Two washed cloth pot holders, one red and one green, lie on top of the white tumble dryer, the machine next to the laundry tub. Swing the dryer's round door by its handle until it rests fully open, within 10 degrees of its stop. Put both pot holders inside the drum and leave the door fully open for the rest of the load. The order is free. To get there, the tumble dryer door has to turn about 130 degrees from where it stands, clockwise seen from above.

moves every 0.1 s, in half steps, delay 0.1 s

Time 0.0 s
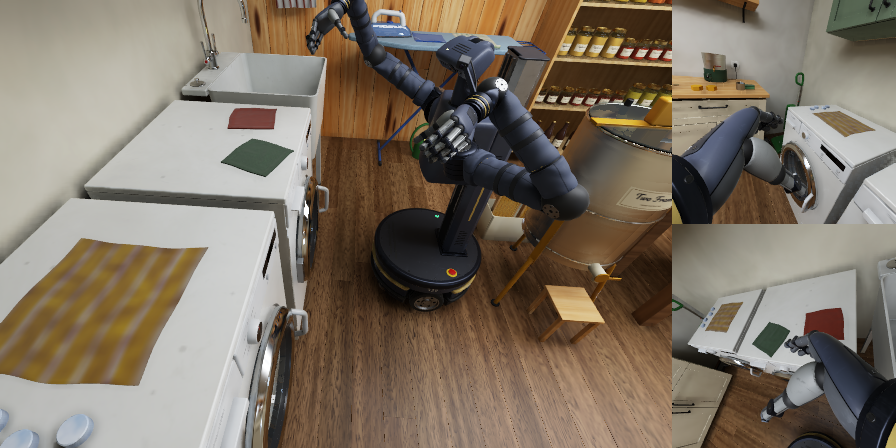C544 R500570537518553417404529498096t515488623i521606624m504606625r487607622l472604602e549601615 L555589411421561488512533594096t515512623i521394624m504394625r487393622l472396602e644616397

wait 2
L492496499497502501500
L481492500492506504500
L468488502488510504500e491498497
L455486501483514505500e491496497
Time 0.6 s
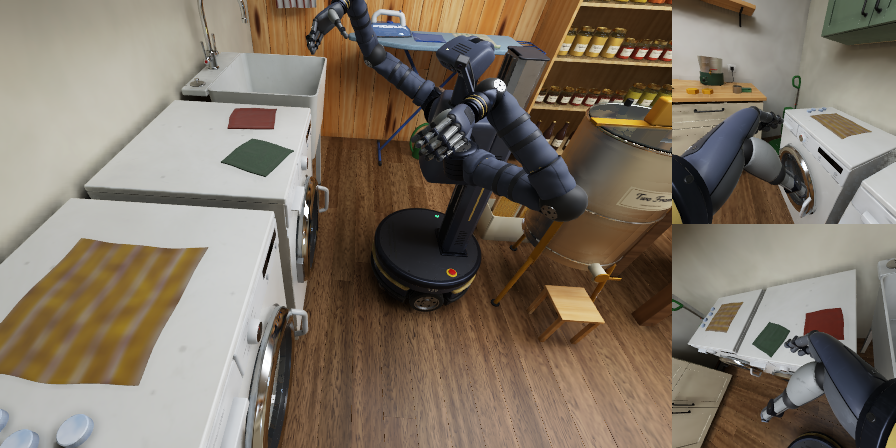C544 R500570537518553417404529498096t515488623i521606624m504606625r487607622l472604602e549601615 L552588411420559489514537592096t515512623i521394624m504394625r487393622l472396602e643617396

L444482504478516507500e483494494
L435480509473520510500e478498490
L428482513467524510500e474502489
L421484519463528510500e470504488
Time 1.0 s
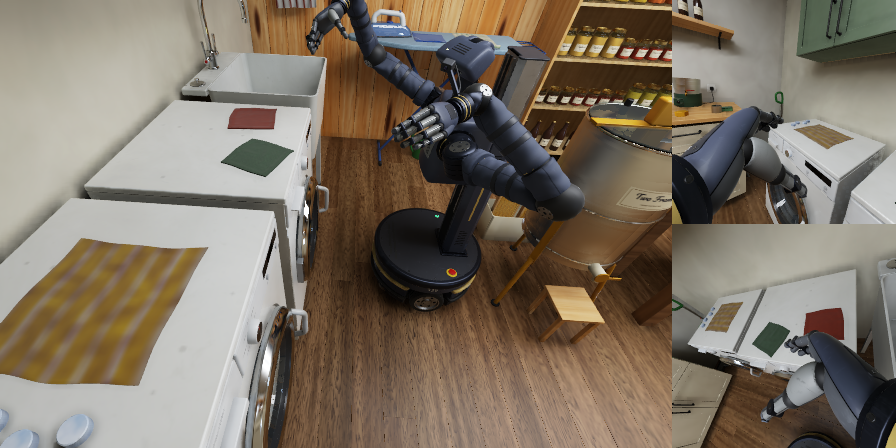C544 R500570537518553417404529498096t515488623i521606624m504606625r487607622l472604602e549601615 L539584413416553490524553581096t515512623i521394624m504394625r487393622l472396602e640615395

L418488529456530510500e470502488
L417496539451534508500e464504488
L417508550446536509500e464506488
L423520558444538508500e464508488
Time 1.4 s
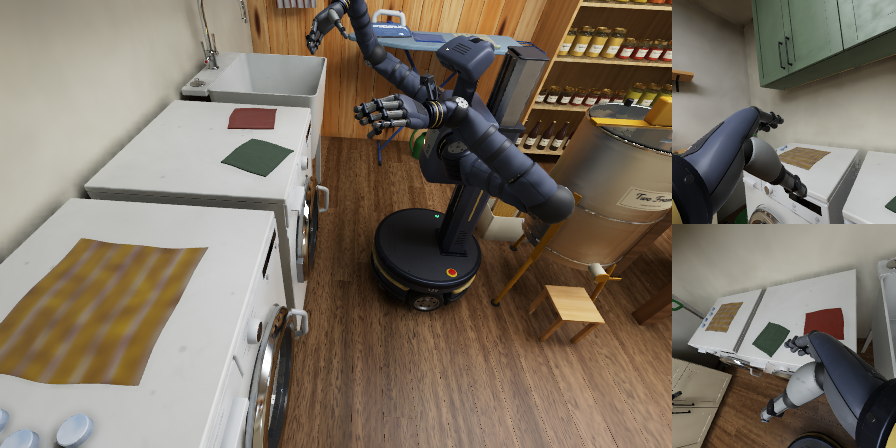C544 R500570537518553417404529498096t515488623i521606624m504606625r487607622l472604602e549601615 L521582419411545494536578551096t515512623i521394624m504394625r487393622l472396602e633615392

L430536569440542507500e463510489
L436552580437544506500e462512489
L447568585437546506500e462516489
L459584587437548504500e465514490
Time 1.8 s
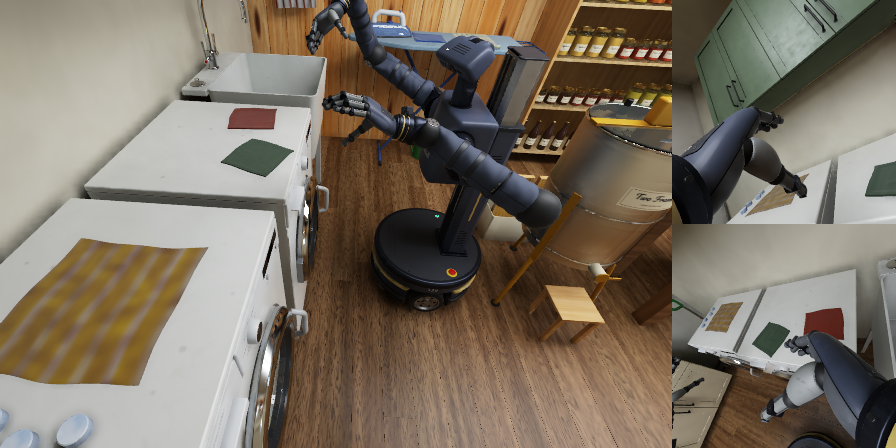C544 R500570537518553417404529498096t515488623i521606624m504606625r487607622l472604602e549601615 L506591435409541502541591499096t515512623i521394624m504394625r487393622l472396602e625617390

L476598589438550502500e467514493
L489610585441550501500e468516493
L502616579444550502500e470516494
L516618571451550500500
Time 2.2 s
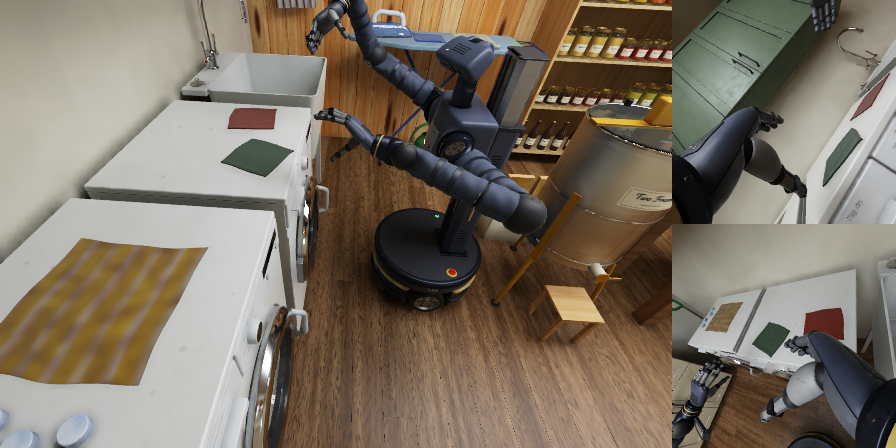C544 R500570537518553417404529498096t515488623i521606624m504606625r487607622l472604602e549601615 L502613454411543516529579446096t515512623i521394624m504394625r487393622l472396602e617620388

L525616562454548497500
L531608551460544499500
L534598542465540498500
L534582531472534496500
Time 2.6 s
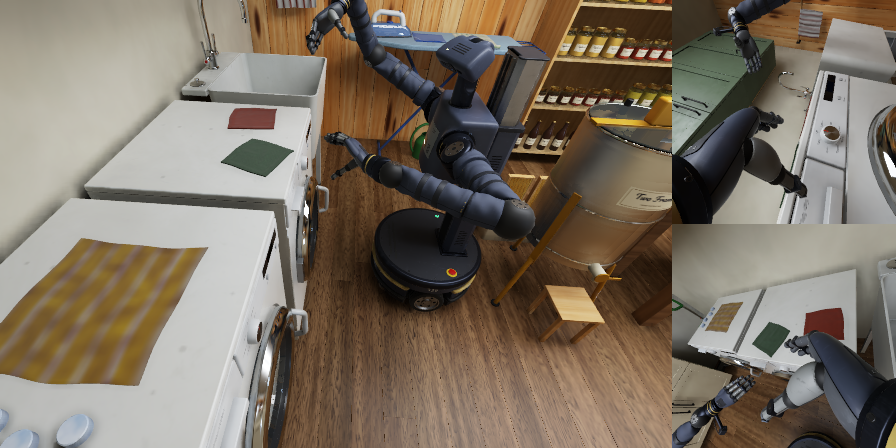C544 R500570537518553417404529498096t515488623i521606624m504606625r487607622l472604602e549601615 L507637467419551530505557418096t515512623i521394624m504394625r487393622l472396602e612624387

L531568521478528497500e488512498
L524550515484522497500
L516532508491514497500
L508516503
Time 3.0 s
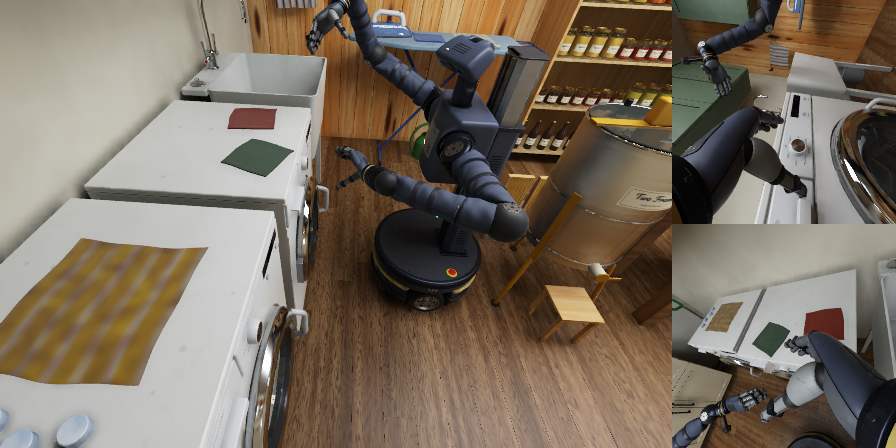C544 R500570537518554417404529498096t515488623i521606624m504606625r487607622l472604602e549601615 L514651472427557536490543411096t515512623i521394624m504394625r487393622l472396602e609626387

L502504501498502499500
hold
hold
L502518513494506498500t500496501i500504501m500504500r500504500l500503502
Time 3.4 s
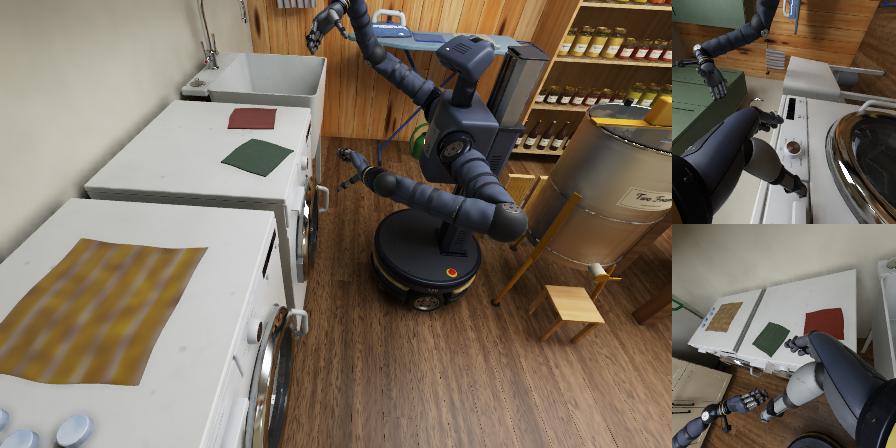C544 R500570537518553417404529498096t515488623i521606624m504606625r487607622l472604602e549601615 L514652472427558537488542410096t515512623i521394624m504394625r487393622l472396602e608626387

L501540528489514494500t500489501i500512501m500512500r500512500l500509505
L500560542484522492500i500513501m500512500r500512500
L501572551477526492500t500487500i500512500m500512500r500512500l501509504
L501580558475526491500t500488500i500511500m500512500r500512500l501510503
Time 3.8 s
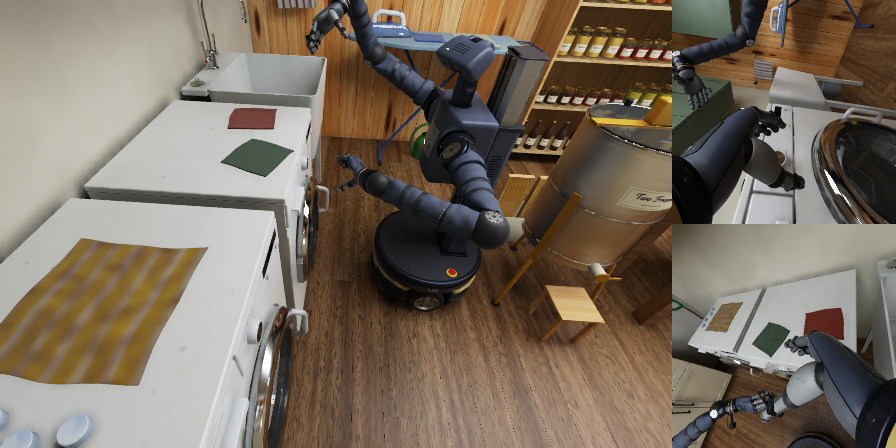C544 R500570537518554417404529498096t515488623i521606624m504606625r487607622l472604602e549601615 L515662479435565540478534409081t515502624i521407626m504405625r488405622l472404607e601632387

L502582562475524493500t500487500i500511500m500512500r500512500l500510502
L502582568477518494500t500486500i500511500m500512500r500512500l500512501
L499580576479512495500t500488500i500511500m500512500r500512500l500512500
L499576582482504498500t500497500i500502500m500501500r500506500l500506500
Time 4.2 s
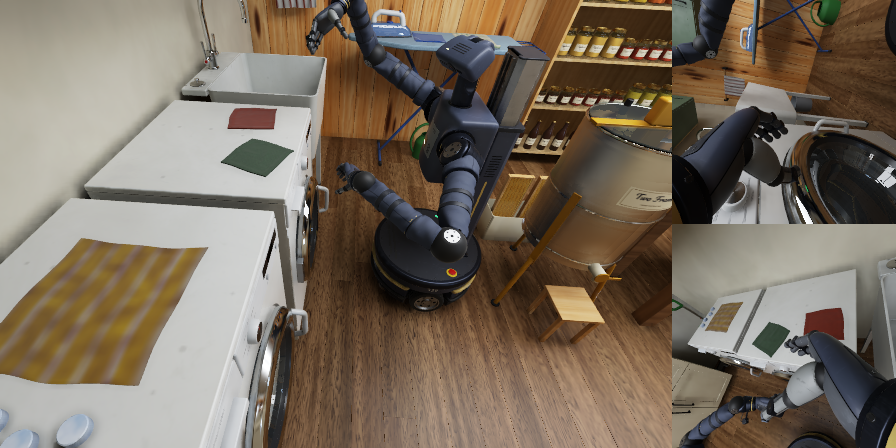C544 R500570537518554417404529498096t515488623i521606624m504606625r487607622l472604602e549601615 L515681493445575537465519408051t515486624i521421626m504420625r488420622l472418609e583652392

L498572586484496499500t501487498i500507499m500503499r500505500l500504500
L496566590487488500500t500498500i500503500m500503500r500502500
L493562593489484501500t500491499i500507499m500505499
L494560595491480501500t499503501i500500501m500502500
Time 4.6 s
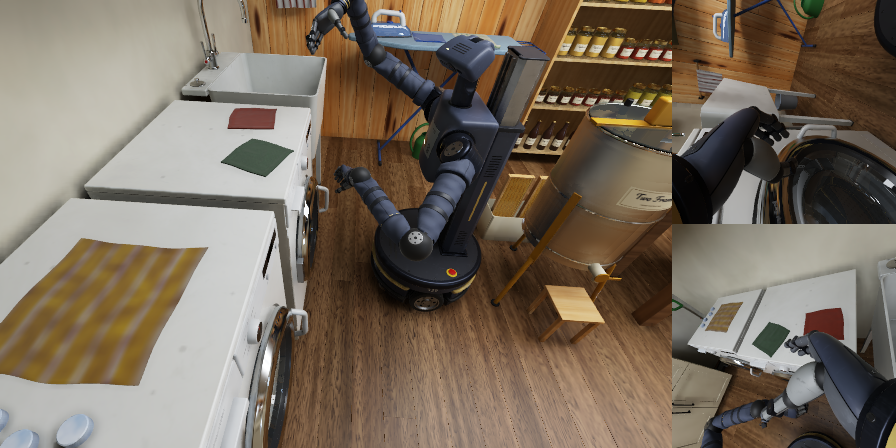C544 R500570537518554417404529498096t515488623i521606624m504606625r487607622l472604602e549601615 L514696512444579525470509405036t516477624i521427625m504425625r488426622l472424609e567666405

L494560595494478500500i500499500m500501500
L494558597494476500500e466576605
L493560595494478500500t500502500e475570610
L489560585494480500500e486560601
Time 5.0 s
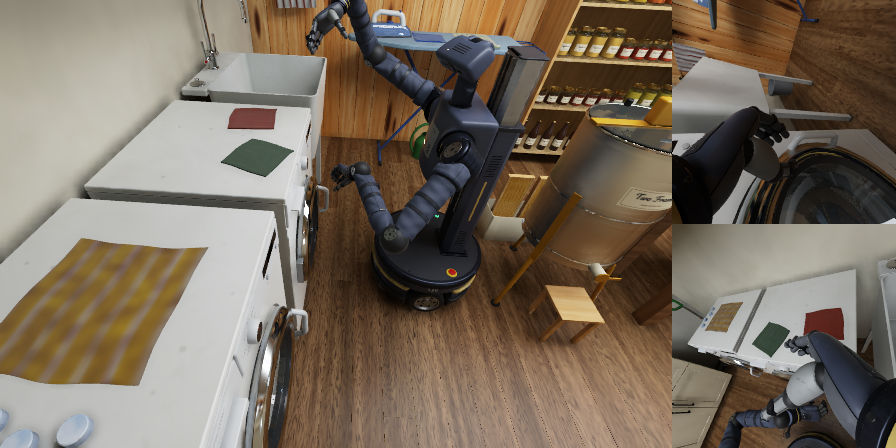C544 R500570537518554417404529498096t515488623i521606624m504606625r487607622l472604602e549601615 L512709533442581512486504401037t515479625i521427625m504427625r488426622l472424609e557683426

L487558569494484500500e505556591
L480550544496490501500e519548568
L477546524497494501500
L474544508
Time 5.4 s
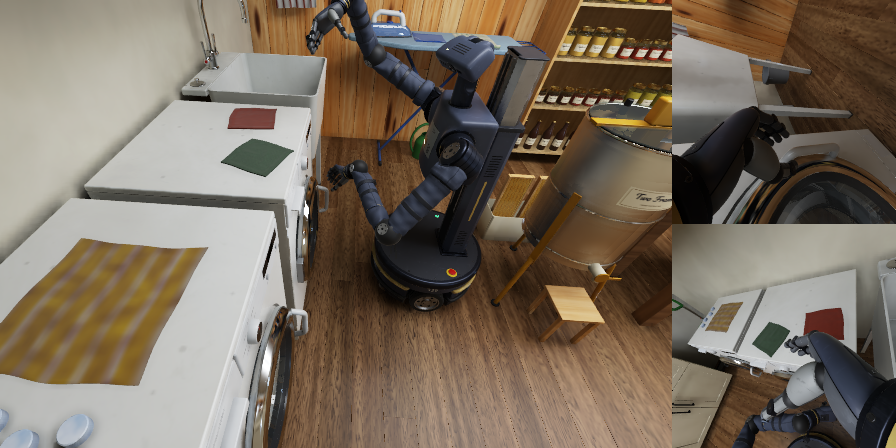C544 R500570537518553417404529498096t515488623i521606624m504606625r487607622l472604602e549601615 L508721545442581502496500400038t515480624i521427625m504427625r488426622l472424609e557694445

L472542503
L472538501
L477534500
L485520499
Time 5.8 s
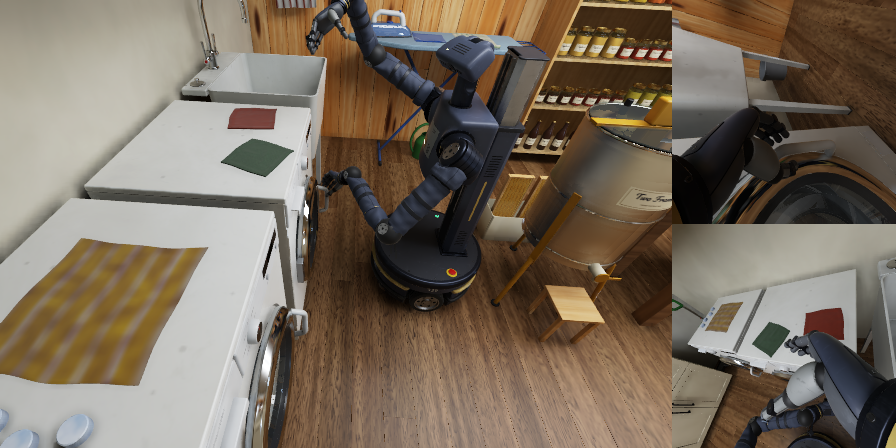C544 R500570537518553417404529498096t515488623i521606624m504606625r487607622l472604602e549601615 L503729546441581502497499400038t515480624i521427625m504427625r488426622l472424609e558697448

hold
L500500500
hold
Lt500496500i500504500m500504500r500504500l500504500
L498502499t500495500i500505500r500505500l500505500
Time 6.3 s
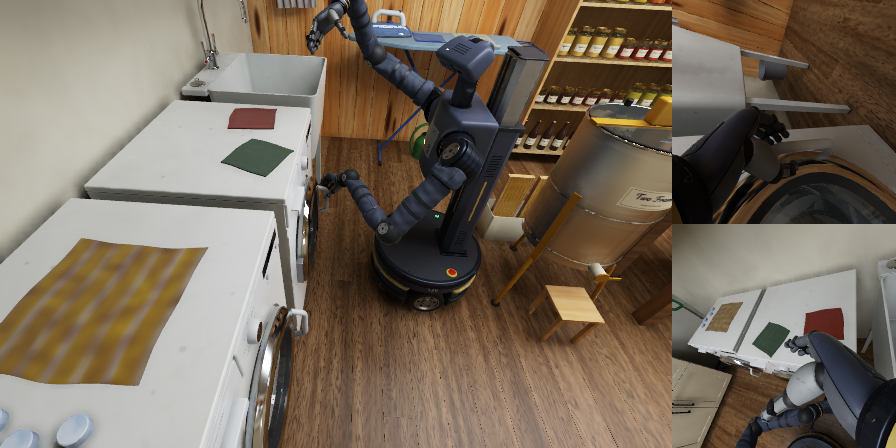C544 R500570537518553417404529498096t515488623i521606624m504606625r487607622l472604602e549601615 L501731546441581502497500400038t515480624i521427625m504427625r488426622l472424609e558697449

L496504501t500495500m500504500r500505500l500505500
L496504501t500496500i500505500m500504500r500505500l500505500
L496502501t500496500i500505500m500504500r500505500l500505500
Lt500496500i500505500m500504500r500505500l500505500
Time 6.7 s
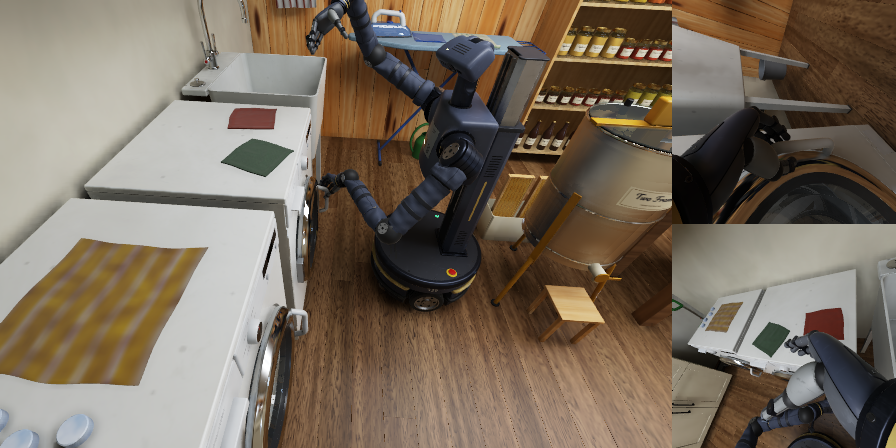C544 R500570537518553417404529498096t515488623i521606624m504606625r487607622l472604602e549601615 L501732546441581502497500400026t515474624i521433625m504432625r488433622l472431609e558697449

L500500500t500496500i500505500m500504500r500505500l500505500
Lt500496500i500505500m500504500r500505500l500505500
Lt500496500i500505500m500504500r500505500l500505500
Lt500496500i500500499m500504500r500505500l500505500
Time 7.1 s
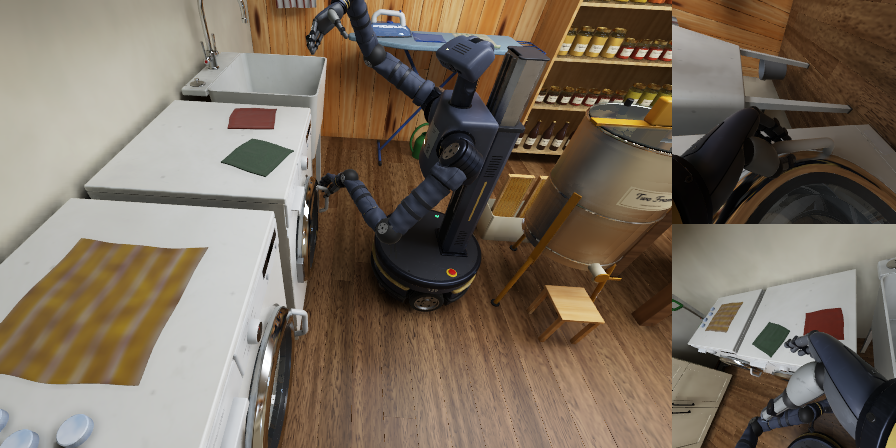C544 R500570537518553417404529498096t515488623i521606624m504606625r487607622l472604602e549601615 L500732546441581502497500400017t515469624i521438626m504437625r488439622l472437609e558697449

Lt500496500i500499499m500504500r500505500l500505500
Lt499500500m500504500r500505500l500505500
Lt500501500m500505500r500505500l500505500
Li500499500m500505500r500505500l501501500
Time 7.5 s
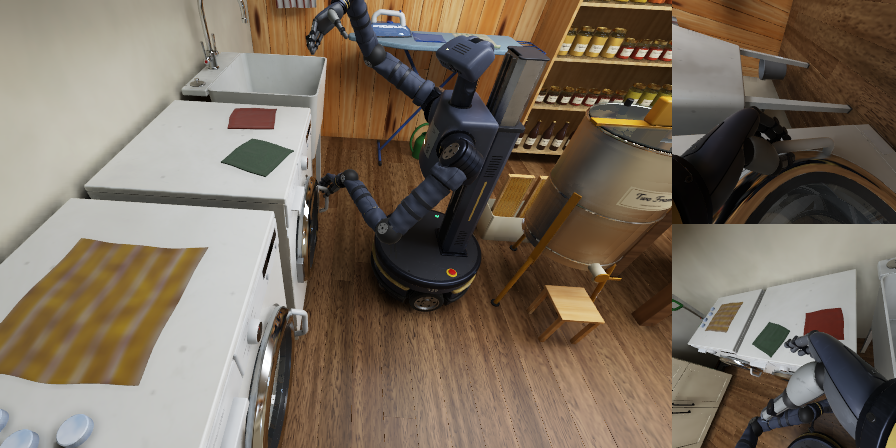C544 R500570537518553417404529498096t515488623i521606624m504606625r487607622l472604602e549601615 L500732546441581502497500400013t515467625i521437625m504442625r488445622l472442610e558697449

Lm500505500
Lm500505500
L505500498t501492498i500503499m500501499r500497500l500502499
L523500493501506498500t502479493i499510497m500503498e502496482
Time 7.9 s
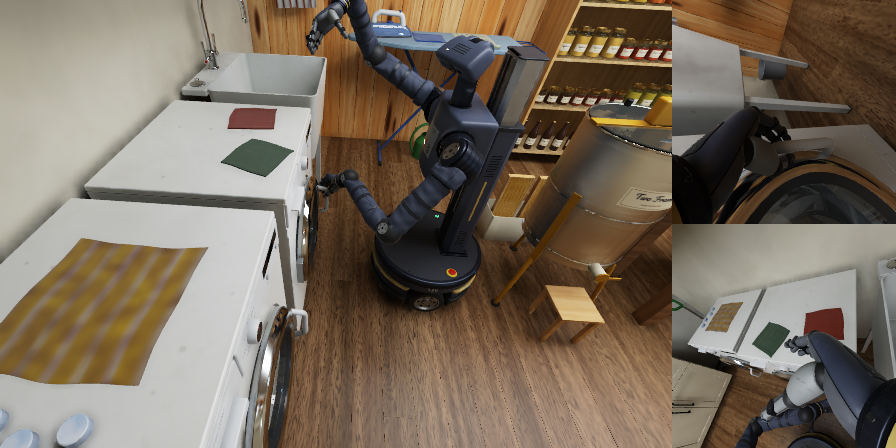C544 R500570537518553417404529498096t515488623i521606624m504606625r487607622l472604602e549601615 L501732546441581502497500400011t515468625i521436625m504448625r488449622l472442610e558697449

L549500487501512498500t504469487i499516495m500505496r500498500e508494465
L578500476501520498500t505470486i499517494m501508495l502504499e520496448
L598498468501526496500i500518494m501507496e527494435
L602498461499528496500m501505498e528488431
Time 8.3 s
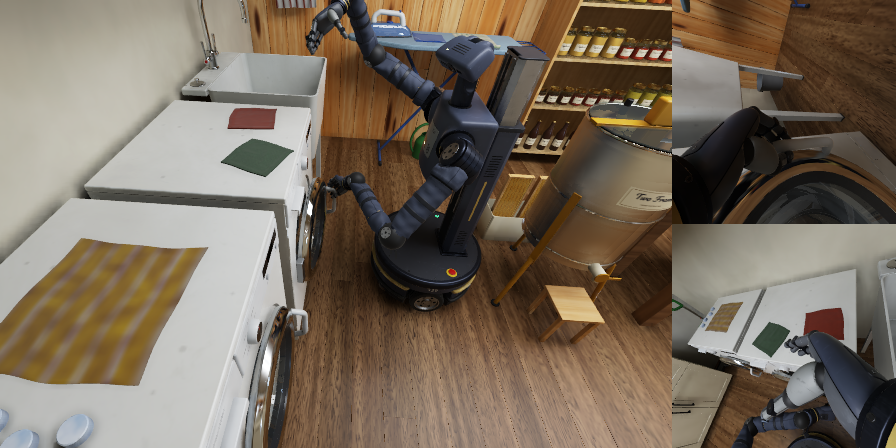C544 R500570537518553417404529498096t515488623i521606624m504606625r487607622l472604602e549601615 L512732543442581508485500401000t514459622i520440624m505452622r488446622l472442609e560696442

L600498456499528496500i500508497m500503499r501506497e529480430
L597498451499528496500t503479490r501507497e527474427
L597498447499526496500e527466427
L592498441498526495500m500503499r501506498
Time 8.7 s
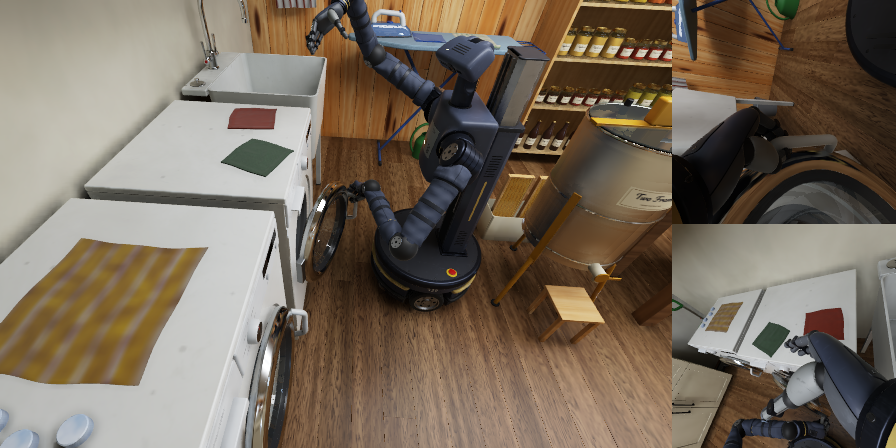C544 R500570537518553417404529498096t515488623i521606624m504606625r487607622l472604602e549601615 L534732533448583520464500407000t516456621i521446623m505452622r488444622l473444609e566692427

L590498436498528495500t503478489
L586498430498528495500m500504499
L583498425498526495500i499509497e531434430
L578498421497526497500t503477489
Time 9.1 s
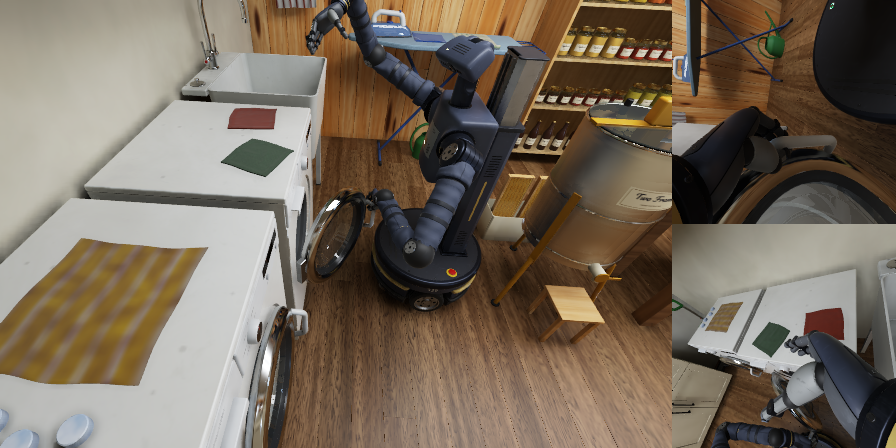C544 R500570537518553417404529498096t515488623i521606624m504606625r487607622l472604602e549601615 L553732519455584530445500417000t516456621i521446623m504453623r488444622l473444609e573681410

L573498417495526496500
L568498414495526496500m500504498
L563500410495526496500t503476488i500510496
L558500406495528496500r500506497
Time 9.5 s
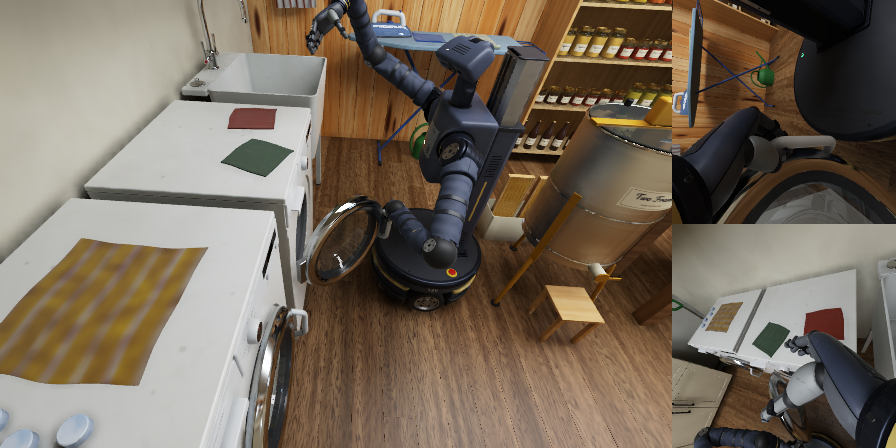C544 R500570537518553417404529498096t515488623i521606624m504606625r487607622l472604602e549601615 L569732501463585537429500430000t516456622i520446623m504453623r488444623l473445609e582665397

L555500403495528496500
L549498401495526496500
L544498397495526496500r501506498
L539498395494526498500t503475487
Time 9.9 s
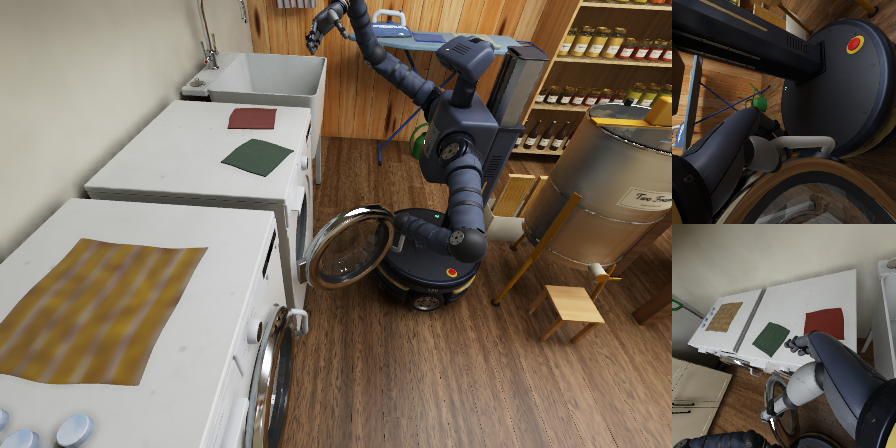C544 R500570537518553417404529498096t515488623i521606624m504606625r487607622l472604602e549601615 L580732480474587542415500447000t516456622i520446624m504454622r487444622l473445609e594648389

L533498393494526498500
L527498391492528497500
L522498389492528497500
L516498387492526499500
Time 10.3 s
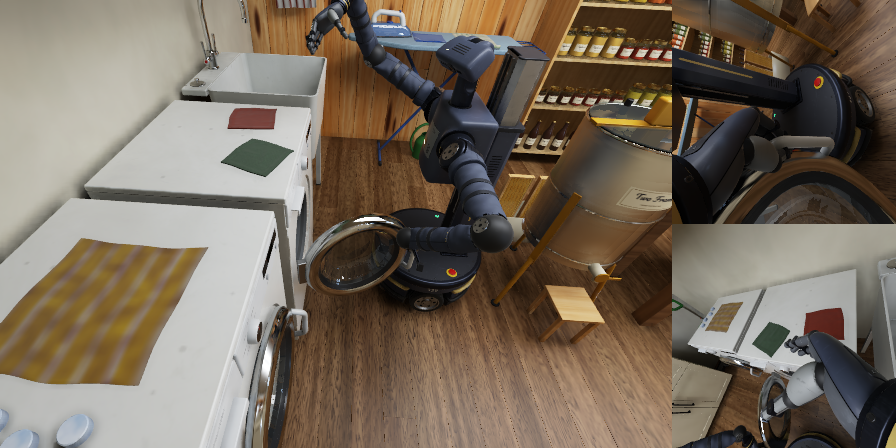C544 R500570537518553417404529498096t515488623i521606624m504606625r487607622l472604602e549601615 L587732457484588545406500466000t516455622i520446624m504454622r488443622l473445609e604635386

L510498385494526500500
L504498385494526500500l499500500e520478503
L499498387492526499500e516486501
L493498387492526499500e508490501
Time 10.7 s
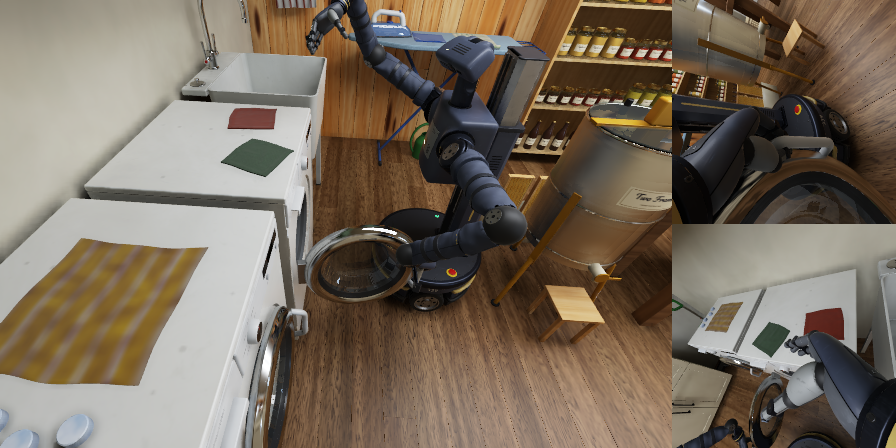C544 R500570537518553417404529498096t515488623i521606624m504606625r487607622l472604602e549601615 L589732433494589545401500487000t516455622i520446624m504454622r488443622l473445609e609628386

L487498385491526501500e506494500
L480498387491528501500l500501500
L475498388491528501500
L468498390491526501500
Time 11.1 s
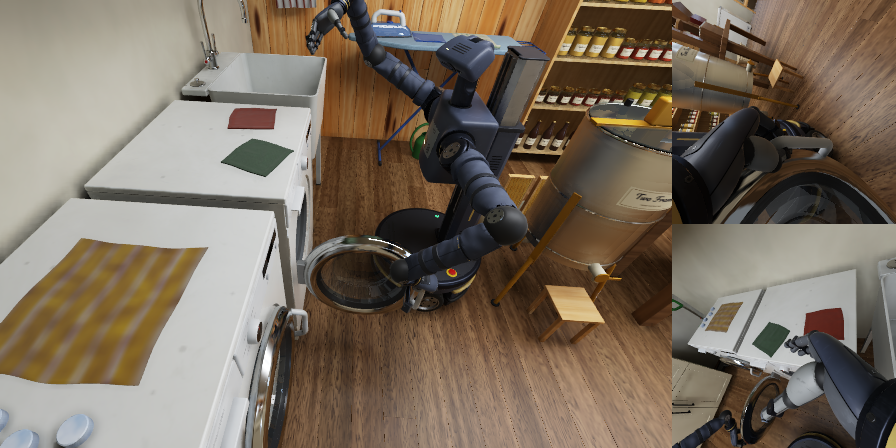C544 R500570537518554417404529498096t515488623i521606624m504606625r487607622l472604602e549601615 L586732410504590543400500509000t516455622i520446624m504454622r488443622l473444609e609628386

L463498392493526502500
L457498392492526504500
L452496394492526504500
L446496399490526503500t502475487
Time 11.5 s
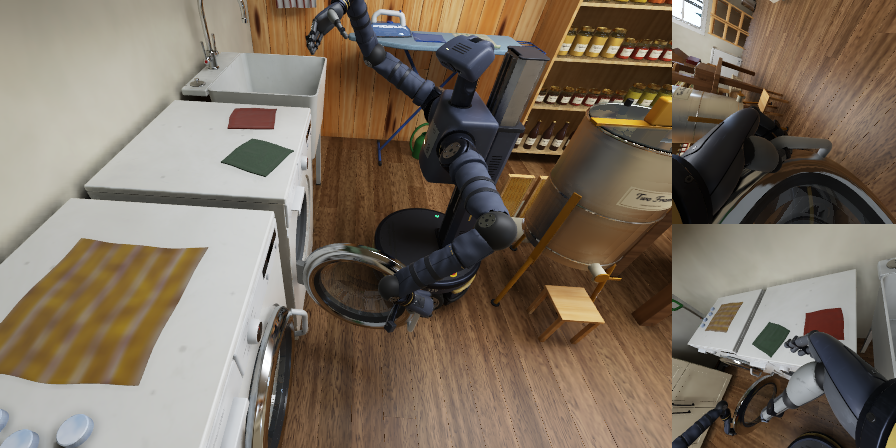C544 R500570537518553417404529498096t515488623i521606624m504606625r487607622l472604602e549601615 L577732388512591539405500530000t516455622i520446624m504454622r488443622l473444609e605632386

L441496401490526503500
L436496404492526506500
L434496409492524506500
L436496421492522504500
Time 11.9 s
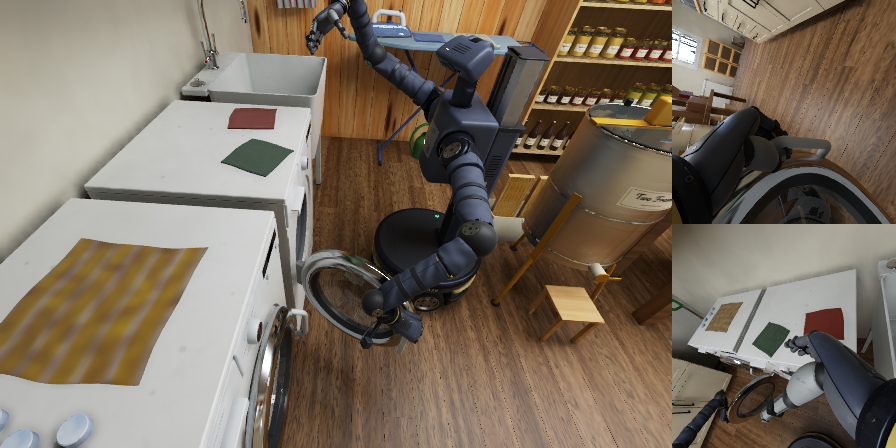C544 R500570537518554417404529498096t515488623i521606624m504606625r487607622l472604602e549601615 L565732368519592534413500550000t516455622i520446624m504454622r488443622l473444609e597641387

L441496433494520504500
L453496446494514506500
L463496460494510506500
L481496474
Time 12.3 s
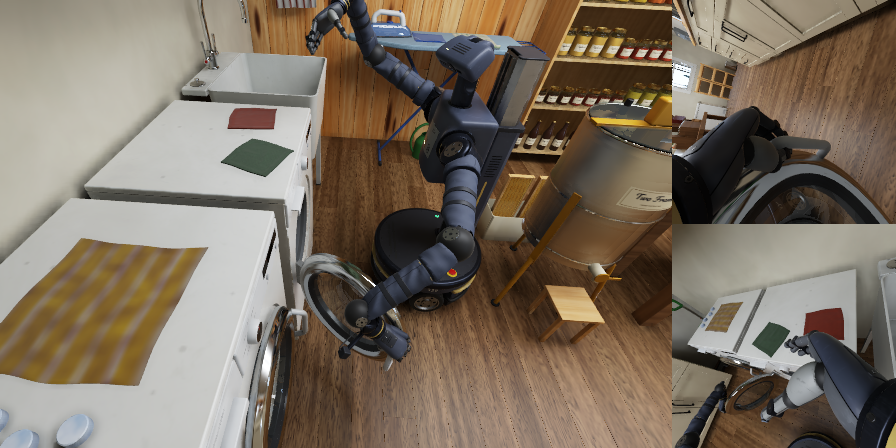C544 R500570537518554417404529498096t515488623i521606624m504606625r487607622l472604602e549601615 L553732355523593529422500562000t516455622i520446624m504454622r488443623l473444609e587649391

L494496487
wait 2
Lt502481491i500508497r500505498l499501500
L501494492t500493498i500503499m500501500r500502499
L501492492t500501500i500499500m500499500r500499500l500499500
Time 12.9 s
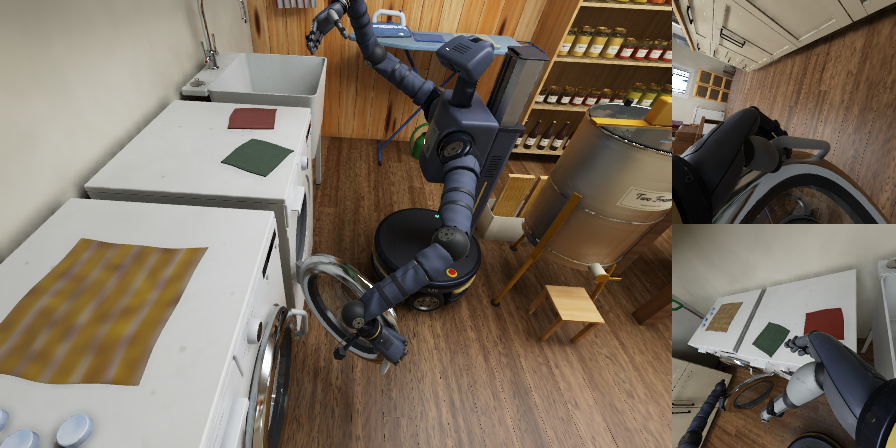C544 R500570537518553417404529498096t515488623i521606624m504606625r487607622l472604602e549601615 L551732354523593528423500564000t516455622i520445624m504454622r488443623l473444609e584651392

L501490492t500502500i500498500m500497500r500498500l500498500
L500490494t500502499i500496500m500496500r500496500
L498488493t500502499i500495500m500495500r500495500l500495500
L493472489501500503500t499513501i500487501m499482502r500489500l499488500
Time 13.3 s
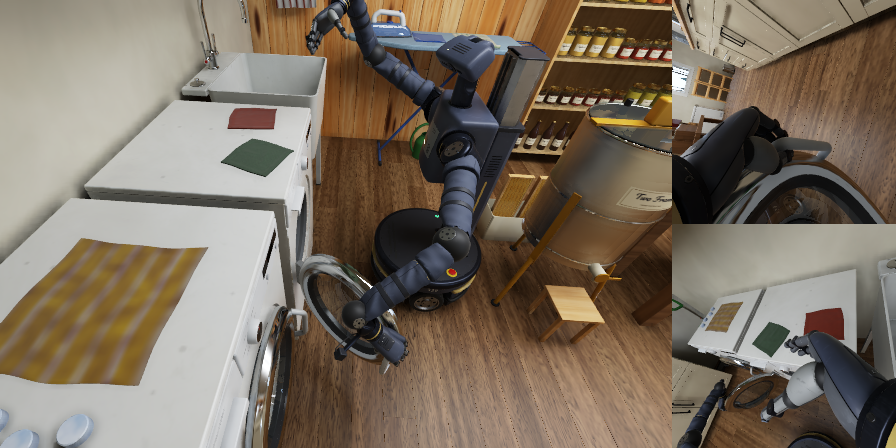C544 R500570537518553417404529498096t515488623i521606624m504606625r487607622l472604602e549601615 L551731353522594527422500563000t516461623i520443624m504452622r488441622l474442609e584650391

L491454484503500503500t499526501i500480501m500478502r500485499l499481500
L487442483502502505500t500536499i500473501m500469502r500481500l498475500
L484438486501504509500t500542496i500471500m500470501r500477500l499477499
L482438496495510515500t500524499i500480501m500477502r500481501l500481496
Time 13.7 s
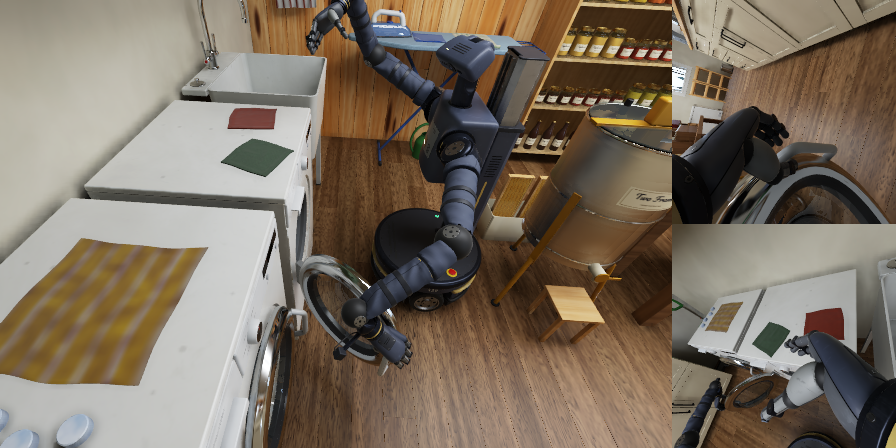C544 R500570537518553417404529498096t515488623i521606624m504606625r487607622l472604602e549601615 L549723350520594528423498563045t515485624i520423625m504428625r488425622l472423610e585648391

L482440504490516522500t501507501i501488500m500483500r500483499
L480440510487520525500t500495503r500490499l500493497
L479442512488520528500t500496501r500494499
L481444512490520530500
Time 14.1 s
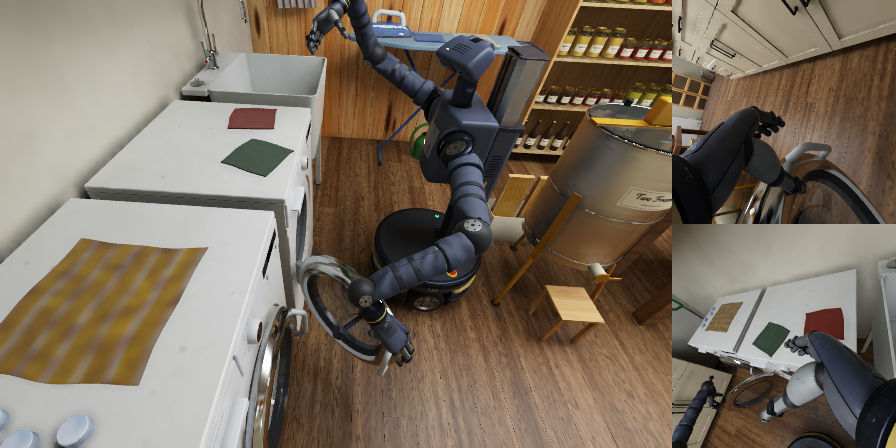C544 R500570537518553417404529498096t515488623i521606624m504606625r487607622l472604602e549601615 L545710350509598520431491572091t516507624i521401626m504402625r487403622l473406607e595639387

L481442512490520530500
L478440516490520528500e556472498
L474438521490522528500e551478501
L467434529491524526500e542482502
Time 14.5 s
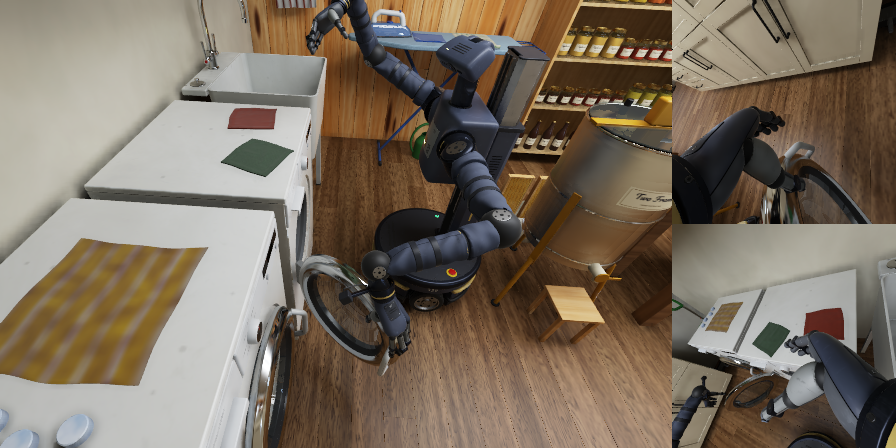C544 R500570537518553417404529498096t515488623i521606624m504606625r487607622l472604602e549601615 L539697352490599512446484582090t515505624i521401626m504401625r487400622l472401605e608630386

L462430537492528523500
L456430546489530519500
L453430556488530517500
L449432563487530512500
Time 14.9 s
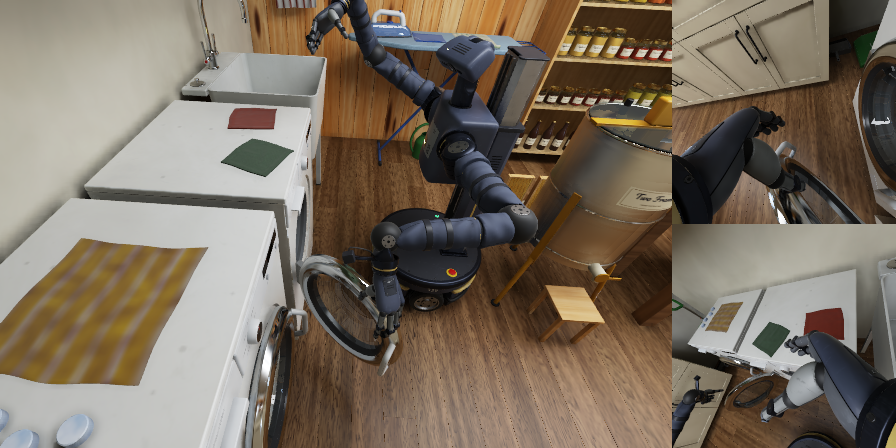C544 R500570537518553417404529498096t515488623i521606624m504606625r487607622l472604602e549601615 L531682360475596508467483593090t515506624i521401626m504401625r487400622l472401605e615627387

L447434566484532509500
R489508501502502501500 L446438570483532507500
R478518503506506502500 L445440572483530505500
R465528503508510503500 L445442572483530505500
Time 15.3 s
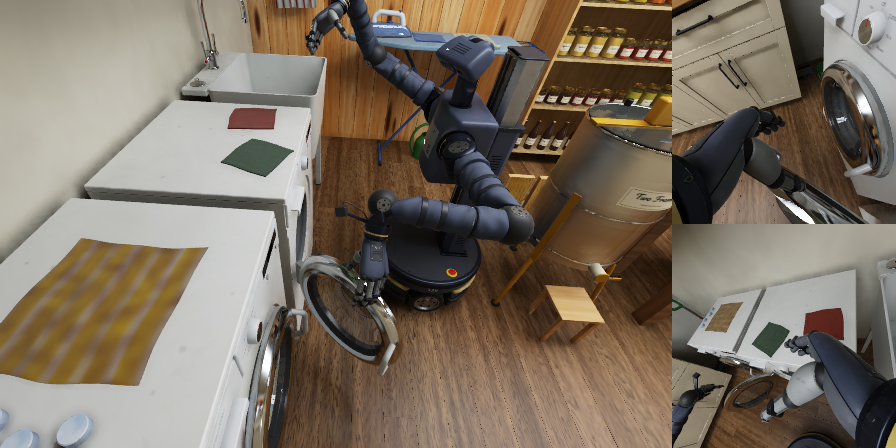C544 R499570537517554418404529499096t515488623i521606624m504606625r487607622l472604602e549601615 L519667374469595503490493599090t515506624i521401626m504401625r487400622l472401605e612628386

R457532502509510503500 L445442572483532505500
R453538501511512504500 L445442572483532507500
R449542501513514505500 L445442572484532509500
R446542503513514505500 L447442573484532509500
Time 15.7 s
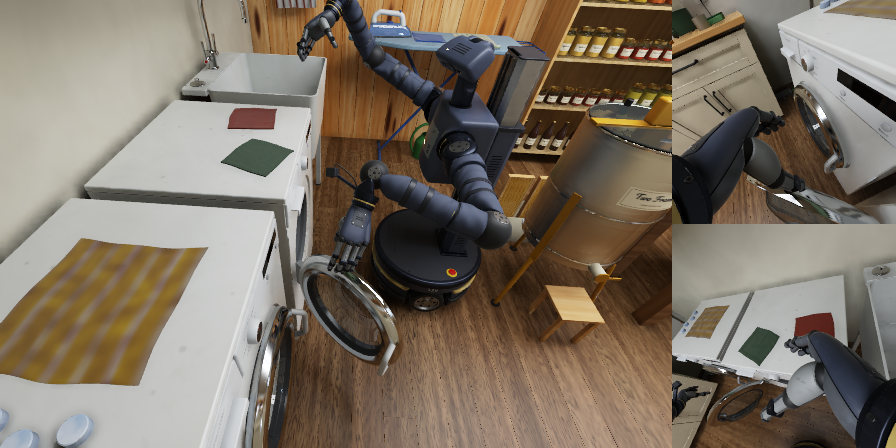C544 R490578538510560421404526508096t515488623i521606624m504606625r487607622l472604602e547602614 L507655390465594499514506599090t515506624i521401626m504401625r487400622l472401605e600633387

R446542503513514505500 L447442573486532510500
R446544503514516503500 L447444575488530511500
R446544503514516503500 L447446575490530509500e435504518
R448542503513514505500 L446452577493528508500
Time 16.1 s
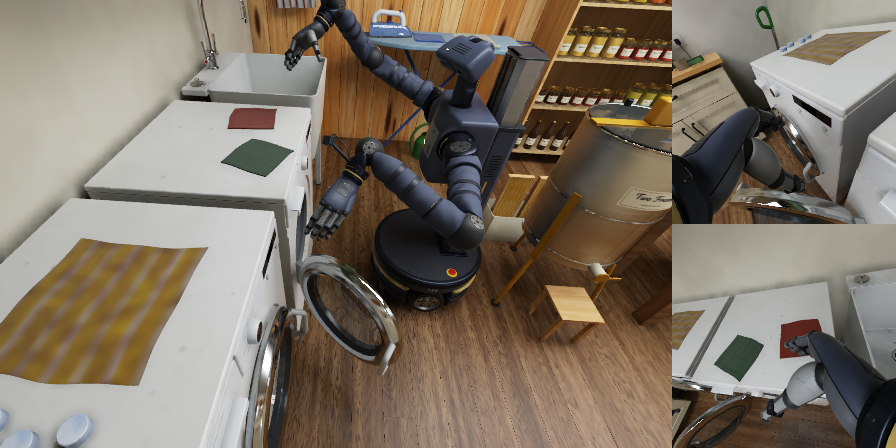C544 R478587539500568427405522521096t515488623i521606624m504606625r487607622l472604602e546603611 L495642405458591497535519592090t515506624i521401626m504401625r487400622l472401605e586637389

R448544503513514505500 L445454578495526509500
R447544501511514504500 L444460582499524508500
R447544501511514504500 L444464582504520506500
R449544501513516505500 L443470584508518503500
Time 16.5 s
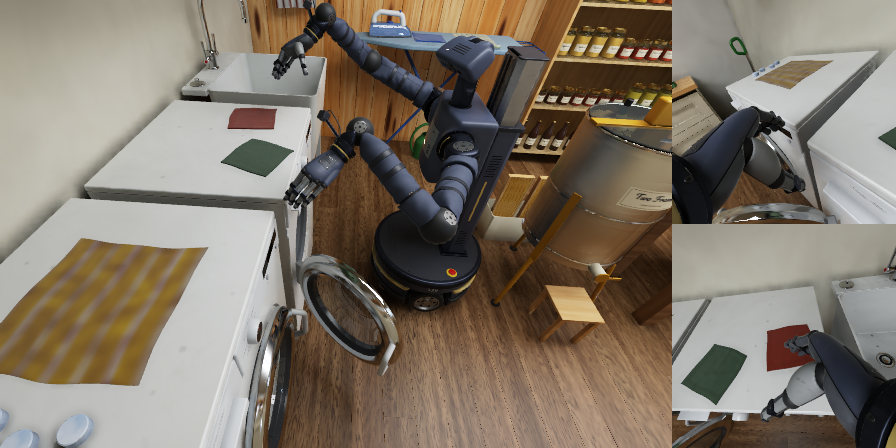C544 R466597539491575434407517532096t515488623i521606624m504606625r487607622l472604602e543605607 L483632423453588503552525582090t515506624i521401626m504401625r487400622l472401605e571637396

R448544503513516505500 L443474586508516501500
R449546501513514505500 L443480586511514498500
R449546501513514505500 L442484588514512496500
R449546501513514505500 L444486589515510494500
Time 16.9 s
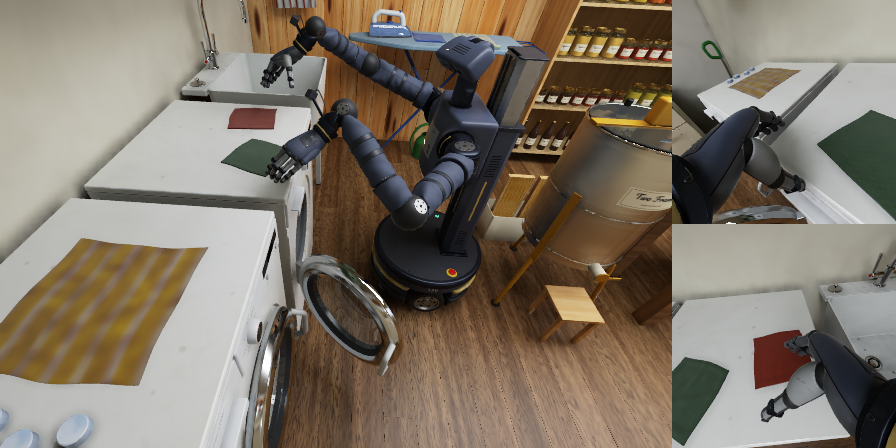C544 R454607540482580443411511544096t515488623i521606624m504606625r487607622l472604602e541606601 L470626442455588515561519577090t515506624i521401626m504401625r487400622l472401605e554635407

R449544501513514505500 L444488589515508494500
R453540501514514503500 L445488587517508493500
R460534501512512502500 L448490583515508493500
R470526500508508503500 L458490566512506496500
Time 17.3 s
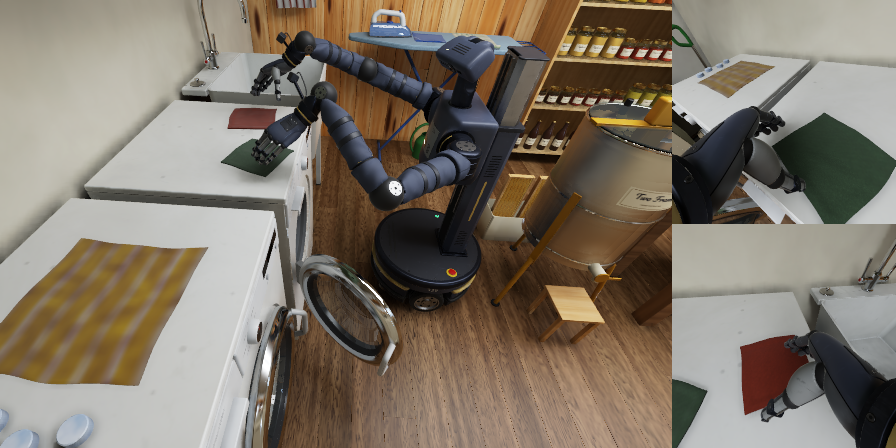C544 R443617541474585454415504553096t515488623i521606624m504606625r487607622l472604602e538608591 L458623461461588528567507574090t515506624i521401626m504401625r487400622l472401605e541632422

R478520501506506502500 L471492547509502499500
R489510501 L485496524504502499500
hold
R500498500
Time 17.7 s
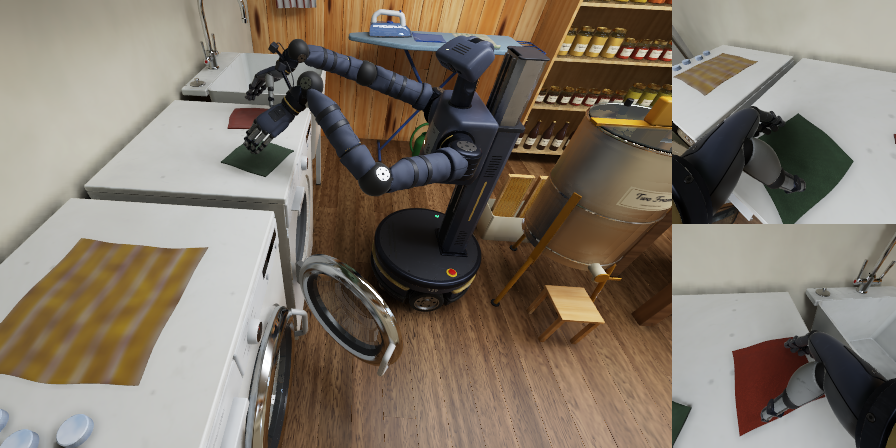C544 R438622541472587459418500557096t515488623i521606624m504606625r487607622l472604602e537609585 L451622473464587535570500572090t515506624i521401626m504401625r487400622l472401605e535629431

hold
hold
L500500500t500501501i499499500m500506500r500501500
Lt500503500i497497499m500526494r500518499l501507503
R500500500500502500500 Lt500505499i495495498m501548473r501548483l504534503
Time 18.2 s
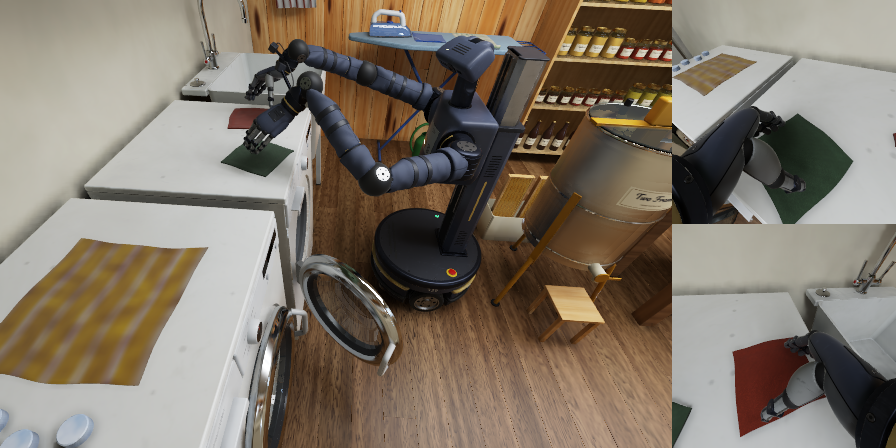C544 R438622541472587459418500557096t515488623i521606624m504606625r487607622l472604602e537609585 L451622472464587535570500572090t515506624i521400626m504402625r487401622l472401605e536629431

Lt500505498i495495498m502546457r502556458l507558483
Lt500504499m504527461r502537451l506551457
Lm502508476r501513463l503525455
Lm500502491r501501484l500502472
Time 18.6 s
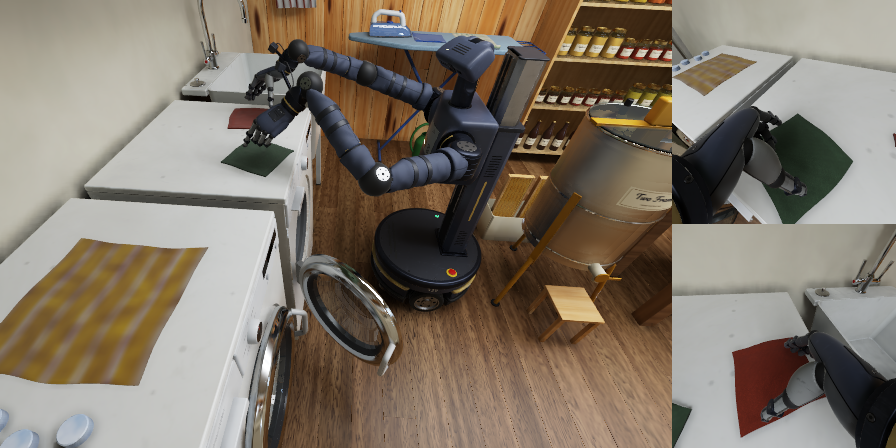C544 R438622541471587459418500558096t515488623i521606624m504606625r487607622l472604602e537609585 L451622472464587535570500572072t515512623i516395624m506454585r489459584l478459590e536629431

Lm500501495
Lr501500498l500499497
Lr500500498l501500497
Ri499500500m500496500 Ll501500498
Ri497500500m500476497r500484501l500495502
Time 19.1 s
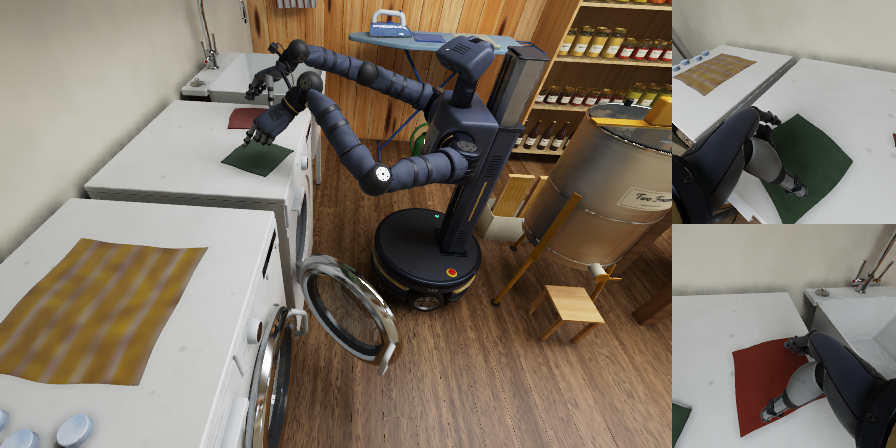C544 R438622541471587459418500558096t515488623i521606624m504606625r487607622l472604602e537609585 L451622472464587535570500572072t515512623i515394623m506457574r490460567l479461560e536629431

Ri496500500m501449480r500456492l502471507
Ri495500500m502445456r502438465l506442491
Rm502465456r503452448l507441463
Rm501487473r503478457l505466455
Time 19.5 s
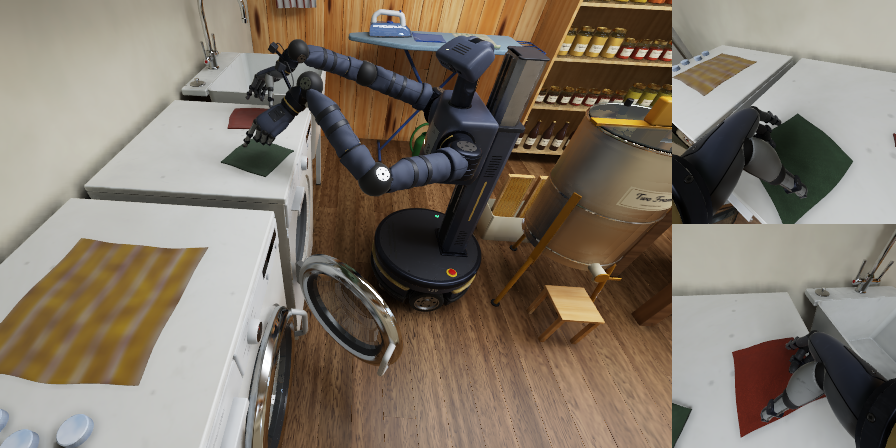C544 R438622541471587459418500558074t515488623i516605624m505549594r488550601l475558604e537609585 L451622472464587535570500572072t515512623i515394623m506457574r490460566l479461560e536629431

Rl501493468
Rm500499495r500500495l500501489
Rr500500496l501500495
Rl500500497
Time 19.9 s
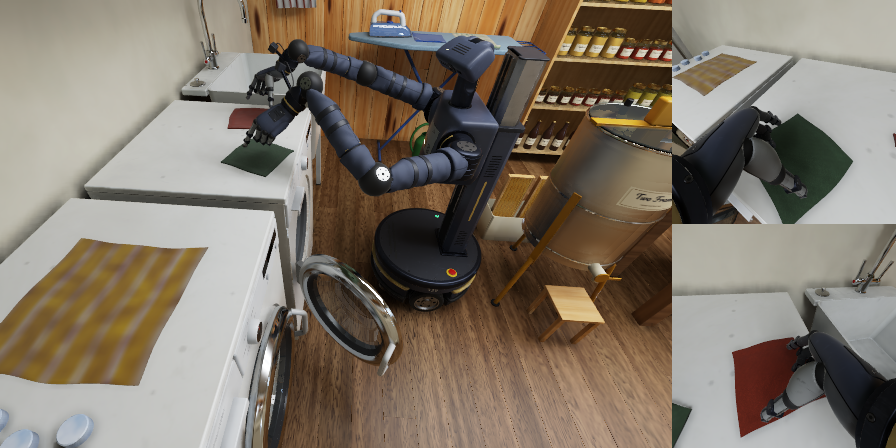C544 R438622541471587459418500558072t515488623i515605624m506544576r490540569l479539563e537609585 L451622472464587535570500572072t515512623i515394623m506457574r490460566l479461560e536629431

Rl500500498
Rl500500499
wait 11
R491516501t500506502i500488502 L490516503t500494501i500513502
R480534502t500512502i500483502 L482534504t500488501i500519502
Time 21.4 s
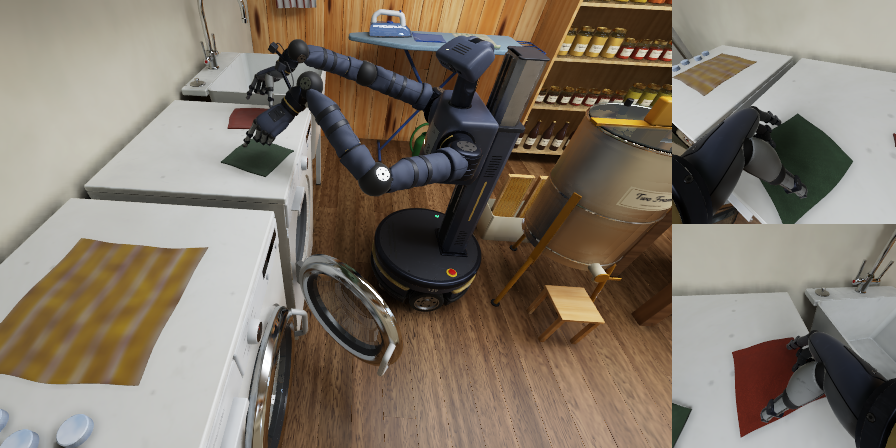C544 R438622541471587459418500558072t515488623i515605624m506544574r490540566l479539560e537609585 L451622472464587535570500572072t515512623i515394623m506457574r490460566l479461560e536629431

R477546500t500511501i500484501 L477546505t500488501
R478546501t500511500i500489500 L480546504t500487500i500512500
R487538500t500509499i500496500 L488538504t500488500i500505500
R496530501t500510500i500495500 L495530502t500498500i500502500
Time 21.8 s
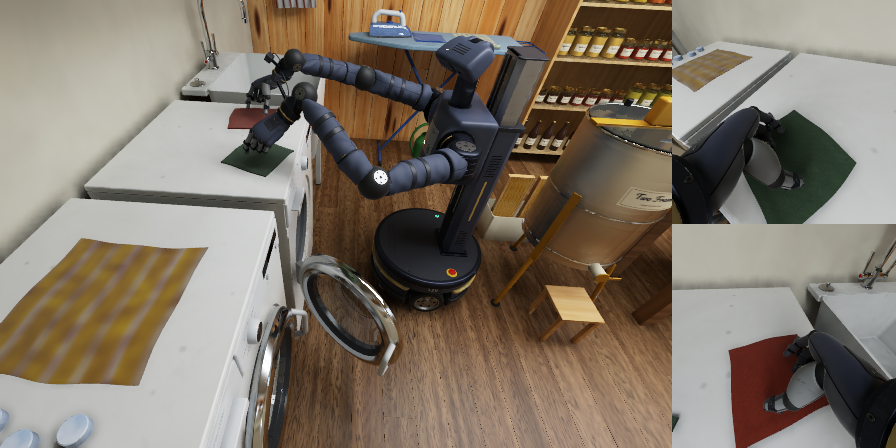C544 R433630541471587459418500558050t515500625i515587625m506544574r490540566l479539560e536613583 L447630473464587535570500572049t515499624i515414625m506457574r490460566l479461560e535633431

R499526502t500503500i500495500 L497526501t500491500i500510499m500500499r500500499l500500499
R499522502t500512500i501484499m500500497r500501498l500500498 L500522500t500497500i500501500m501500500r500501500l500501500e500518500
R500514500t500501500i500498500m501500500r500501500l500500499 L500512500t500492500i500507500m500500499r500500499l500500499
Rt500511499i501492499m500500499r500500498l500500499 L500508500t500488499i501510499m500500497r500500497l500500497
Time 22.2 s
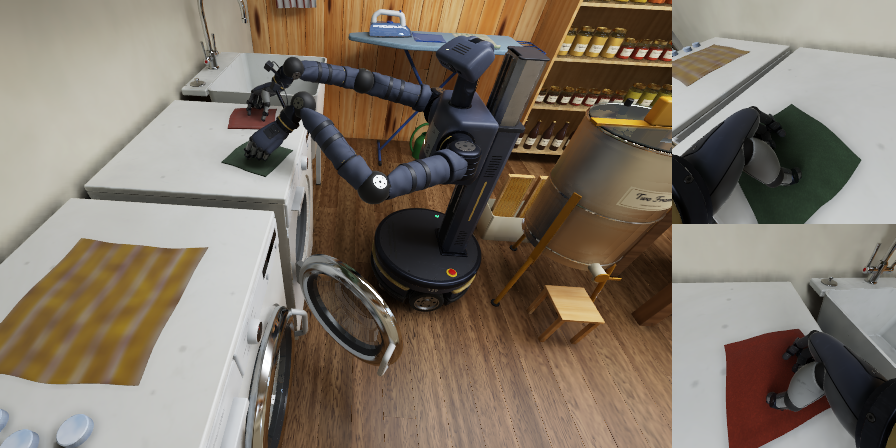C544 R433636541471587459418500558038t516509625i515579626m506544574r490540566l479539560e535617585 L446636474464587535570500572036t516490624i515422625m506457574r490460566l479461559e535636431

Rt500515498i501488498m500500497r500500497l501500497 Lt499491499i500508499l501500497
R498506499t499511499i500491499 Lm500500497r500500497l501499497
Rm500500497r500500497 Lt498497500i499502500m500500497r500500497l501499498
Ri499499500m500500497r499500497l500500498 L500506500t498499501i499500501m500500497r500499498
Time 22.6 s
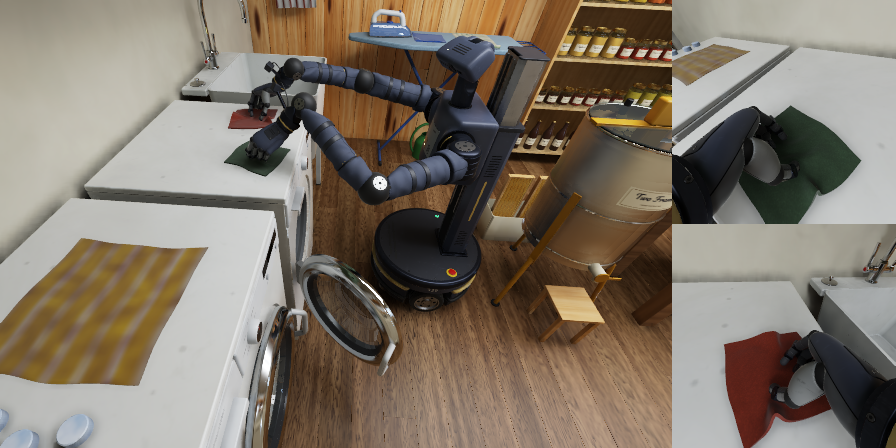C544 R433636541471587459418500558018t517523623i516567624m506544571r491540563l479539557e535617585 L446636474464586535570500572024t517482624i516429624m506456571r490460563l479461556e535637431

Ri499500500m500500497l500501498 Ll500500499
Rt499502500i500498500r499501498l500501499 Lt498497500i500503500m500500501r500499501l500500501
Rt499512498i501489498 Lt499486497i501513497m500500501
Rt500523494i503478493l500501499 Lt500475494i503524493m500500499r500499499l500500499
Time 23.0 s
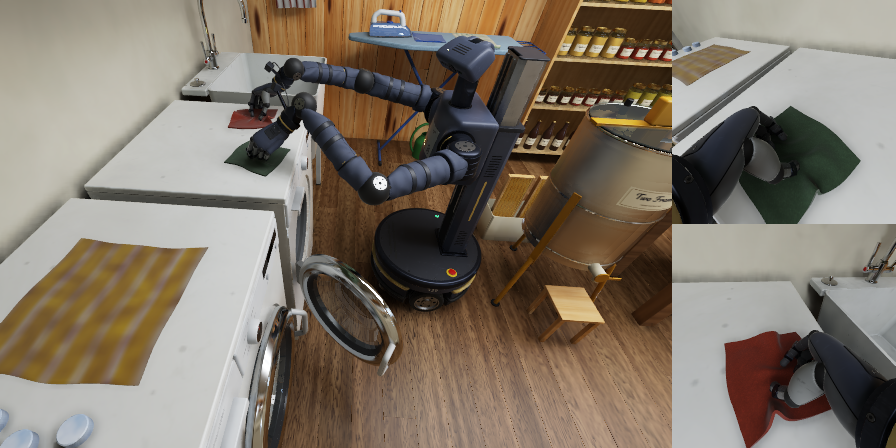C544 R433636541471586459418500558017t517523624i516567624m506544567r490540560l479540554e535617585 L446636474464586535570500572023t517481625i515429625m506456568r490459561l479460555e535637431

Rt501529490i504473489m500501498r500501498 Lt501469490i504529489m500500497r500500497l500500498
Rt501523491i503479491l500501498 Lt501476491i504522491
Rm500500497r500501498l500501498 Lt501479492m500500497r500499497l500499498
R500500500t501520492i502482492m500500498r500501498 L500500500i504519492l500499498
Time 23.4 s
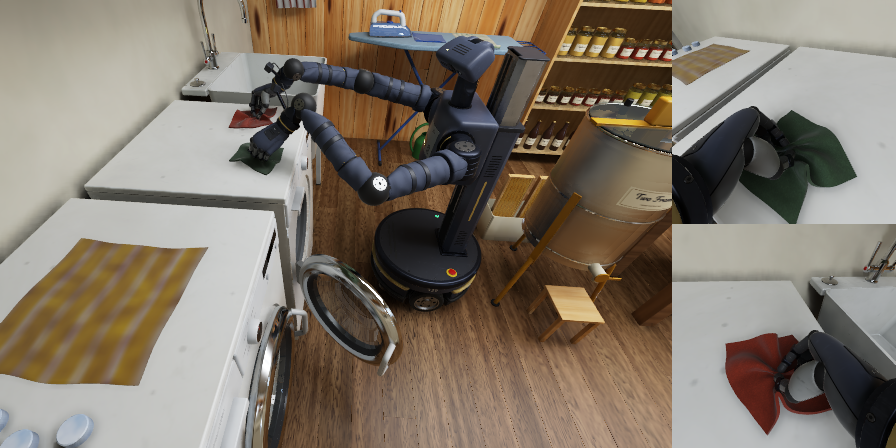C544 R433637541471587459418500558000t517537621i518553621m506544565r490541559l478541553e535617585 L446637474464586535570500572000t518465621i517445621m506457567r490459559l478460554e535637431

R502480501t501522491i501481491 L502486501t501478491i504520491m500499498r499499498
R504456499t502523490i502480490m500501499r500501498l500500499 L504466499t501477490i504521490m500499498r499499498l500499498
R509434499t502524489i503479489 L509442499t501475489i504523489
R515420499t504522490i503481490 L513428500m500499499
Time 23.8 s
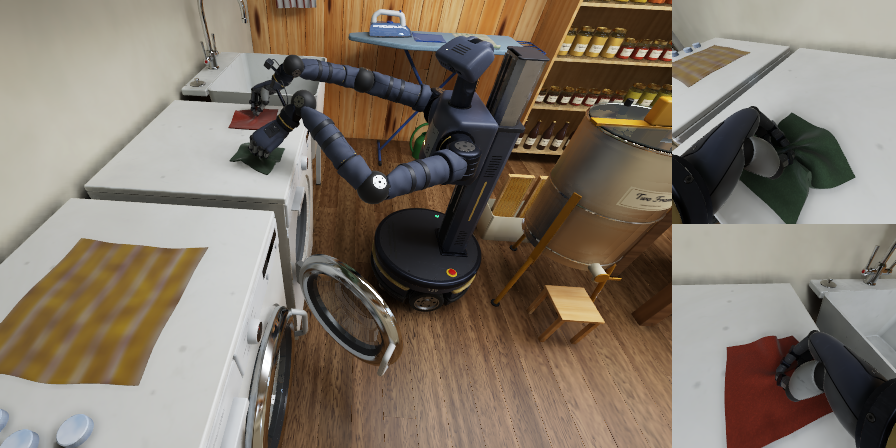C544 R433633541471587459418500558000t515541621i519549621m506545563r490542557l478542552e536615584 L447634474464587535570500572000t517464622i517446622m506456564r490458557l478459552e535635431

R523418500 L518426498502500501500t501474489i504524488
R526436498t501498503i498507504m500498511r500497510l501497509 L520440498502502501500i504524488
R515468499t501499504i499506504 L511470498t501473488i504525487
Rt501500503i499504503
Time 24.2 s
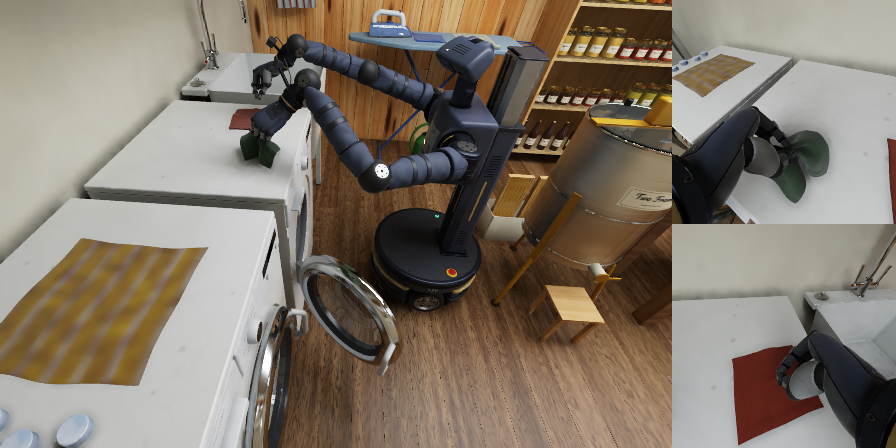C544 R437617541471587459418500558000t514541622i517550623m506544565r490542557l478541552e538606581 L450619473464586536570500571000t518464623i517446623m506455563r490457556l478458551e535627433

Rt501503501i500498501 Lt502472488i505525487
Rt501507498i501493498l500501500
R502498501t502519492i503481492m500500498r500501498l501501498 L502498501
Rt504529487i506472486m500500497r500500497l501500497 Lt501471487i505526486
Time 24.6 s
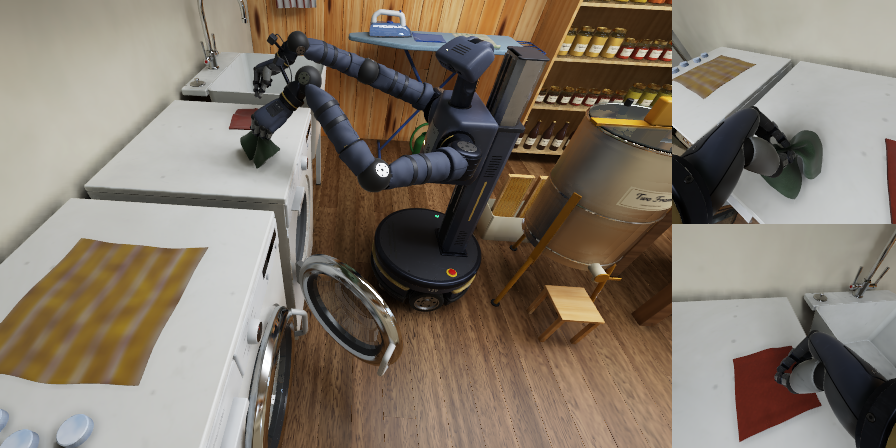C544 R438616541471587459418500558000t515541625i516553626m506543574r490540566l478539560e539606581 L450618473464586536570500571000t517464623i517446624m507455563r490457556l478458551e535626433

Rt502519492i501481491m500500497r500500497l501501497 L500500500t502471487
Rt502507497i496493497m500500497r500500497l501500497
R500500500t505496501i499504501m500500497r500500497 Li505527486
Rm500500497r500500497l500500498
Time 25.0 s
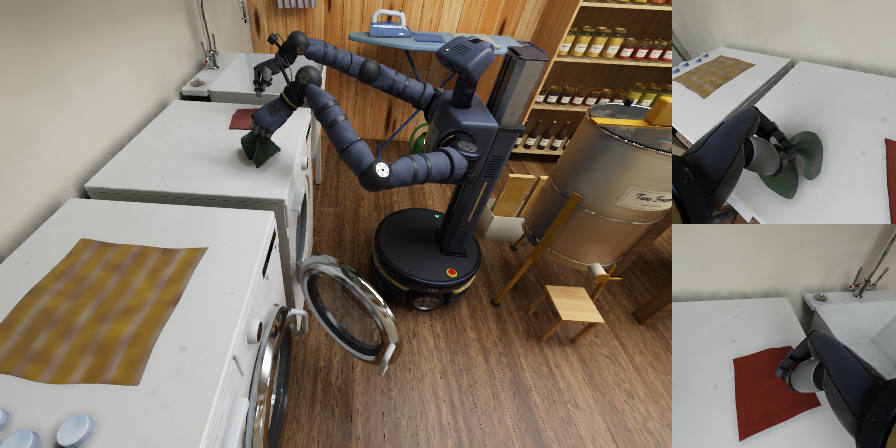C544 R438616541471587459418500558000t509549621i519545623m506543571r490540562l479540556e539606581 L450618473464586536570500571000t517464624i517446624m507455563r490457556l478458551e535626433

Ri500503501m500500497r500501498l500501498 Lt502470486
Rt505498501m500501498 Lt502469486i506527485
Ri500503502m500501500l500501500
Ri501503502r500501501l500500501 Li506528485
Rm500500501
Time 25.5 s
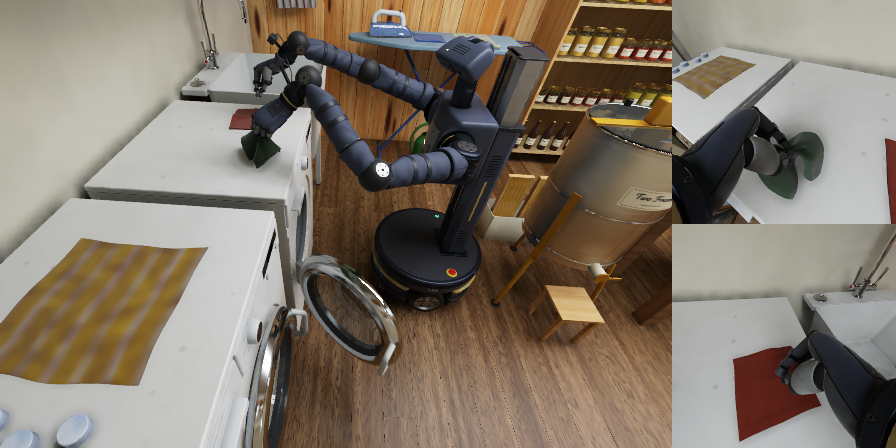C544 R438616541471587459418500558000t508547621i519547624m506544567r490541559l479540554e539606580 L450618473464586536570500571000t517465624i517447624m507455563r490457556l478458551e535626433

hold
Lt502468485
Rt504498500 Li506528484
hold
Rt503498500
R500502500t503496501i501504501m500500501
R498508499t502483503i499516504m500500503r500500502l500500502
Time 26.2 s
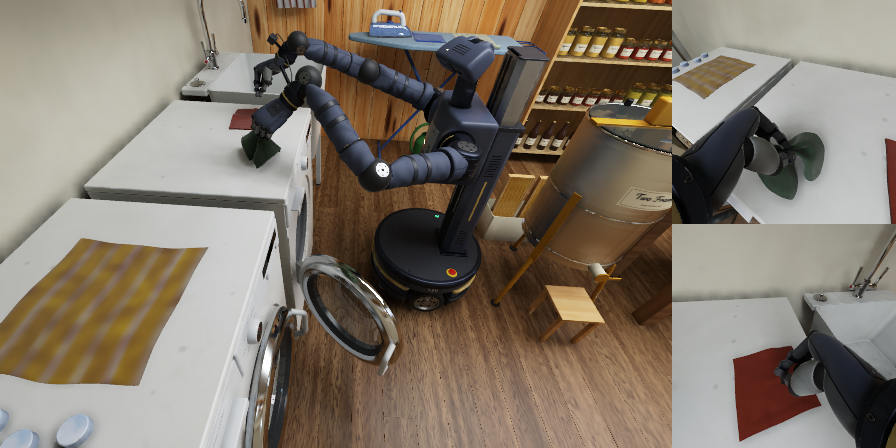C544 R438616541471587459418500558000t509546621i520548625m506544568r490541560l479540555e539606580 L450618473464586536570500571000t517465624i517448624m506455563r490457556l478458551e535626433

R496516501t501469503i499532504m500500505r500498503
R494520500t501467502i500533503m500500505r500498504
R494522498t502477500i499523499r500499503l500500502
R494524498t503490499i498513497m500500502
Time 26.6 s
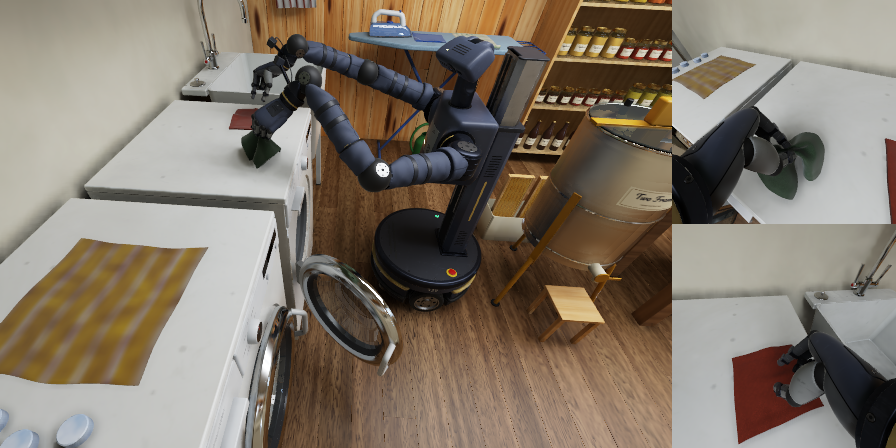C544 R437619541471587459418500558023t510520624i519572629m506544572r490540563l478540557e538607581 L450618473464586536570500571000t517465624i517448624m506455563r490457556l478458551e535626433

R494526500i497506497r500501502
R494528500t502500500i498502498l500499501
R492526499
R492526499
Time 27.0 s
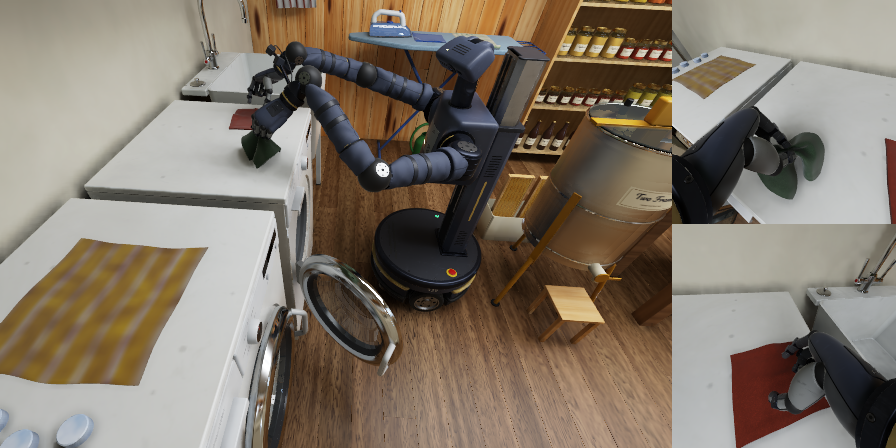C544 R435624540471587459418500558039t513510623i517584626m506544574r490540566l478540558e537610582 L450618473464586536570500571000t517465624i517448624m506455563r490457556l478458551e535626433

R494524498i499499500l501500501
R496522499l501500501
R497518501t501501501i499499499
R497514501
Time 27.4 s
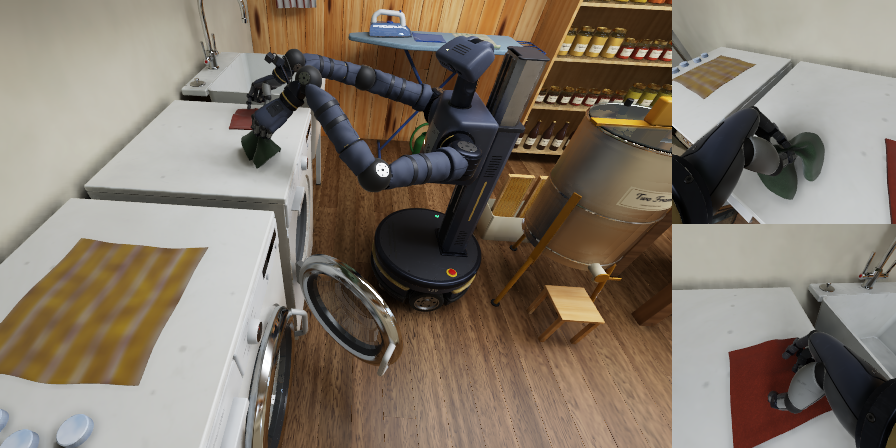C544 R434630540471587459418500558038t514510623i516583626m506544574r490540566l479539559e536613583 L450618473464586536570500571000t517465624i517448624m506455563r490457556l478458551e535626433

R498512499
R501512498
R500512500
R499512502
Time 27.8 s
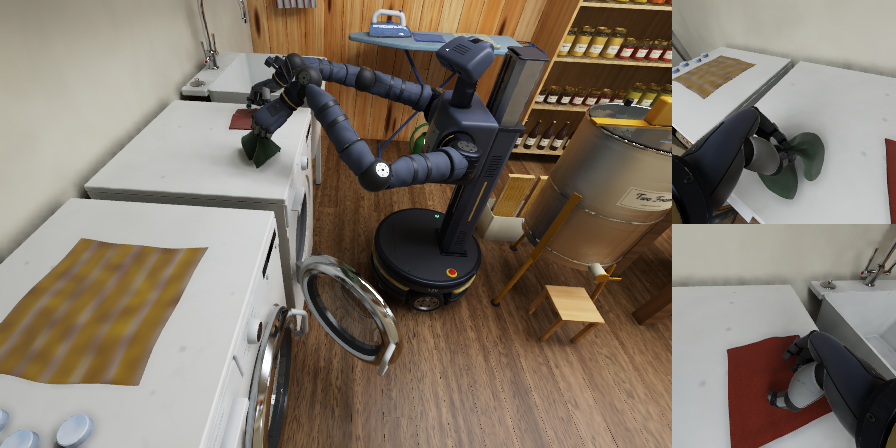C544 R434633540471587459418500558037t515511624i515582625m506544574r490540566l479539560e536615584 L450618473464586536570500571000t517465624i517448624m506455563r490457556l478458551e535626433

R500510500
R500510500
R502510501
R502512501
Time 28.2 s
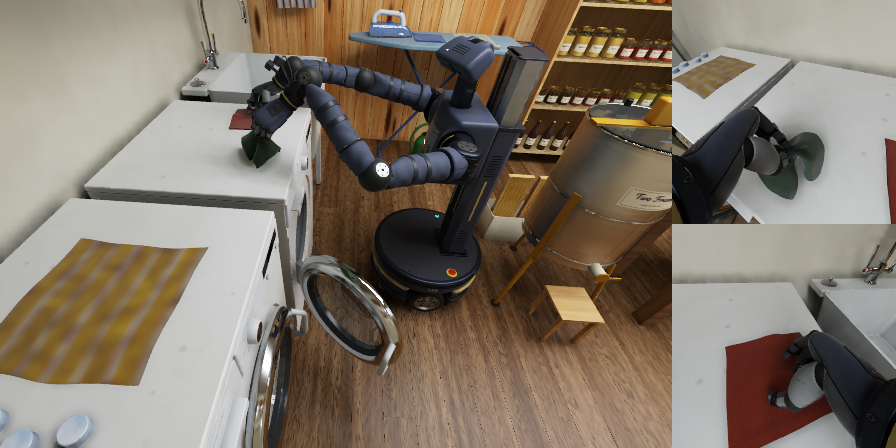C544 R433635540471587459418500558037t515511624i515582625m506544574r490540566l479539560e536616585 L450618473464586536570500571000t517465624i517448624m506455563r490457556l478458551e535626433

R500510500
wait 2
Rt499503500i499497500
Rt499504500i499495500
hold
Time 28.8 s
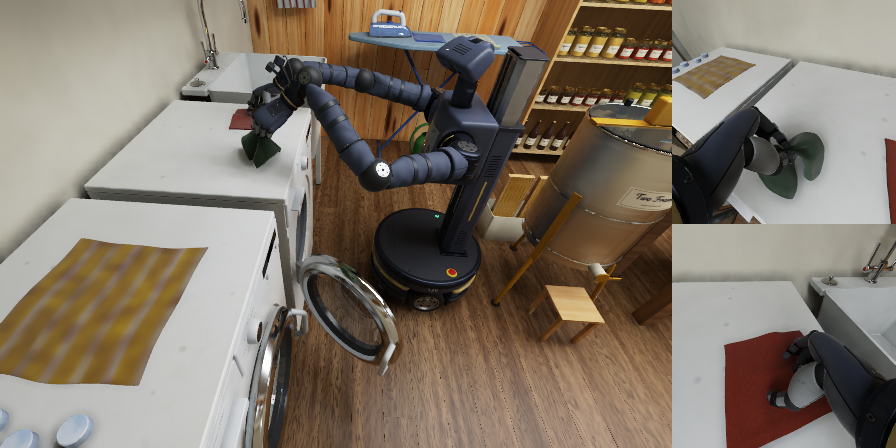C544 R434636540471587459418500558037t516511624i515582625m506544574r490540566l479539560e536616586 L450618473464586536570500571000t517465624i517448624m506455563r490457556l478458551e535626433

Rt499504500i500495500
Rt499504500i500495500
Rt499504500i500495500
Rt499504500i500496500
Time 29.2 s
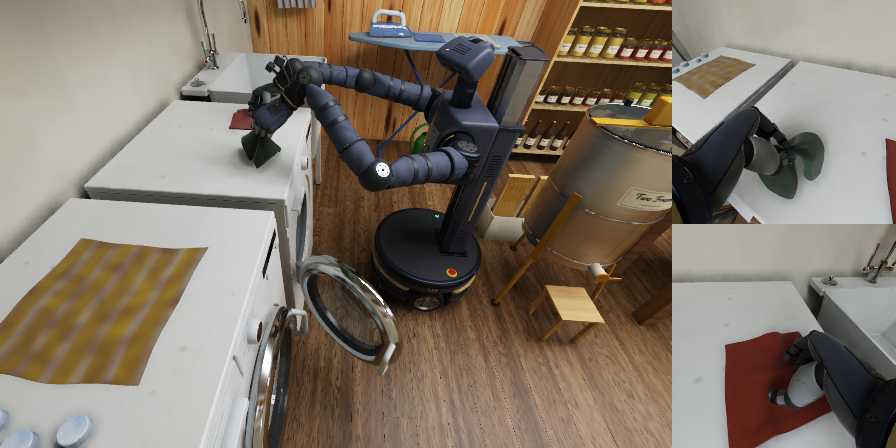C544 R434636540471586459418500558031t516515624i515578625m506544574r490540566l479539560e536616586 L450618473464586536570500571000t517465624i517448624m506455563r490457556l478458551e535626433

Rt499504500i500496500
Rt499504500i500496500
Rt499505500i500496500
Rt499505500i500496500
Rt499505500i500496500
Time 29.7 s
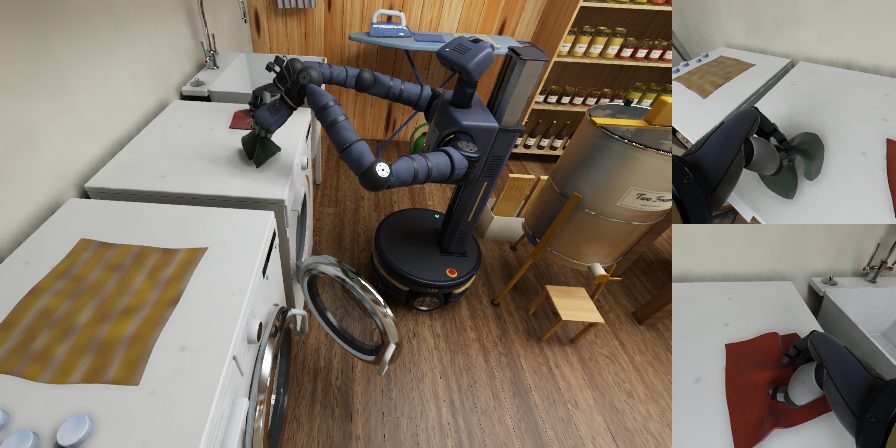C544 R434636540471586459418500558024t516519625i516572625m506544574r490540566l479539560e536616586 L450618473464586536570500571000t517465624i517448624m506455563r490457556l478458551e535626433

Rt499505500i500496500
Rt499505500i500496500
Rt498506500i499496500
Rt498506499i499496500
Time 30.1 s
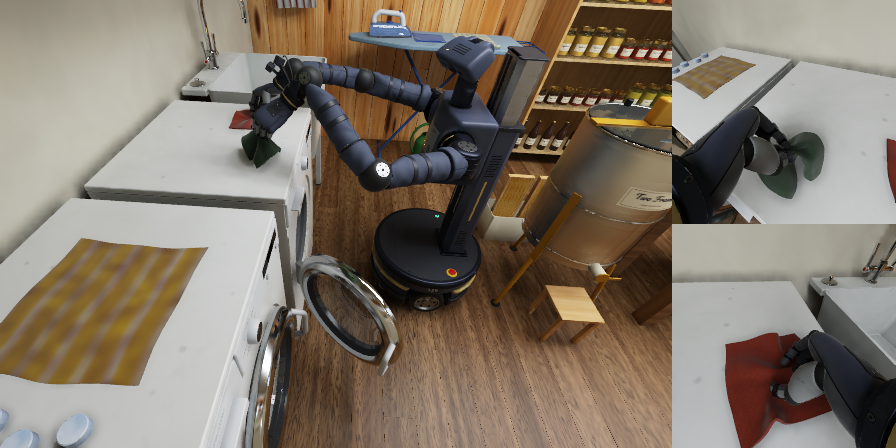C544 R434636540471586459418500558017t517524625i516569625m506544574r490540566l479539560e536616586 L450618473464586536570500571000t517465624i517448624m506455563r490457556l478458551e535626433

Rt498506499i499495500
Rt499506500i500495500
Rt499504500i500494500
Rt499504500i500494500
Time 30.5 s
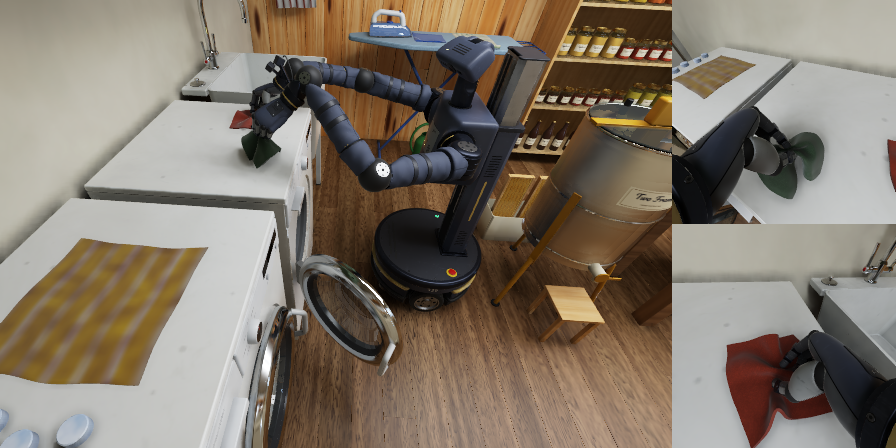C544 R434636540471586459418500558008t516531625i515564626m506544574r490540566l479539560e536616586 L450618473464586536570500571000t517465624i517448624m506455563r490457556l478458551e535626433

Rt499505500i500494500
Rt499505500i501494500
Rt499505500i501494500
Rt499506500i501493500
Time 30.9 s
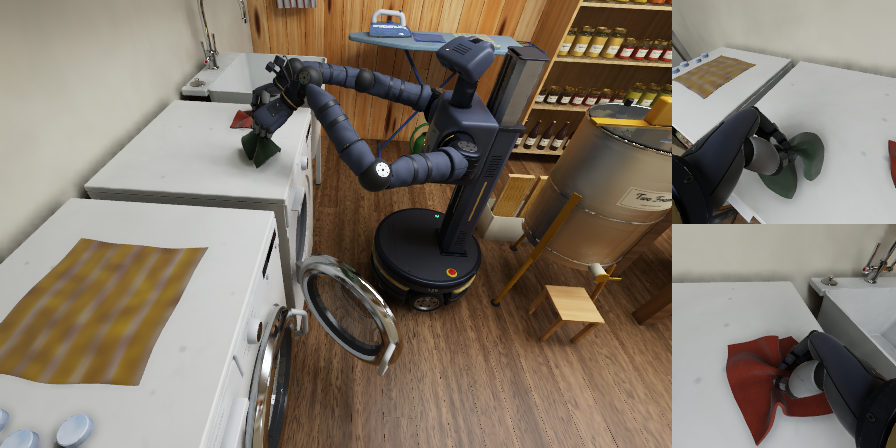C544 R434636540471586459418500558001t516535625i516558626m506544574r490540566l479539560e536616586 L450618473464586536570500571000t517465624i517448624m506455563r490457556l478458551e535626433

Rt499506499i501493499
Rt499507499i501492498
Rt499509498
Rt500521492i503480492m500500498r500500498l500500498
Rt502532486i506469485m500500497r500500497
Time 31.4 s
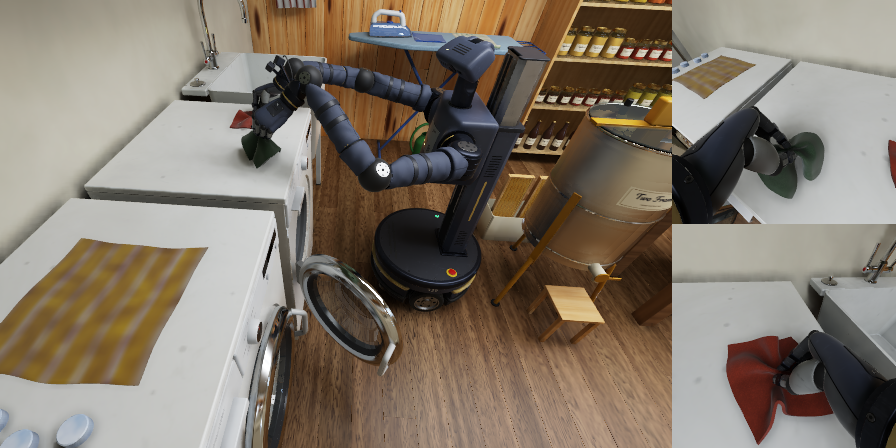C544 R434636540471586459418500558000t516537626i516555627m506544574r490540566l479539560e536616586 L450618473464586536570500571000t517465624i517448624m506455563r490457556l478458551e535626433

Rt503536482i506464481m500500497l501500497
Rm500500497r500500497
Ri506465481m500500497r500500497l501500498
R500504500t503536482m500500497l500500498
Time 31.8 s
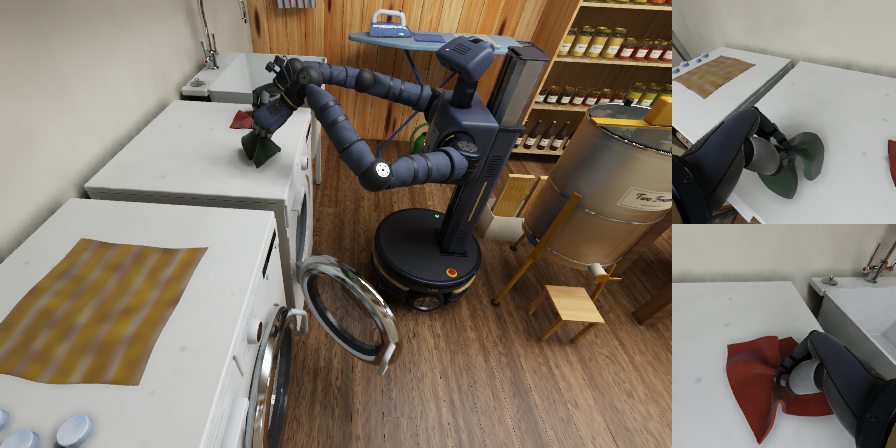C544 R434636540471586459418500558000t516538625i517553626m506544570r491540563l480539557e536616586 L450618473464586536570500571000t517465624i517448624m506455563r490457556l478458551e535626433

R502486501m500500497r499500497l500500498 L499488502
R506462500m500500497l500500498 L501474503
R511436499m500500497r500500497l500500498 L518466498501502503500
R515420499m500500497r500501497l500501498 L537470492505506504500
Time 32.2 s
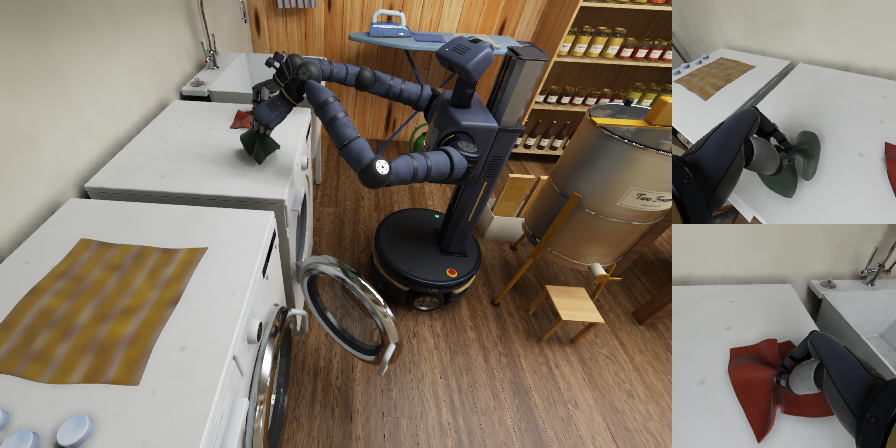C544 R434631540471587459418500558000t516538625i516553626m506544567r490540560l479540554e536614585 L451615473464586536571500571000t517465624i517448624m506455563r490457556l478458551e535625434

R522420497m500500497l500501498 L554482485510512508500
R533426497m500501498 L565496482514516509500
R555440500497500501500m500501498r500501499l500501499 L570502482514516507500
R580458502l500501499 L572500483514518507500
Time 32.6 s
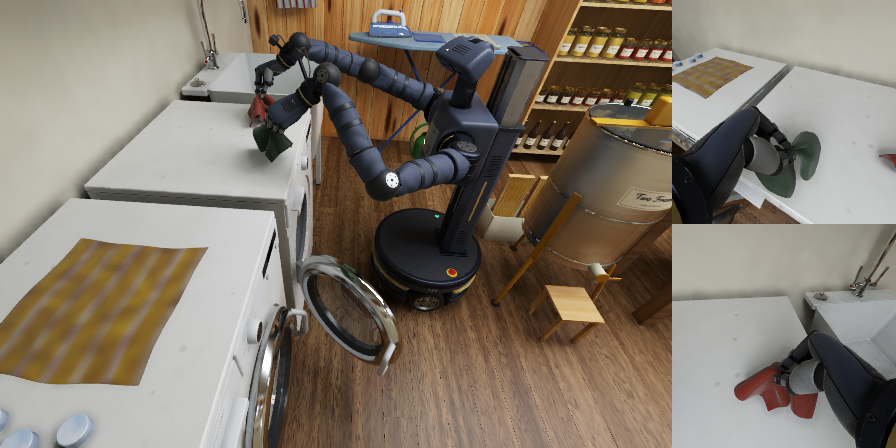C544 R440614540471587459418500558000t516538625i516553626m506545563r490541557l479541552e539606582 L463612470463581546577499564000t517465624i517448624m506455563r490457556l478458551e540628424

R594478505496500501500r500501499 L573500485514518507500t502467485
R601494503494500500500r499501499 L572500483514518507500
R604502500 L570502482515518505500
R603504502496498501500r500501499e521506569 L572502483515518505500e550532454
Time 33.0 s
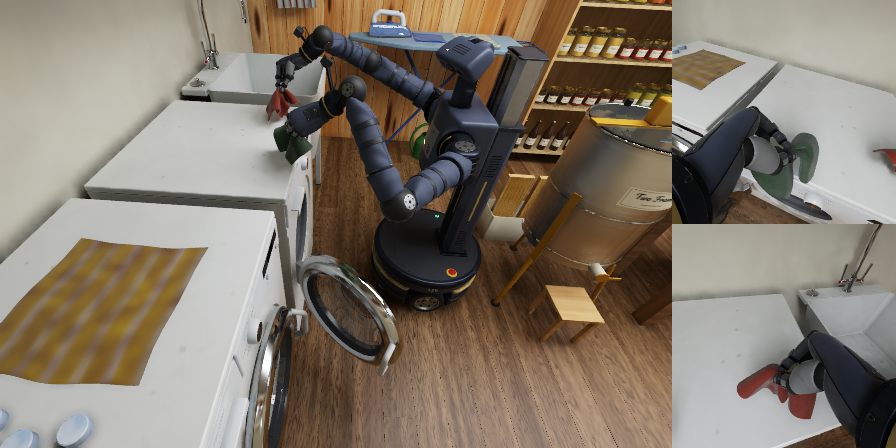C544 R461610540470585456419501558000t516538625i516553626m506545562r490542556l478542551e543603601 L478611467465573558584498554000t518465624i517448624m506455563r490457556l478458551e549635411

R603502502494498500500e520510560 L572502483515518505500
R603504502e521502550 L570502482516518503500
R604502500496500499500 L570500482516516503500
R602500499496500499500 L570500482516516503500
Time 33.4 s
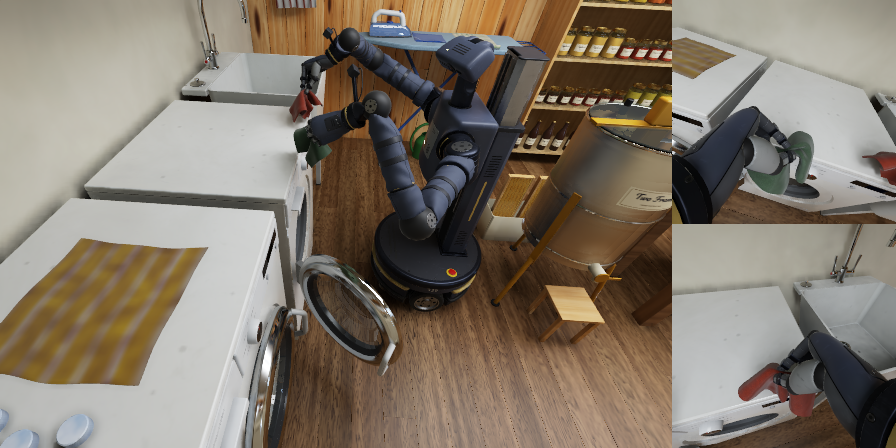C544 R483611540469583454418502558000t516538625i516553626m506545562r490543556l478542551e547604615 L494611464470565570590495543000t518465625i517448624m506455563r490457556l478458551e562641401

R599502501496500499500 L565502484514516503500
R595504501496498499500 L556502485514514503500
R578504502496498499500 L542500489510512501500
R557502501496500499500 L530500492506508500500
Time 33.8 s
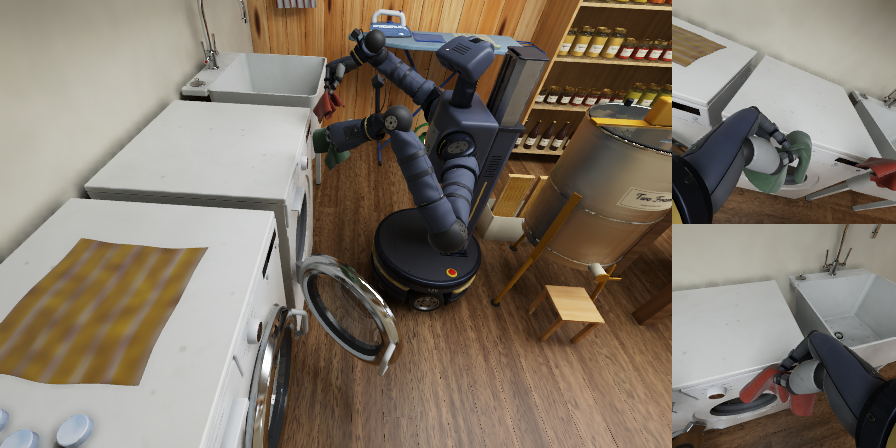C544 R503611541468581451418503558000t516538625i516553626m506545562r490543556l478542551e552603622 L507611461476556579594494533000t518465625i517448624m506455563r490457556l478458551e580642392

R530502500 L516500497504504499500
hold
R500500500 L500500500
hold
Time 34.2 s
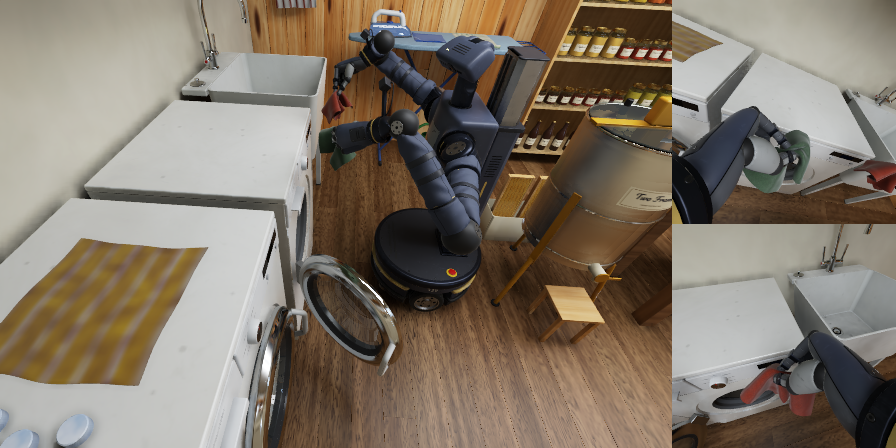C544 R509611541468581450419504558000t516538625i516553626m506545562r490543556l478542551e554602624 L510611461478554581595493530000t518465625i517448624m506455563r490457556l478458551e587640389

hold
hold
hold
hold
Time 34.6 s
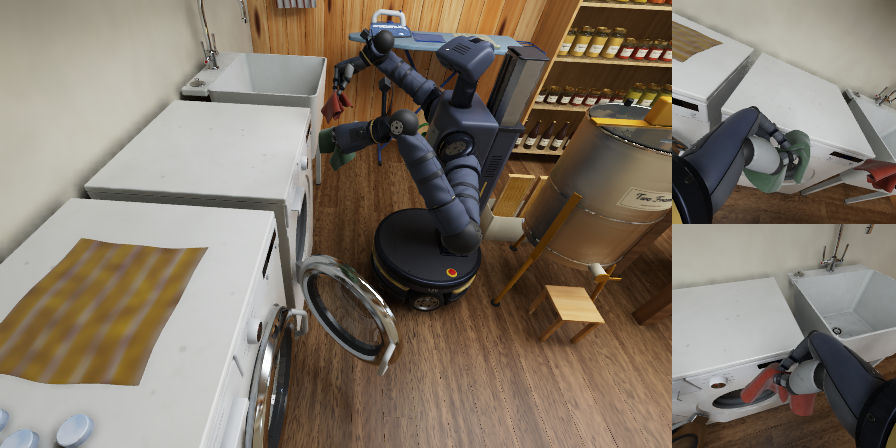C544 R509611541469581450418504558000t516538625i516553626m506545562r490543556l478542551e553602624 L510611461478554581595493530000t518465625i517448624m506455563r490457556l478458551e587640389

hold
hold
R500502500 L500502500
R500506500e502506501 L500506500e498510499
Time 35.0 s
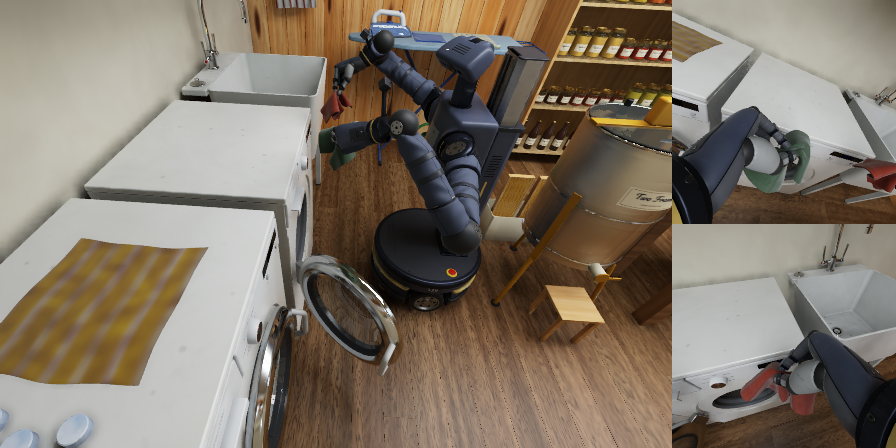C544 R509611541469581450418504558000t516538625i516553626m506545562r490543556l478542551e553602624 L510611461478554581595493530000t518465625i517448624m506455563r490457556l478458551e587640389

R500514500e502514501 L500514500e497518501
R500520500e500522500 L500522500e497526501
R500528500e500530500 L500528500e500530500
R502536501e500536500 L502534501e500536500
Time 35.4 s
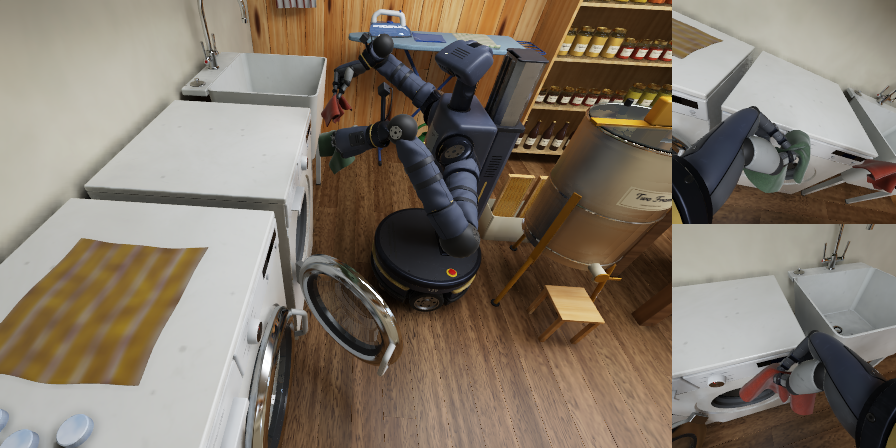C544 R509615541469581450418504558000t516538625i516553626m506545562r490543556l478542551e554605624 L510615461478554581595493530000t518465625i517448624m506455563r490457556l478458551e587644389

R500542500e499540502 L500540500e504540499
R500546500e499542502 L500548500e514534496
R500548500e499544502 L500550500e514536496
R499544502e499544502 L500544500e507538498
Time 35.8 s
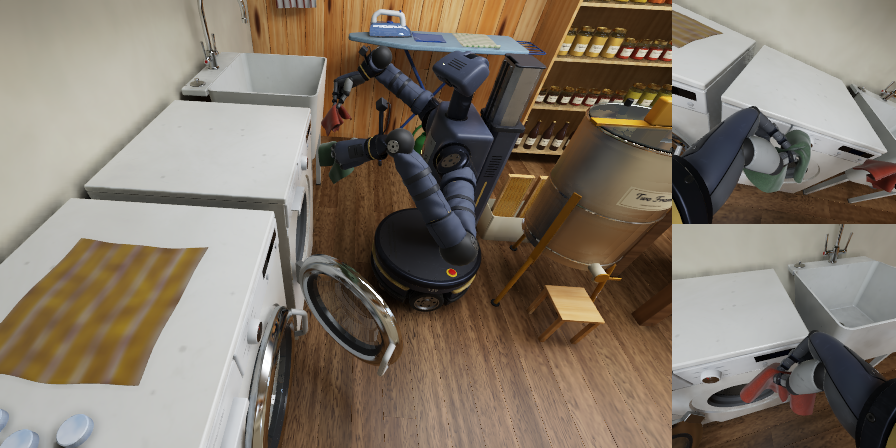C544 R509625540469581450418504558000t516538625i516553626m506545562r490543556l478542551e553613624 L510625461478554581595493530000t518465625i517448624m506455563r490457556l478458551e589651389

R499540502e500540500 L500540500e503538499
R502540501e500540500 L500538500e502540501
R503536499e500538500 L502536501e497542501
R500538500e500538500 L500538500e500540500
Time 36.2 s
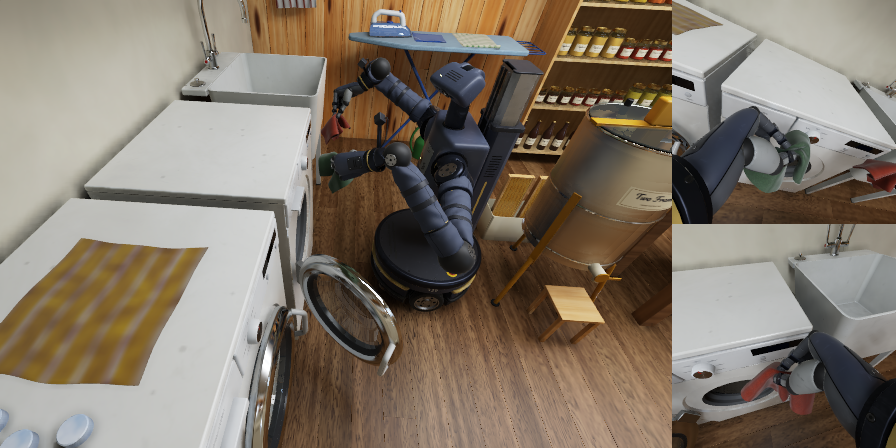C544 R509634541469581450418504558000t516538625i516553626m506545562r490543556l478542551e553623625 L510634461478554581595493530000t518465625i517448624m506455563r490457556l478458551e590660388

R500538500e500538500 L500538500e502538501
R500538500e500538500 L500538500e500538500
R500536500e500538500 L500536500e498540499
R500536500e500538500 L500536500e497540501
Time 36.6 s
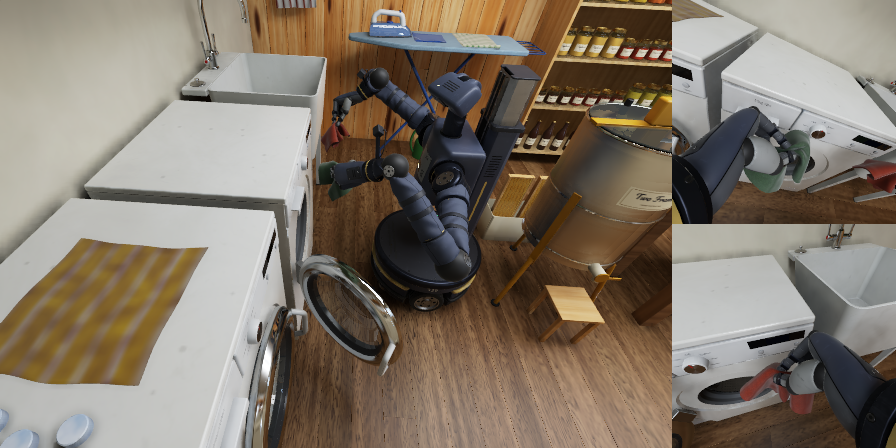C544 R509642541469581450418504558000t516538625i516553626m506545562r490543556l478542551e553631624 L510642461478554581595493530000t518465625i517448624m506455563r490457556l478458551e590668388

R500536500e500538500 L500538500e500540500
R500538500e502538501 L500538500e500540500
R500542500e502542501 L500542500e503542499
R500544500e500546500 L502544501e503544499
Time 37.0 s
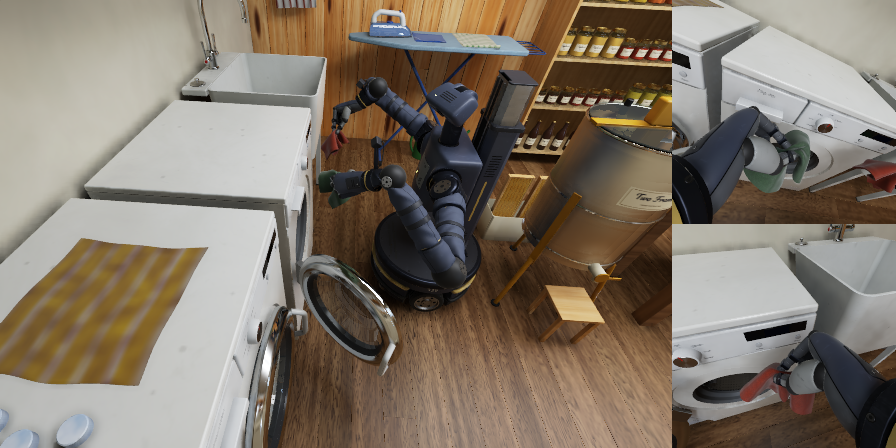C544 R509650541469581450418504558000t516538625i516553626m506545562r490543556l478542551e553639624 L510651461478554581595493530000t518465625i517448624m506455563r490457556l478458551e589676389

R500546500e500546500 L502546501e503546499
R500544500e500544500 L500542500e497548501
R502542501e499544502 L500542500e500546500
R502540501e500542500 L500540500e500542500
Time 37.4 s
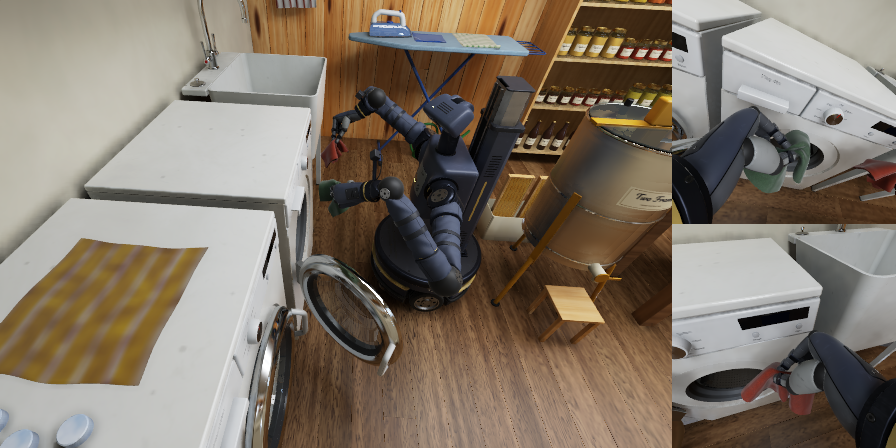C544 R509660541469581450418504558000t516538625i516553626m506545562r490543556l478542551e553649624 L510660461478554581595493530000t518465625i517448624m506455563r490457556l478458551e590686389

R500542500e500542500 L500542500e500544500
R500540500e500540500 L500540500e497544501
R500538500e500538500 L500538500e497540501
R500538500e500540500 L500538500e503538499
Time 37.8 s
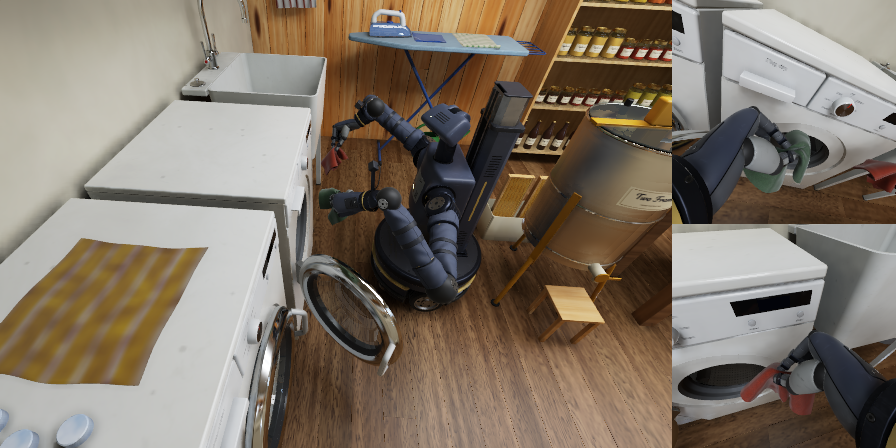C544 R509669541469581450418504558000t516538625i516553626m506545562r490543556l478542551e553658624 L510669461478554581595493530000t518465625i517448624m506455563r490457556l478458551e589696389

R499540502e500542500 L500540500e502542501
R500540500e500540500 L500540500e500542500
R500540500e502538501 L500540500e500540500
R500540500e500540500 L502540501e502540501
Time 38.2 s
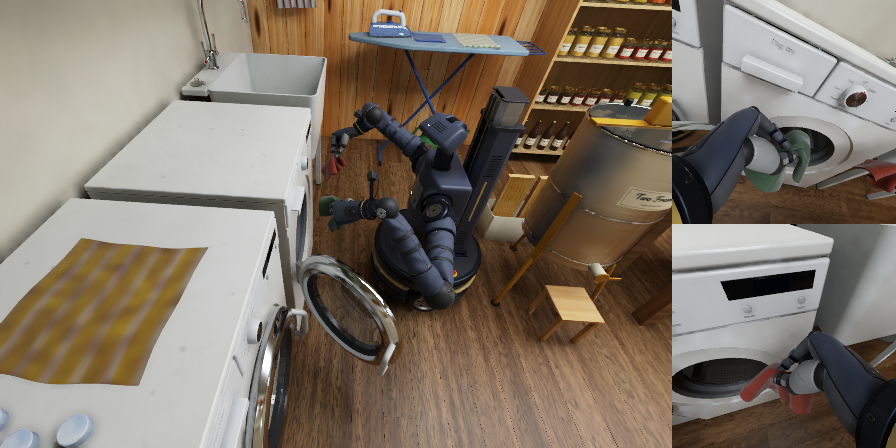C544 R509678541469581450418504558000t516538625i516553626m506545562r490543556l478542551e553667624 L510678461478554581595493530000t518465625i517448624m506455563r490457556l478458551e589704389

R500538500e500540500 L500538500e500540500
R500540500e500540500 L499540502e498542499
R500540500e500540500 L500540500e500542500
R500540500e500540500 L500540500e500540500
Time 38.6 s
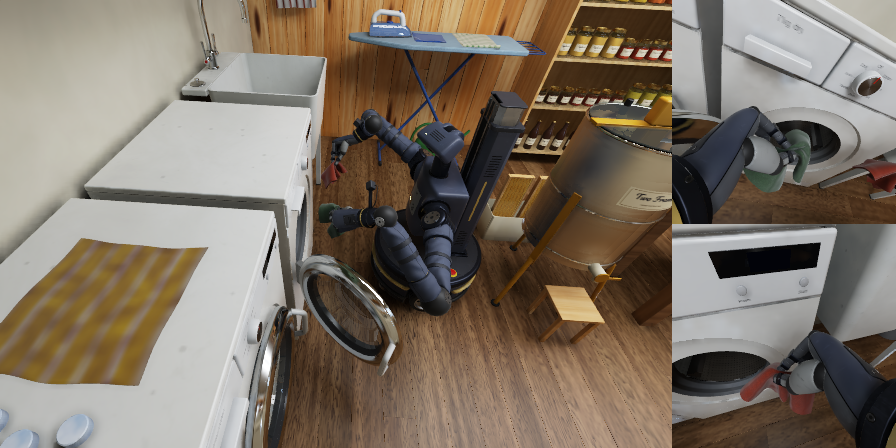C544 R509687541469581450418504558000t516538625i516553626m506545562r490543556l478542551e553675624 L510687461478554581595493530000t518465625i517448624m506455563r490457556l478458551e589713389

R502538501e500540500 L500538500e500540500
R502534501e500538500 L500534500e493544502
R500528500e501534498 L500528500e486544504
R500520500e501526498 L500520500e488534504
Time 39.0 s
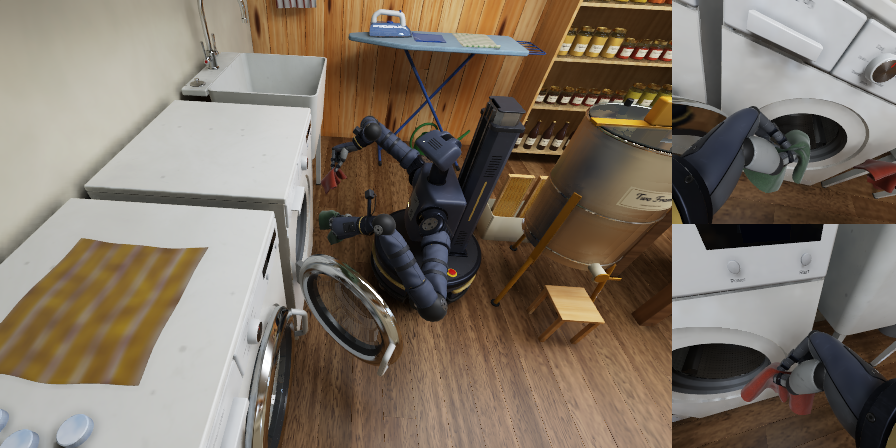C544 R509694541469581450418504558000t516538625i516553626m506545562r490543556l478542551e553684624 L510695461478554581595493530000t518465625i517448624m506455563r490457556l478458551e589722389

R500514500e500516500 L502514501e494520500
hold
hold
hold
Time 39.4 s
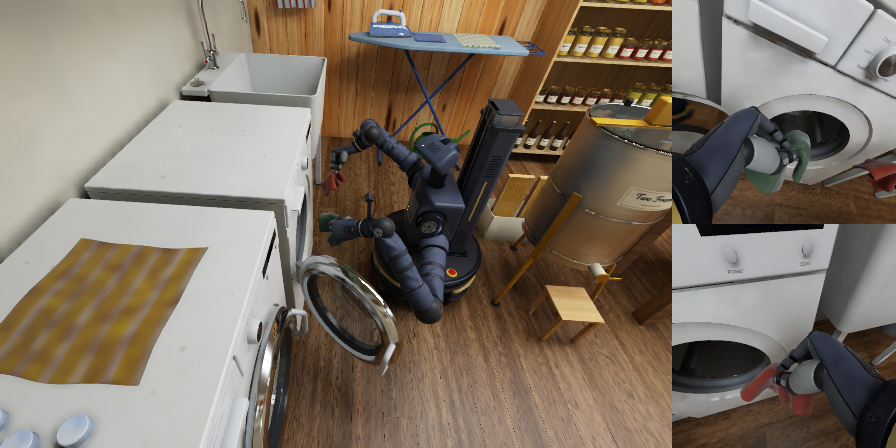C544 R509697541469581450418504558000t516538625i516553626m506545562r490543556l478542551e554688624 L511697461478554581595493530000t518465625i517448624m506455563r490457556l478458551e587727389

hold
hold
hold
hold
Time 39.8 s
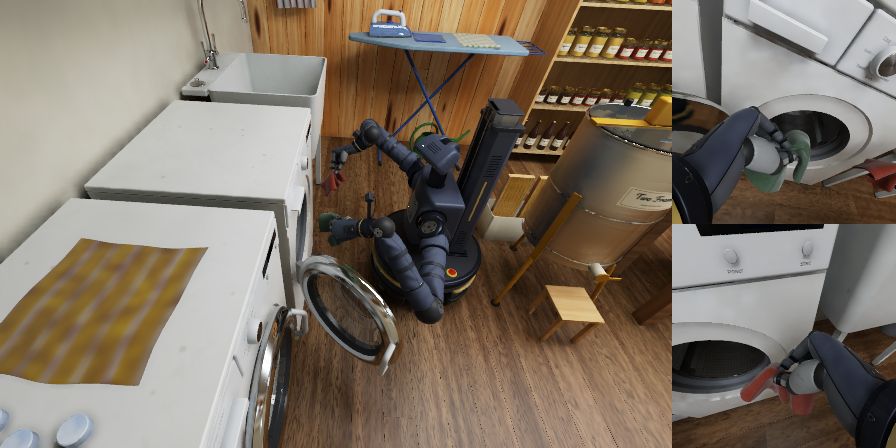C544 R509697541469581450418504558000t516538625i516553626m506545562r490543556l478542551e554688624 L511697461478554581595493530000t518465625i517448624m506455563r490457556l478458551e587727389

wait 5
L492522512499502508500
L485544524497504516500e546488489
L479562535497504522500e571450484
L475572542495504526500e569438490
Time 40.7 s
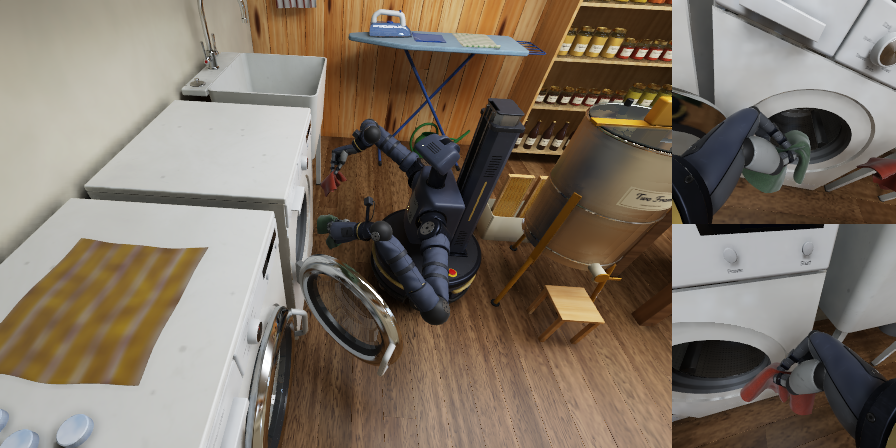C544 R509697541469581450418504558000t516538625i516553626m506545562r490543556l478542551e554688624 L508703464476554581596501528000t518465625i517448624m506455563r490457556l478458551e592726388

L474584546496506530500e529468495
L472590550496508530500
L470590551496506530500e461584508
L465588551496504528500e445624523
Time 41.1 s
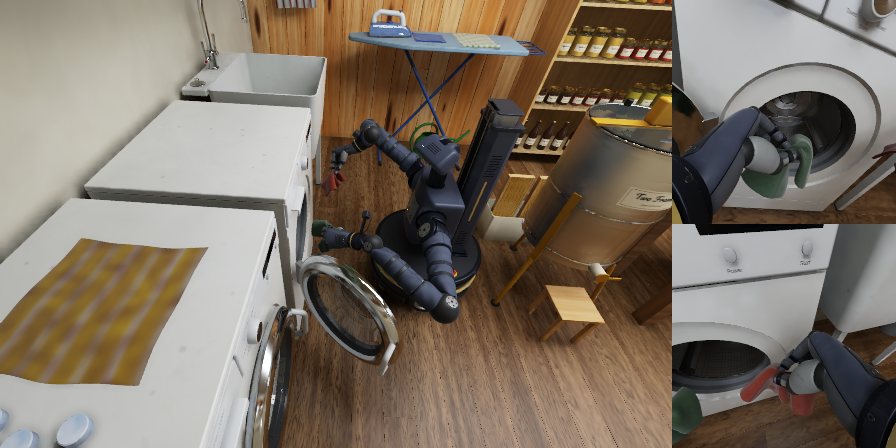C544 R509697541469581450419504558000t516538625i516553626m506545562r490543556l478542551e554688624 L502722474468551580595522523000t519465625i517448624m506455563r490457556l478458551e598721387

L453584549499502521500e440638538
L443576548499500516500i506528484
L433566547499496510500
L425560544499492502500
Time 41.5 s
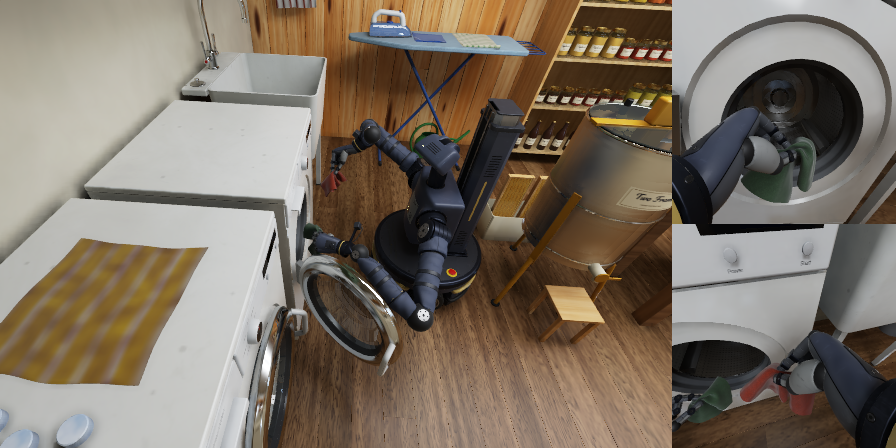C544 R509697541469581450418504558000t516538625i516553626m506545562r490543556l478542551e554688624 L491739485462546580591537522000t519465625i517448624m506455563r490457556l478458551e586748394

L415550543500490494500
L408540538502488488500
L403532534504486482500
L400526531506484477500
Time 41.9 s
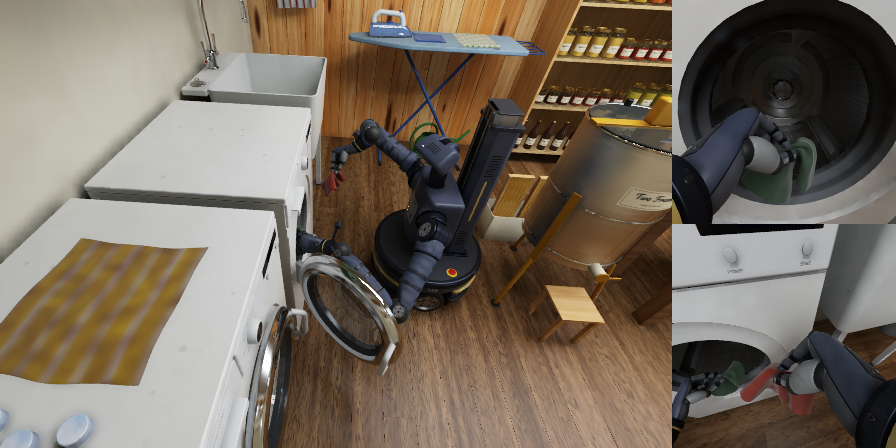C544 R509697541469581450419504558000t516538625i516553626m506545562r490543556l478542551e554688624 L472749494459548578591531529000t519465625i517448624m506455563r490457556l478458551e570765410

L399520529507482475500
L399518529507482475500e422484572
L399524524504484476500
L401530517501484479500
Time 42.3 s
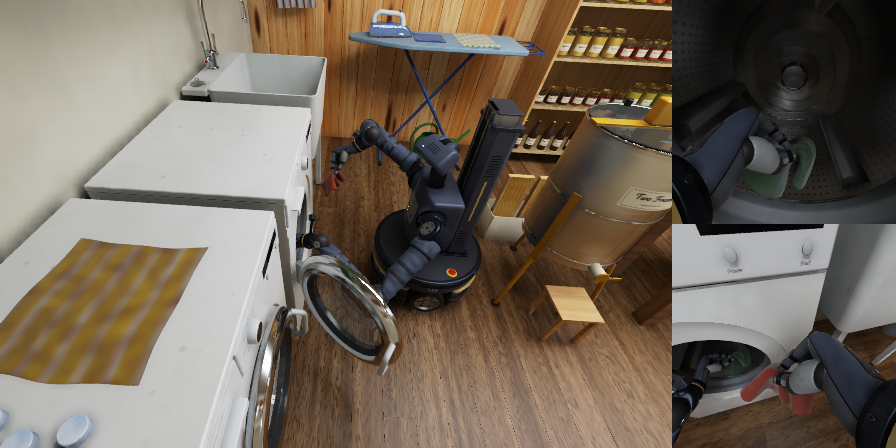C544 R509697541469581450419504558000t516538625i516553626m506545562r490543556l478542551e554688624 L450754501460551576591513540000t518465625i517448624m506455563r490457556l478458551e553765426

L410538509496486482500
L419544502492490487500
L428550494489492490500
L434556488484492492500
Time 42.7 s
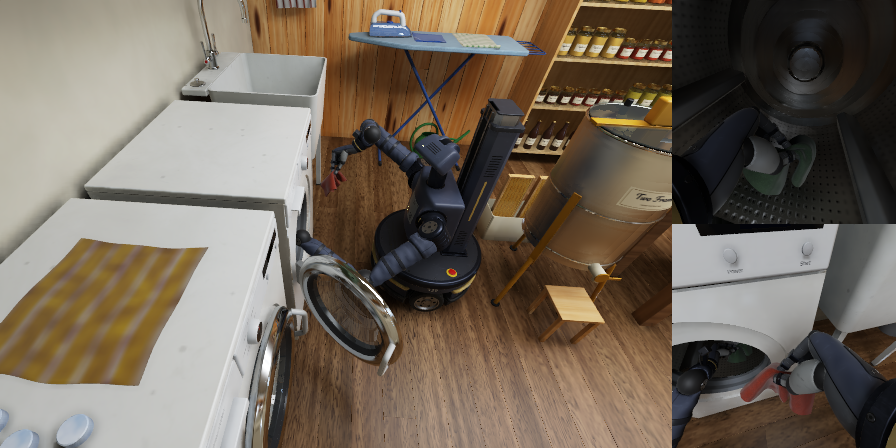C544 R509697541469581450419504558000t516538625i516553626m506545562r490543556l478542551e554688624 L432764503461559571588503547000t518465625i517448624m506455563r490457556l478458551e541760440

L439556485480494495500
L443558482480494495500
L449552482482496496500
L458540486486496497500
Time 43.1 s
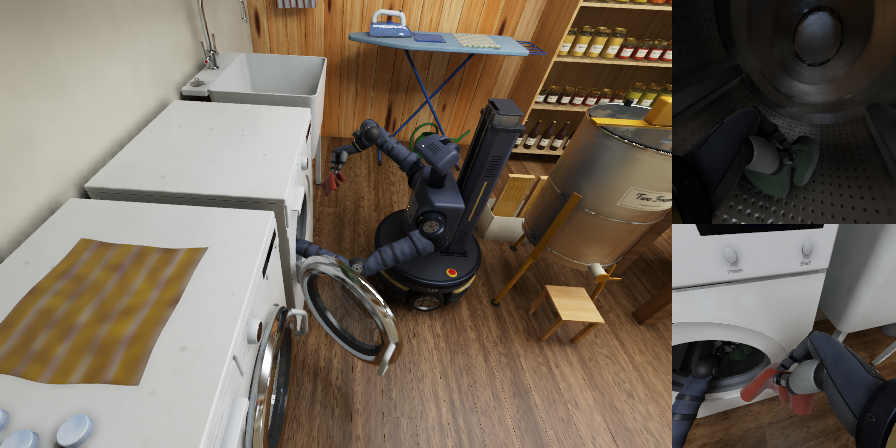C544 R509697541469581450419504558000t516538625i516553626m506545562r490543556l478542551e554688624 L419777500461570560587506549000t518465625i517448624m506455563r490457556l478458551e535754452

L476522490492496499500
hold
L498500495
hold
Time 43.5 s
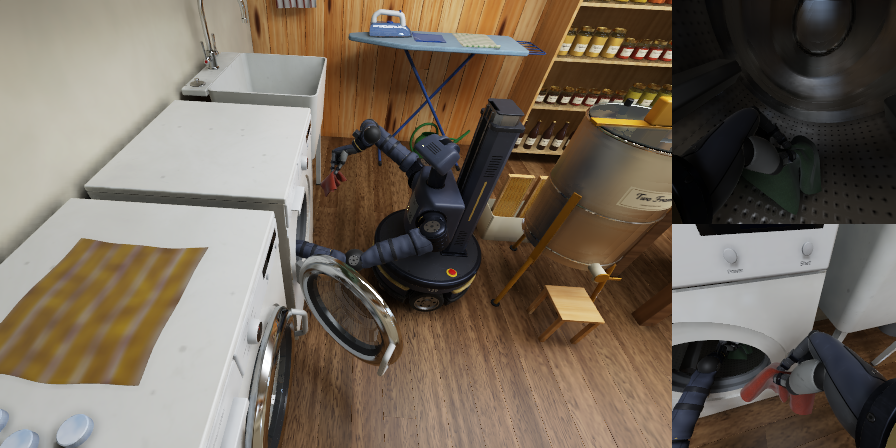C544 R509697541469581450418504558000t516538625i516553626m506545562r490543556l478542551e554688624 L415782499461573556587508549000t518465625i517448624m506455563r490457556l478458551e532750459

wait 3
L501502498
L501504498t500477491i504519491m500501502r500500501l501501501
L500506500t498503499i500492501m500502504r500501504l501502504
L500506500t497526500i498469501m500503508r500502509l500501505
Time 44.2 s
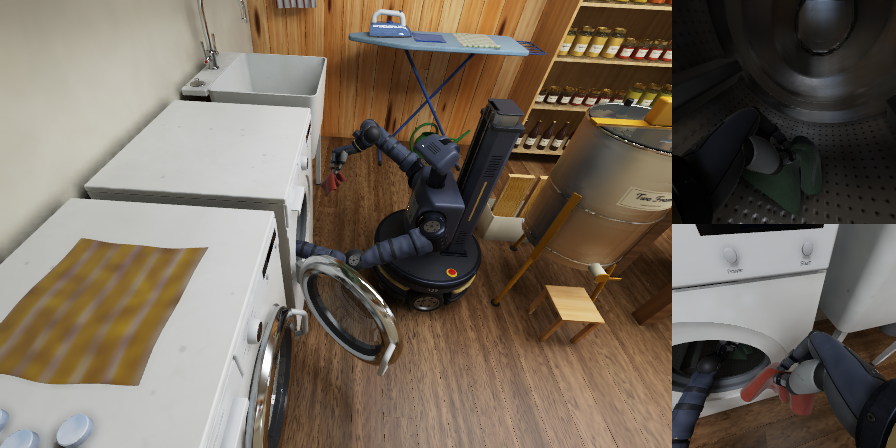C544 R509697541469581450418504558000t516538625i516553626m506545562r490543556l478542551e554688624 L415782498461573556586508550000t518465625i517447625m507455564r490457557l478459551e532750459

L500504500t497532500i498469501m500501508l501502507e496494499
L502500501501500498500t498529499i499469499
L516482503503500497500t500513499i500486499m500499504r500500502
L532464511510500497500t500503500i500495500l500500501
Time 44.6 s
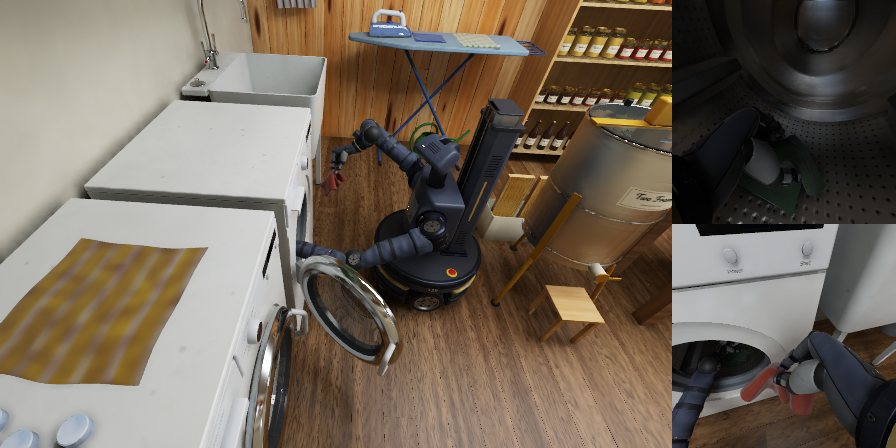C544 R509697541469581450418504558000t516538625i516553626m506545562r490543556l478542551e554688624 L415783499462573556586507550046t515495624i515413625m507457572r490459565l479461559e532749459

L548446514514500496500t500499500
L559434518517502495500i500501500r500500501
L571432514518504498500
L578434508517504500500
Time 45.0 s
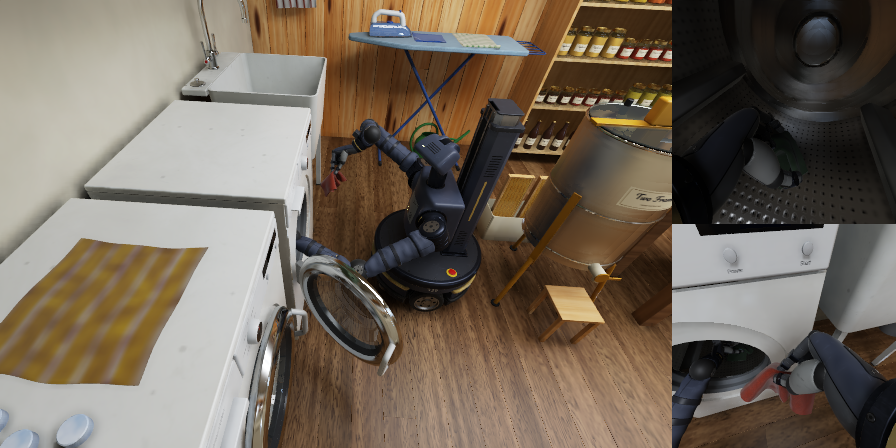C544 R509697541469581450418504558000t516538625i516553626m506545562r490543556l478542551e554688624 L427770502463568564587500550047t515496624i515411626m507457574r490459566l479461559e535753448

L585444498515506505500
L591452489512508508500
L595462478509510511500
L595468471507512515500e565522423
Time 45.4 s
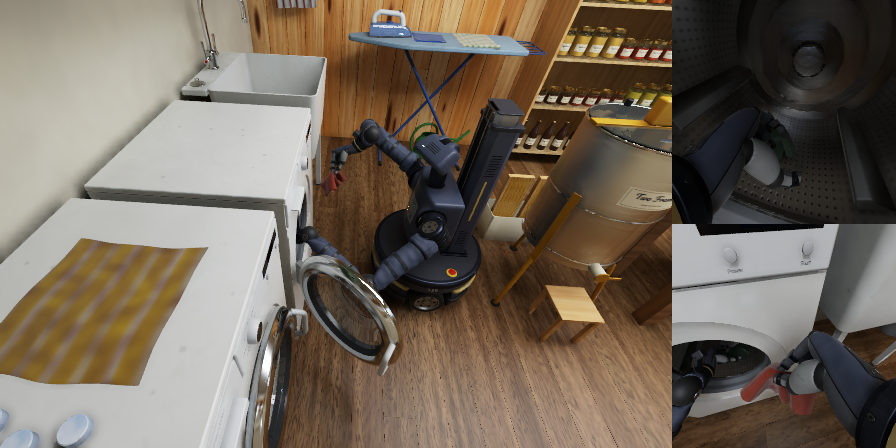C544 R509697541469581450418504558000t516538625i516553626m506545562r490543556l478542551e554688624 L445758501463559571588500547047t515496624i515411625m507457574r490459566l479461559e544757433

L595472470507512517500e570522427
R499502497 L595472470507512517500e574520433
R493518483499502504500 L596472468507512517500
R486538466498502506500 L596472468507512517500
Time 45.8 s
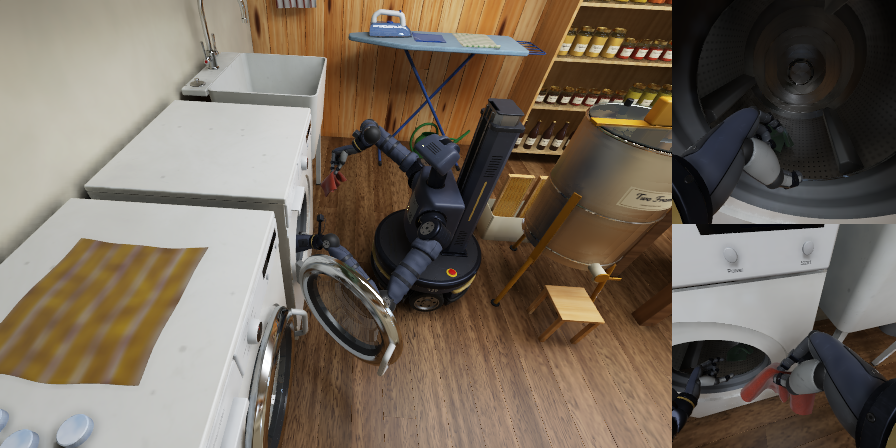C544 R509697540468580450419504558000t516538625i516553626m506545562r490543556l478542551e553688624 L466752495461551577591509540047t515496624i515411625m507457574r490459566l479461559e558761417

R479558446497504509500 L593468464504512514500
R474568434494506511500 L588462459502512513500
R472576429494506513500 L582456452497508508500
R470578428494504513500 L573450449493506502500
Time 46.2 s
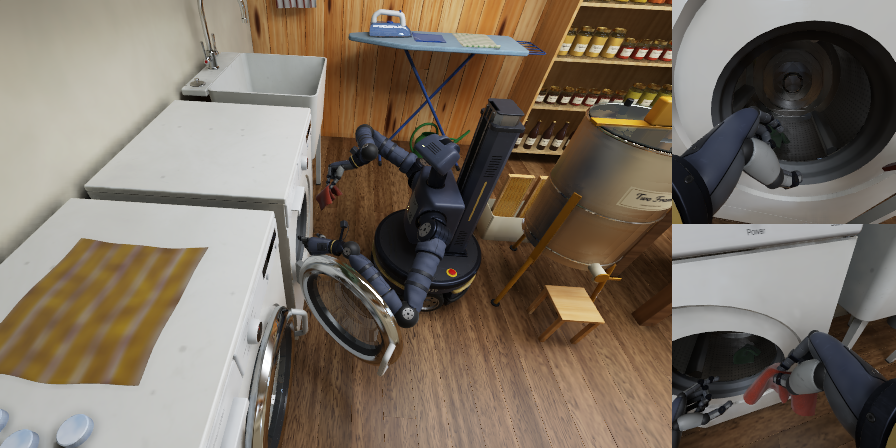C544 R503710528461577449420501561000t516538625i516554626m506545562r490543556l478542551e547692617 L486745487462546580593518534047t515496624i515411625m507457574r490459566l479461559e576756402

R467576431495504513500 L562440443488504498500
R460576433495504513500 L553434438483500494500
R450572438496504511500 L544428433479498488500
R438570447499504510500 L535426430476496485500
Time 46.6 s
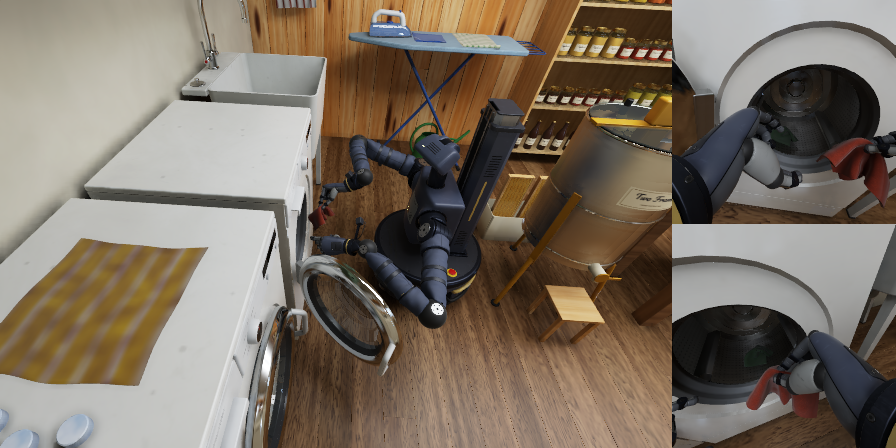C544 R495727513453571447422495563000t516538625i516554626m506545562r490543556l478542551e539699603 L499732474464555575593518531047t515496624i515411625m507457574r490459566l479461559e591733389

R427564455501504511500 L530428432474494485500
R418558463502502511500 L528434438474494485500
R411552471503502510500 L522446448479498486500
R405550480504502508500 L515460463487500489500
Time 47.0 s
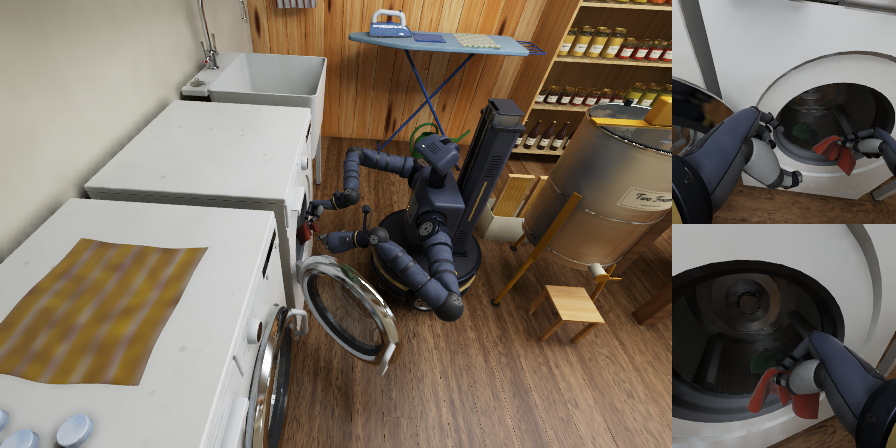C544 R479740503447568449424489564000t516538625i516554626m506545562r490543556l478542551e535708591 L506718460468572562594514532047t515496624i515411625m507457574r490459566l479461559e600718387

R403552486504500506500 L507480481492500493500
R406556491505500504500 L502494494
R415556496
R426556500503500499500e498548468
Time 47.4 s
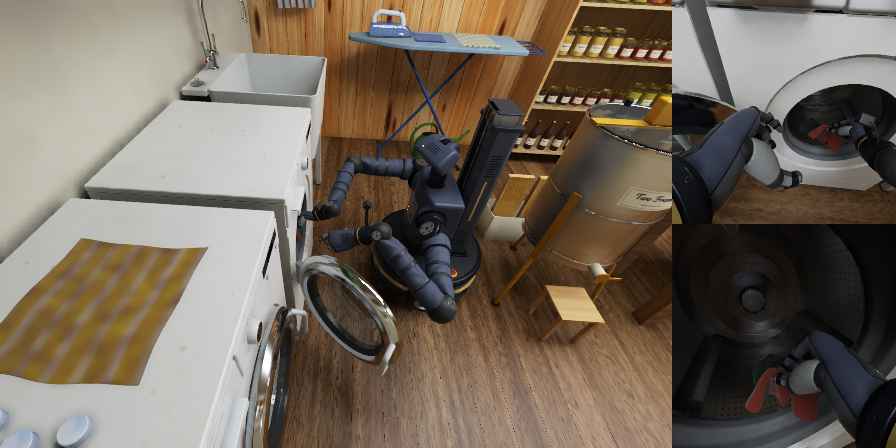C544 R459752499445568451425485564000t516538625i516554626m506545562r490543556l478542551e533715582 L508715456471576558594511532047t515496624i515411625m507457574r490459566l479461559e596722387

R435562505501498496500e501560473 Le507494498
R438566508500498494500e502554469
R440566513501500492500
R443566512501500492500
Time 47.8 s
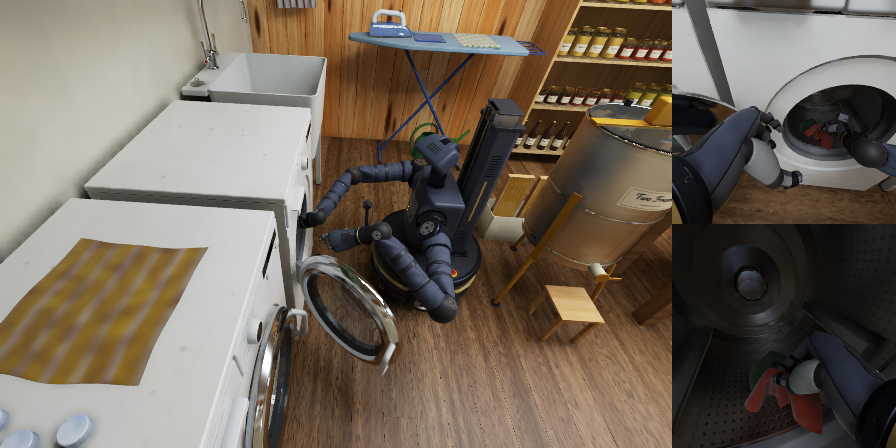C544 R445766500448570451423487563000t516538625i516554626m506545562r490543556l478542551e534726575 L508714456471576558594511531047t515496624i515411625m507457574r490459566l479461559e596721387

R452556511501498492500
R463544510500498494500
R478524507
hold
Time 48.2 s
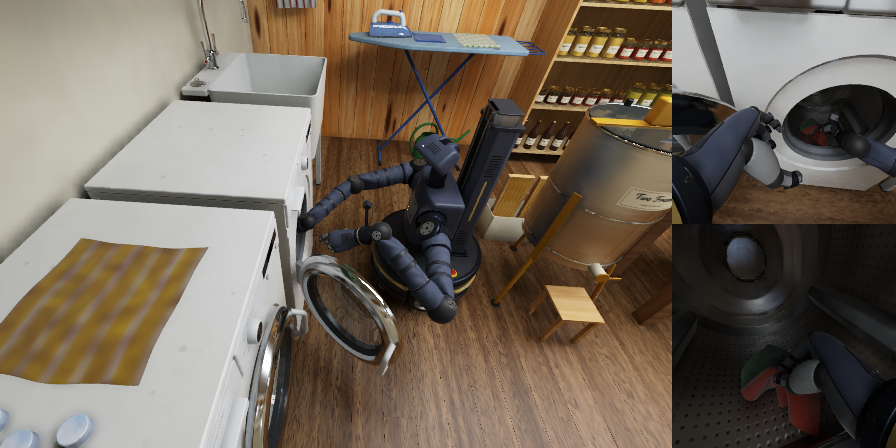C544 R436778501453573451422491562000t516538625i516554626m506545562r490543556l478542551e536733565 L508715456471576558594511531047t515496624i515411625m507457574r490459566l479461559e596722387

R499498504
hold
hold
hold
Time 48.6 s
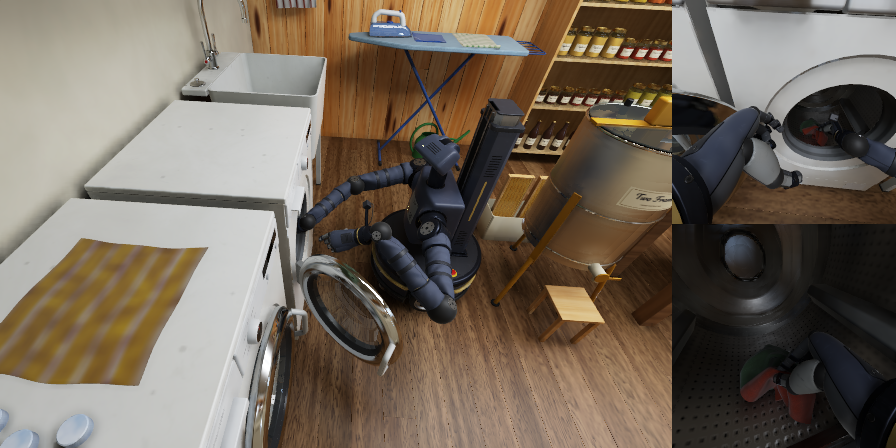C544 R436778501452573451422491562000t516538625i516554626m506545562r490543556l478542551e536734565 L508715456471576558594511531047t515496624i515411625m507457574r490459566l479461559e596722387

hold
R500502500t502529487i505472486m500500501r500500501l500500501
R500506500t500503497i501498498m500499505r500499502l500500503
R500506500t499474500i498530501m500500508r500498505l501498507
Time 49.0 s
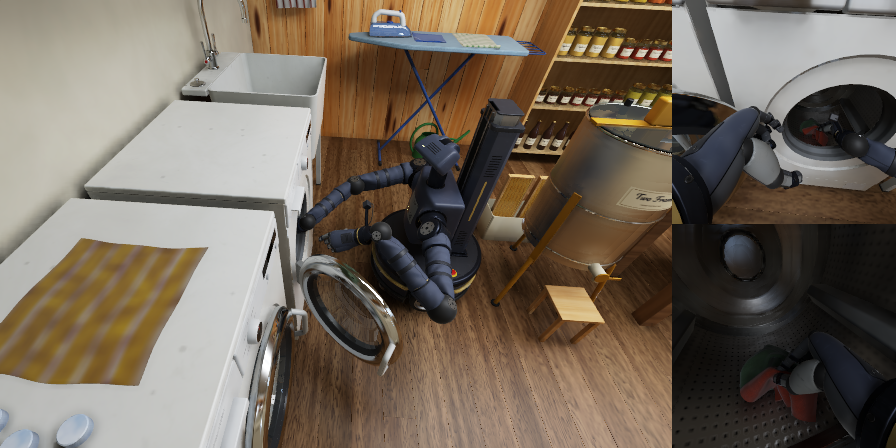C544 R436778502452573451422491562000t516538625i517554626m506545563r490543556l478542551e536734565 L508715456471576558594511531047t515496624i515411625m507457574r490459566l479461559e596722387

R500504500t499469500i498532500m500499510r500498508l500498504
R500504500t499466499i499531499m500498505l500499503
R503500499t500483499i500515498m500499504l500500502
R518482498500502500500t500494499i500505499r500500502
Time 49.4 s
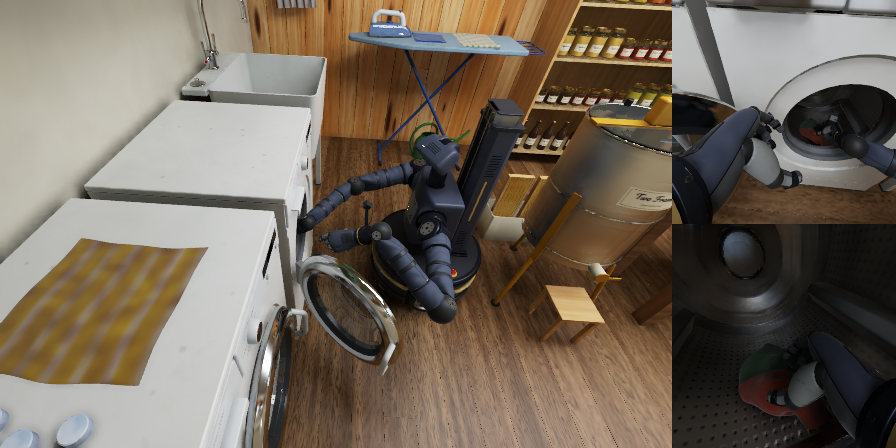C544 R435779502452573451422491562043t515507625i515586626m506543573r490540564l478540557e536734564 L508715456471576558594511531047t515496624i515411625m507457574r490459566l479461559e596722387

R535462495498504499500r500500502
R551442492497504501500l501500501
R565430491495504502500
R574424494495504502500
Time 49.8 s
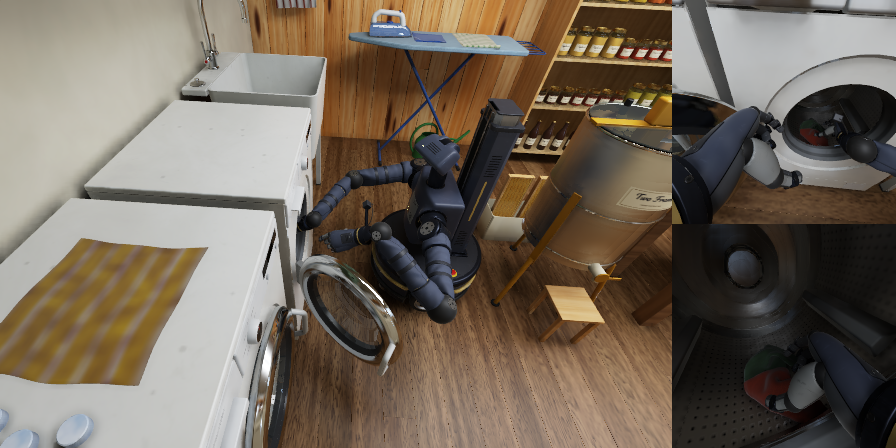C544 R444770500450572451424491564047t515504624i515589626m506543574r490540566l479540559e534730571 L507715456471576558594511531047t515496624i515411625m507457574r490459566l479461559e596722387

R579428498496504501500l500499501
R585434504
R589442512496500499500
R591446519
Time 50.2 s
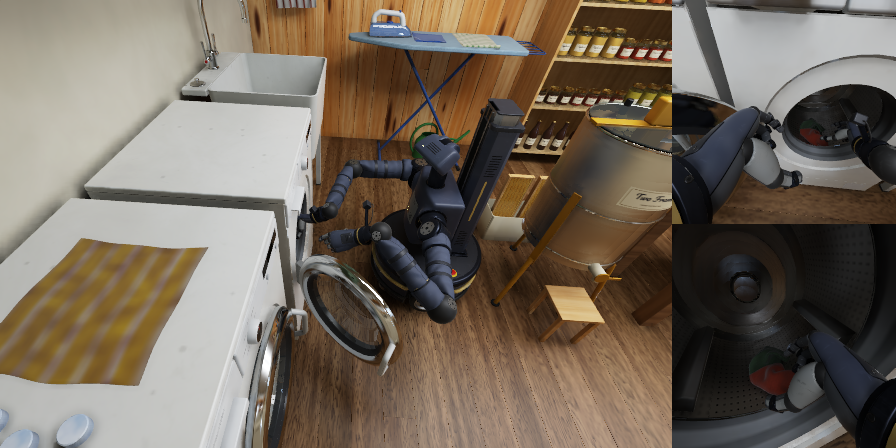C544 R462755501448570450425492566047t515504624i515589626m506543574r490540566l479539560e533721582 L507715456471576558594511531047t515496624i515411625m507457574r490459566l479461559e596722387

R594452522497498497500
R593454526497498497500
R591454530497498497500e508478543
R589454537499496496500e511480548
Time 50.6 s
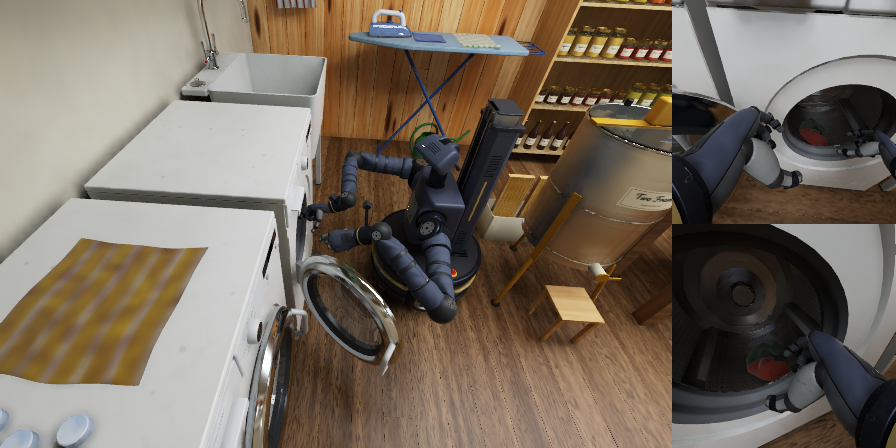C544 R482745506450569448425495566047t515504624i515589626m506543574r490540566l479539560e534715593 L508715456471576558594511531047t515496624i515411625m507457574r490459566l479461559e596722387

R584452544502496494500
R578452555502496494500
R574454562505494493500
R566456567505494491500
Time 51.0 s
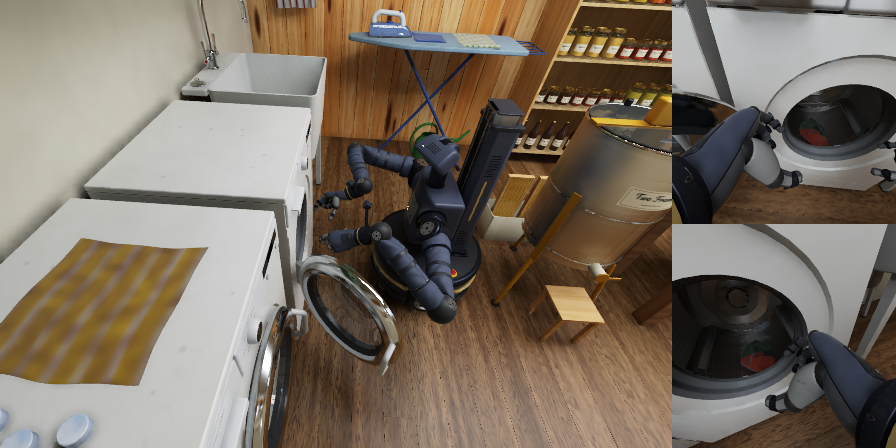C544 R500735516453570447423497563047t515504624i515589626m506543574r490540566l479539560e537710604 L508715456471576558594511531047t515496624i515411625m507457574r490459566l479461559e596722387

R560456565507494492500
R549464555507494492500
R535474540505496493500
R518486521
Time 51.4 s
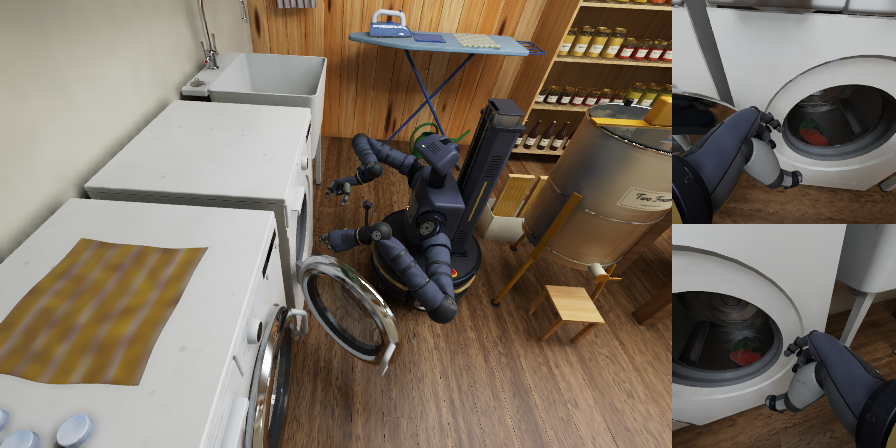C544 R511727529459575448420498560047t515504624i515589626m506543574r490540566l479539560e543704617 L508714456471576558594511531047t515496624i515411625m507457574r490459566l479461559e596722387

hold
hold
hold
hold
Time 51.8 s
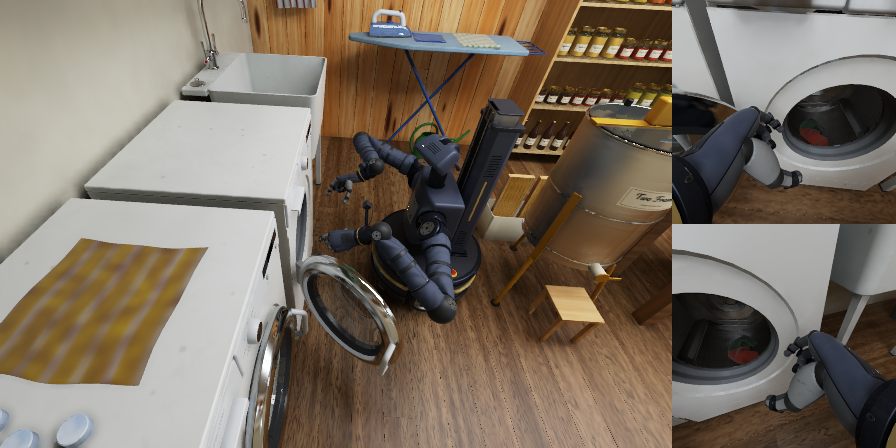C544 R513726531460576448420499560047t515504624i515589626m506543574r490540566l479539560e545703619 L508715456471576558594511531047t515496624i515411625m507457574r490459566l479461559e596722387

hold
hold
hold
hold
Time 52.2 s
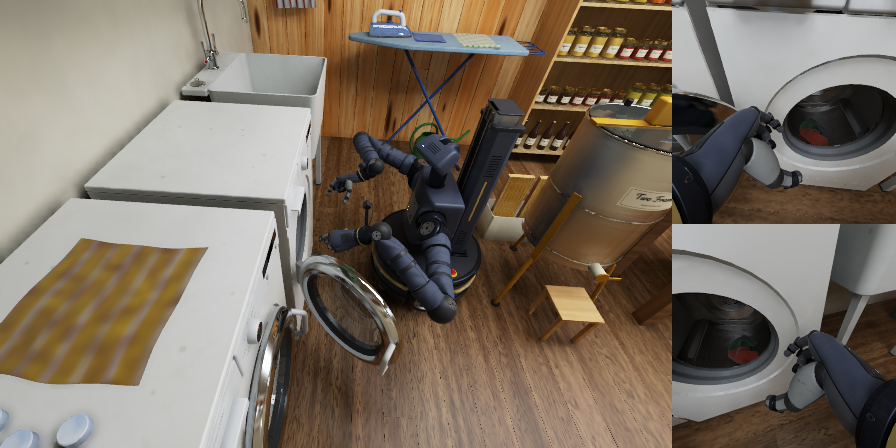C544 R513726531460576448420499560047t515504624i515589626m506543574r490540566l479539560e545703619 L508715456471576558594511531047t515496624i515411625m507457574r490459566l479461559e596722387

hold
hold
hold
hold
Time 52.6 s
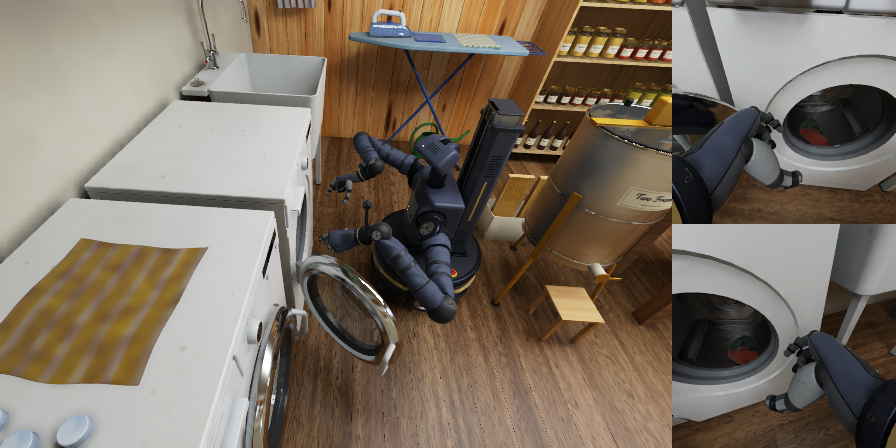C544 R513726531460576448420499560047t515504624i515589626m506543574r490540566l479539560e545703619 L508715456471576558594511531047t515496624i515411625m507457574r490459566l479461559e596722387

done
